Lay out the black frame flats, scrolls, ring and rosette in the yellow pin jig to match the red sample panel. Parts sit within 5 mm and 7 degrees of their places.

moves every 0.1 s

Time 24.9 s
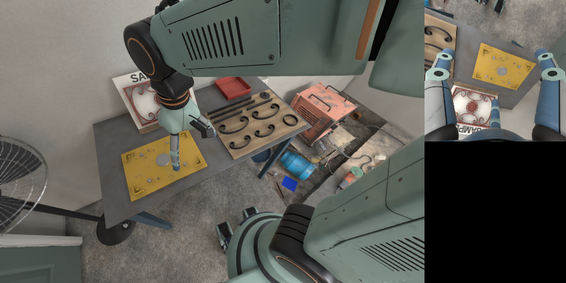C557 R479592314499600501405500469142t500418647i571541647m429541647e546506263

hold
B501498505
B503494517
B506489532
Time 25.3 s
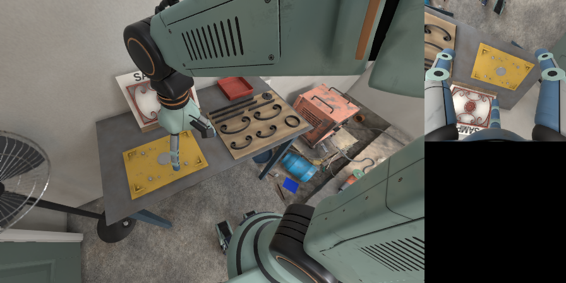C557 R479592314500600501405500469142t500418647i571541647m429541647e546506263

B509484547
B511480559
B512478566
B513477569
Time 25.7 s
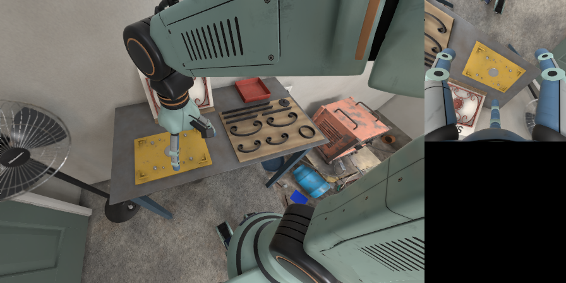C557 R479592314500600501405500469142t500418647i571541647m429541647e545506262

B513477568
B513478564
B511481555
B507486541
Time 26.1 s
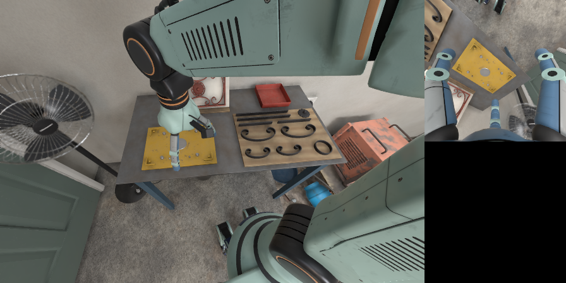C557 R479592314499600501405500469142t500418647i571541647m429541647e545506262

B504492526
B502497511
hold
hold
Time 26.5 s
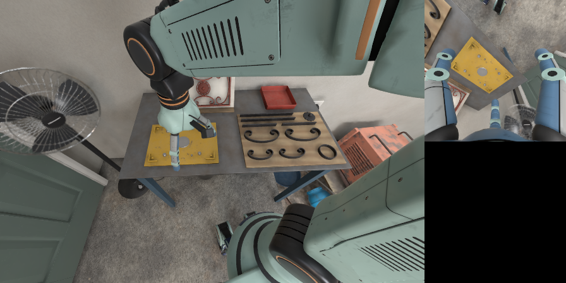C557 R479592314499600501405500469142t500418647i571541647m429541647e546506263

hold
hold
hold
hold
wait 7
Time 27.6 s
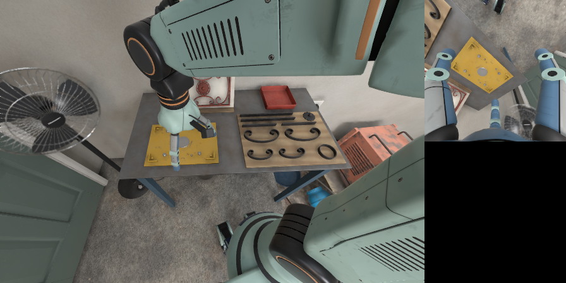C557 R479592314499600501405500469142t500418647i571541647m429541647e546506263

R509500505500502500500t500505500i495497500m505497500
R519500510500506500500t500512500i490494500m510494500
R530500516500512500500i490494500m510494500
R539500522500519500500t500510499i491495499m509495499
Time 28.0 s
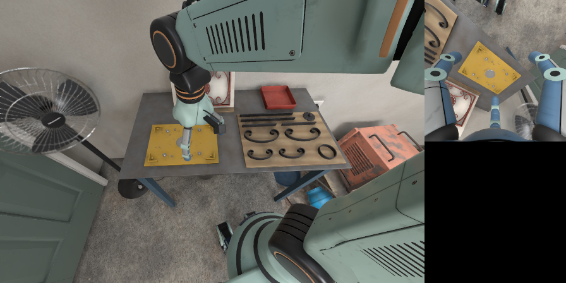C557 R489592319499600500402499482125t500429647i561535647m439535647e548506260

R546500525500527500500t500506500i491495500m509495500
R549500526500534499500t500506500i490495500m510495500
R548500527500537499500t500505500i490494500m510494500
R546500526500537499500t500506500i490494500m510494500
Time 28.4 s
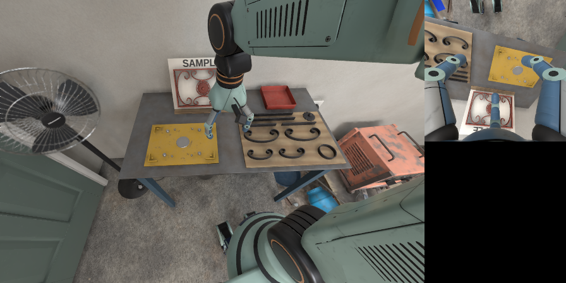C557 R510592331499600500405499532103t500437647i550529647m450529647e548506256

R545500525500537498500t500507500i490494500m510494500
R545500524500538498500t500508500i490494500m510494500
R545500525500538499500t500509500i490494496m510494496
R545500525500537499500t500509500i490494492m510494492
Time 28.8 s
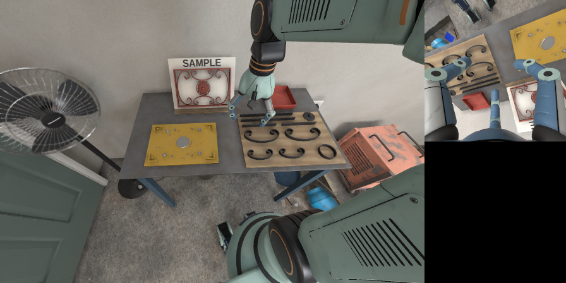C557 R530592341499600500437500578078t500446647i538522645m462522645e545506259

R547502526501536499500t500509500i490494489m510494489
R548506526500535499500t500509499i490494489m511494489
R545519525500530499500t500512493i490494493m510494493
R538533522500523499500t500512489i490495496m509495496
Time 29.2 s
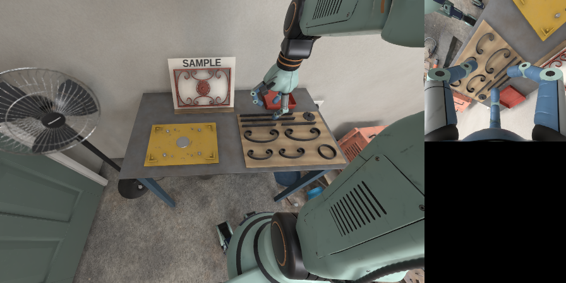C557 R550598352499600500480500598050t500459643i525515633m475514633e544507269

R529545516500516499500t500512488i492495499
R521553511501511499500t500511491i495497499m505497499
R514556508501506499500t500509496i497498500m504498500
R510557505500503499500t500507499
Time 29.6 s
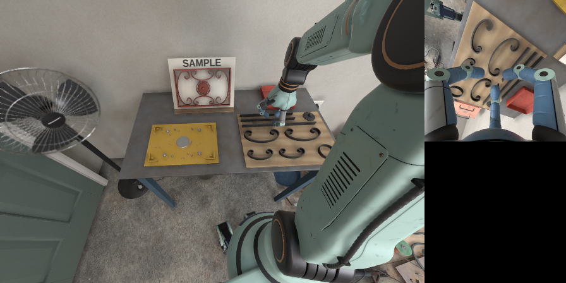C557 R559621357499600500494500600032t500473633i519511633m481511633e547511283

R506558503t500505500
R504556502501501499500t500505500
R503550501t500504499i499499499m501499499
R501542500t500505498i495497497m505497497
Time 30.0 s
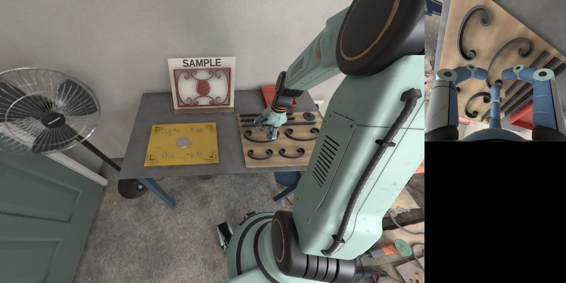C557 R560644358500600500496500600027t500478632i518510632m482510632e549517298

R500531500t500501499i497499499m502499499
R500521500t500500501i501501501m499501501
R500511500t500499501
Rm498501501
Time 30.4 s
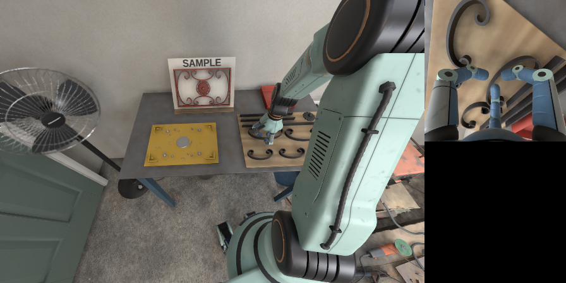C557 R560652358500600500496500600025t500479633i518510632m482510632e550522305

hold
hold
R507500505
R514500509
R517500510
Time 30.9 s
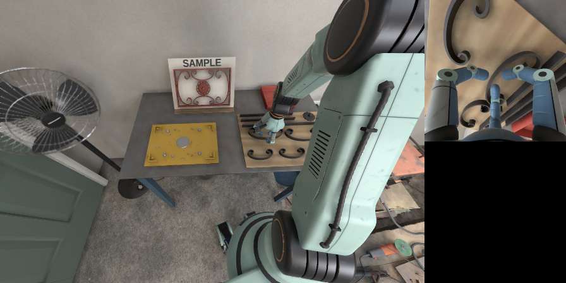C557 R563652360500600500496500600026t500479632i518511633m482510632e551522306

R515501509
R508501505
R503500502
R500499500500500500500
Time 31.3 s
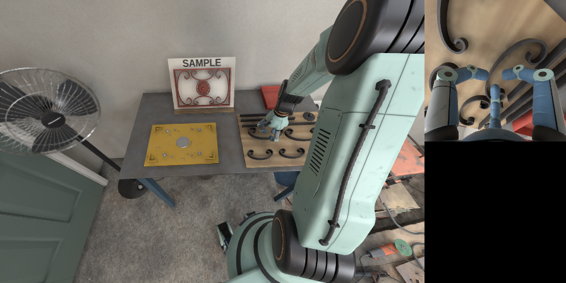C557 R568652362500600500496500600026t500479632i518511633m482510632e553524308

R500500500
hold
hold
R500506500
R500513500
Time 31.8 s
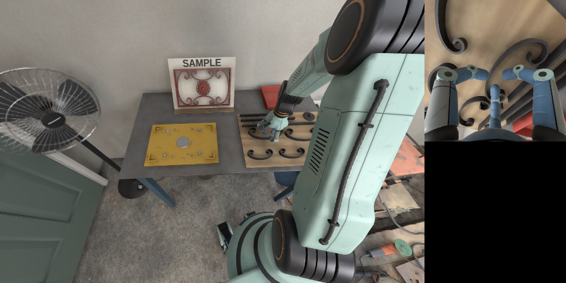C557 R568654362500600500496500600026t500479632i518511633m482510632e553524308

R500516500
R500515500
R500511499
R500507499
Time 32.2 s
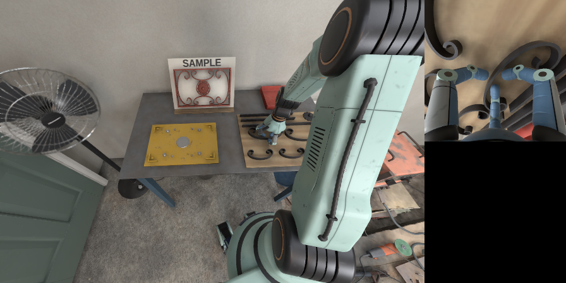C557 R568660362500600500496500600026t500479632i518511633m482510632e554527312

hold
hold
Rt500505500i496497500m504498500
R500500499
Rt500505500i495497500m504498500
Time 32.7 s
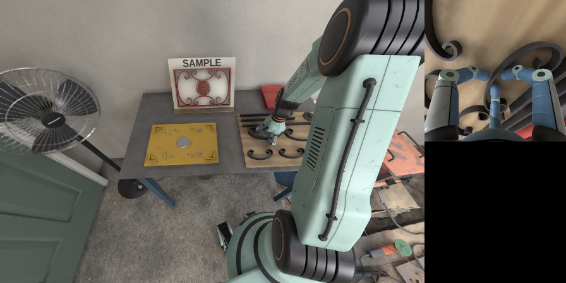C557 R568660362500600500496500600020t500482632i516509633m484509633e554528312

R500500500t500504500i495498500m504497500
Rt500504500i495498500m504497500
Ri495497500m504497500
Rt500504500i495497500m504498500
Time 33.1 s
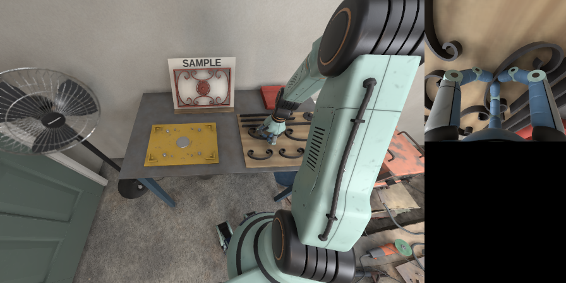C557 R568660362500600500496500600010t500487633i511507633m489506633e554528312

Rt500499500i495497500m505498500
Ri495497500m505497500
Ri495497499m505497500
Rt500501500i498498499m503498500
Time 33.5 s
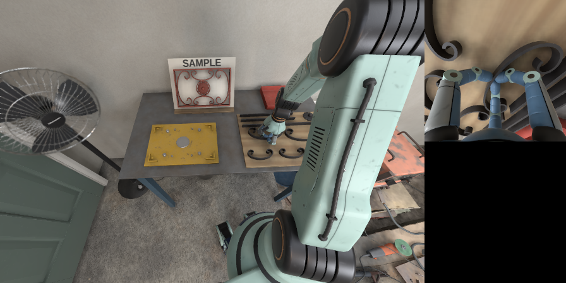C557 R568660362500600500496500600004t500485633i506504634m493504634e554528312

Rt500509495i490494490m510494491
Rt500516489i481489480m518489480
Rt500520483i475486470m524486471
Ri475486471
Rt500520485i476485473m523486474
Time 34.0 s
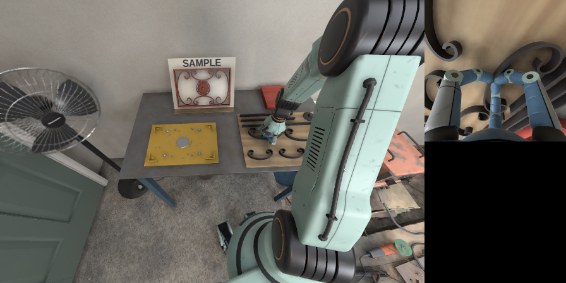C557 R568660362500600500496500600001t500488632i505504632m495504632e554528312

hold
hold
hold
R500490500t500519484
R498479500500499500500
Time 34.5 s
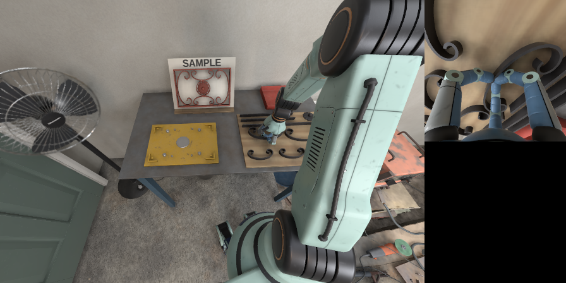C557 R568659362500600500496500600000t500489632i505504632m495504632e554527311

R485474500500495500500
R471474499500489500500
R457482498501479500500
R449492498501470501500
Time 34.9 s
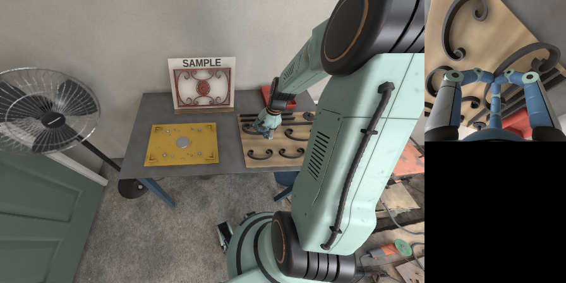C557 R556649362500600501478499597000t500489632i505504633m495504632e548521304

R448498498501465502500
R451499498502463502500
R454500498502463502500
R456500498501464502500
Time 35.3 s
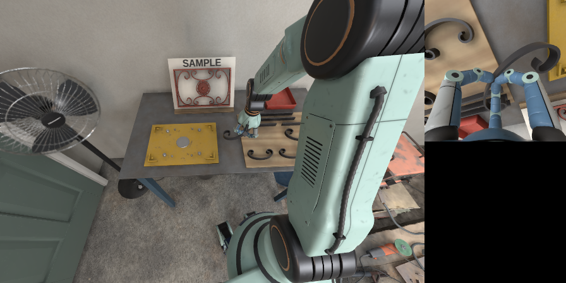C557 R534648361498600503431497572000t500489632i505504633m495504632e540520302

R455500499501464502500
R454499499501464503500
R451500498501464503500
R450502498500466503500
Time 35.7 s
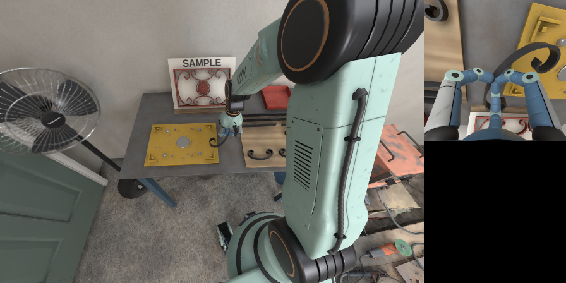C557 R513648360494600502403494525000t500489632i505504633m495504632e533522303

R453506499500473502500
R461511499500482502500
R476515499500491501500
R489516500500497501500
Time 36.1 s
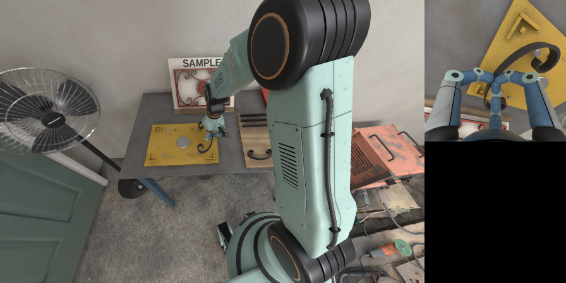C557 R497653359493600499400493495000t500489632i505504633m495504632e525526306

R497510500
R500503500
hold
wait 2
R499500500
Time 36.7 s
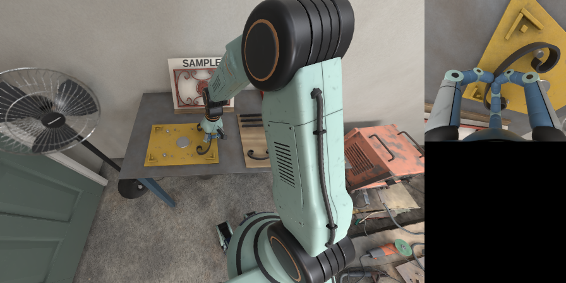C557 R496656360492600499400492495000t500489632i505504633m495504632e524528308

R497501500500499501500
R497503500
R499504500500499501500
R500505500
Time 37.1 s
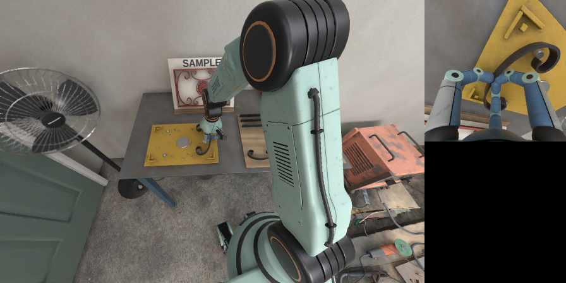C557 R495657360491600499401491494000t500489632i505504633m495504632e524529309

R500505499
R500505499
R500505500
R500505500
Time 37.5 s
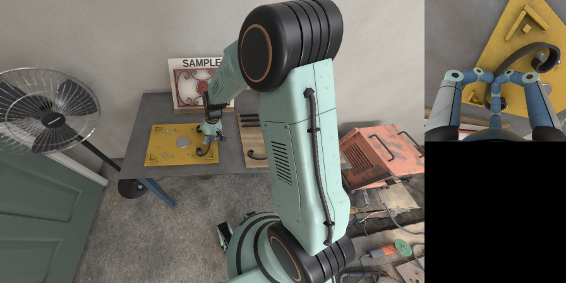C557 R495659359491600499401491493000t500489632i505504633m495504632e523530310

R500505500
R500504500
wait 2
R500500500
Rt500515489i482488480m518488481
Rt500505496i496496493m505496493
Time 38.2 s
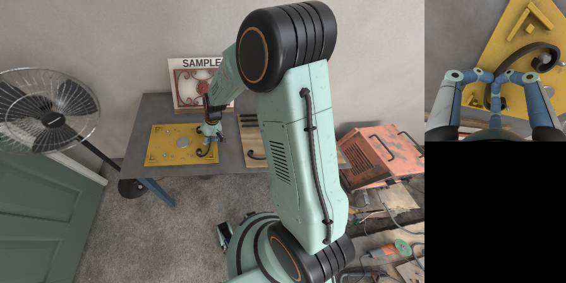C557 R495661360491600499401491493000t500489632i505504633m495504632e523531311

Rt500496500i508503499m493503499
Rt500495500i510504500m491504500
Rt500494501
hold
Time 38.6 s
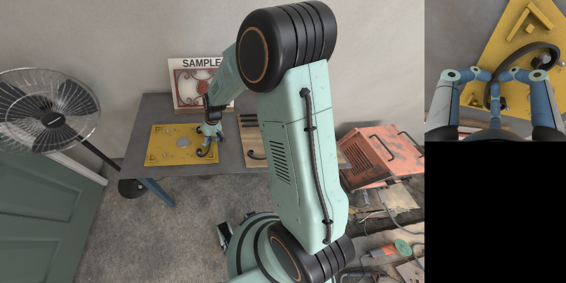C557 R495661360491600499401491493016t500483632i513508632m487508632e523531311

Rt500499501m498501501
hold
Rt500501500
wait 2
R500490500
R502479500t500496500i504502500m496502500
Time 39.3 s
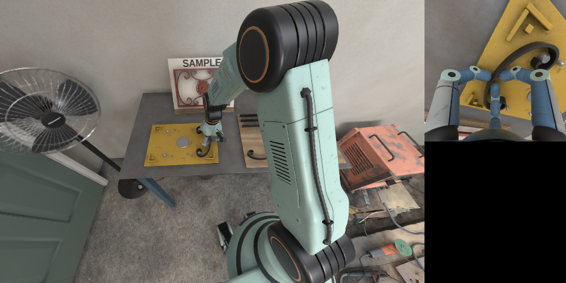C557 R495660359491600499401491493017t500483633i515508632m486508633e523530310

R514473500500502500500
R528473500500505499500t500496500
R543479500500510499500
R553488501500516499500
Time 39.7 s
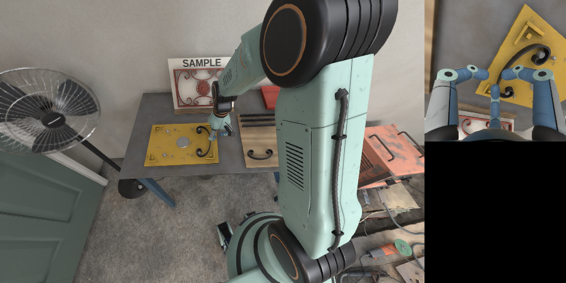C557 R506649360492600500400492502026t500479633i518510633m482510633e531523304

R557496501500520499500
R557499500499522498500
R557500500499524498500
R557500500499526498500
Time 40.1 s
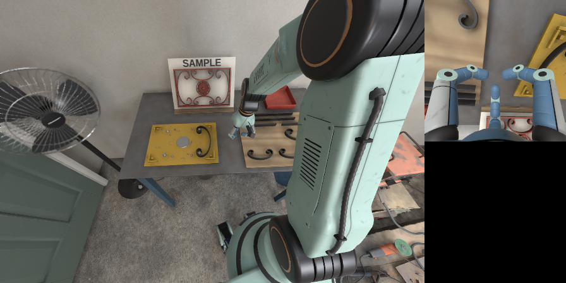C557 R532647360493600502406493534026t500479633i518510633m482510633e540520301

R558501500499528498500
R558500501499529497500
R558500501499529497500
R558500501499529498500
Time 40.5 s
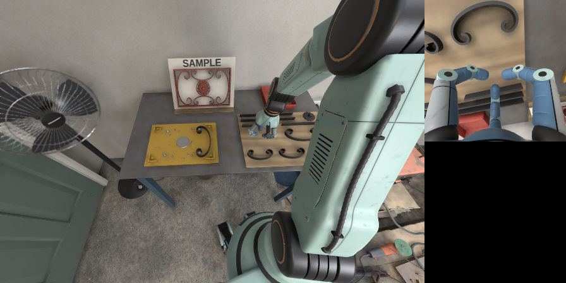C557 R557647360496600503429495570026t500479633i518510633m482510633e549520302

R557501501499528498500
R557501501498527498500
R557500501498526498500
R558501501499525499500
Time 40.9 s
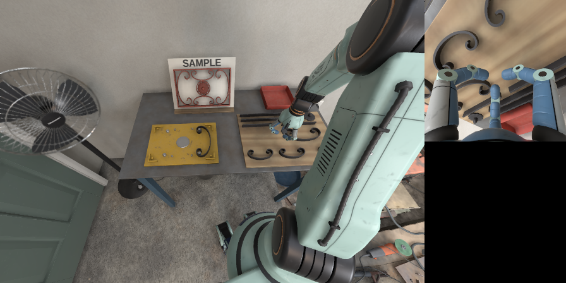C557 R583647360499600501463498593026t500479633i518510633m482510633e559522304

R557502501499522499500
R555503500499519499500
R548506501499514499500
R539509501499509499500
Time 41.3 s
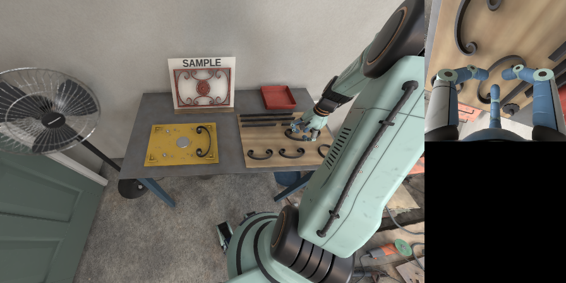C557 R606649360499600500492500600026t500479633i518510633m482510633e571527308

R526512500500505499500
R513513500
R505509500
hold
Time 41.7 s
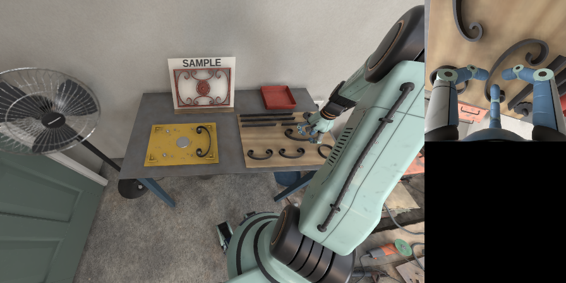C557 R614654360499600500496500600026t500479633i518510633m482510633e576531310

hold
hold
hold
R500505500
R501510500500499500500
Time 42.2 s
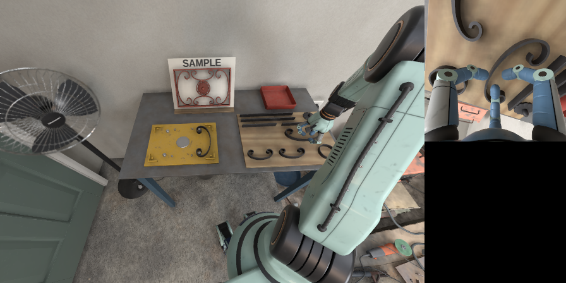C557 R614655360500600500496500600026t500479633i518510633m482510633e576532311

R501512500
R500512499
R500509499
R500505499
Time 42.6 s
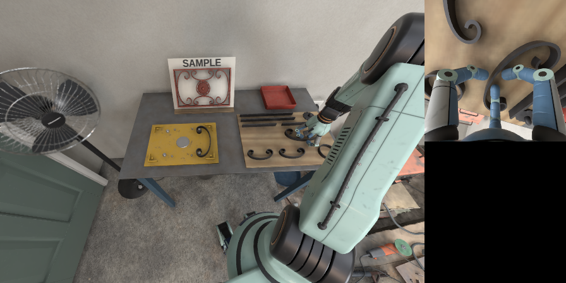C557 R614659360500600500495500600026t500479633i518510633m482510633e577534313

hold
hold
Rt500506500i496498500m504498500
hold
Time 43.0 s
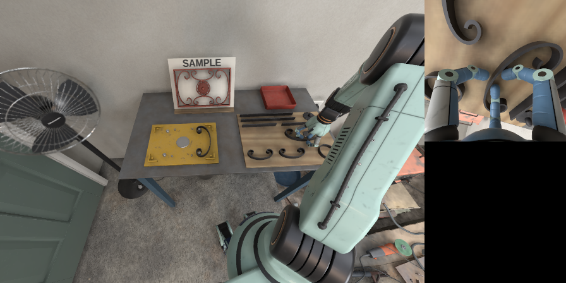C557 R614660359500600500495500600022t500481633i517510633m483510633e578534313

Ri496498500m504498500
Rt500504500i496498500m504497500
Rt500504500i496498500m504497500
Ri496498500m504497500
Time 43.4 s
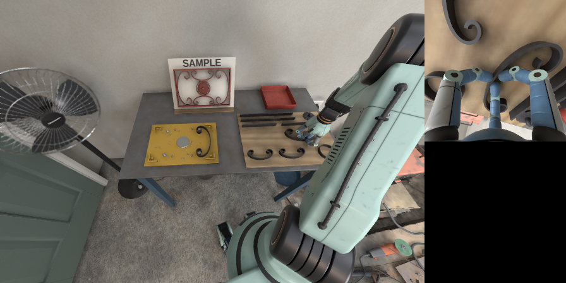C557 R614660359500600500495500600012t500487633i513507633m488507633e578534313

Rt500499500i496498500m505498500
Ri496497500m505498500
Ri496497500m505497500
Ri495497500m505497500
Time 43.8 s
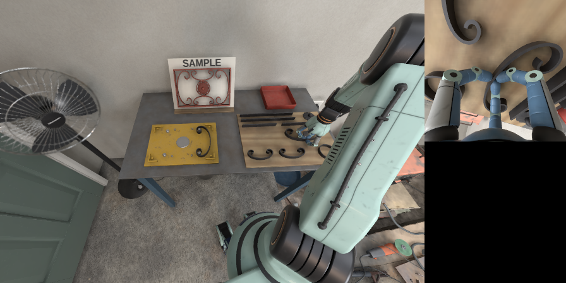C557 R614660360500600500495500600006t500485633i508505633m493505633e578534313

Ri495497500m504497500
Rt500504498i495497496m505497496
Rt500512492i486492486m514491485
Rt500519486i478488475m522487474
Rt500519484i477487473m524486472
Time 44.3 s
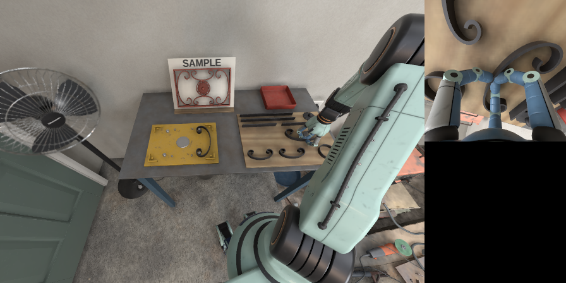C557 R614660359500600500495500600001t500487632i506503632m495503632e578534313

Rt500519485i477487474m524486473
Rt500519485
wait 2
R500490500
R497480500
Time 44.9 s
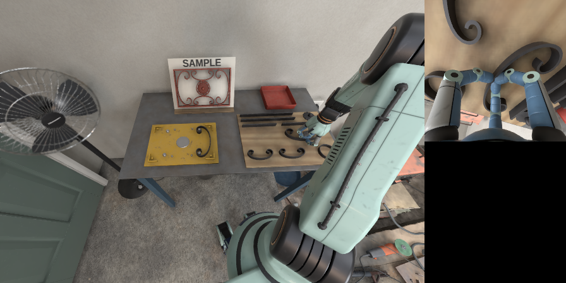C557 R614659359500600500495500600001t500488631i506504632m495504632e577533312

R485474500i477486474
R471474499500502500500
R456482499500506500500
R446491499500509500500
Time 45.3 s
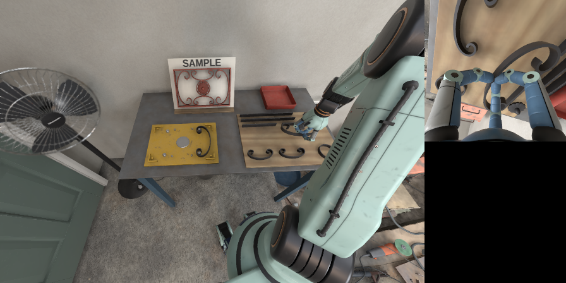C557 R603649359500600501499499600001t500488632i505504632m495504632e568526307

R441496498500511500500
R441499498500512500500
R441500498501513500500
R441500499501514501500
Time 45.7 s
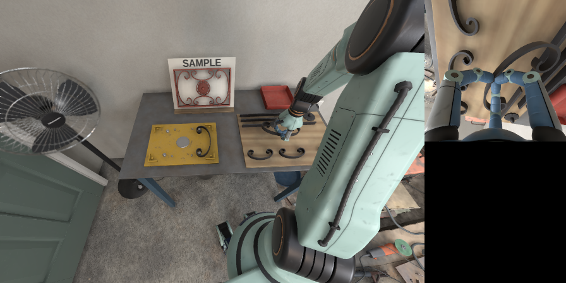C557 R577648359501600501517499598001t500488632i505504632m495504632e556521303

R441499499501516501500
R442499499501516500500
R442499499501517500500
R440500499501518500500
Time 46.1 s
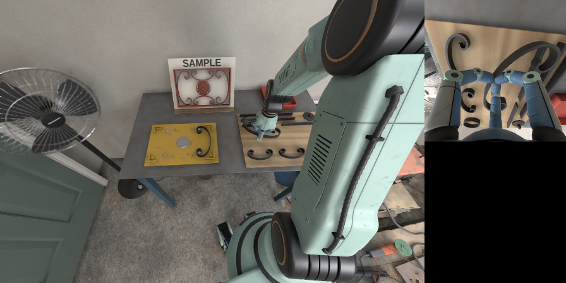C557 R551648358502600502541497591001t500488632i505504632m495504632e545519301

R441500499501518500500
R441500499501518500500
R441500499501518500500
R441499499501519500500
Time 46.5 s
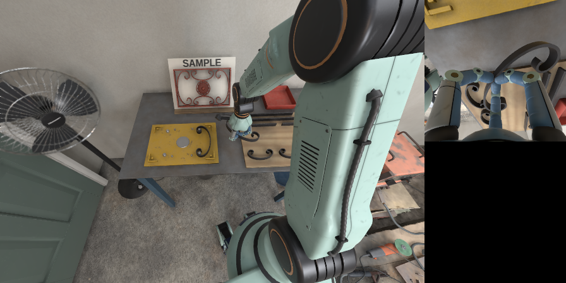C557 R525648358503600503564496577001t500488632i505504632m495504632e535520301

R441499499501519500500
R441500499501519500500
R440500500501518500500
R441500500501518500500
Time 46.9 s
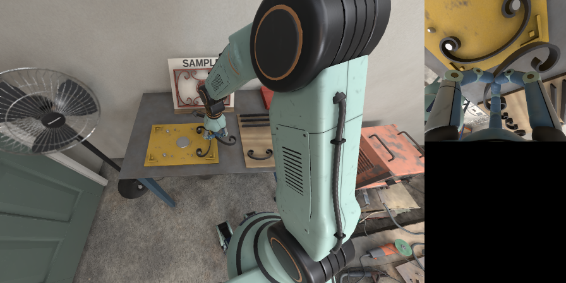C557 R499648357505600503583494556001t500488632i505504632m495504632e524523302

R441500499500518500500
R441500499500517500500
R440500499501516500500
R441500499501515499500
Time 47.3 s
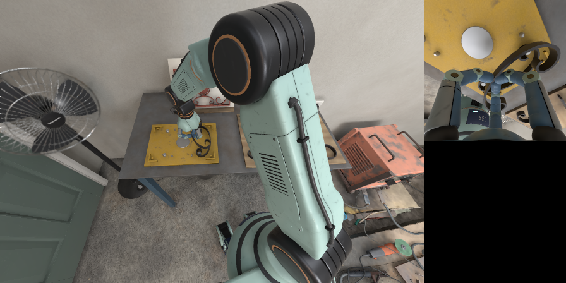C557 R472648357506600502594493533001t500488632i505504632m495504632e511530304

R441500499500514499500
R441500500500513500500
R443501500501511500500
R444503499501510500500
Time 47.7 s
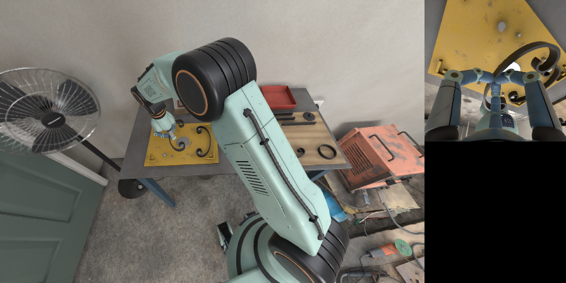C557 R447648357508600501599492514001t500488632i505504632m495504632e497542306

R451507499500508500500
R461511499500505501500
R476514500
R489515500
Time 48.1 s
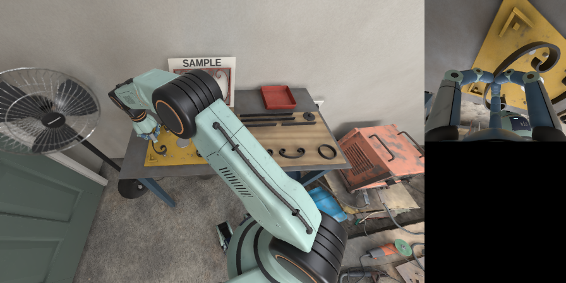C557 R430653356508600500600492505001t500488632i505504632m495504632e487554307

R497509500
hold
hold
hold
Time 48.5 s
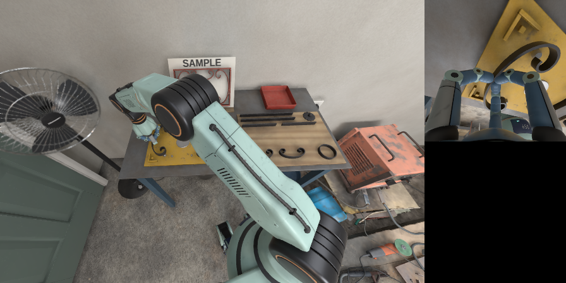C557 R429655356507600500600493506001t500488632i505504632m495504632e486556308

hold
R500500499501500499500
R501502498502500499500
R502504497
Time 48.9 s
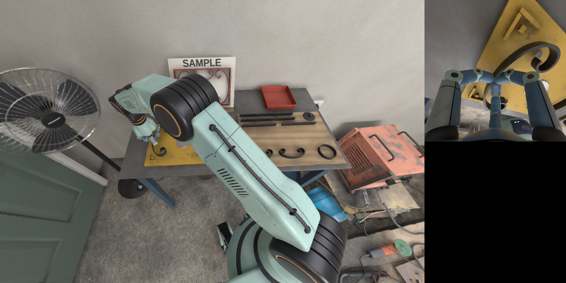C557 R429656356508600502600492505001t500488632i505504632m495504632e486556307

R501504498
R500505500
R500505501
R500505500
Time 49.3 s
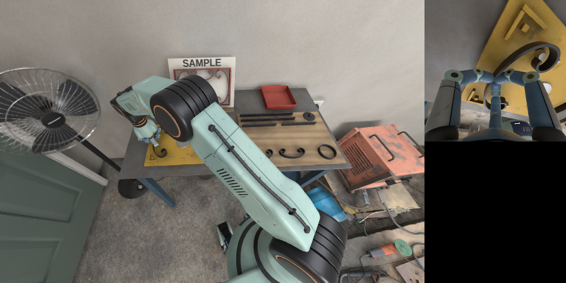C557 R429658356508600502600492505001t500488632i505504632m495504632e485556307

R500505500
R500505500
R500505500
R500504500
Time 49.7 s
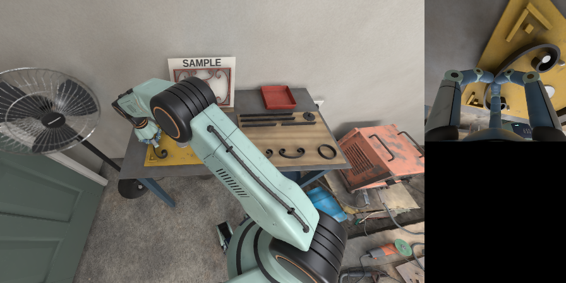C557 R429661356508600502600492505001t500488632i505504632m495504632e485558308

hold
R501500500
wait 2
Rt500517486i479487476m522486475
Rt500510493i488492488m512492487
Rt500500499i502500498m497500498
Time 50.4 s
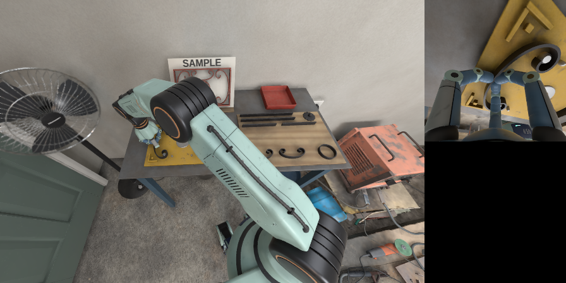C557 R429661356508600502600492505001t500488632i505504632m495504632e485558308

Rt500495501i509504501m491504501
Rm491504501
Rt500495501
Rt500498501i504502501
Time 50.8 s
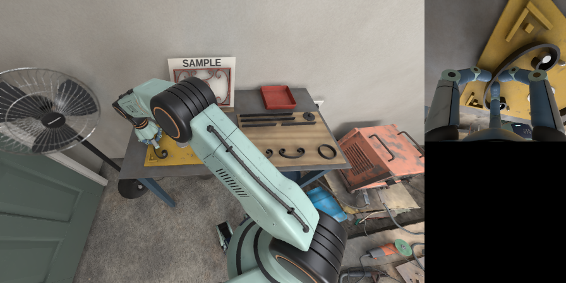C557 R429661356508600502600492505015t500483632i513507633m487508633e485558308

R500501500i501501500
Rt500501500
hold
hold
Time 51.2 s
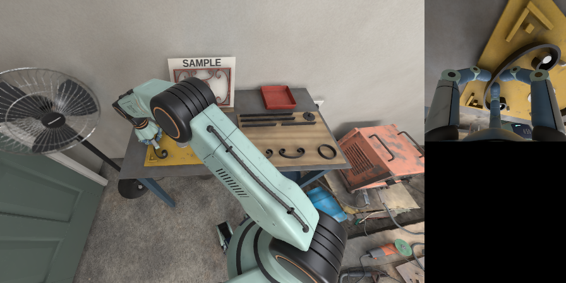C557 R429661356508600502600492505017t500483633i514508633m486508633e485558308

R500490500
R502479500500499500500t500495500i505503500m495503500
R514472502500498500500
R529471506500496500500t500495500
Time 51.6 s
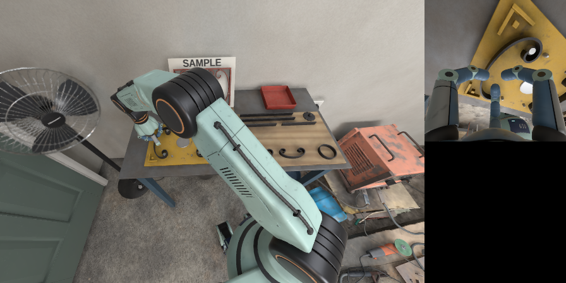C557 R433652356508600502599492508025t500479633i518510633m482510633e488552307

R543479510500491501500i502501500
R553489512499487501500
R558495512499483500500
R558498512499481500500
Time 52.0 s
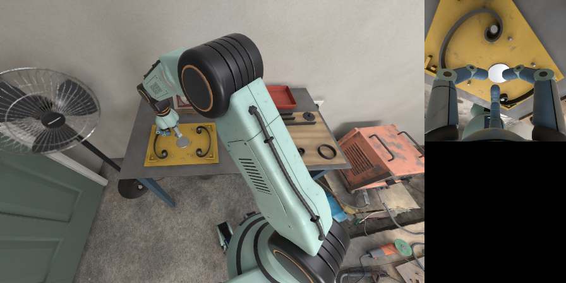C557 R456647361506600503595493529028t500478633i519511633m481511633e501539307

R557500512499480501500
R557500512499478501500
R559499512499476501500
R558500512499475500500
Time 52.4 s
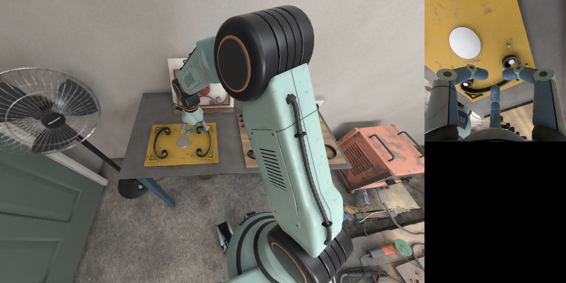C557 R482647367503600504580496559028t500478633i519511633m481511633e515531308

R558500512499475500500
R557500512499475501500
R557500512499474501500
R557500512499474500500
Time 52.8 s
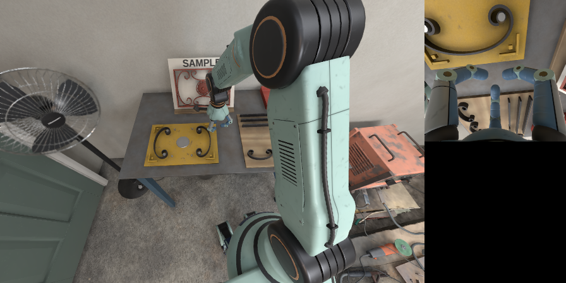C557 R507647372500600503552497585028t500478633i519511633m481511633e527527309

R557500512499476500500
R557500513499476500500
R556500513499478499500
R557500512499479499500
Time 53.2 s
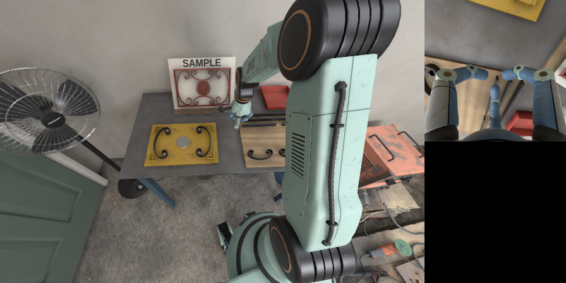C557 R533647377500600502520499598028t500478633i519511633m481511633e538527311

R557501512499481500500
R556503512499483500500
R549506511499487499500
R539509509500492499500
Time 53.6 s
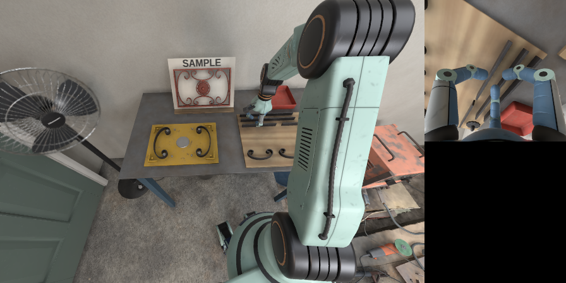C557 R555649382499600500498500600028t500478633i519511633m481511633e548530316

R525512506500496499500
R513514503
R504510501
R501503500
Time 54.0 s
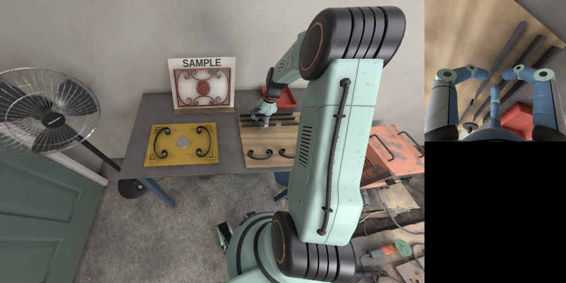C557 R561654383500600500495500600028t500478633i519511633m481511633e551534319

hold
hold
hold
R499504500
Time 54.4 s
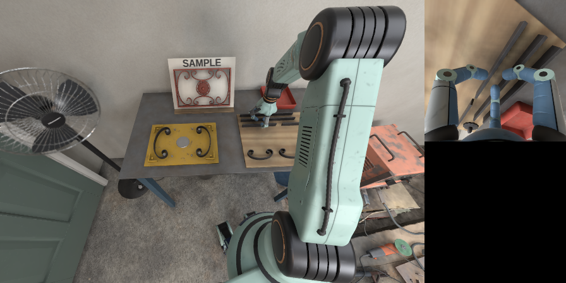C557 R561654383500600500496500600028t500478633i519511633m481511633e551534319

R498507499
R499509499
R499509500
R500507499
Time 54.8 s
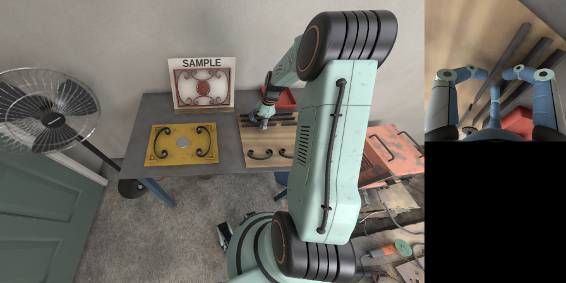C557 R560658383500600500496500600028t500478633i519511633m481511633e551535321

R500503499
R500501499
hold
Rt500506500i496497500m505497500
hold
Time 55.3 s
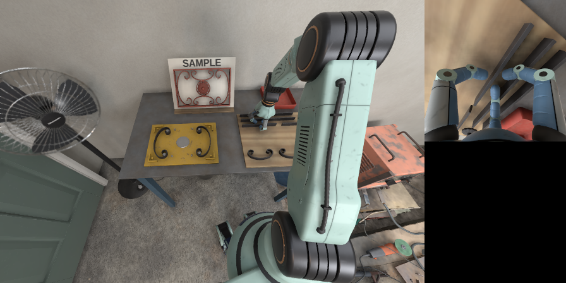C557 R560658383500600500496500600027t500479633i519511633m481511633e551536321

Ri496497500
Rt500504500i495498500m505497500
Rt500503500i495498500m505497500
Rt500504500i495498500m505497500
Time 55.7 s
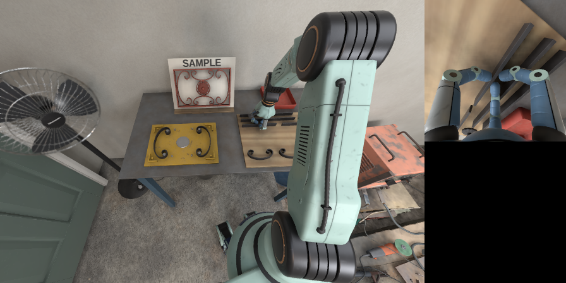C557 R560658383500600500496500600014t500485633i513508633m488507633e551536321

Rt500504500i495497500m505497500
Rt500499500i495497500m505497499
Ri500499500m505497499
Ri501500499m503498499
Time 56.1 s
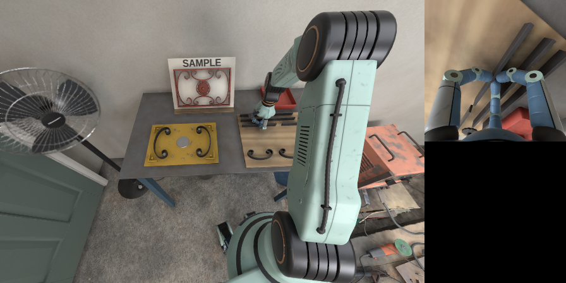C557 R560658383500600500496500600007t500485633i509505633m492505633e551535321

Rt500510494i491494492m509494492
Rt500518488i481489482m517489483
Rt500522483i476486475m522486474
Rt500520484m522486474
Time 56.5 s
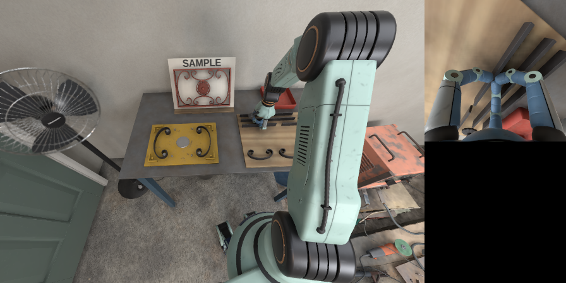C557 R560658383500600500496500600003t500488632i506505631m495505632e551536321

Rt500520484i477485475m522485474
hold
hold
R500490500
R498480500500499500500
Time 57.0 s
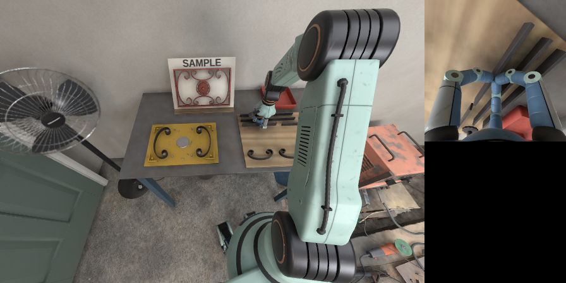C557 R560655383500600500495500600002t500488632i506505631m495505632e551535320

R487474496501495500500
R474474490500489500500
R462481486500479500500
R455492483501470501500
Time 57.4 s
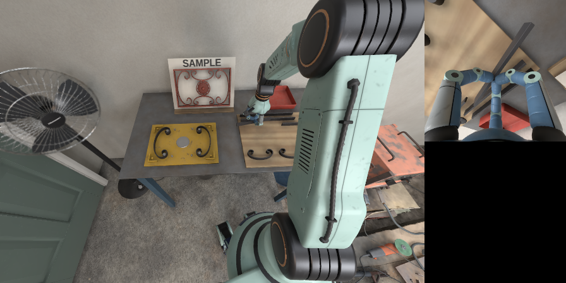C557 R547646378500600501472499596002t500488632i506505632m495505632e546528313

R454498483501465501500
R456499484500464501500
R460499485500465501500
R461499486501465501500
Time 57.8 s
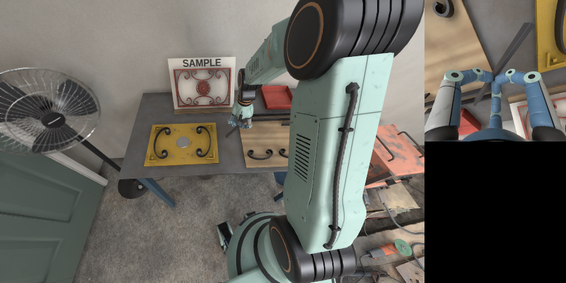C557 R529646371499600502426498568002t500488632i506505632m495505632e538524308

R461499486500464501500
R460500485500464502500
R457501484500465502500
R455502484500466501500
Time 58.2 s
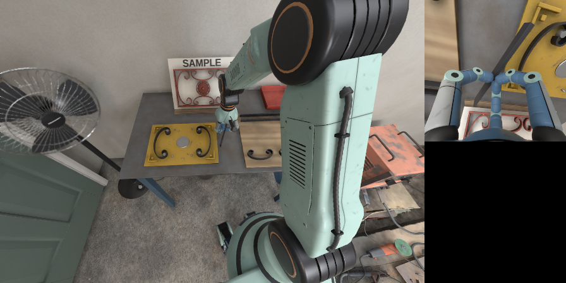C557 R510646365497600501402497520002t500488632i506505632m495505632e532523305

R458506485500472501500
R466510487500481501500
R479514492500491501500
R490515497
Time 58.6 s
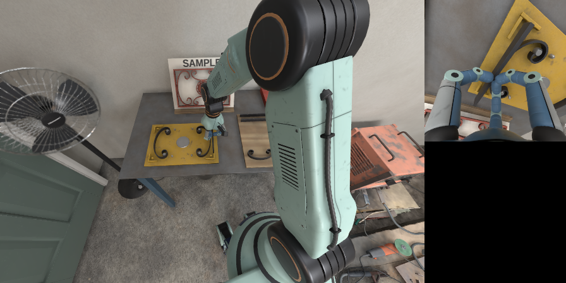C557 R497652360496600500400496496002t500488632i506505632m495505632e525525305

R497510499499500501500
hold
hold
hold
hold
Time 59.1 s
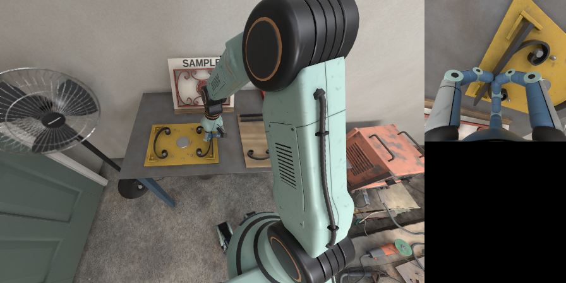C557 R497653360495600500400495496002t500488632i506505632m495505632e524527307

R500501500
R500502500
R501504500
R501504500
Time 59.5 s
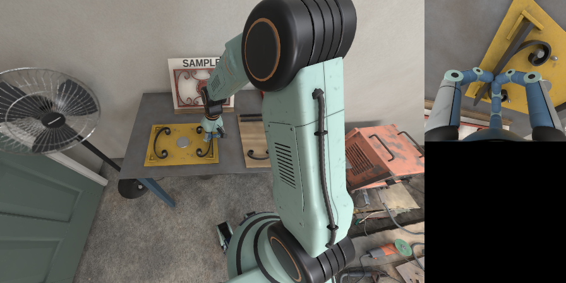C557 R497654360495600500400495496002t500488632i506505632m495505632e524527308

R500504500
R499504500
R499504500
R499504500
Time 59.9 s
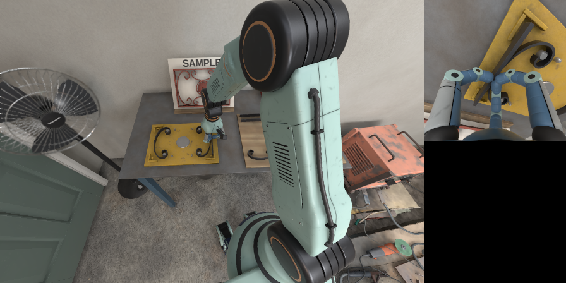C557 R497657360495600500400495496002t500488632i506505632m495505632e524528309

R500505500
R500505500
R500505499
R500504499
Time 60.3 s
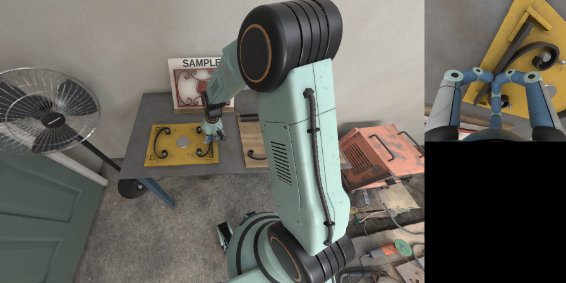C557 R496659360495600500400495496002t500488632i506505631m495505632e523530310

R500500500
hold
hold
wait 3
Rt500517487i481487481m519487480
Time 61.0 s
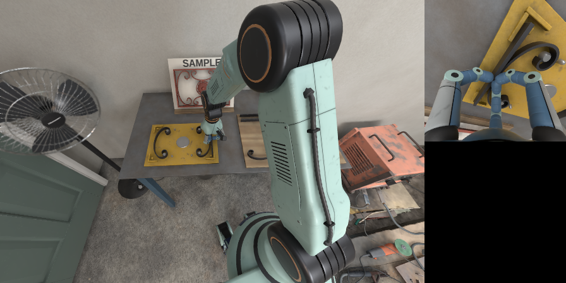C557 R496659360495600500400495496002t500488632i506505632m495505632e523530310

Rt500507496i492495494m508494494
Rt500499500i501500500m499500500
Rt500497500i502501500m497501500
Rt500495500i504503500m496503500
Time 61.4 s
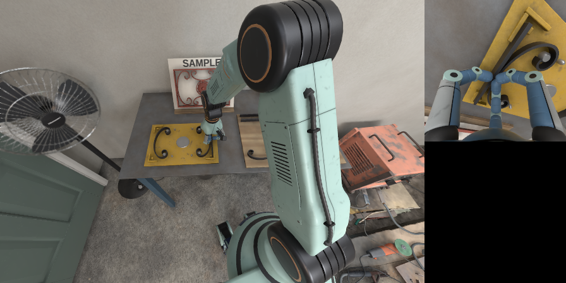C557 R496658360495600500400495496006t500486633i507506632m493506632e523529310

Rt500494499i506503500m493504500
Rt500496500i506502501m493503501
Rt500501500m493502501
Rt500502500m494501501
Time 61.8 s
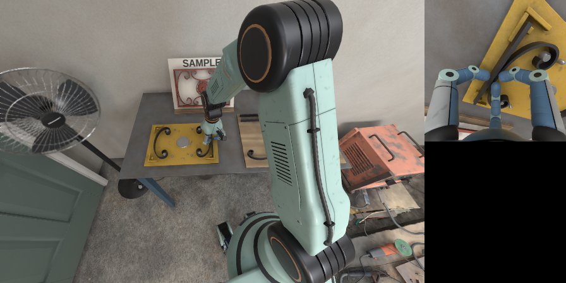C557 R496659360495600500400495496016t500482633i513508632m487509632e523530310

Rm495501501
Ri501500501
Ri502500501m497500501
hold
R500500500m499500501
R501492500i502501500
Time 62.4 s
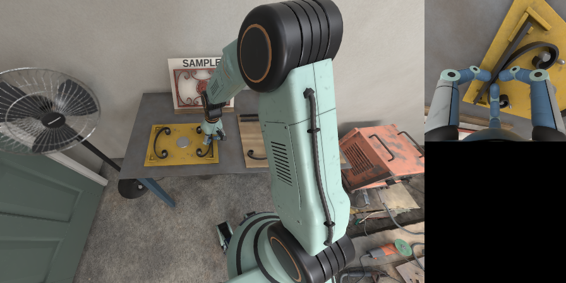C557 R496658360495600500400495496019t500483632i514508633m483509632e523529310

R504483501t500495500i506504500m495503501
R516478503500502500500i505503500m497502500
R531477507500506500500m498502500
R544484510500511500500i501501500
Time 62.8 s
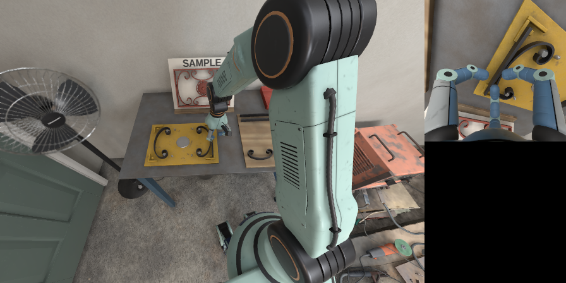C557 R504650361495600500400495500028t500479632i519511633m480511633e528525305

R552491512500516499500
R555497512500520499500
R555499512500522499500
R556500513500524499500
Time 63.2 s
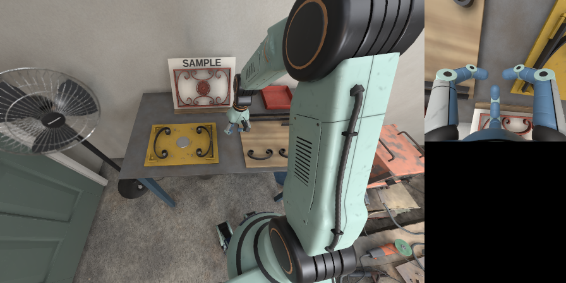C557 R527647366496600501404495528028t500478632i519511633m480511633e538523306

R555500513500525498500
R555500512499527498500
R555501512499528498500
R555501513500528499500
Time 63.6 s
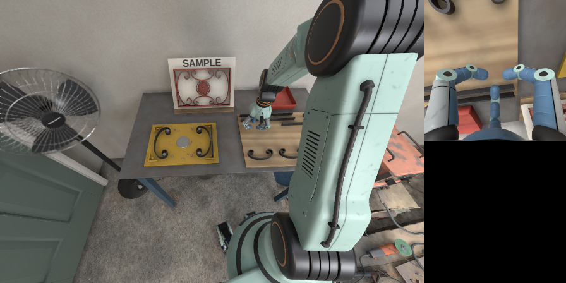C557 R552647372498600501423497564028t500478632i519511633m480511633e547525309

R556500513500528499500
R555500512499527498500
R555500513499526498500
R555500513499525499500
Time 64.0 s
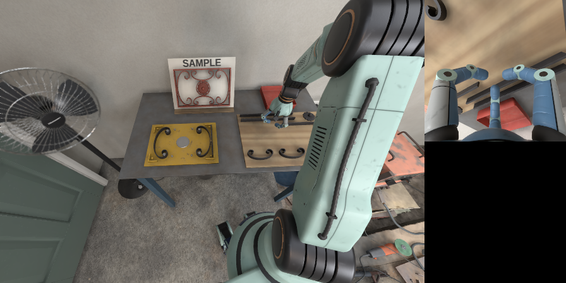C557 R576647377499600501455499589028t500478632i519511633m480511633e557529313

R556501513500524499500
R555502512500521499500
R553503512500518499500
R546506511500514499500
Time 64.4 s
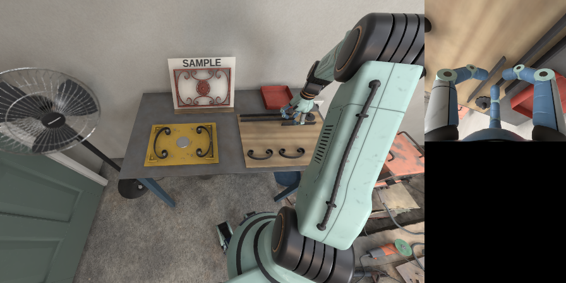C557 R601648383500600500486500599028t500478632i519511633m480511633e569536318

R538509509500510499500
R525512506
R513514503500501500500
R505510501
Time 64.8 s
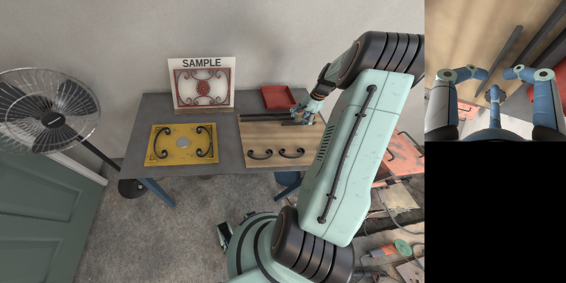C557 R613653385500600500495500600028t500478632i519511633m480511633e576544322

hold
R500500500
hold
hold
R500504499
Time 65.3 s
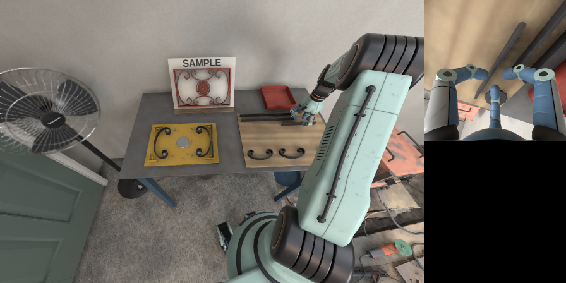C557 R613654385500600500495500600028t500478632i519511633m480511633e577544322

R500508499
R500509499
R499508500
R499506500
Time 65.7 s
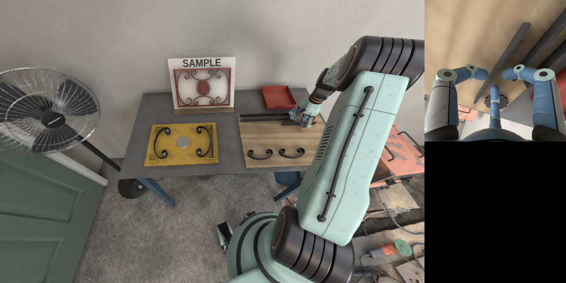C557 R613657385500600500495500600028t500478632i519511633m480511633e577546323

R500504499
hold
hold
Rt500505500i496498500m505497500
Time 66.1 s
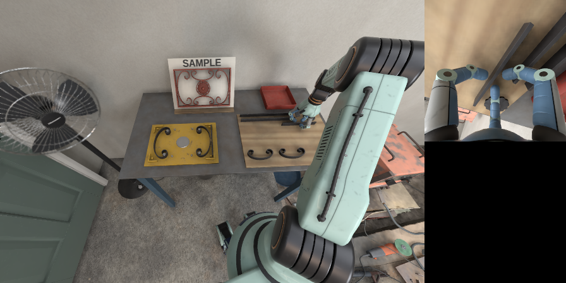C557 R613658385500600500495500600028t500478632i519511633m481511633e577546323

hold
Rt500505500i496497500
Rt500504500i496497500m505497499
Rt500503500i496497500m505497499
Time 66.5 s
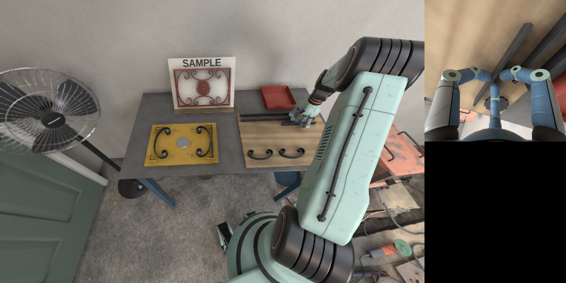C557 R613658385500600500495500600016t500484632i514508633m486508633e577546323

Rt500503500i495498500m505498500
Rt500504500i495498500m504498500
Rt500499500i495498500m504498500
Ri496497500m504497500
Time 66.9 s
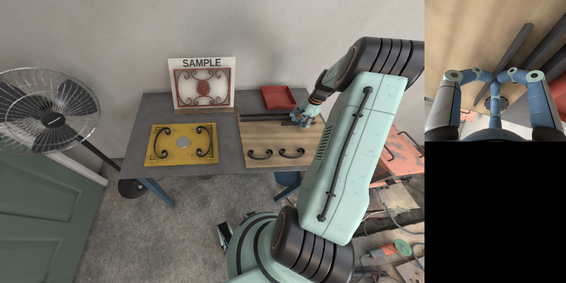C557 R613658385500600500495500600008t500486633i509506633m491506633e577546323

Rt500501499i499499499m501499499
Rt500510494i491494492m509494492
Rt500518488i483490482m517490482
Rt500521484i478486476m522486476
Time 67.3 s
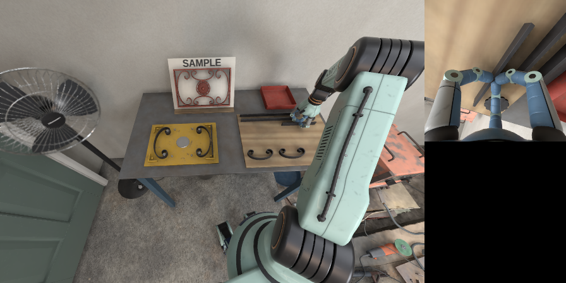C557 R613658385500600500495500600003t500488632i506506631m494506631e577546323

hold
Ri479485476m521485476
hold
Rt500520484
R500498500
R500490500
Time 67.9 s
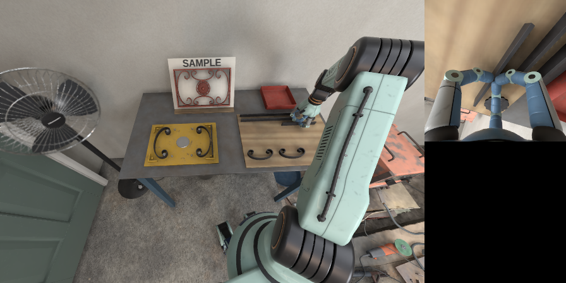C557 R613658385500600500495500600003t500488632i505506631m494506631e577546323

R498480499
R485474497500501500500
R469474495500502500500
R454482493500506500500
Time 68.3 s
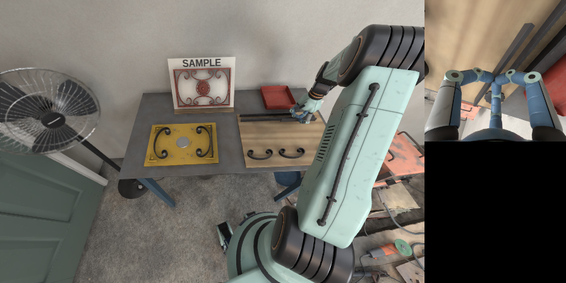C557 R606648384500600500497500600003t500488632i505506631m494506631e572538319

R445491491500509500500
R441496491500511500500
R441499490500512500500
R442500490500513500500
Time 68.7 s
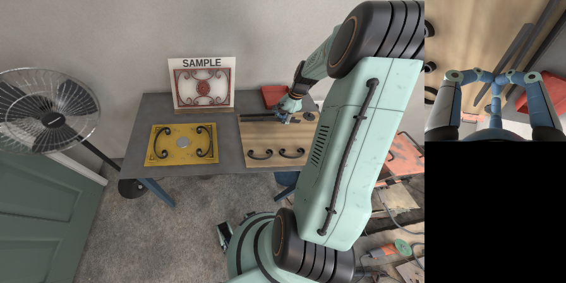C557 R581646380501600501513499599003t500488632i505506631m494506631e559530315

R442499490500514500500
R441499491500516501500
R442499490500516501500
R441499491500517500500
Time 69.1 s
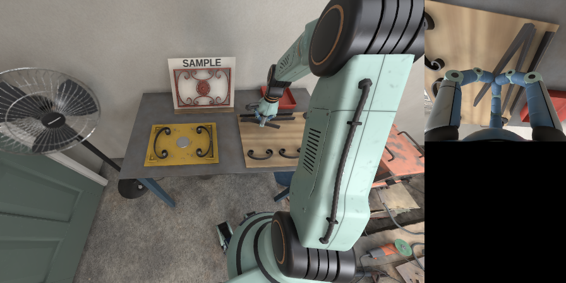C557 R555646376501600501535499594003t500488632i505506631m494506631e548526311

R441500491500518500500
R441500490500518501500
R442499490500518501500
R441499491500519500500
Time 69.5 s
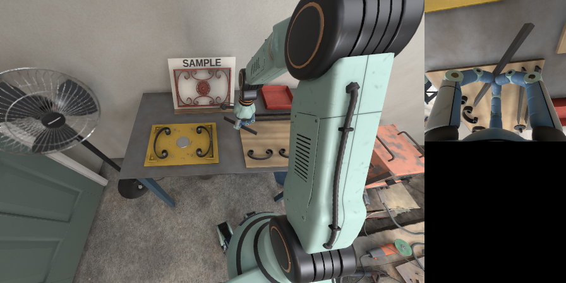C557 R529646371501600501559498581003t500488632i505506631m494506631e537525308

R442500491500519500500
R442500491500519501500
R441500491500519501500
R441500490500518500500
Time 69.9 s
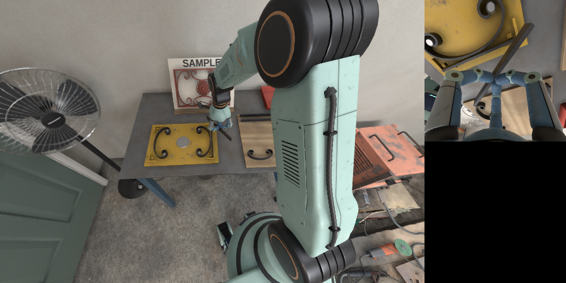C557 R503646368502600501579498561003t500488632i505506631m494506631e527526307

R441500491500518500500
R441499491500518500500
R442500491500517500500
R442500490500516500500
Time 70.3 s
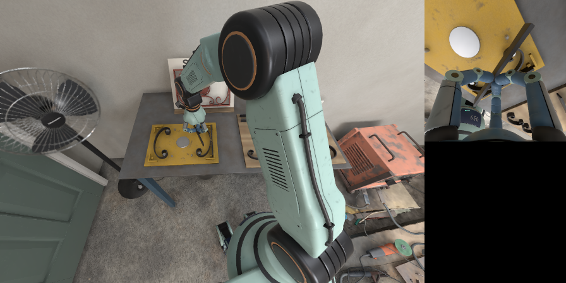C557 R477646363503600500593497538003t500488632i505506631m494506631e515531307

R442500491501515501500
R441500491501514501500
R441500491500513500500
R441501491500512500500
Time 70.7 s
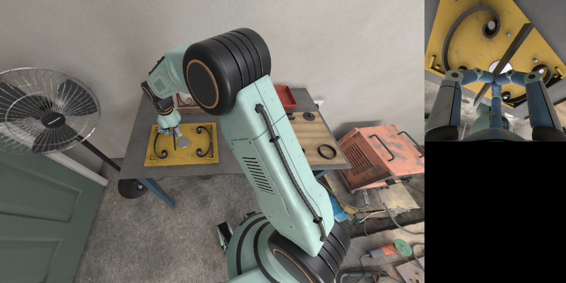C557 R451646359503600500599497517003t500488632i505506631m494506631e502539307

R444503491500510501500
R452507492500507501500
R461511494500505501500
R476514496
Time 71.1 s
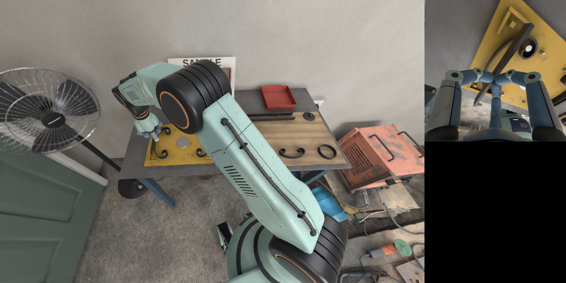C557 R430649356503600500600497505003t500488632i505506631m494506631e490550307

R488515498
R496509500
R500503500
hold
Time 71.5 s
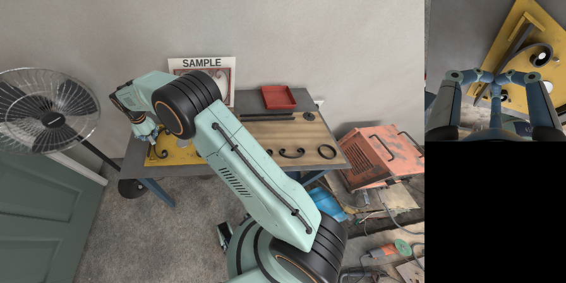C557 R427654355502600500600498505003t500488632i505506631m494506631e487554307

hold
hold
R500500500501500500500
R500501500
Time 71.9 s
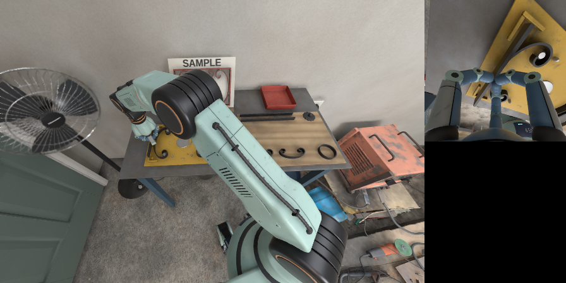C557 R427654355502600501600498505003t500488632i505506631m494506631e487553307

R500503500501500500500
R500504501501500500500
R500504501
R501504500
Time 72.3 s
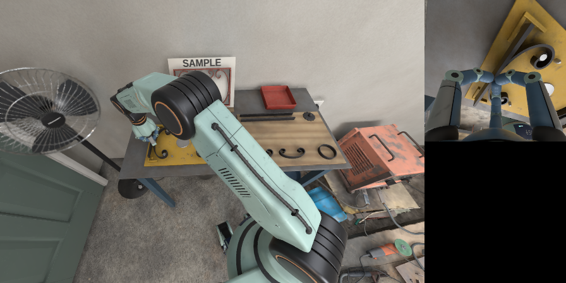C557 R427656356502600502600498505003t500488632i505506631m494506631e487554307

R501504500
R501504500
R500505500
R500505500
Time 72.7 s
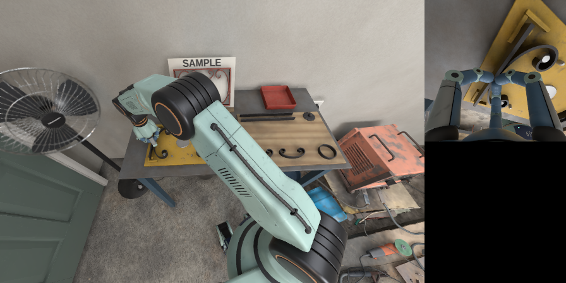C557 R427658356502600502600498505003t500488632i505506631m494506631e486555308

R500505500
R500504500
hold
hold
R500500500
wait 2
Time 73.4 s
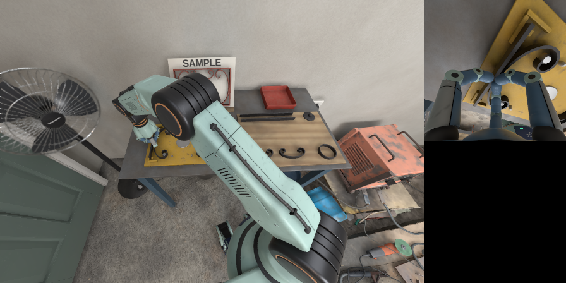C557 R427658356502600502600498504003t500488632i505506631m494506631e486555308

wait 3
Rt500511492i488492489m512491489
Rt500499500i499500500m501500500
Rt500498500i502501500m498501500
Rt500496500i504502500m496502500
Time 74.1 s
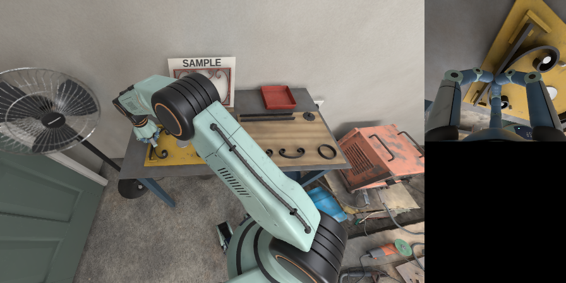C557 R427658356502600502600498505004t500487633i506506631m494506632e486555308

Rt500495499i506503500m494503500
Rt500496500i506502501m494502501
Rt500499500i505501501m494502501
Rm494501502
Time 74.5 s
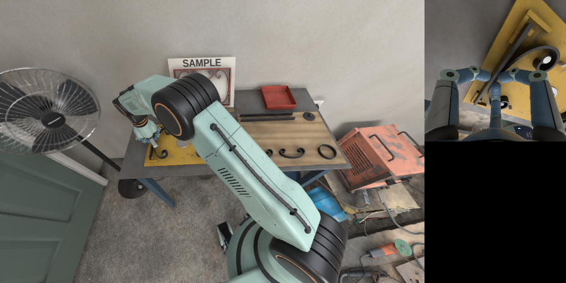C557 R427658356502600502600498504015t500482632i512508632m488508631e486555308

Ri503500501m495501502
Rm496500502
hold
R500501499m497500502
hold
R501496500m497501502
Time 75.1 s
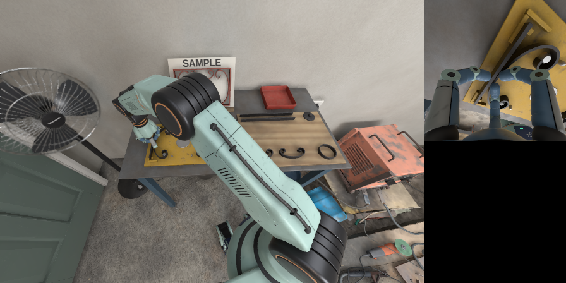C557 R427658356502600502600498505018t500483632i515508632m485508632e486555308

R502486501i500501501
R512479503500499500500t500495500i505503500m495503500
R528476507500496500500i504503500m497502499
R543481511500493500500m499502499
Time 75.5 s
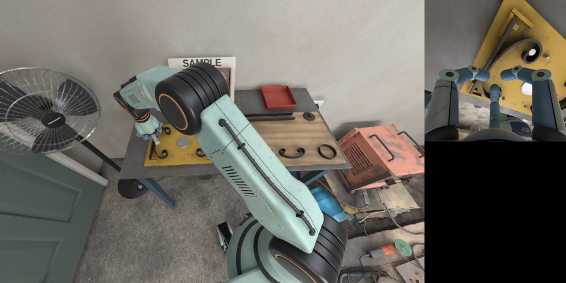C557 R433651357502600502600498507025t500480632i517510632m481510633e491548307

R553488514500489500500
R557495515499486500500
R558498515499484500500
R557500515500482500500
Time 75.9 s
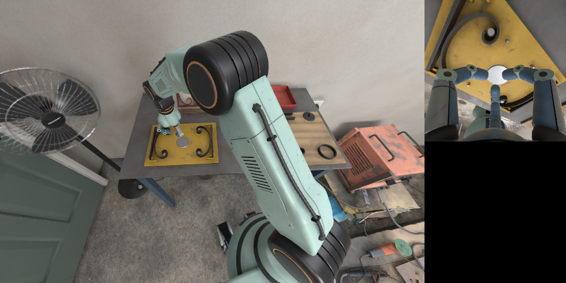C557 R457648363501600502596499527028t500478632i519511632m481511633e505537308

R557500514500481500500
R558500515499479499500
R558500515499478499500
R557500515500478500500
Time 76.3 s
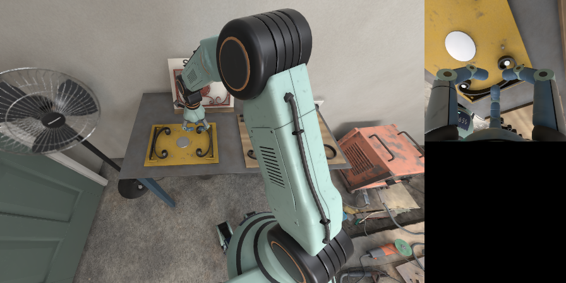C557 R483648370500600501583499555028t500478632i519511632m481511633e517532310

R557499514500478500500
R558500514500477500500
R557500515500477500500
R557500515499477499500
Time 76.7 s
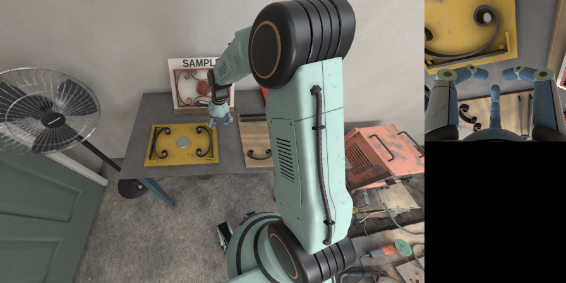C557 R508647376499600502560499580028t500478632i519511632m481511633e529529312

R557500515499477499500
R557500515500478499500
R557500515500479500500
R557500515500480500500
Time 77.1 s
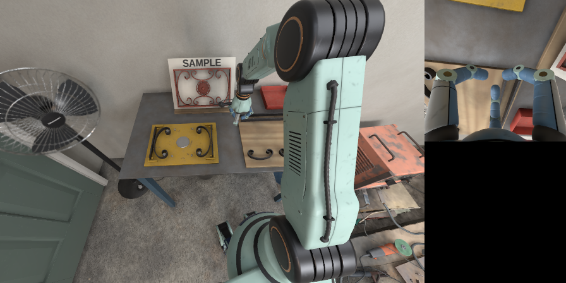C557 R533647383499600501531500595028t500478632i519511632m481511633e539530315

R557500515500481499500
R557501515500482499500
R556502515500485499500
R552504514500488499500
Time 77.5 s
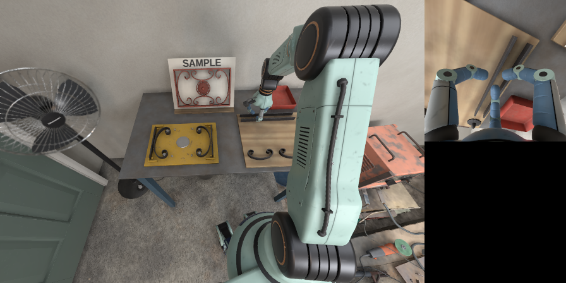C557 R558648389499600500505500600028t500478632i519511632m481511633e550534319

R545508512500491500500
R533512508500494500500
R519514504
R508512502
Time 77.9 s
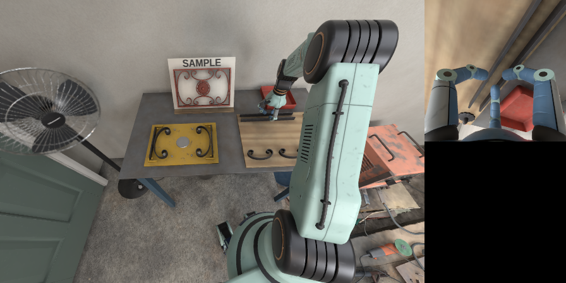C557 R573652393499600500495500600028t500478632i519511632m481511633e557540324

R502506501
hold
hold
R500503500
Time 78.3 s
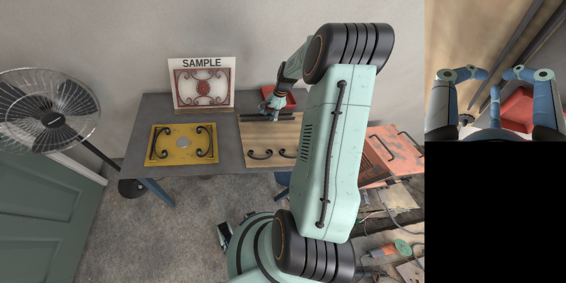C557 R574654393500600500496500600028t500478632i519511632m481511633e558540325

R499507500
R499510499
R500509499
R500506499
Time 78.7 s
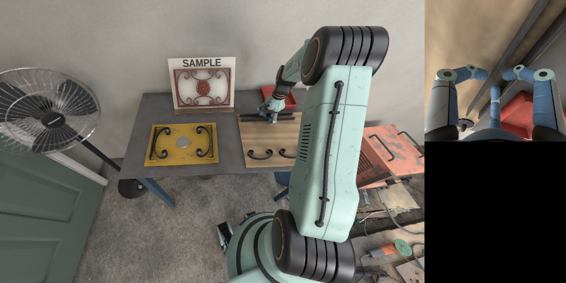C557 R574658393500600500496500600028t500478632i519511632m481511633e558542326

R500504499
hold
hold
hold
Rt500505500i496497500m504497500
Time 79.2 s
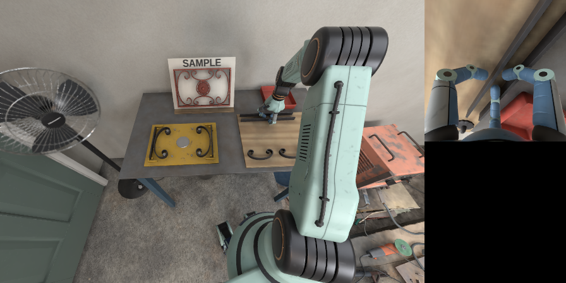C557 R574658392500600500496500600027t500478632i519511632m481511633e558542326

hold
Rm504497500
Rt500504500i496498500m505498500
Ri496498500m505498500
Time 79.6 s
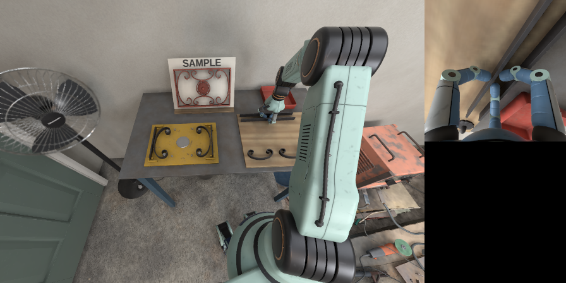C557 R574659392500600500496500600016t500484632i514508633m486508633e558542326

Rt500503500i496498500m505498500
Rt500504500i496498500m505497500
Rt500504500i496498500m504497500
Rt500499500i496498500m505497500
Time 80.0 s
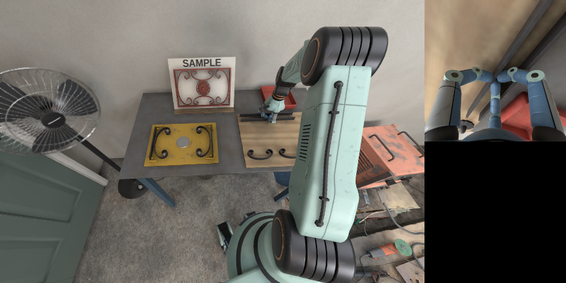C557 R574658392500600500496500600008t500487633i510506633m491506634e558542326

Ri500499500m505497499
Ri501500500m505496499
Rt500509495i490494492m509494491
Rt500517489i481489482m517489481
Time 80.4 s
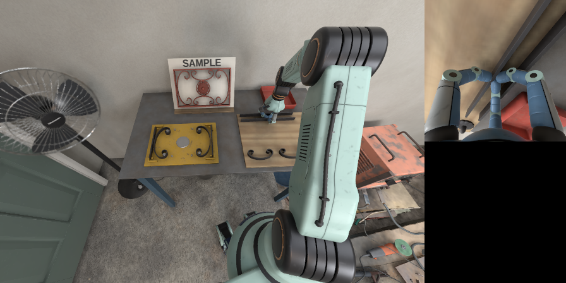C557 R574659392500600500496500600003t500486632i507505631m495504632e558542326

Rt500522483i476486474m522486472
Rt500520484i478486476m521486474
Rt500520484i477486475m521485474
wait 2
R500489500
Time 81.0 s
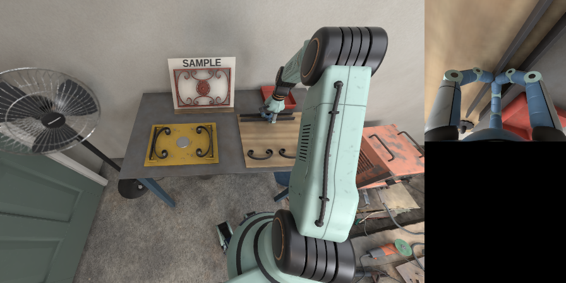C557 R574659392500600500496500600002t500488632i506505631m496505632e558542326

R497478500
R483473498
R467475496
R452482496
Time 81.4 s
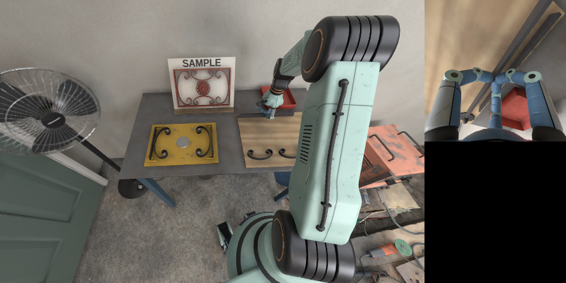C557 R566649392500600500496500600002t500488632i506505631m496505632e554536321

R443491495
R440497494500500500500
R440499494501500500500
R439499494
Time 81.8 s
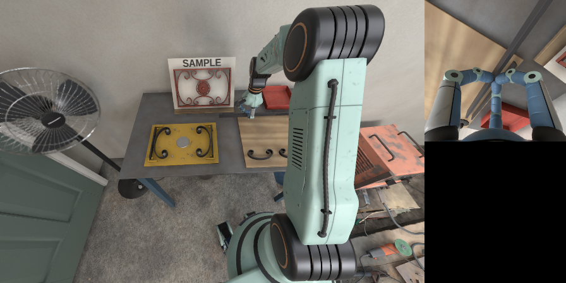C557 R541647389500600501496499600002t500488632i506505631m496505632e542533318

R439499494
R440500494
R440500494501500500500
R440499494
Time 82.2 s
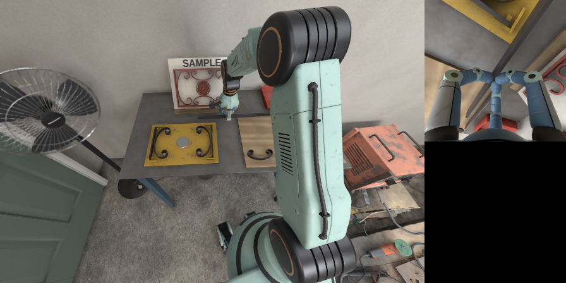C557 R514647387501600502496498600002t500488632i506505631m496505632e530534317

R440499494501500501500
R440499495
R441500494
R441500494501500501500
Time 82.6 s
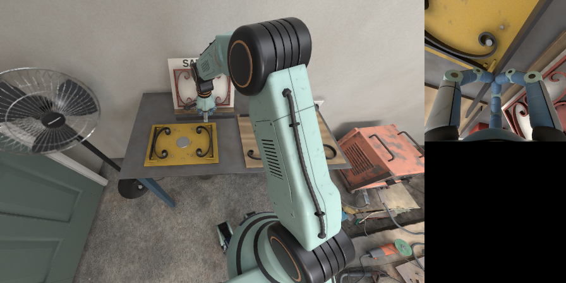C557 R487647384500600503496497600002t500488632i506505631m496505632e519538317

R442501494
R448504495
R458508496
R473512498
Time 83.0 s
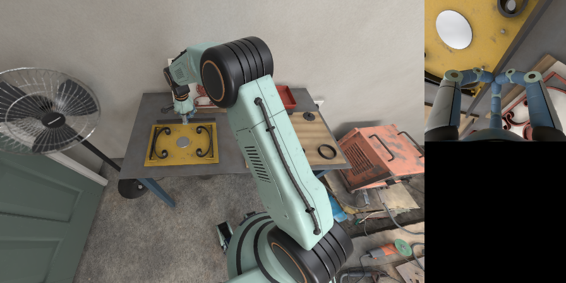C557 R465649382500600504496496600002t500488632i506505631m496505632e508545317

R486514499
R495509499
hold
hold
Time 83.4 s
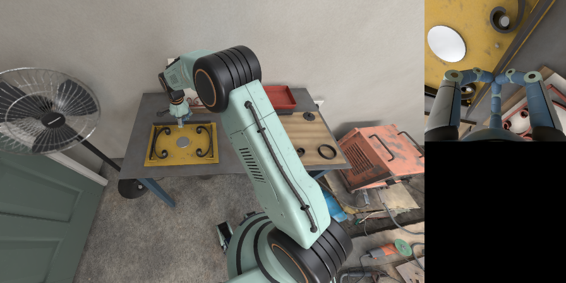C557 R461653382500600504496496600002t500488632i506505631m496505632e505548318

hold
hold
R501500501
R503501501501500501500
R503503501
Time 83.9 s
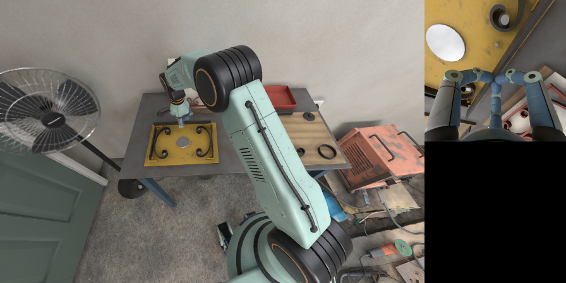C557 R461653382499600504496496600002t500488632i506505631m496505632e506548318

R502503500500500501500
R500504499
R500505499
R500505499
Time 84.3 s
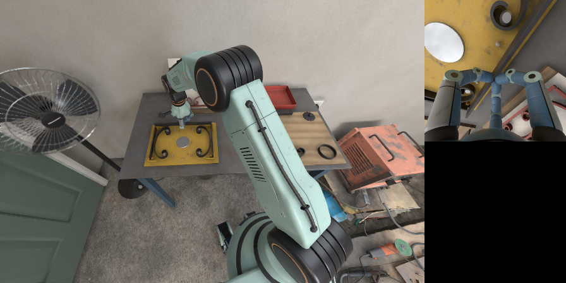C557 R462655382498600504496495600002t500488632i506505631m496505632e506548319

R500505499
R500505499
R500505500
R500504500
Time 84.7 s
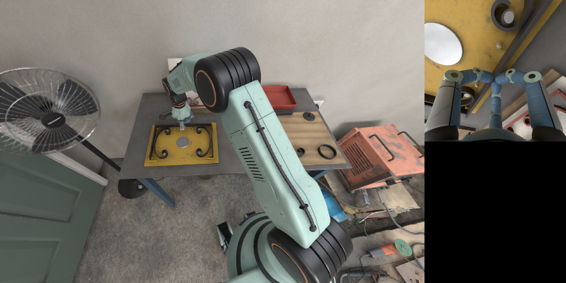C557 R462658382498600504496496600002t500488632i506505631m496505632e505549319

R500504500
R500503500
R500501500
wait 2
R500500500t500515489i483489484m516489483
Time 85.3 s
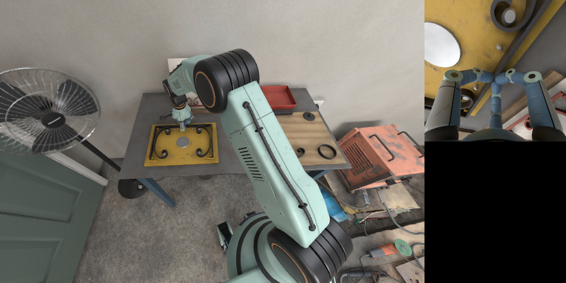C557 R461659382498600504496495600002t500488632i506505631m496505632e505550320

Rt500505497i494496496m506496496
Rt500499500i501500500m499501500
Rt500496500i503502500m497502500
Rt500494500i506503500m494503500
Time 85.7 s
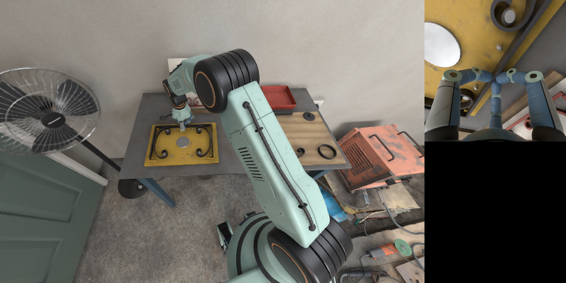C557 R461659382498600504496495600007t500485632i508506632m494506632e505550320

Rt500494500m493503500
Rt500498500i505502500m493502500
Rt500501500i503501501
hold
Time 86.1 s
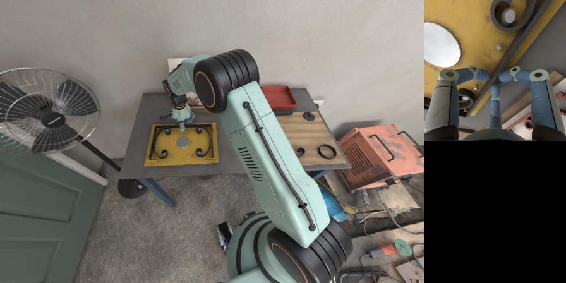C557 R461659382498600504496495600017t500482632i514509632m486509632e505550320

Rt500502500
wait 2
R501490500
R504479501t500495500i505502500m495502500
R518474503
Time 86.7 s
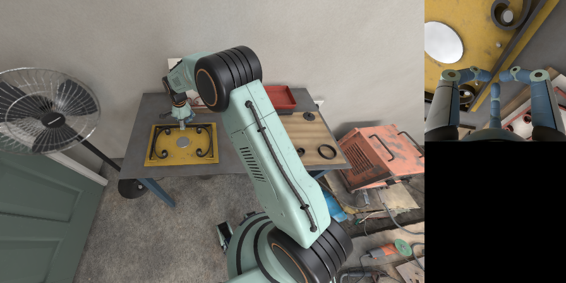C557 R462655382498600505496495600018t500483632i514509633m485509632e506548318

R535475506t500495500
R550483509
R557492510499500499500i501501500
R559497510
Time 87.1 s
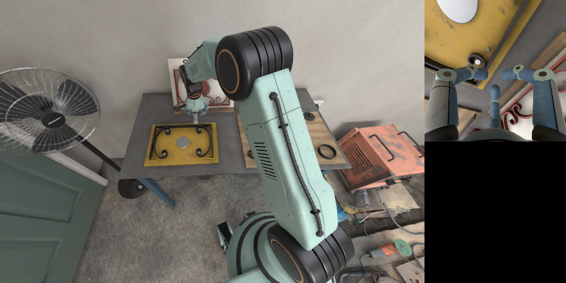C557 R482648386498600504496496600027t500478632i519511633m481511632e517539317

R559499511499500499500
R559500511
R559500510499500499500
R559500511
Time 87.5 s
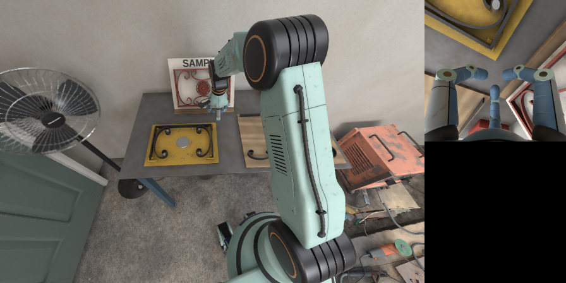C557 R508647390499600503496497600028t500478632i519511633m481511632e528536319

R559500511499500500500
R559500511
R559500511499500499500
R558500510
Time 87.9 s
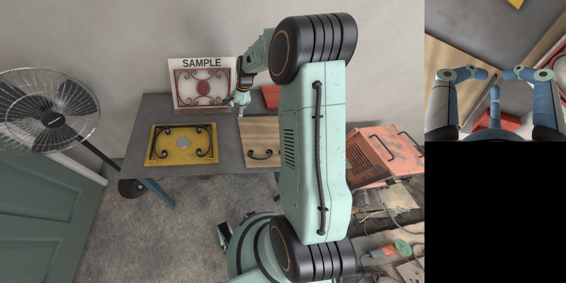C557 R534647395499600502496498600028t500478632i519511633m481511632e540537322

R559500510499500499500
R559501511
R556503511
R550506509
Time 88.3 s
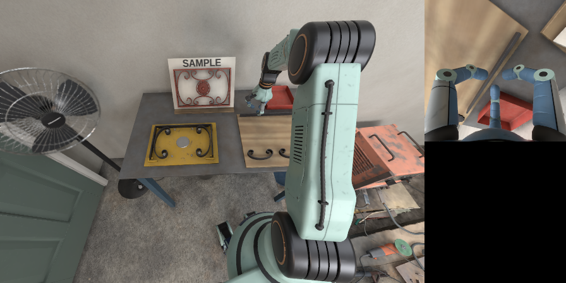C557 R560648399499600500496499600028t500478632i519511633m481511632e551541325

R542509507500500499500
R528513505
R514514503
R505509501
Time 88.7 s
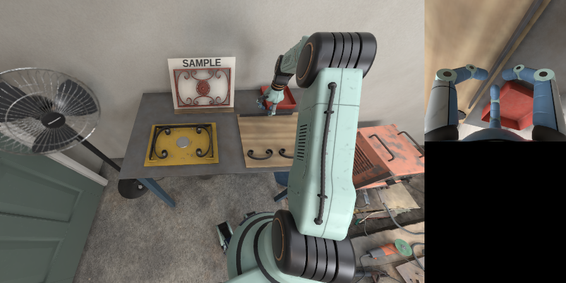C557 R573653401499600500495500600028t500478632i519511633m481511632e558546329

hold
R500500500
hold
hold
R500504500
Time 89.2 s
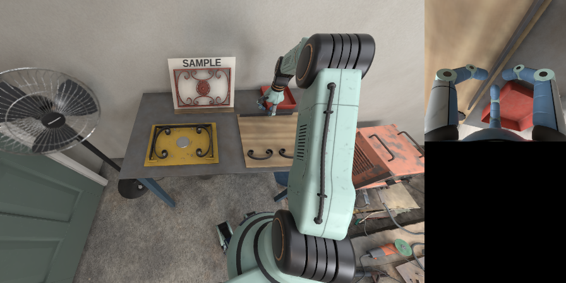C557 R574654402500600500496500600028t500478632i519511633m481511632e558546329

R500508500
R500510500
R500510500
R500508500
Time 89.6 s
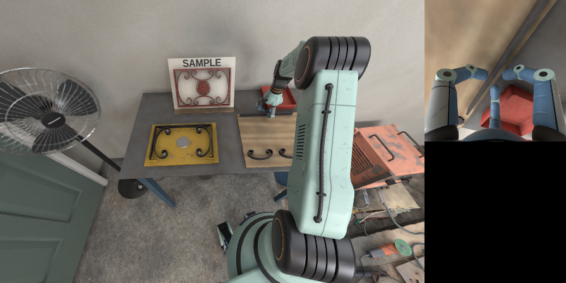C557 R574657402500600500496500600028t500478632i519511633m481511632e558548330

R500505499
hold
hold
Rt500505500i496497500m504498500
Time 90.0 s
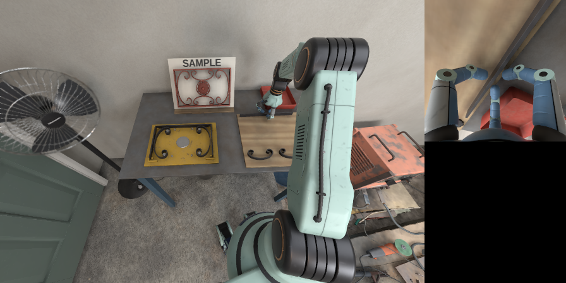C557 R574659401500600501496499600028t500478632i519511633m481511632e558548330

hold
Rt500505500i496497500
Rt500504500i496498500m504498500
Rt500503500i495498500m504498500
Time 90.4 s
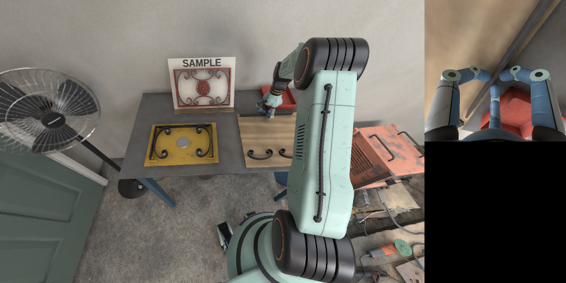C557 R574659401500600500496500600017t500484632i514508633m486508632e558548330

Rt500503500i495498500m504498500
Rt500504500i495497500m504498500
Rt500504500i496497500m504498500
Rt500499500i496497500m504497500
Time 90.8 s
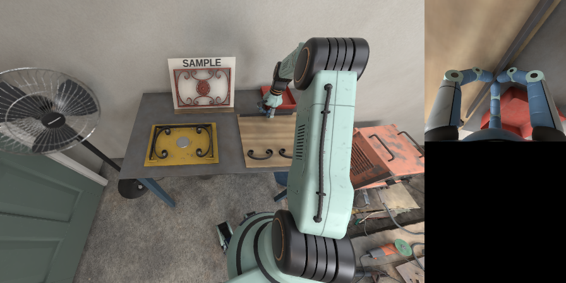C557 R574659401500600500496499600008t500487633i509506633m490506633e558548330

Ri500500499m504497500
Ri501500499m504497500
Rm505497499
Rt500504498i495497497m504497497
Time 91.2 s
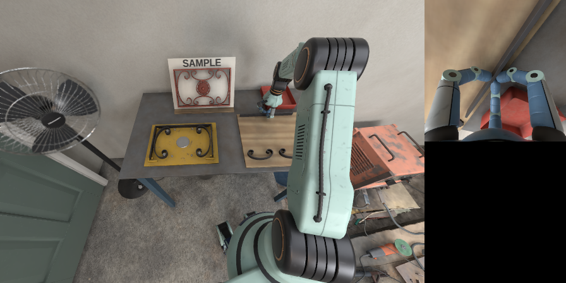C557 R574659401500600500496500600007t500485633i510506632m494504633e558548330

Rt500512492i484491488m513492487
Rt500519486i477487478m520487477
Rt500520484i477486475m522486473
Ri477486475m522486474
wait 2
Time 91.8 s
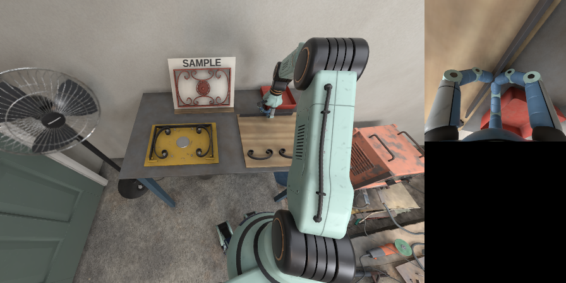C557 R574659401500600500496500600002t500487632i506505631m495504632e558549330

R500488500
R497478499
R485473491
R471474482
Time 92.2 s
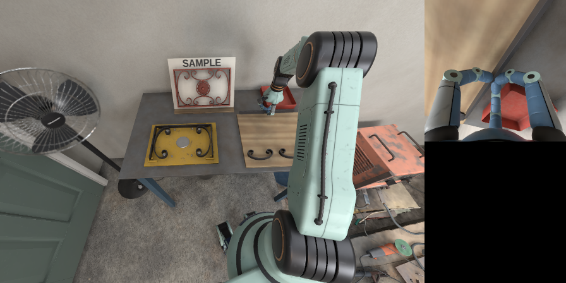C557 R571652400500600501496499600002t500487632i506505631m495505632e556543327

R458481474
R451492470
R448497468
R447498468500500500500
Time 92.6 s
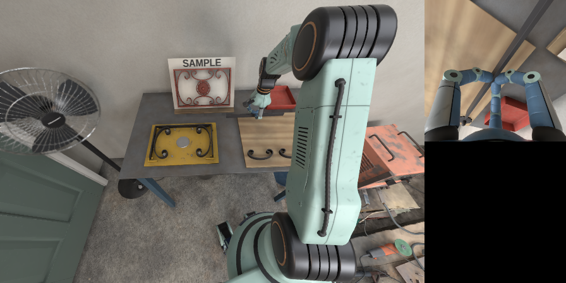C557 R550647387500600501496499600002t500487632i506505631m495505632e546532318

R447499468
R447499467
R449499468500500501500
R448499468501500501500
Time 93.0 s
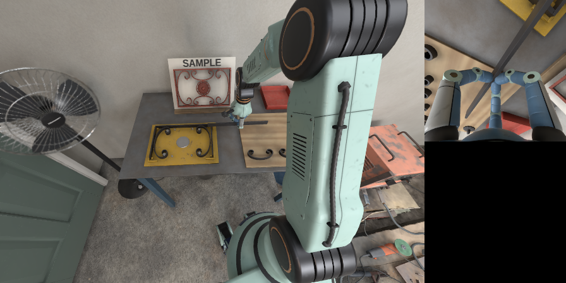C557 R527647374500600502496498600002t500487632i506505631m495505632e537526309

R447499468
R447499468500500500500
R448499469500500500500
R448499468
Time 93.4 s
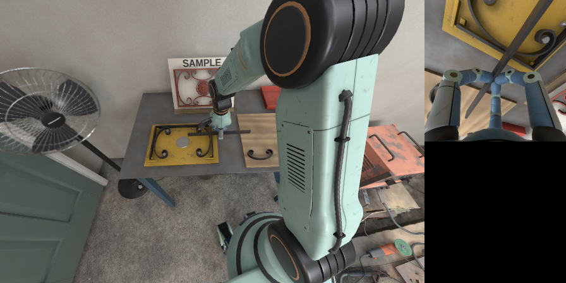C557 R504647360501600503496497600002t500487632i505505631m495505632e528522302

R447499468500500501500
R447500468501500501500
R448500469
R450501470
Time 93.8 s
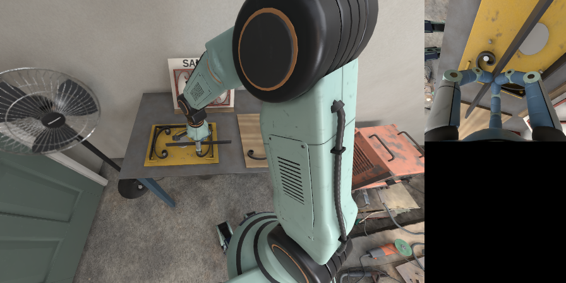C557 R481647346500600505496495600002t500487632i505505631m495505632e519522296

R454505473
R462508478
R476512485
R487513493
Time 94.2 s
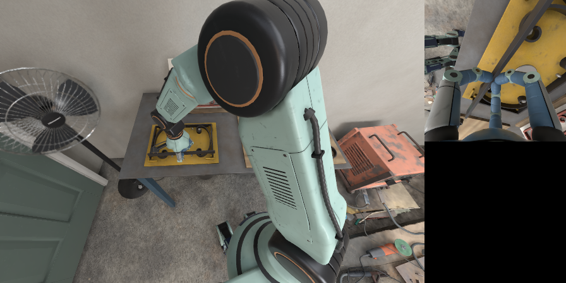C557 R465650336500600505496496600002t500487632i505505631m495505632e510525295

R495509498
hold
hold
hold
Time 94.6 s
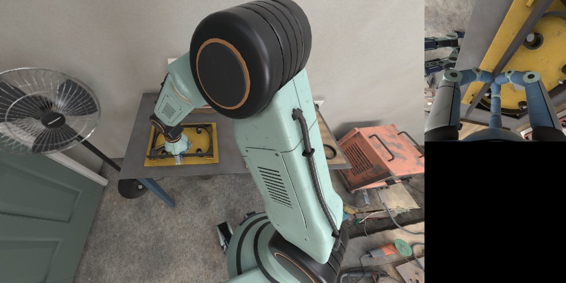C557 R463653335500600504496496600002t500487632i505505631m495505632e508526296

hold
R500500500
R501501500501500501500
R501503500
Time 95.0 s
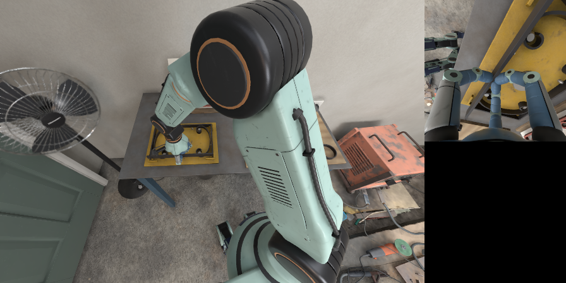C557 R463653335499600505496495600002t500487632i505505631m495505632e509526296

R501504500
R500505500
R500505500
R500505501
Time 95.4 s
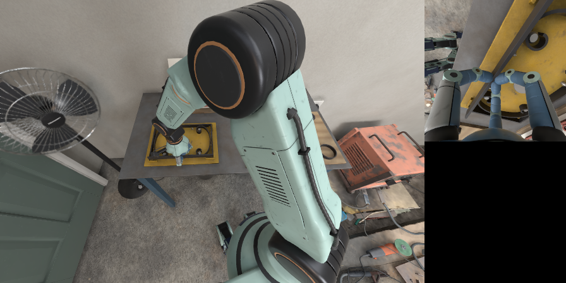C557 R463656335499600505496495600002t500487632i505505631m495505632e508527297

R500504501
R500504500
R500505500
R500505500
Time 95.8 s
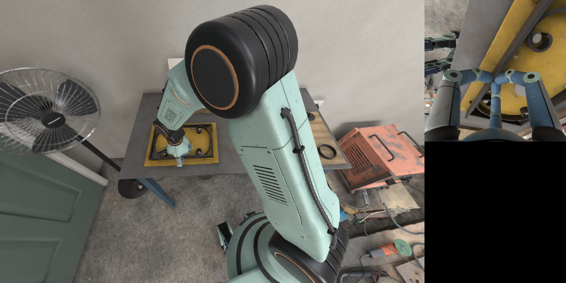C557 R463659336499600505496495600002t500487632i505505631m495505632e507528298

R500505500
R500499500
hold
hold
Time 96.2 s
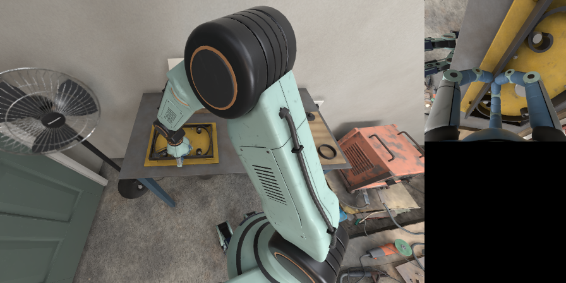C557 R463659336499600505496495600002t500487632i505505631m495505632e506529298

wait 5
R499499499
hold
hold
R501500500
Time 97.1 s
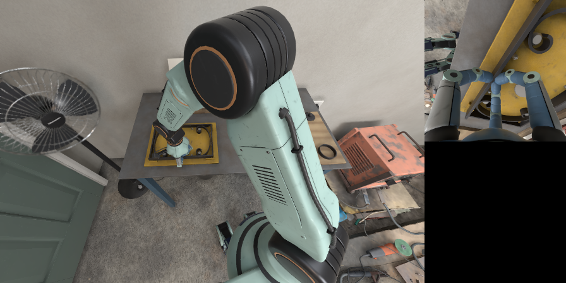C557 R463659335499600505496495600002t500487632i505505631m495505632e506529298

hold
R501499500
R501499501
hold
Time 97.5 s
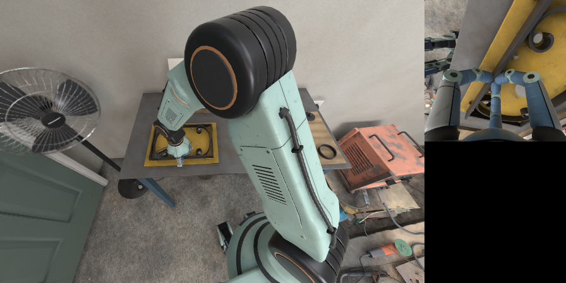C557 R463659336499600505496495600002t500487632i505505631m495505632e506529298

hold
R500500500
R499500500
R499500500
R500500500
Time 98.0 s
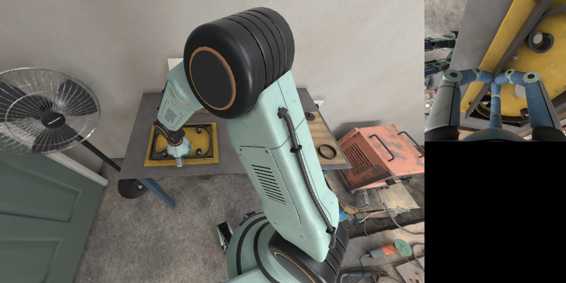C557 R463659336499600505496495600002t500487632i505505631m495505632e506529298

R500501499
R500501499
R500501500
hold
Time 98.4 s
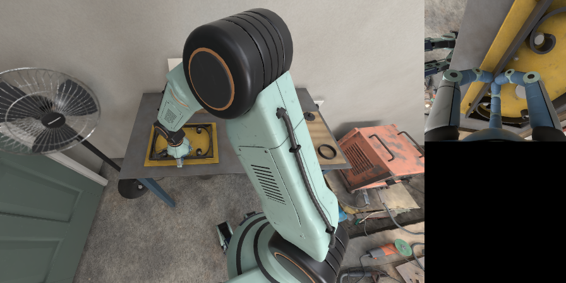C557 R463660336499600505496495600002t500487632i505505631m495505632e506529298

hold
Rt500520485
R500500500t500517487i481487479m520487478
Rt500509493i491494490m509493490
Rt500499499i505501499m495501499
Rt500496501i509504501m491504501
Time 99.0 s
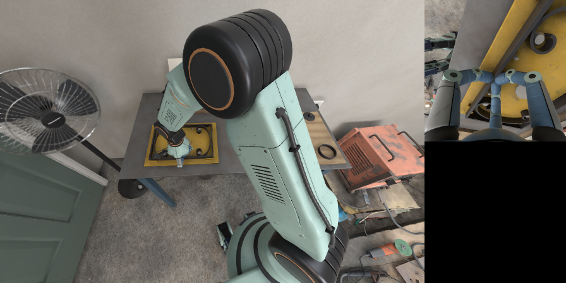C557 R463660336499600505496495600005t500486631i507505630m493505631e506530299

hold
Rt500497501i507503502m493503502
Ri503501501
Rm499500500
Rt500501500
Rt500501500
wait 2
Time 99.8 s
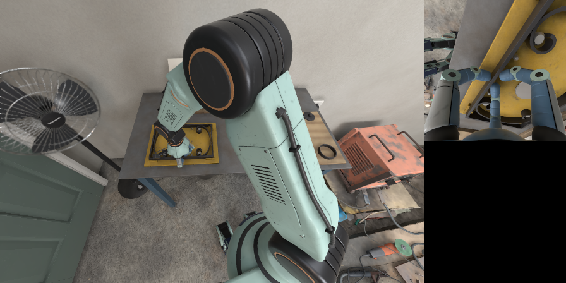C557 R463660336499600505496495600017t500484633i515508633m486508633e506529299

R500490500
R503480500t500495500i504502500m496502500
R515474499
R529475499i503502500
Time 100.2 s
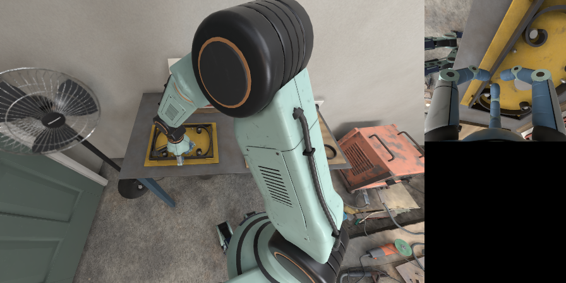C557 R466653335499600505496495600023t500480633i517510632m483510633e510525295

R543482500
R553489500499500500500
R557495499
R556499499499500499500
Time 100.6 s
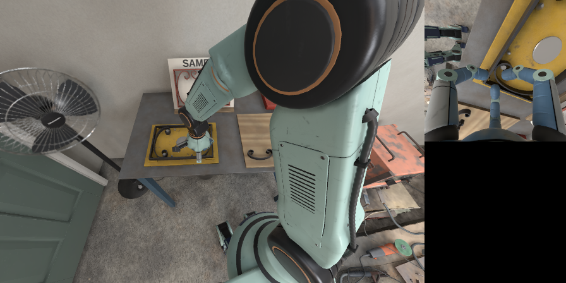C557 R487647335498600505496495600026t500479633i518510633m482510633e524517290

R556500499498500499500
R556500500
R557500500499500499500
R557500499499500498500
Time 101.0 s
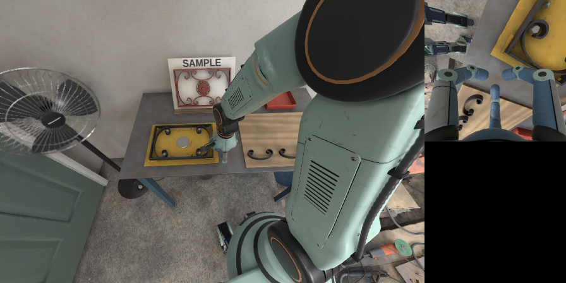C557 R512647335498600503495497600026t500479633i518511633m482510633e534514288

R556500499
R556500500499501499500
R556501500499500499500
R554503500499500499500
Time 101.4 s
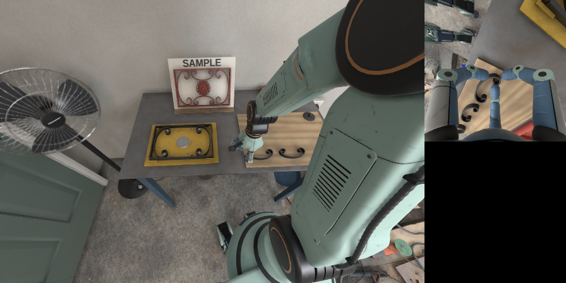C557 R537647334499600501496499600026t500479633i518511633m482510633e541512286

R547506500499500499500
R538510500
R525513501
R513514501
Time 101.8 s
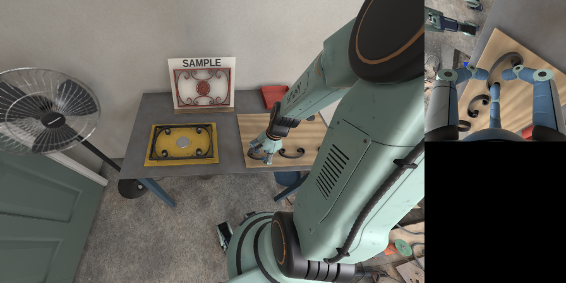C557 R554651334499600500495500600026t500479633i518511633m482510633e546514291

R505509500
hold
R500500500500500499500
hold
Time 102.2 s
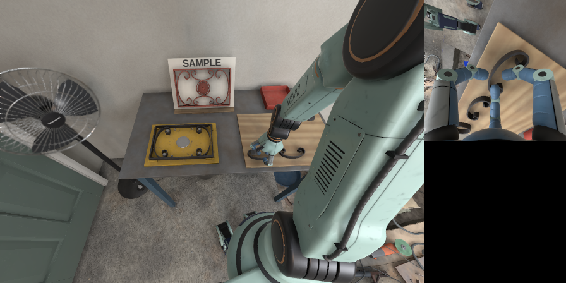C557 R555654334500600500496500600026t500479633i518511633m482510633e547515293

hold
R500505501
R500510501500499500500
R500512501
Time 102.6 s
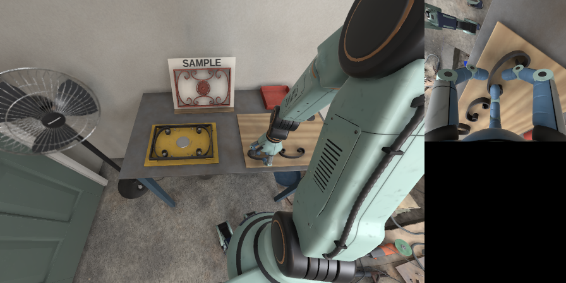C557 R555656334500600500495500600026t500479633i518511633m482510633e547516295

R500512500
R500509499
R500505499
R500503499t500506500i496498500m504498500
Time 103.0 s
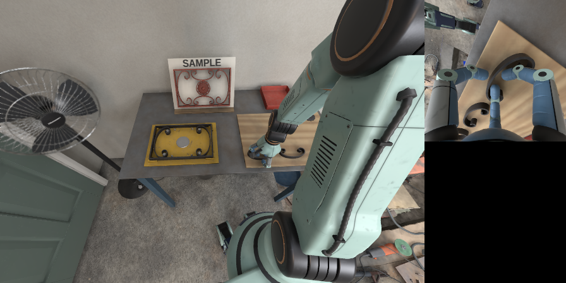C557 R555659335500600501494499600026t500479633i518510632m482510632e548518299

hold
Ri496498500
Rt500504500i496497500m504498500
Rt500504500i496497500m504498500
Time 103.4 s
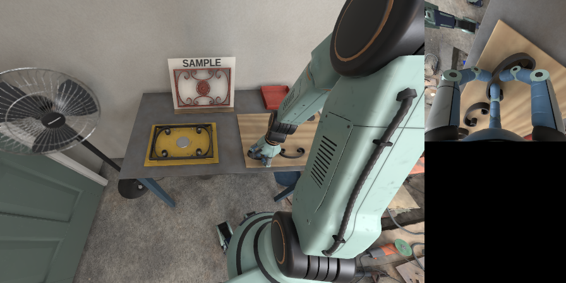C557 R555659334501600501495499600017t500485633i514508632m485508632e547518299

Ri496497500m504498501
Rt500504500i496498500m504499501
Rt500499500i495498500m504498500
Ri495497500m505497500
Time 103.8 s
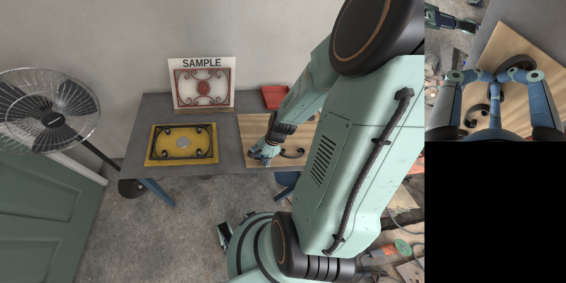C557 R555660334500600500495500600008t500488633i510506633m489507633e548518299

Ri495497500m505497500
Ri495496500
Rm505497499
Rt500508495i490494491m510494491
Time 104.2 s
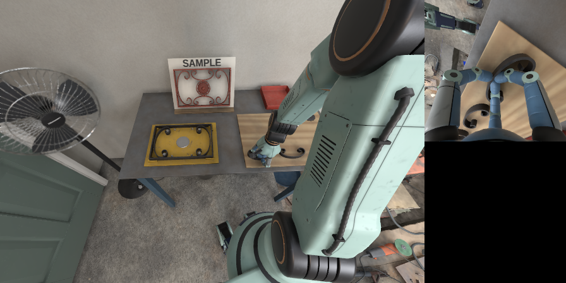C557 R555660334500600500495500600004t500486633i506503634m493504634e548518299

Rt500516489i482489480m519489481
Rt500521484i476486470m524487472
Ri477486472
Rt500520484i476485472m524486473
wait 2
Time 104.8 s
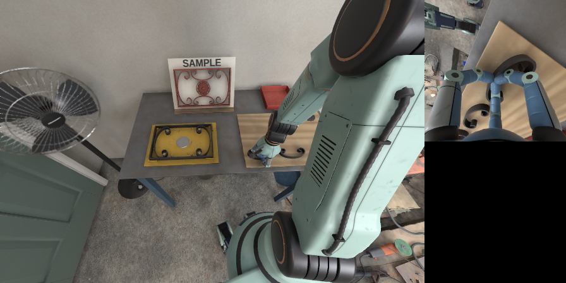C557 R555660334500600500495500600000t500488632i504504633m494504632e548518299

R500489500
R497478501
R484474506
R469476512
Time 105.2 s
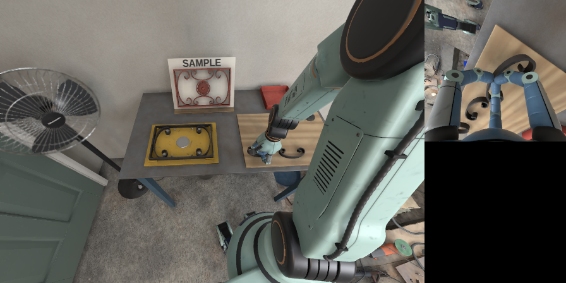C557 R552652335500600500495500600000t500489632i504504633m494504632e546515292

R455484517
R447492520501500500500
R444497521
R443500521501500501500
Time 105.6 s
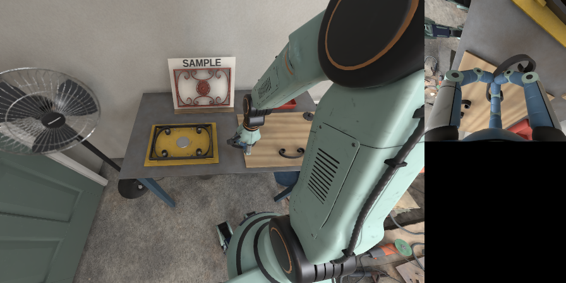C557 R530647343501600501495499600000t500489632i504504633m494504632e539515292

R443501521
R443501521502500501500
R443501522
R443500522501499501500
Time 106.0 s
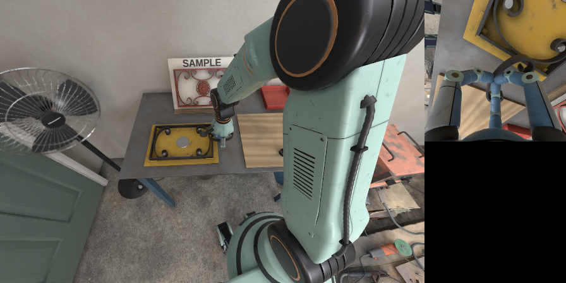C557 R505648353501600503495497600000t500489632i504504633m494504632e529520299

R443500521501499501500
R443501521502500501500
R443502521
R445503520
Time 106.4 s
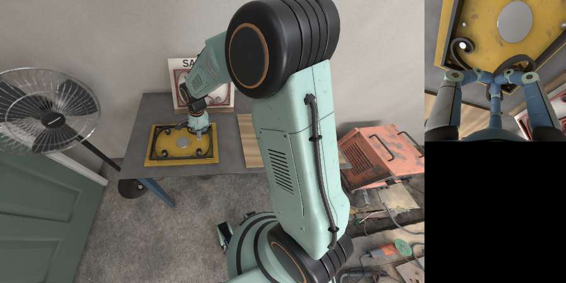C557 R481648362501600504494496600000t500489632i504504633m494504632e517528305

R451505519501500501500
R460508515
R474512510501499501500
R486514505
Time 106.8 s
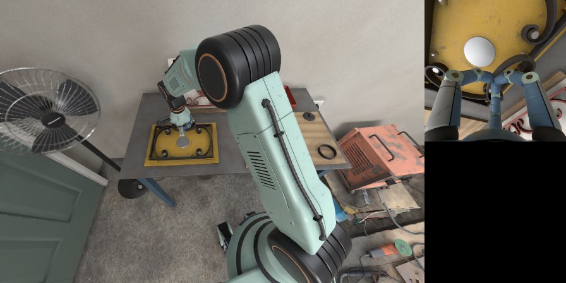C557 R463651368500600505494495600000t500489632i504504633m494504632e507538310

R495509502
hold
hold
hold
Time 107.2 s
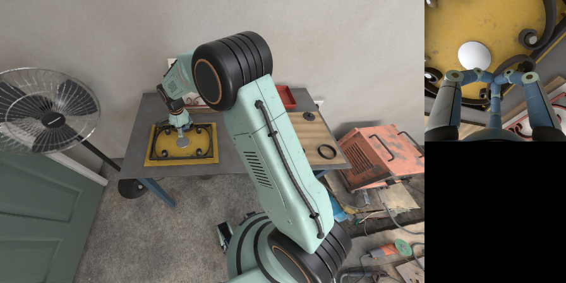C557 R462654369500600505494495600000t500489632i504504633m494504632e506540311

R500500500
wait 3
R500500500
R501502500501500500500
R501504500
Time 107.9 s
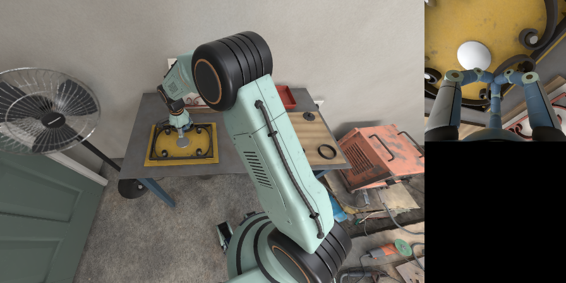C557 R462654369500600506494494600000t500489632i504504633m494504632e506540311

R500505499
R500505500
R500504501
R500505501
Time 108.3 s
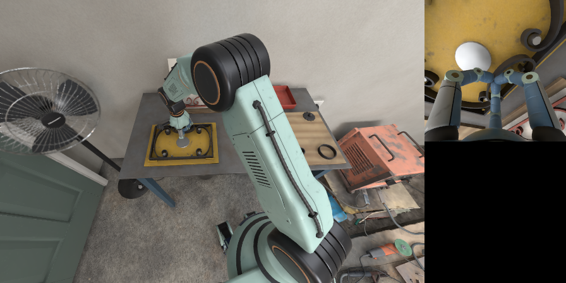C557 R462657369500600506494494600000t500489632i504504633m494504632e505541312

R500505501
R500505500
R500505500
R500506500
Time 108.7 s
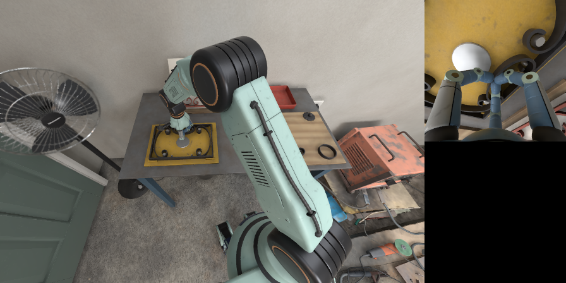C557 R462659369500600506494494600000t500489632i504504633m494504632e505542313

R500505500
R500504500
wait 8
Rt500510493i486491488m514491488
Rt500501500i499500500m501500500
Rt500498500i502501500m498501500
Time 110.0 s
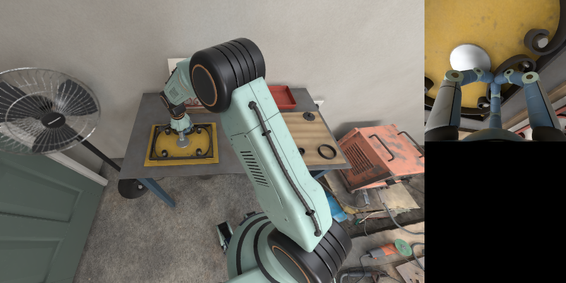C557 R462660369500600506494494600002t500488632i505504633m494505633e504543314

Rt500496500i504502500m497502500
Rt500492500i508504499m493504499
Rt500492500i508503499m494503500
Rt500497500m495502500
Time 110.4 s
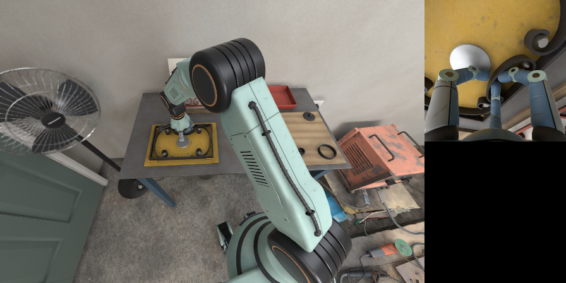C557 R462661369500600506494494600017t500480632i512508632m488508632e504543314

Rt500502500
Rm498500500
Rm498500500
hold
hold
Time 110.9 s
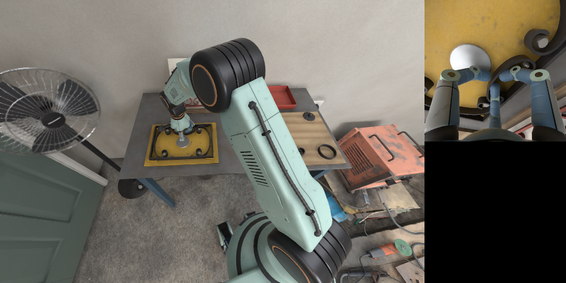C557 R462661369500600506494494600017t500483632i514508632m486508632e504543314

R500490500m499501501
R502479500t500496500i504502500m495504501
R515472496m496503500
R530473492m497502500
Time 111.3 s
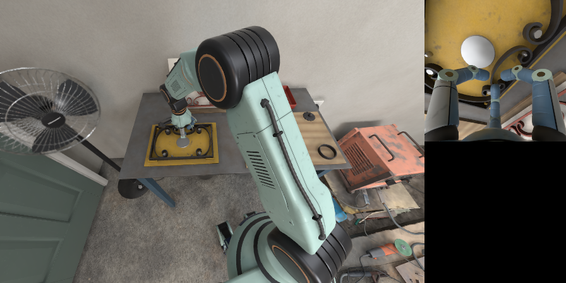C557 R466651368500600506493494600025t500480632i517510632m482510633e508538311

R544480489
R553490487
R556496486499500499500
R557498486
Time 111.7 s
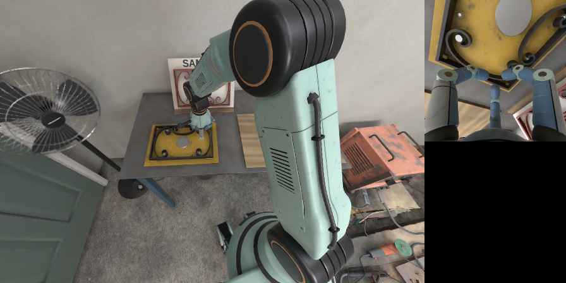C557 R489647362500600506493494600026t500479632i518510632m482511633e520527305

R558500485498500500500
R558500485
R556500486
R556500486499501499500
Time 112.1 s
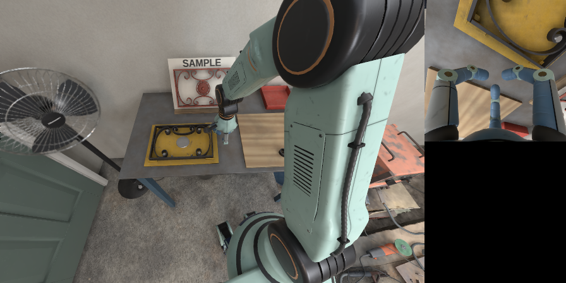C557 R514647356499600505493495600026t500479632i518510632m482511633e531520299

R556500486
R556499485498500499500
R557499485
R557500486
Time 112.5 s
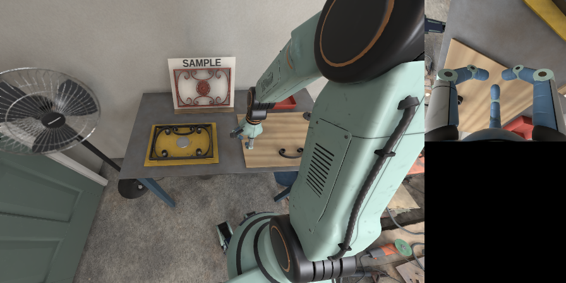C557 R539647349499600503494497600026t500479632i518510632m482511633e541516295

R557500486499500499500
R557500486498500499500
R557500486
R557500487
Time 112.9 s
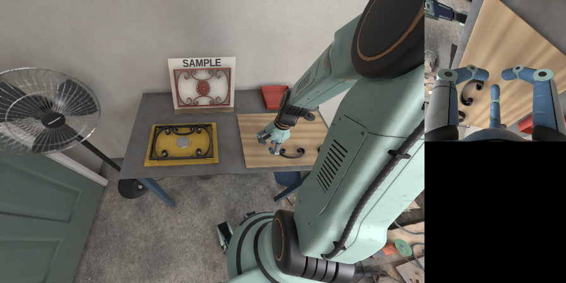C557 R565647343499600501494499600026t500479632i518510632m482511633e549515293

R557501487499500499500
R555503487
R548506489
R539509491
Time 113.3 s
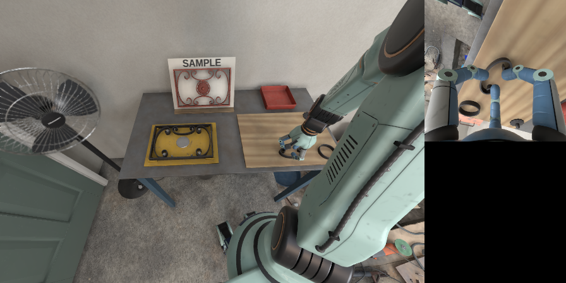C557 R587649337499600501494499600026t500479632i518510632m482511633e558516294

R526513495
R514515497
R505509499
R501503500
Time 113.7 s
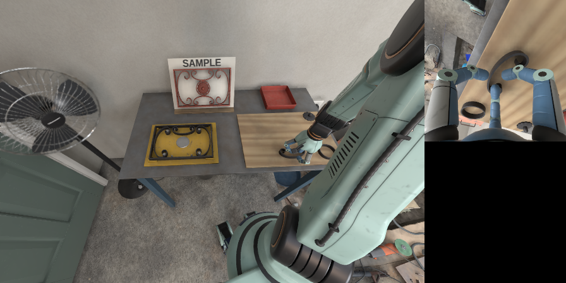C557 R593654336500600500494500600026t500479632i518510632m482511633e563519297

hold
hold
hold
R500505501500501500500
R501510501
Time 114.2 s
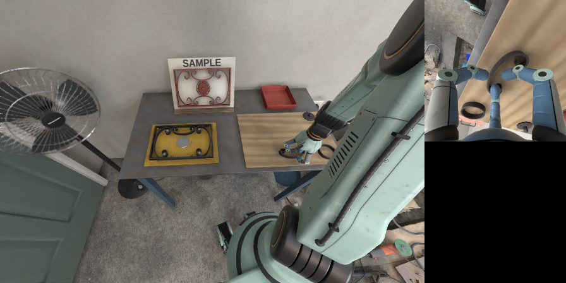C557 R593654336500600500494500600026t500479632i518510632m482511633e564519298

R501512501
R501511500
R500508499
R500505499
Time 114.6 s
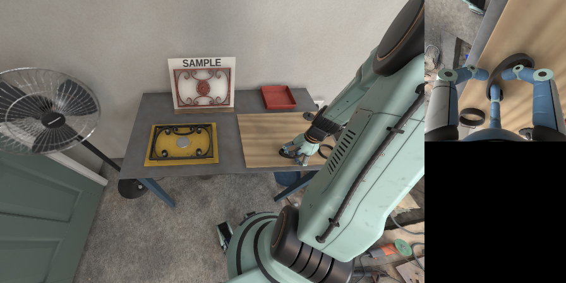C557 R593659336500600500494500600026t500479632i518510632m482511633e566521301

hold
hold
Rt500505500i496498500m504498500
hold
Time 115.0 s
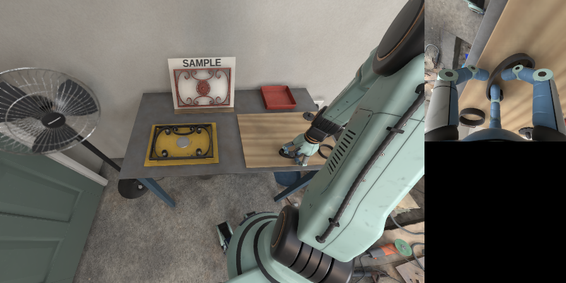C557 R593659336501600501494499600023t500481632i517510632m483510632e566521301

Rt500505500
Rt500504500i496498500m504498500
R499502499499500501500t500503500i496498500m504498500
Rt500503500i496498500
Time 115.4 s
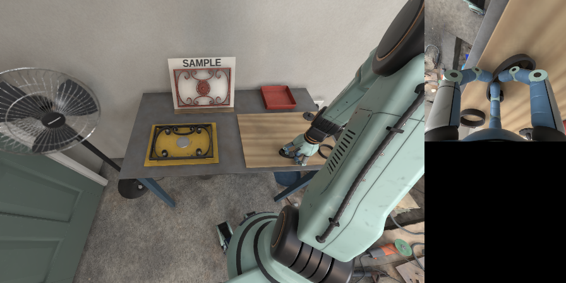C557 R593660336500600501495499600013t500486632i512507632m487507632e566522302

Rt500504500i496497500m504498500
Rt500504500i496497500
Rt500499500i496497500m504498500
Ri496497500m504497500
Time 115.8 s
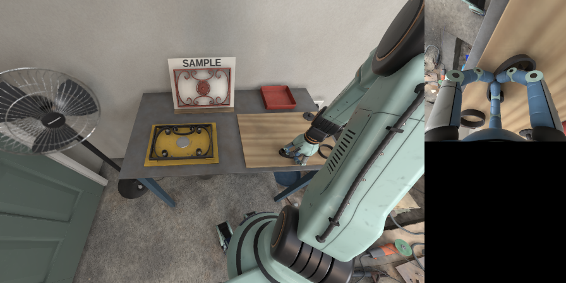C557 R593660336500600500495500600007t500487633i509505633m490506633e566522302

Ri495497499m504497500
Rt500499500i495497499m504497500
Rm504497500
Rt500508495i490494491m509494492
Rt500516489i482489480m518490481
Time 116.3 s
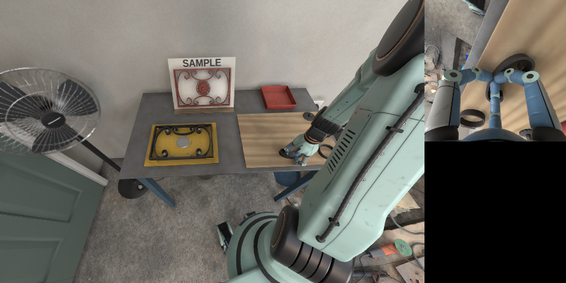C557 R593660336500600500494500600003t500486633i506503634m493503634e566522302

Rt500521483i475486470m524487471
Rt500519485i477486473m523487474
Rt500520485i476486473m523486474
Rt500519485
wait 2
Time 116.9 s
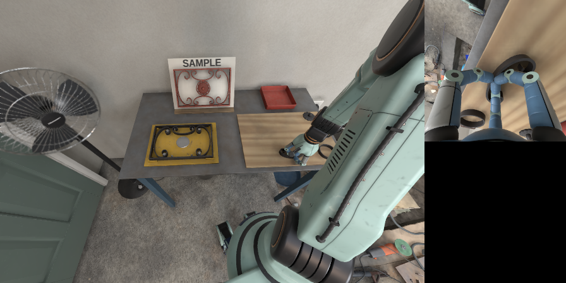C557 R593660336500600500494500600001t500488632i505504632m494504632e566522302

R500490500
R498480501
R486475504500498500500
R472475508500494500500
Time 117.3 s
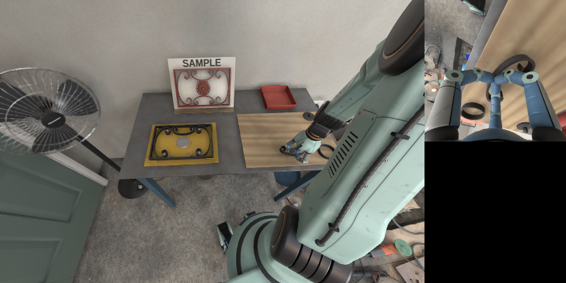C557 R590653336500600500493500600001t500488632i505504632m494504632e562518297

R458482513500487500500
R455492513500480500500
R485497505500475501500
R519499495501472501500
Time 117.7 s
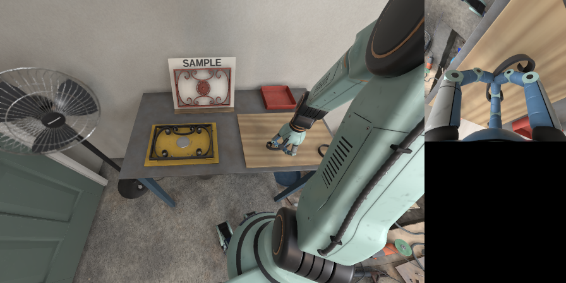C557 R577647340501600500466500594001t500488632i505504632m494504632e555515293

R525500493501469501500
R509500496500467501500
R480500504500465501500
R456500510501464500500
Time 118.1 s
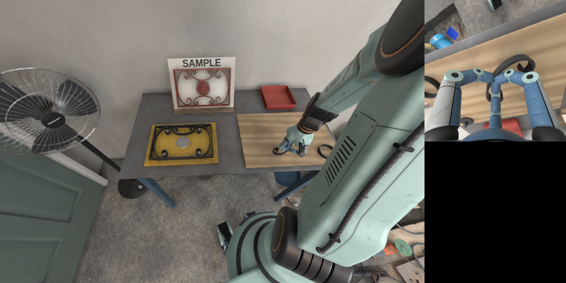C557 R579648339499600501426499567001t500488632i505504632m494504632e556515293

R446500512501463500500
R446500511500463501500
R446500509500462502500
R446499508500463502500
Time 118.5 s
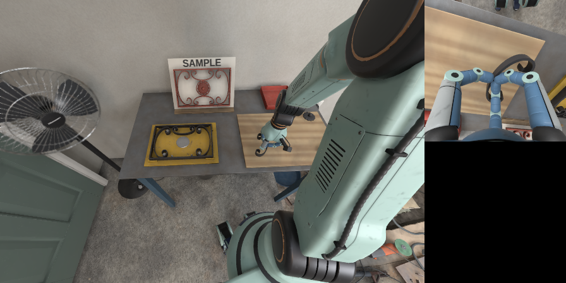C557 R555648344498600500401498516001t500488632i505504632m494504632e547515294

R447499506500463501500
R446500505500462501500
R446500503500462502500
R446500502500463502500
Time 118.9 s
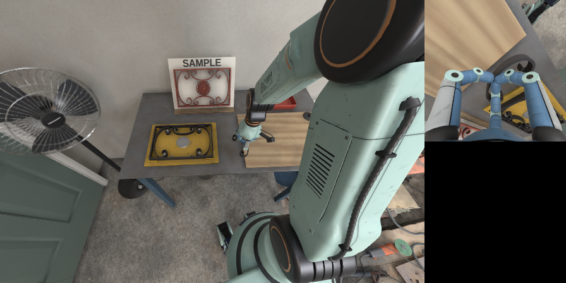C557 R532648346498600499408498460001t500488632i505504632m494504632e540516295

R444500501499463502500
R443500501499464502500
R442500501500465501500
R441500500500465501500
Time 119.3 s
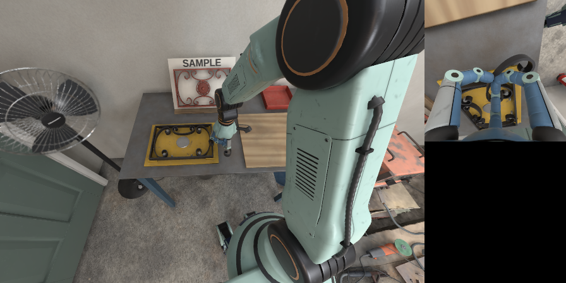C557 R507648347499600497443497418001t500488632i505504632m494504632e530519297

R441500500499467502500
R440500500499470501500
R442501500499474501500
R444502500499477501500
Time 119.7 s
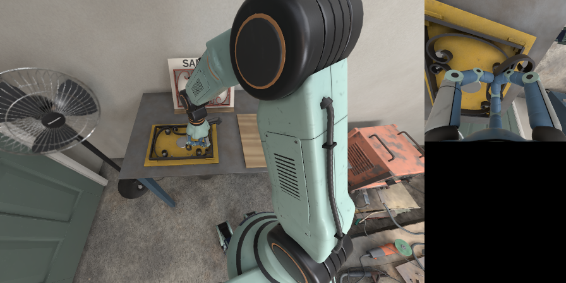C557 R481648346500600495486495401001t500488632i505504632m494504632e518524300

R451505500500482501500
R459509500500488501500
R474512500500495501500
R487513500
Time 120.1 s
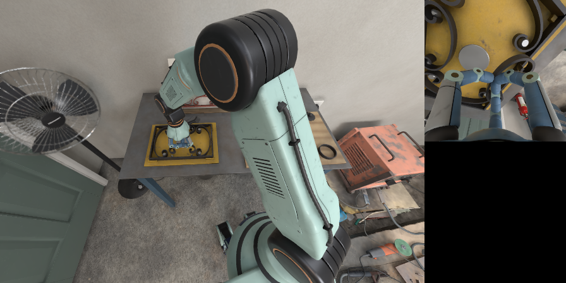C557 R464651346501600495505495400001t500488632i505504632m494504632e508531303

R496509500500500501500
hold
hold
hold
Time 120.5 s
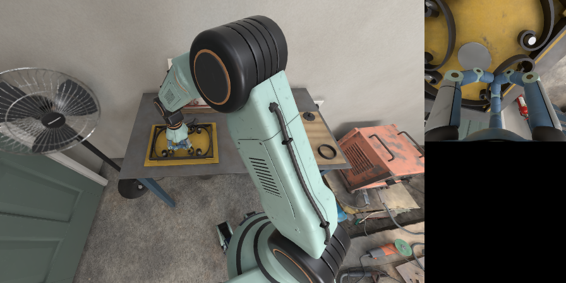C557 R462654346500600495505495400001t500488632i505504632m494504632e507533304

hold
R499500500
R499502499500499500500
R499503499
R499504499499499500500
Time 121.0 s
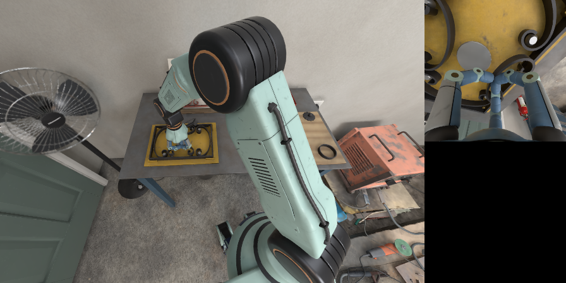C557 R462655346500600495506495400001t500488632i505504632m494504632e506533304

R500505500
R500505500
R500505499
R500505499
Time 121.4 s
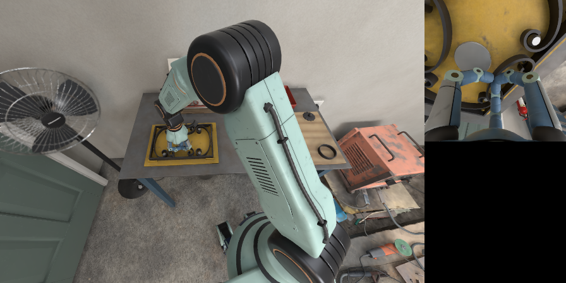C557 R462657346500600494507494400001t500488632i505504632m494504632e505534305

R500505500
R500505500
R500505500
R500505500
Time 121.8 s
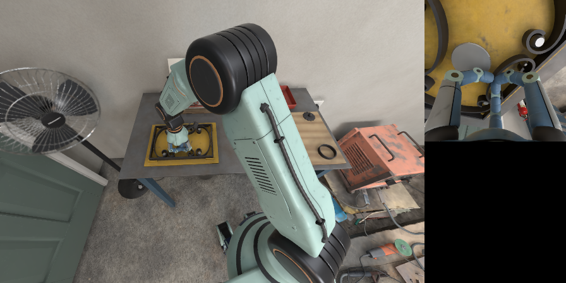C557 R462659346500600494507494400001t500488632i505504632m494504632e505536306

R500504500
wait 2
Ri477485473m523486474
Rt500514489i483489481m517489482
Rt500504497i497497494m503497494
Rt500496501i508503500m493503500
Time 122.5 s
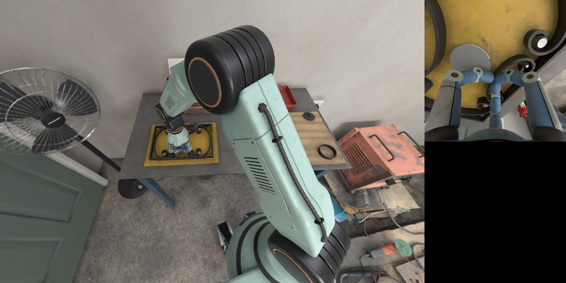C557 R462661346500600494507494400001t500488631i505504632m494505631e504536306

Rt500495501i510504501m491504501
Rt500494502
hold
Rt500499500i502501500
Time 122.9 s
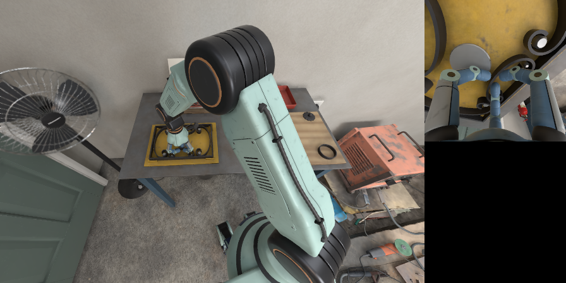C557 R462660346500600494507494400017t500483633i514508633m486508633e504536306

hold
hold
R500490500t500501500
R503480500t500496500i504502500m495503500
R516473501501501500500m496502500
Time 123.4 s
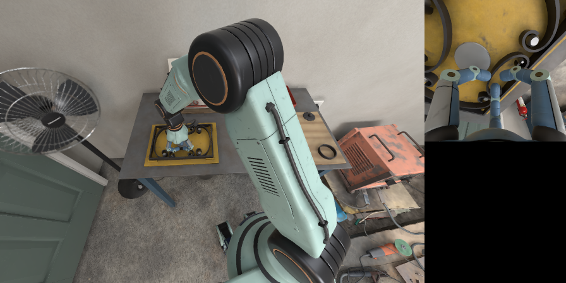C557 R463655346500600495507495400021t500481633i516509633m484509633e506534305

R531473502500504500500m497502500
R545480503500507500500
R555490504500510500500
R559496505500514499500
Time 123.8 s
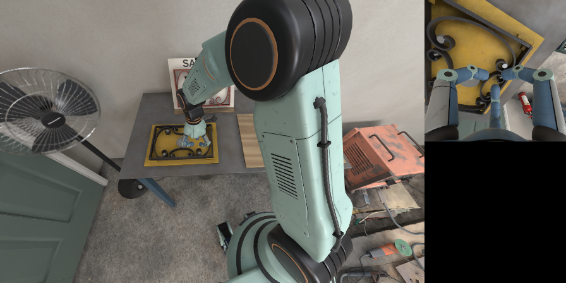C557 R484648347499600495494495400026t500479633i518510633m482510633e518525300

R558499505500515499500
R558500504501516499500
R559500504501518499500
R559500504501519499500
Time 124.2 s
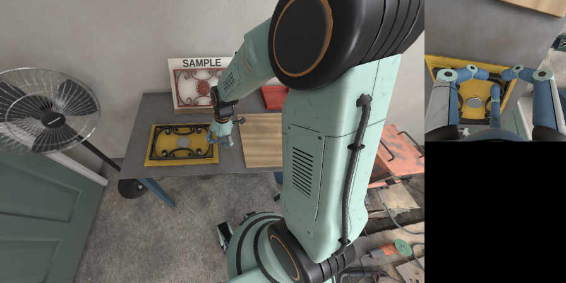C557 R510648349498600496468496405026t500479633i518510633m482510633e530520299

R559500504500520499500
R560499503500521499500
R559500502501521499500
R559500500501522498500
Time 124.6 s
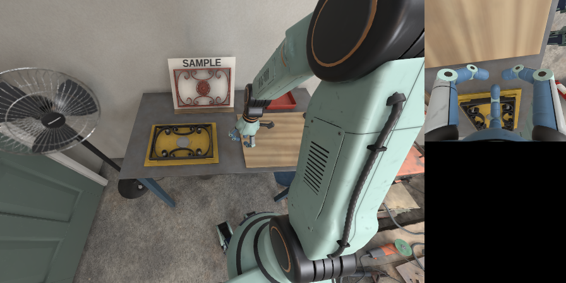C557 R536647350497600498440497420026t500479633i518510633m482510633e540517297

R559500499500522498500
R559500499500522498500
R559500499500521498500
R559501498500521498500
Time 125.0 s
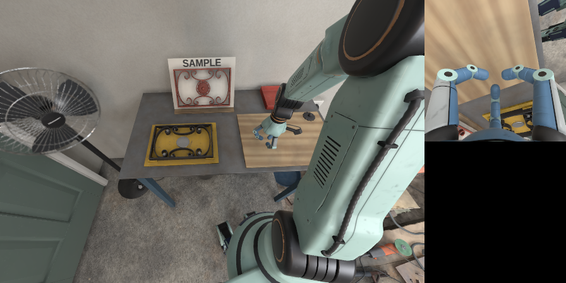C557 R562647349498600499417498444026t500479633i518510633m482510633e549517297

R559501496501521499500
R558500495501520499500
R559500495500519498500
R559501494499517498500
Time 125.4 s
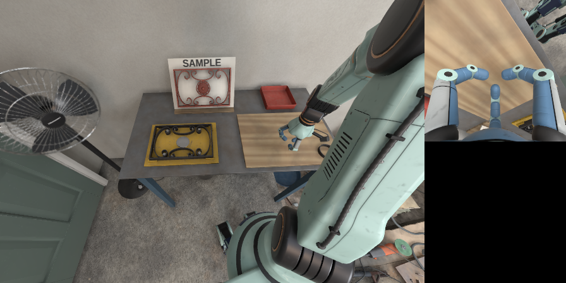C557 R588647347498600500404499470026t500479633i518510633m482510633e559518298

R559501494500516498500
R559501493500515499500
R556503493500513499500
R549506494500510498500
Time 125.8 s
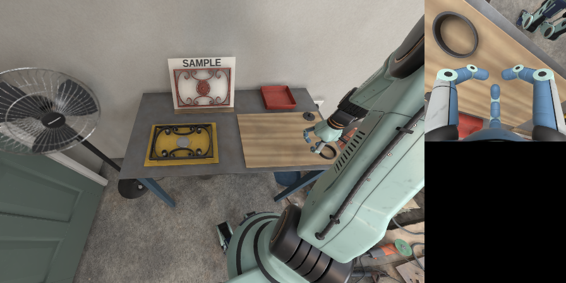C557 R613648343499600501400499491026t500479633i518510633m482510633e571522300

R541509495500506498500
R527513497500503499500
R514515499
R505509500
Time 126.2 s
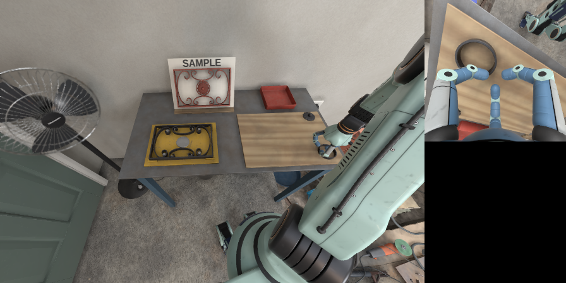C557 R623654342500600500400500495026t500479633i518510633m482510633e580527302

hold
R500500500
hold
hold
R499505499
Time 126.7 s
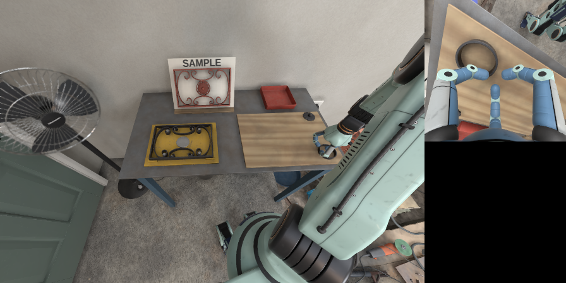C557 R624654342500600501400500495026t500479633i518510633m482510633e580527303

R499510499
R499512499
R500512500
R500508500
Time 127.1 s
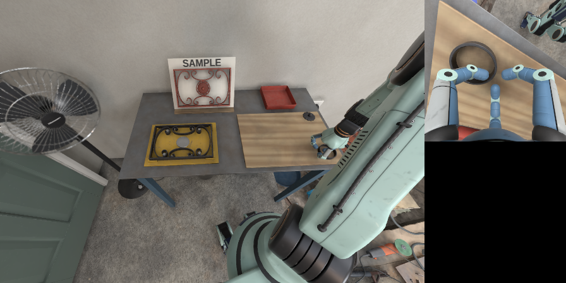C557 R623658342500600500400500495026t500479633i518510633m482510633e582529305

R501505500
hold
hold
Rt500506500i495498500m504497500
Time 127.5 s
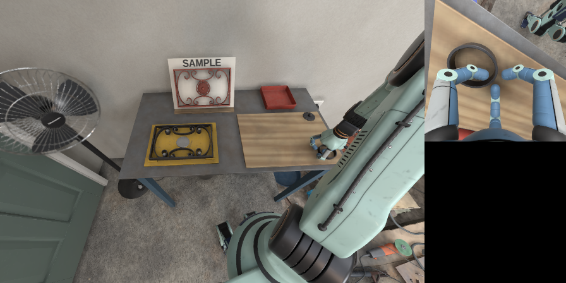C557 R624660342500600500400500495026t500479633i518510633m482510633e582530305

hold
Rm505497500
Rt500504500i495497500m505498500
Rt500504500i496497500m505498500
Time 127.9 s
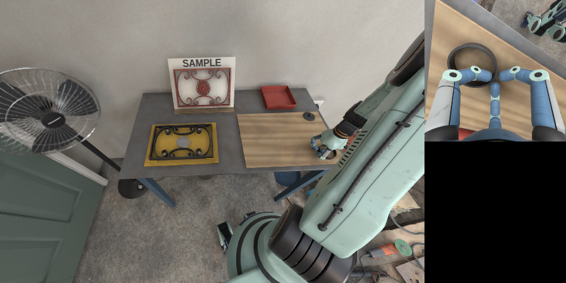C557 R624660342500600500400500495015t500485633i513508633m487507633e582530305

Rt500504500i496497500m505497500
Rt500504500i495497500m505497500
Rt500499500i495497500m505497500
Ri495497500m505497500
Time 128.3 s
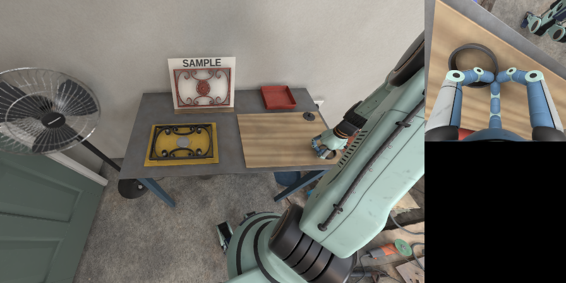C557 R624660342500600500400500495004t500489633i508505633m492505633e582530305

Rt500504497i495497496m505497496
Rt500514491i486492486m514492486
Rt500520485i479488475m521488475
Rt500520484i477486473m523486472
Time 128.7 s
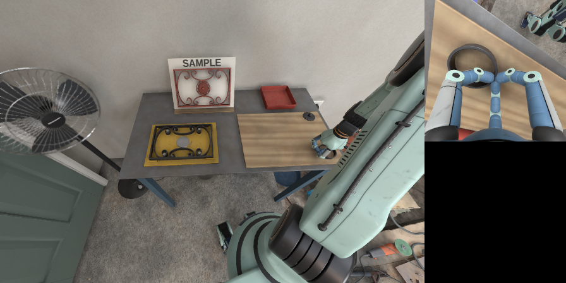C557 R624660342500600500400500495001t500490632i506505632m495505632e582530305

Rt500520484i477485474m523485474
hold
hold
R500490500
R498480500
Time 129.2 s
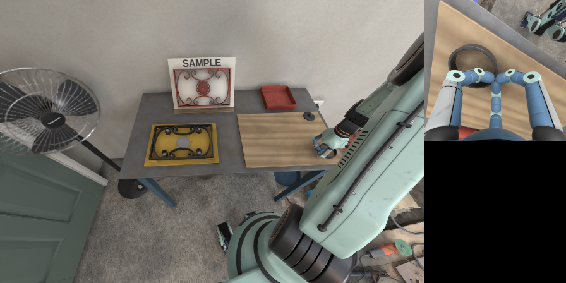C557 R624657342500600501400500495001t500490632i506505632m495505632e582529304

R485475501t500520483
R471475503
R456482504
R446491504
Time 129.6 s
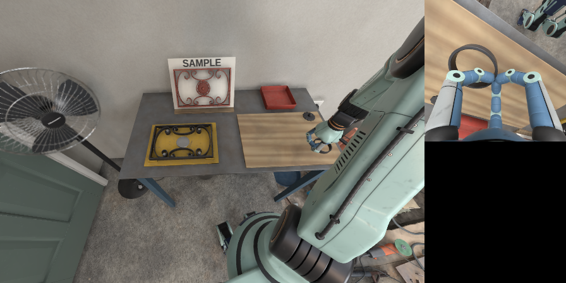C557 R609648343501600501400501495001t500490632i506505632m495505632e572522300

R442496505
R442499505
R442500504499500500500
R442500505
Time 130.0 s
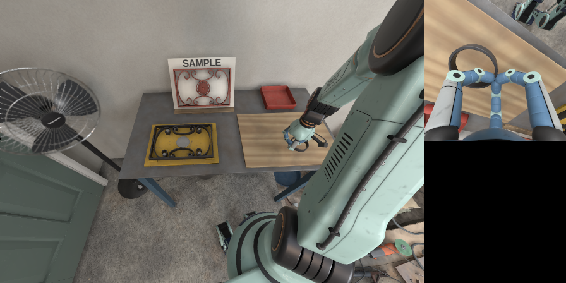C557 R583648345501600500400501496001t500490632i506505632m495505632e559518297

R441500505
R442500505
R442500505
R442500505
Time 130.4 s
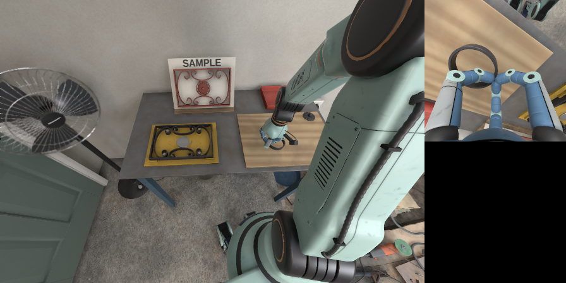C557 R557648347501600500400501496001t500490632i506505632m495505632e549516296

R441500506
R442500506500500500500
R441500506
R441500506
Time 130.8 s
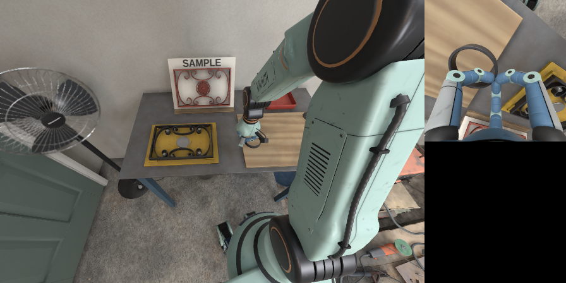C557 R532648350502600500400502496001t500490632i506505632m495505632e540517296

R442500505
R441500505
R441500506
R441501506500500500500
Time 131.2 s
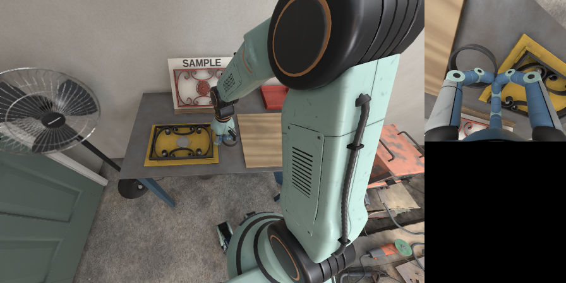C557 R506648352502600500400502496001t500490632i506505632m495505632e530520299

R441501506
R441500506
R441500506
R441501506
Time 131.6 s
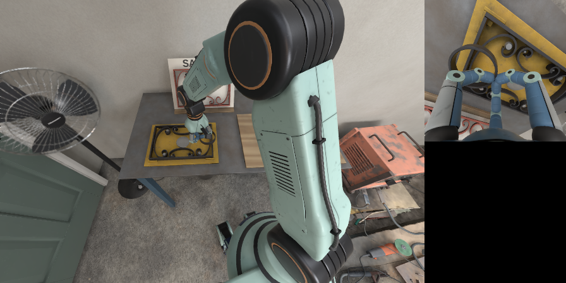C557 R480648354502600500400502496001t500490632i506505632m495505632e518526302

R443502505
R445504505
R452507505501500500500
R461510504
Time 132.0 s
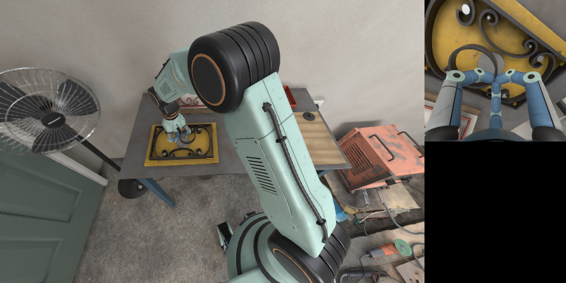C557 R457650357503600500400503496001t500490633i506505632m495505632e506535306

R475514502
R489515501
R497509500
hold
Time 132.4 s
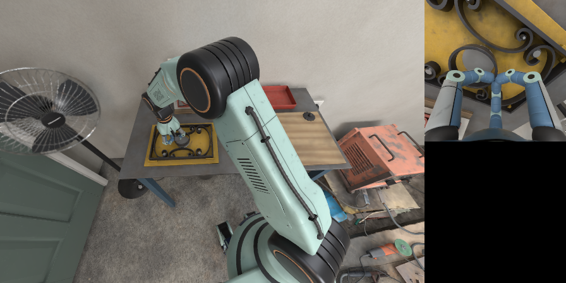C557 R452655357502600500400502496001t500490633i506505632m495505632e500540308

hold
hold
hold
R500501501
R499502500
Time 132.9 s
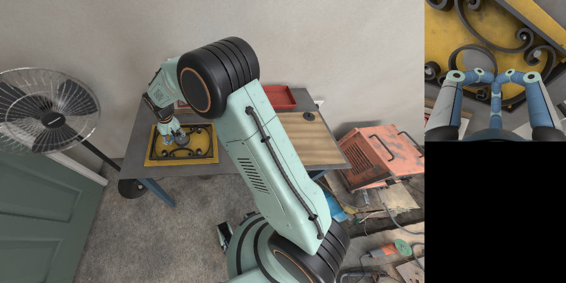C557 R452655357502600500400502496001t500490633i506505632m495505632e500540308

R499504500
R500505500
R500505500
R500505500
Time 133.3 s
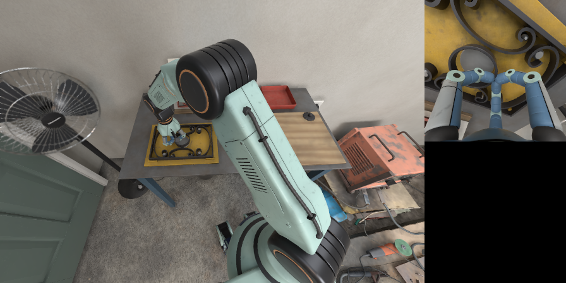C557 R452657357502600500400502496001t500490633i506505632m495505632e500542308

R500506500
R500506500
R500505500
R500505500
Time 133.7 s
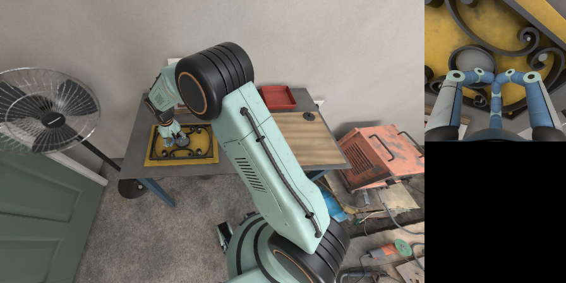C557 R452660357502600500400502496001t500490633i506505632m495505632e499543309

R500504500
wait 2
Rt500517487i481487480m519487479
Rt500507495i492494493m508494493
Rt500499500i501500500m499500500
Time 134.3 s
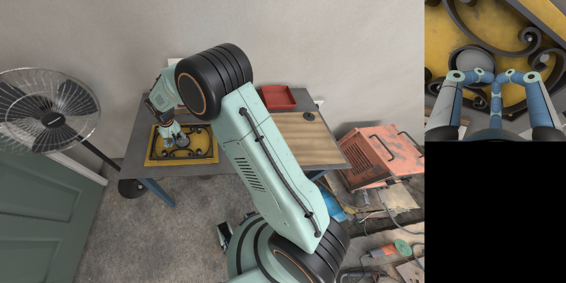C557 R452661357502600501400502496001t500490633i506505632m495505632e499543310

Rt500497500i502501500m498501500
Rt500495500i504503500m496503500
R500501500t500492500i507504500m493504500
Rt500495500i506503500m493503500
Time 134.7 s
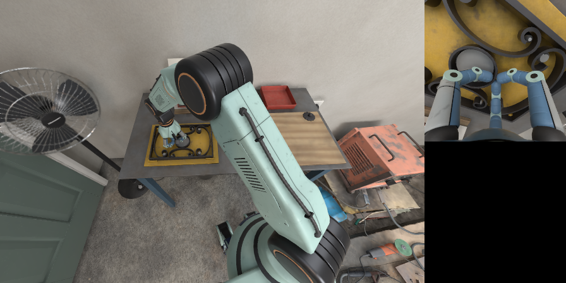C557 R452661357502600500400502496010t500485633i509507632m491507632e499544310

Rt500498500i505501500
Rt500501500m497500500
hold
hold
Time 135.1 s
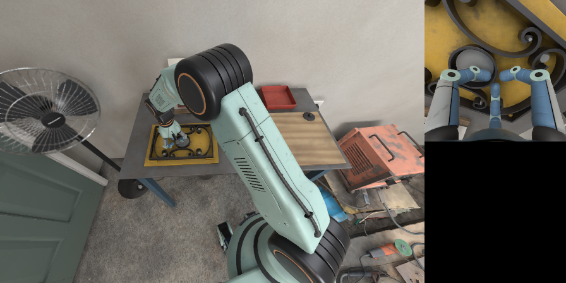C557 R452661357502600500400502496017t500483633i514508632m486508633e499544310

R500490500
R503479500t500494500i505503500m495503500
R514473503t500491500i508505500m492505500
R528473507
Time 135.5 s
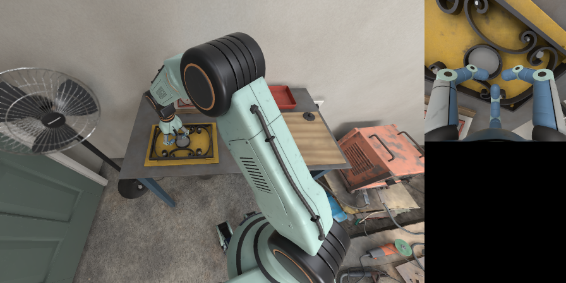C557 R456652358502600501400502496029t500477633i519511632m481511633e502539308

R542480511
R552489512500500500500
R557496513
R557499513500500500500
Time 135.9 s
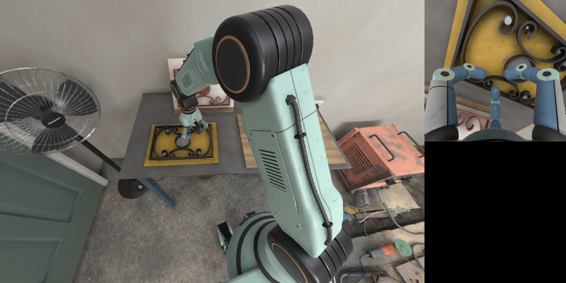C557 R479648363501600501400501496036t500474633i522513632m478513633e514531307

R557500513
R557499514
R556500513
R556500513
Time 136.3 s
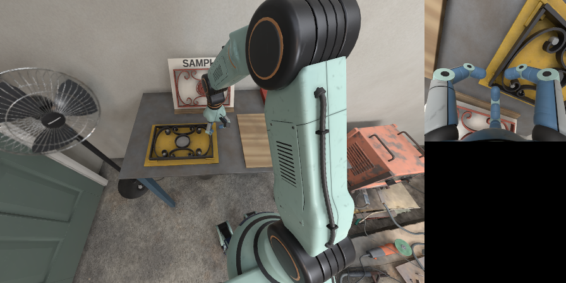C557 R504648369501600501400501496036t500474633i522513632m478513633e526527308

R556500513500500500500
R556500513
R556500514
R556500514
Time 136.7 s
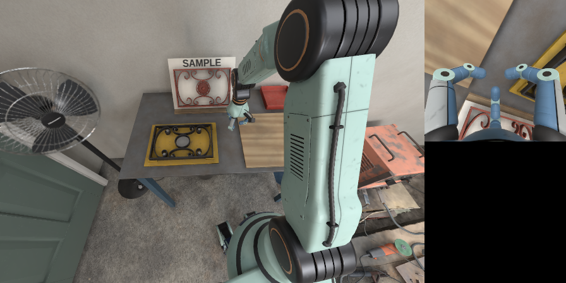C557 R529648375500600501400500496036t500474633i522513632m478513633e536527310

R556500513
R557500513
R556500514500500500500
R556500514
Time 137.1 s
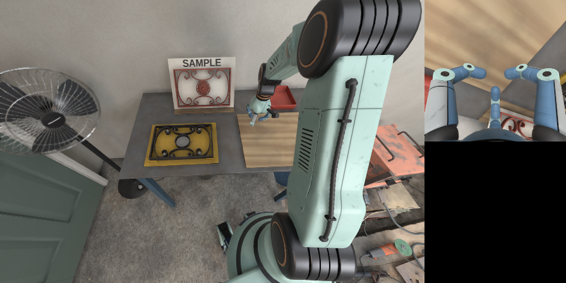C557 R554647381500600500400500496036t500474633i522513632m478513633e546529314

R557500513
R557500514
R557500514
R556500514
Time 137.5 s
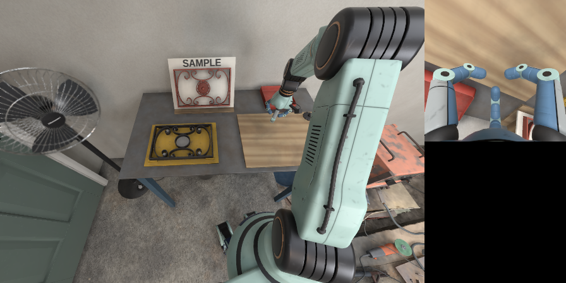C557 R580647387500600500400500496036t500474633i522513632m478513633e558534318

R556501513
R556501513500500500500
R557500514
R557500514
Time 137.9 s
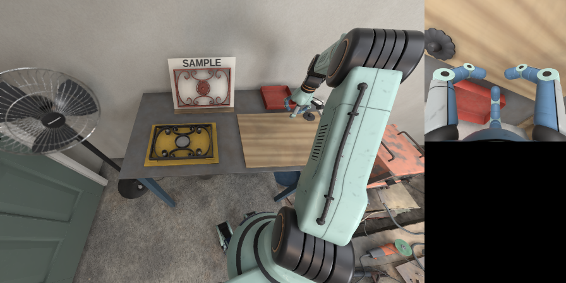C557 R605647392500600500400500496036t500474633i522513632m478513633e571542323

R556501513
R554502513
R548505512
R539507510
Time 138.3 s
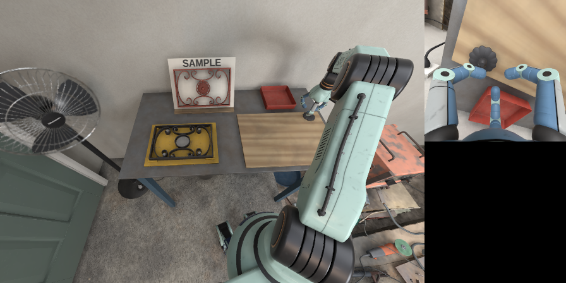C557 R627649397500600500400500496036t500474633i522513632m478513633e583555327

R526510506
R514512503
R506508502
hold
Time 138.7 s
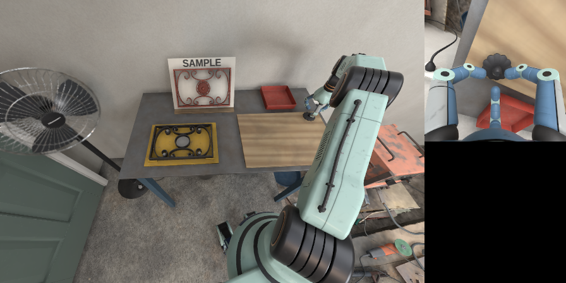C557 R633652399500600500400500496036t500474633i522513632m478513633e588564329

hold
hold
R498505498
R497510497
R498512498
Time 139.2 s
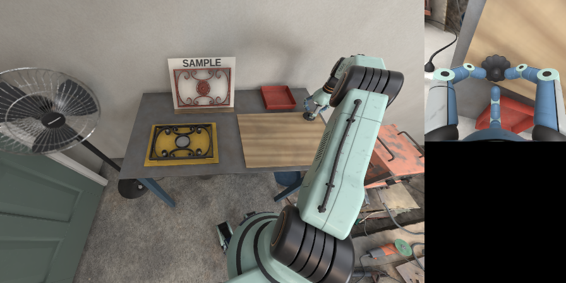C557 R632654398500600500400500496036t500474633i522513632m478513633e588563329

R499512499
R500510500
R500506500
R500502500
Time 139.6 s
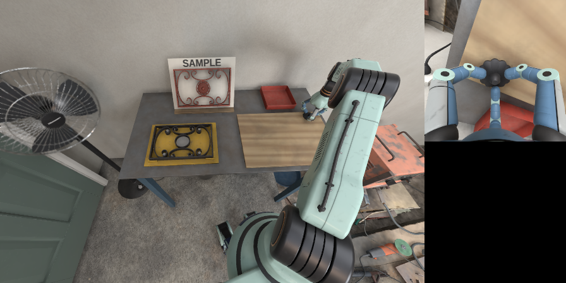C557 R632659398500600500400500496036t500474633i522513632m478513633e588565329

hold
Rt500506500i496497500m504497500
hold
Rm504497500
Rt500503500i496498500m504497500
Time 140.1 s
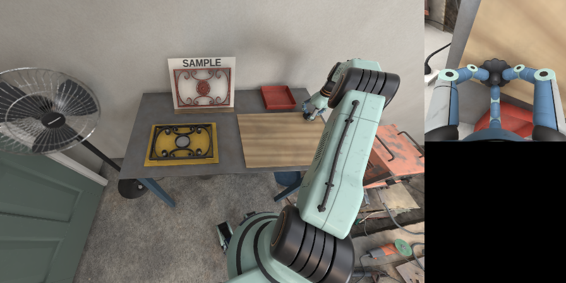C557 R632659398500600500400500496026t500480633i519511632m481511633e588565329

Rt500503500i496498500m504498500
Rt500503500i496498500m504498500
Rt500503500i496498500m505498500
Rt500504500i496498500m504498500
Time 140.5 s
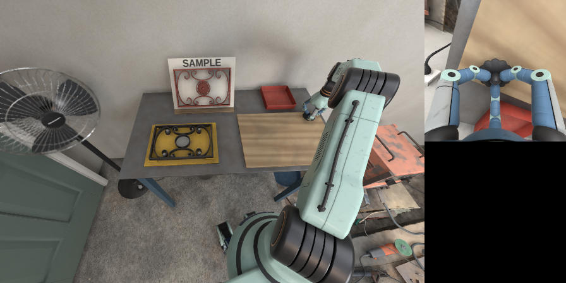C557 R632659398500600500400500496018t500483633i515509632m486508633e588565329

Rt500504500i496498500m504497500
Rt500499500i501500500m502499500
Rt500506495i490494492m510494492
Rt500514489i481488483m519489483
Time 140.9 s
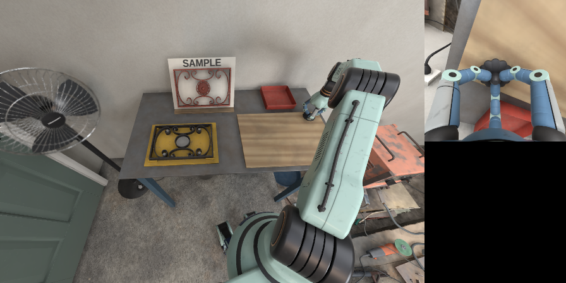C557 R632659398500600500400500496014t500484633i514508633m488507633e588565329

Rt500516488i479488481m520489481
Rt500513491i482490486m517491486
hold
hold
Rm517491485
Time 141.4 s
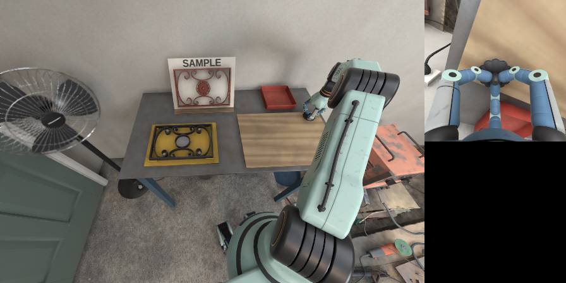C557 R632659398500600500400500496013t500485632i513508632m489506632e588565329

R500498500
R500489500
R498480499
R485474496
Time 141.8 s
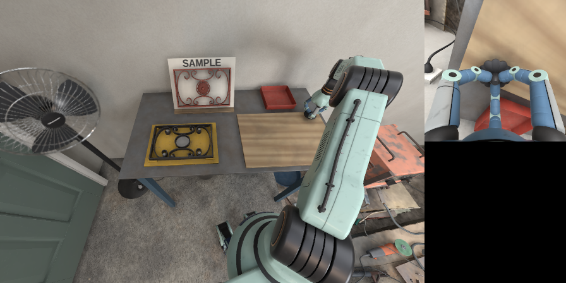C557 R632655398500600500400500496013t500485632i513508632m489506632e588562329

R470474493t500514490i481488484m519490484
R455481489t500516488i479487481m521489481
R446491487t500518486i477486478m523488478
R442496486i476485477m524487477
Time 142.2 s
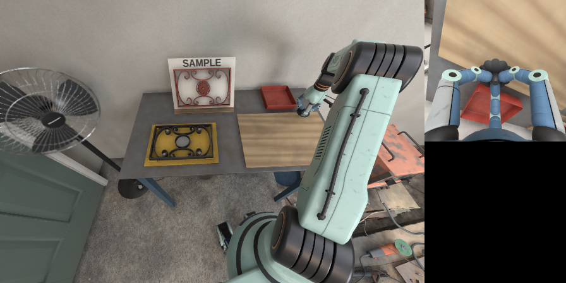C557 R614647394501600501400501496012t500485632i513508632m489506632e577547324

R441498486
R442499485
R442499485
R442499486
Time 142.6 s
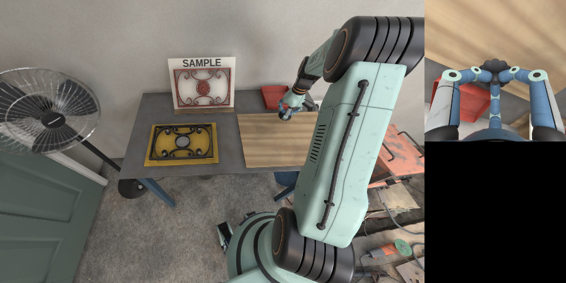C557 R588647388501600501400501496012t500485632i513507632m489506632e563536319

R443499486
R442499486
R443499486
R443499486
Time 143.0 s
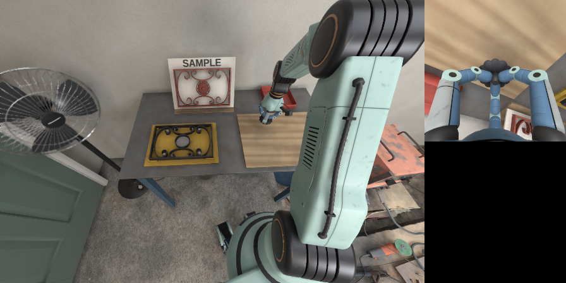C557 R562647382501600501400501496012t500485632i513507632m489506632e551530315

R443499486
R443499486
R442499486
R442500486
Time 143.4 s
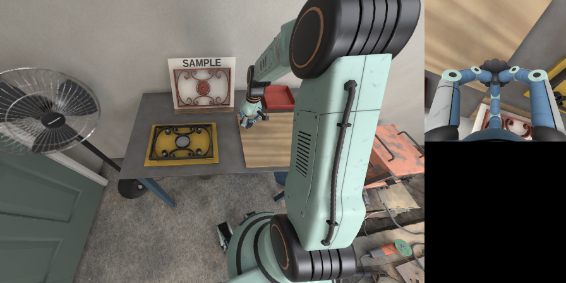C557 R537647375500600501400500496012t500485632i513507632m489506632e540526311

R442500487
R443499487
R443499486
R442499486
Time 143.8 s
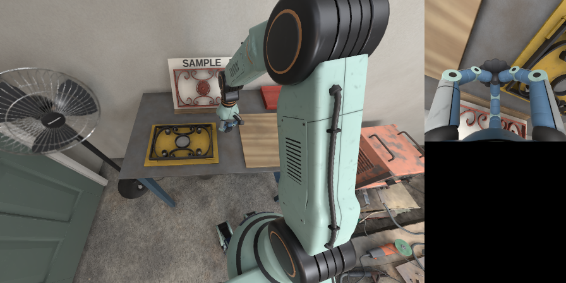C557 R512647370500600501400500496012t500485632i513507632m489506632e530526308

R442500486
R443500487
R442500487500500500500
R443501486
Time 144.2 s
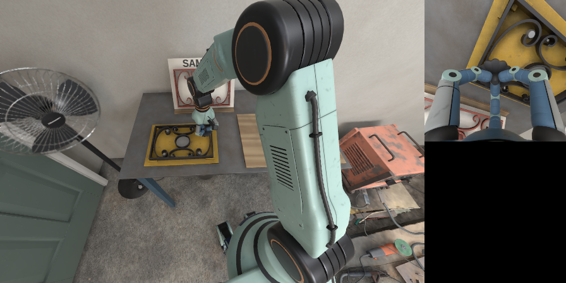C557 R486647364501600501400501496012t500485632i513507632m489506632e519528306

R445503487
R452507489
R461510491
R477514494
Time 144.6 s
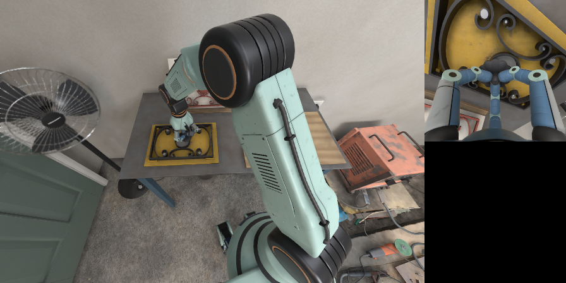C557 R465650359501600500400501496012t500485632i513507632m489506632e509534307

R489515497
R497509499
R500502500
hold
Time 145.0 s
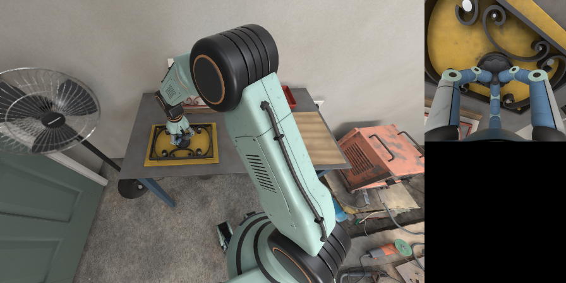C557 R462654358500600500400500496012t500485632i513507632m489506632e506536308

hold
hold
R500501500
R500502500i477485475m524488476
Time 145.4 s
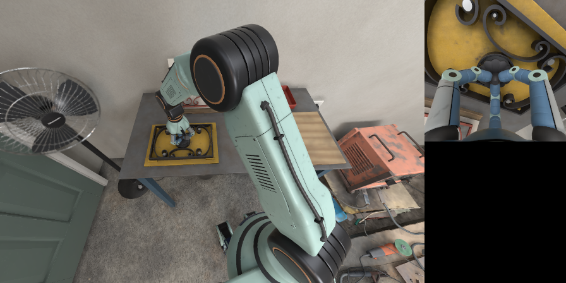C557 R462655358500600500400500496012t500485632i513507632m489506632e506536308

R500504500
R500505500
R500505500
R500505500
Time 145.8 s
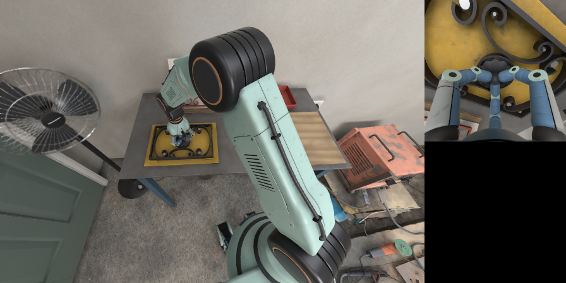C557 R462657358500600500400500496012t500485632i513507632m489506632e505538309

R500505500
R500505500
R500505500
R500504500
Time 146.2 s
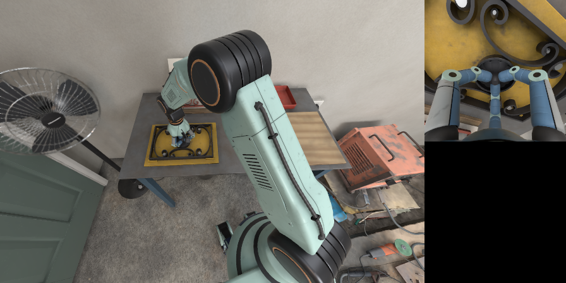C557 R461659358500600500400500496012t500485632i513507632m489506632e505539309

R500499500
hold
hold
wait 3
Ri477485477m523488478
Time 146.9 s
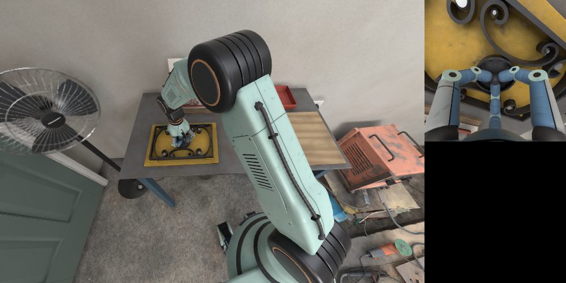C557 R461659358500600500400500496012t500485632i513507632m489506632e505539309

R500500500t500509494i488492491m512494491
Rt500499500i499500500m501500500
Rt500497500i502501500m498501500
Rt500495500i504502500m496502500
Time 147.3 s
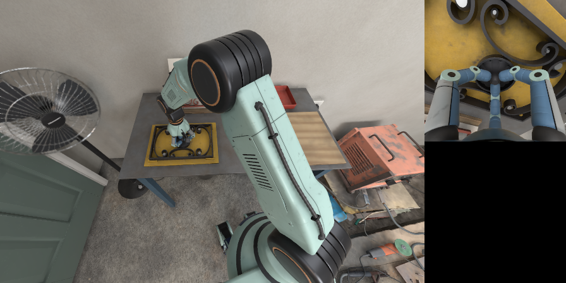C557 R461659358500600500400500496016t500483632i514508632m488507633e505539309

Rt500492501i507504500m491505500
Rt500494500i507504500m492505500
Rt500497500i504503500
Rt500499500i501501500m498501500
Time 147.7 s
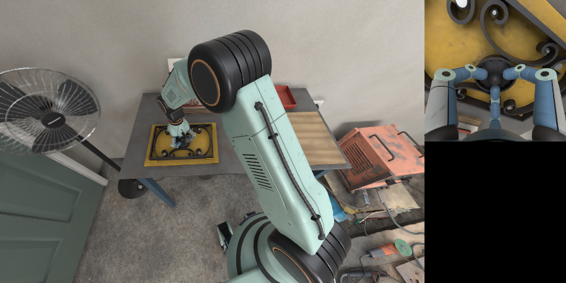C557 R461659358500600500400500496031t500477633i520512632m480511632e505539309

hold
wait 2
R500490500
R500477500t500494500i505503500m495503500
R502464500t500493500i506504500m494504500
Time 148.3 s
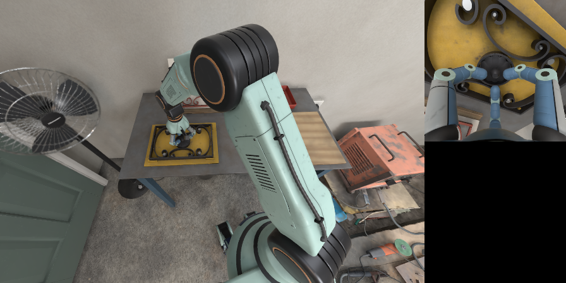C557 R462652358500600500400500496035t500474633i522513632m478512632e506536308

R505455500
R515452501
R528455502500500500500
R542469502
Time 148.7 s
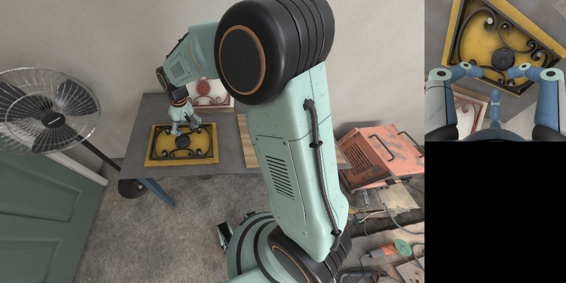C557 R471632358499600501400500496045t500470633i526515632m474515632e515526300

R553485502
R558495503
R558499503
R558500503
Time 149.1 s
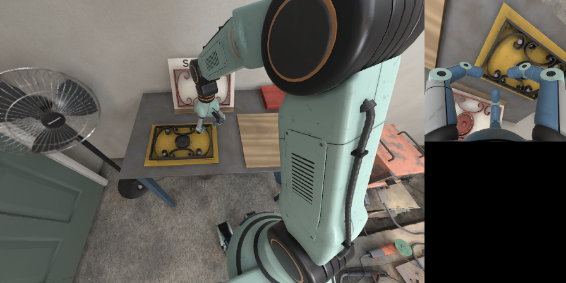C557 R496630359499600501400499496045t500469633i526516632m474515632e527519296

R556500503
R551500502
R543500502
R532500502
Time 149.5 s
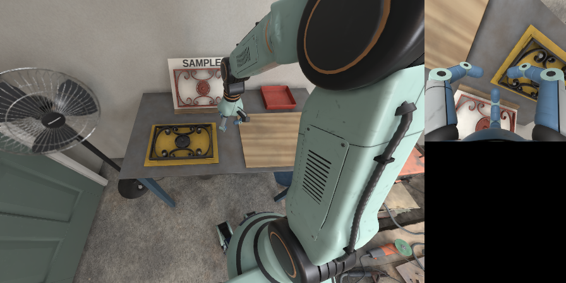C557 R517630360499600501400499496045t500469633i526516632m474515632e535516293

R522500501
R511500501500500500500
hold
R500500500
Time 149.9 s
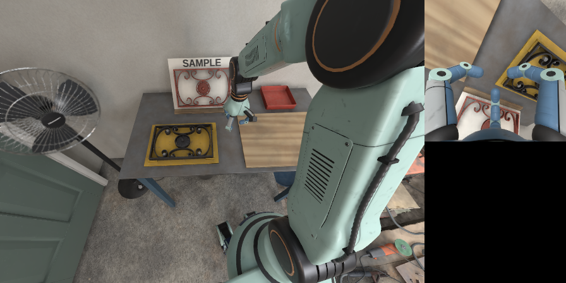C557 R521630361499600501400499496045t500469633i526516632m474515632e537515293

hold
hold
hold
hold
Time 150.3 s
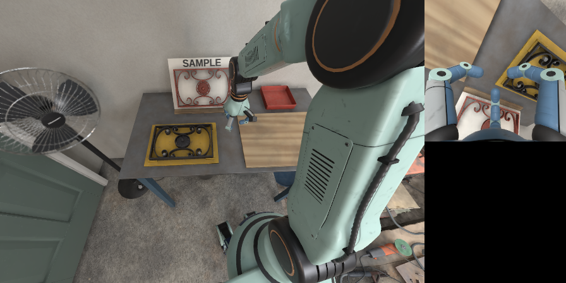C557 R521630361499600501400499496045t500469633i526516632m474515632e537515293

hold
hold
hold
hold
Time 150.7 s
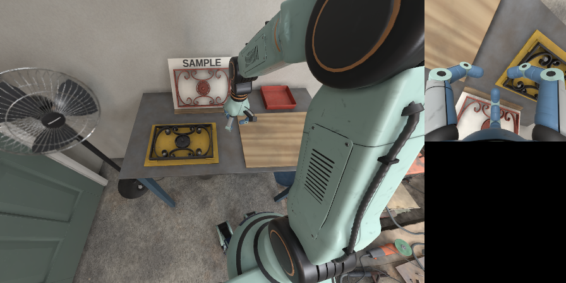C557 R521630361499600501400500496045t500469633i526516632m474515632e537515293

done
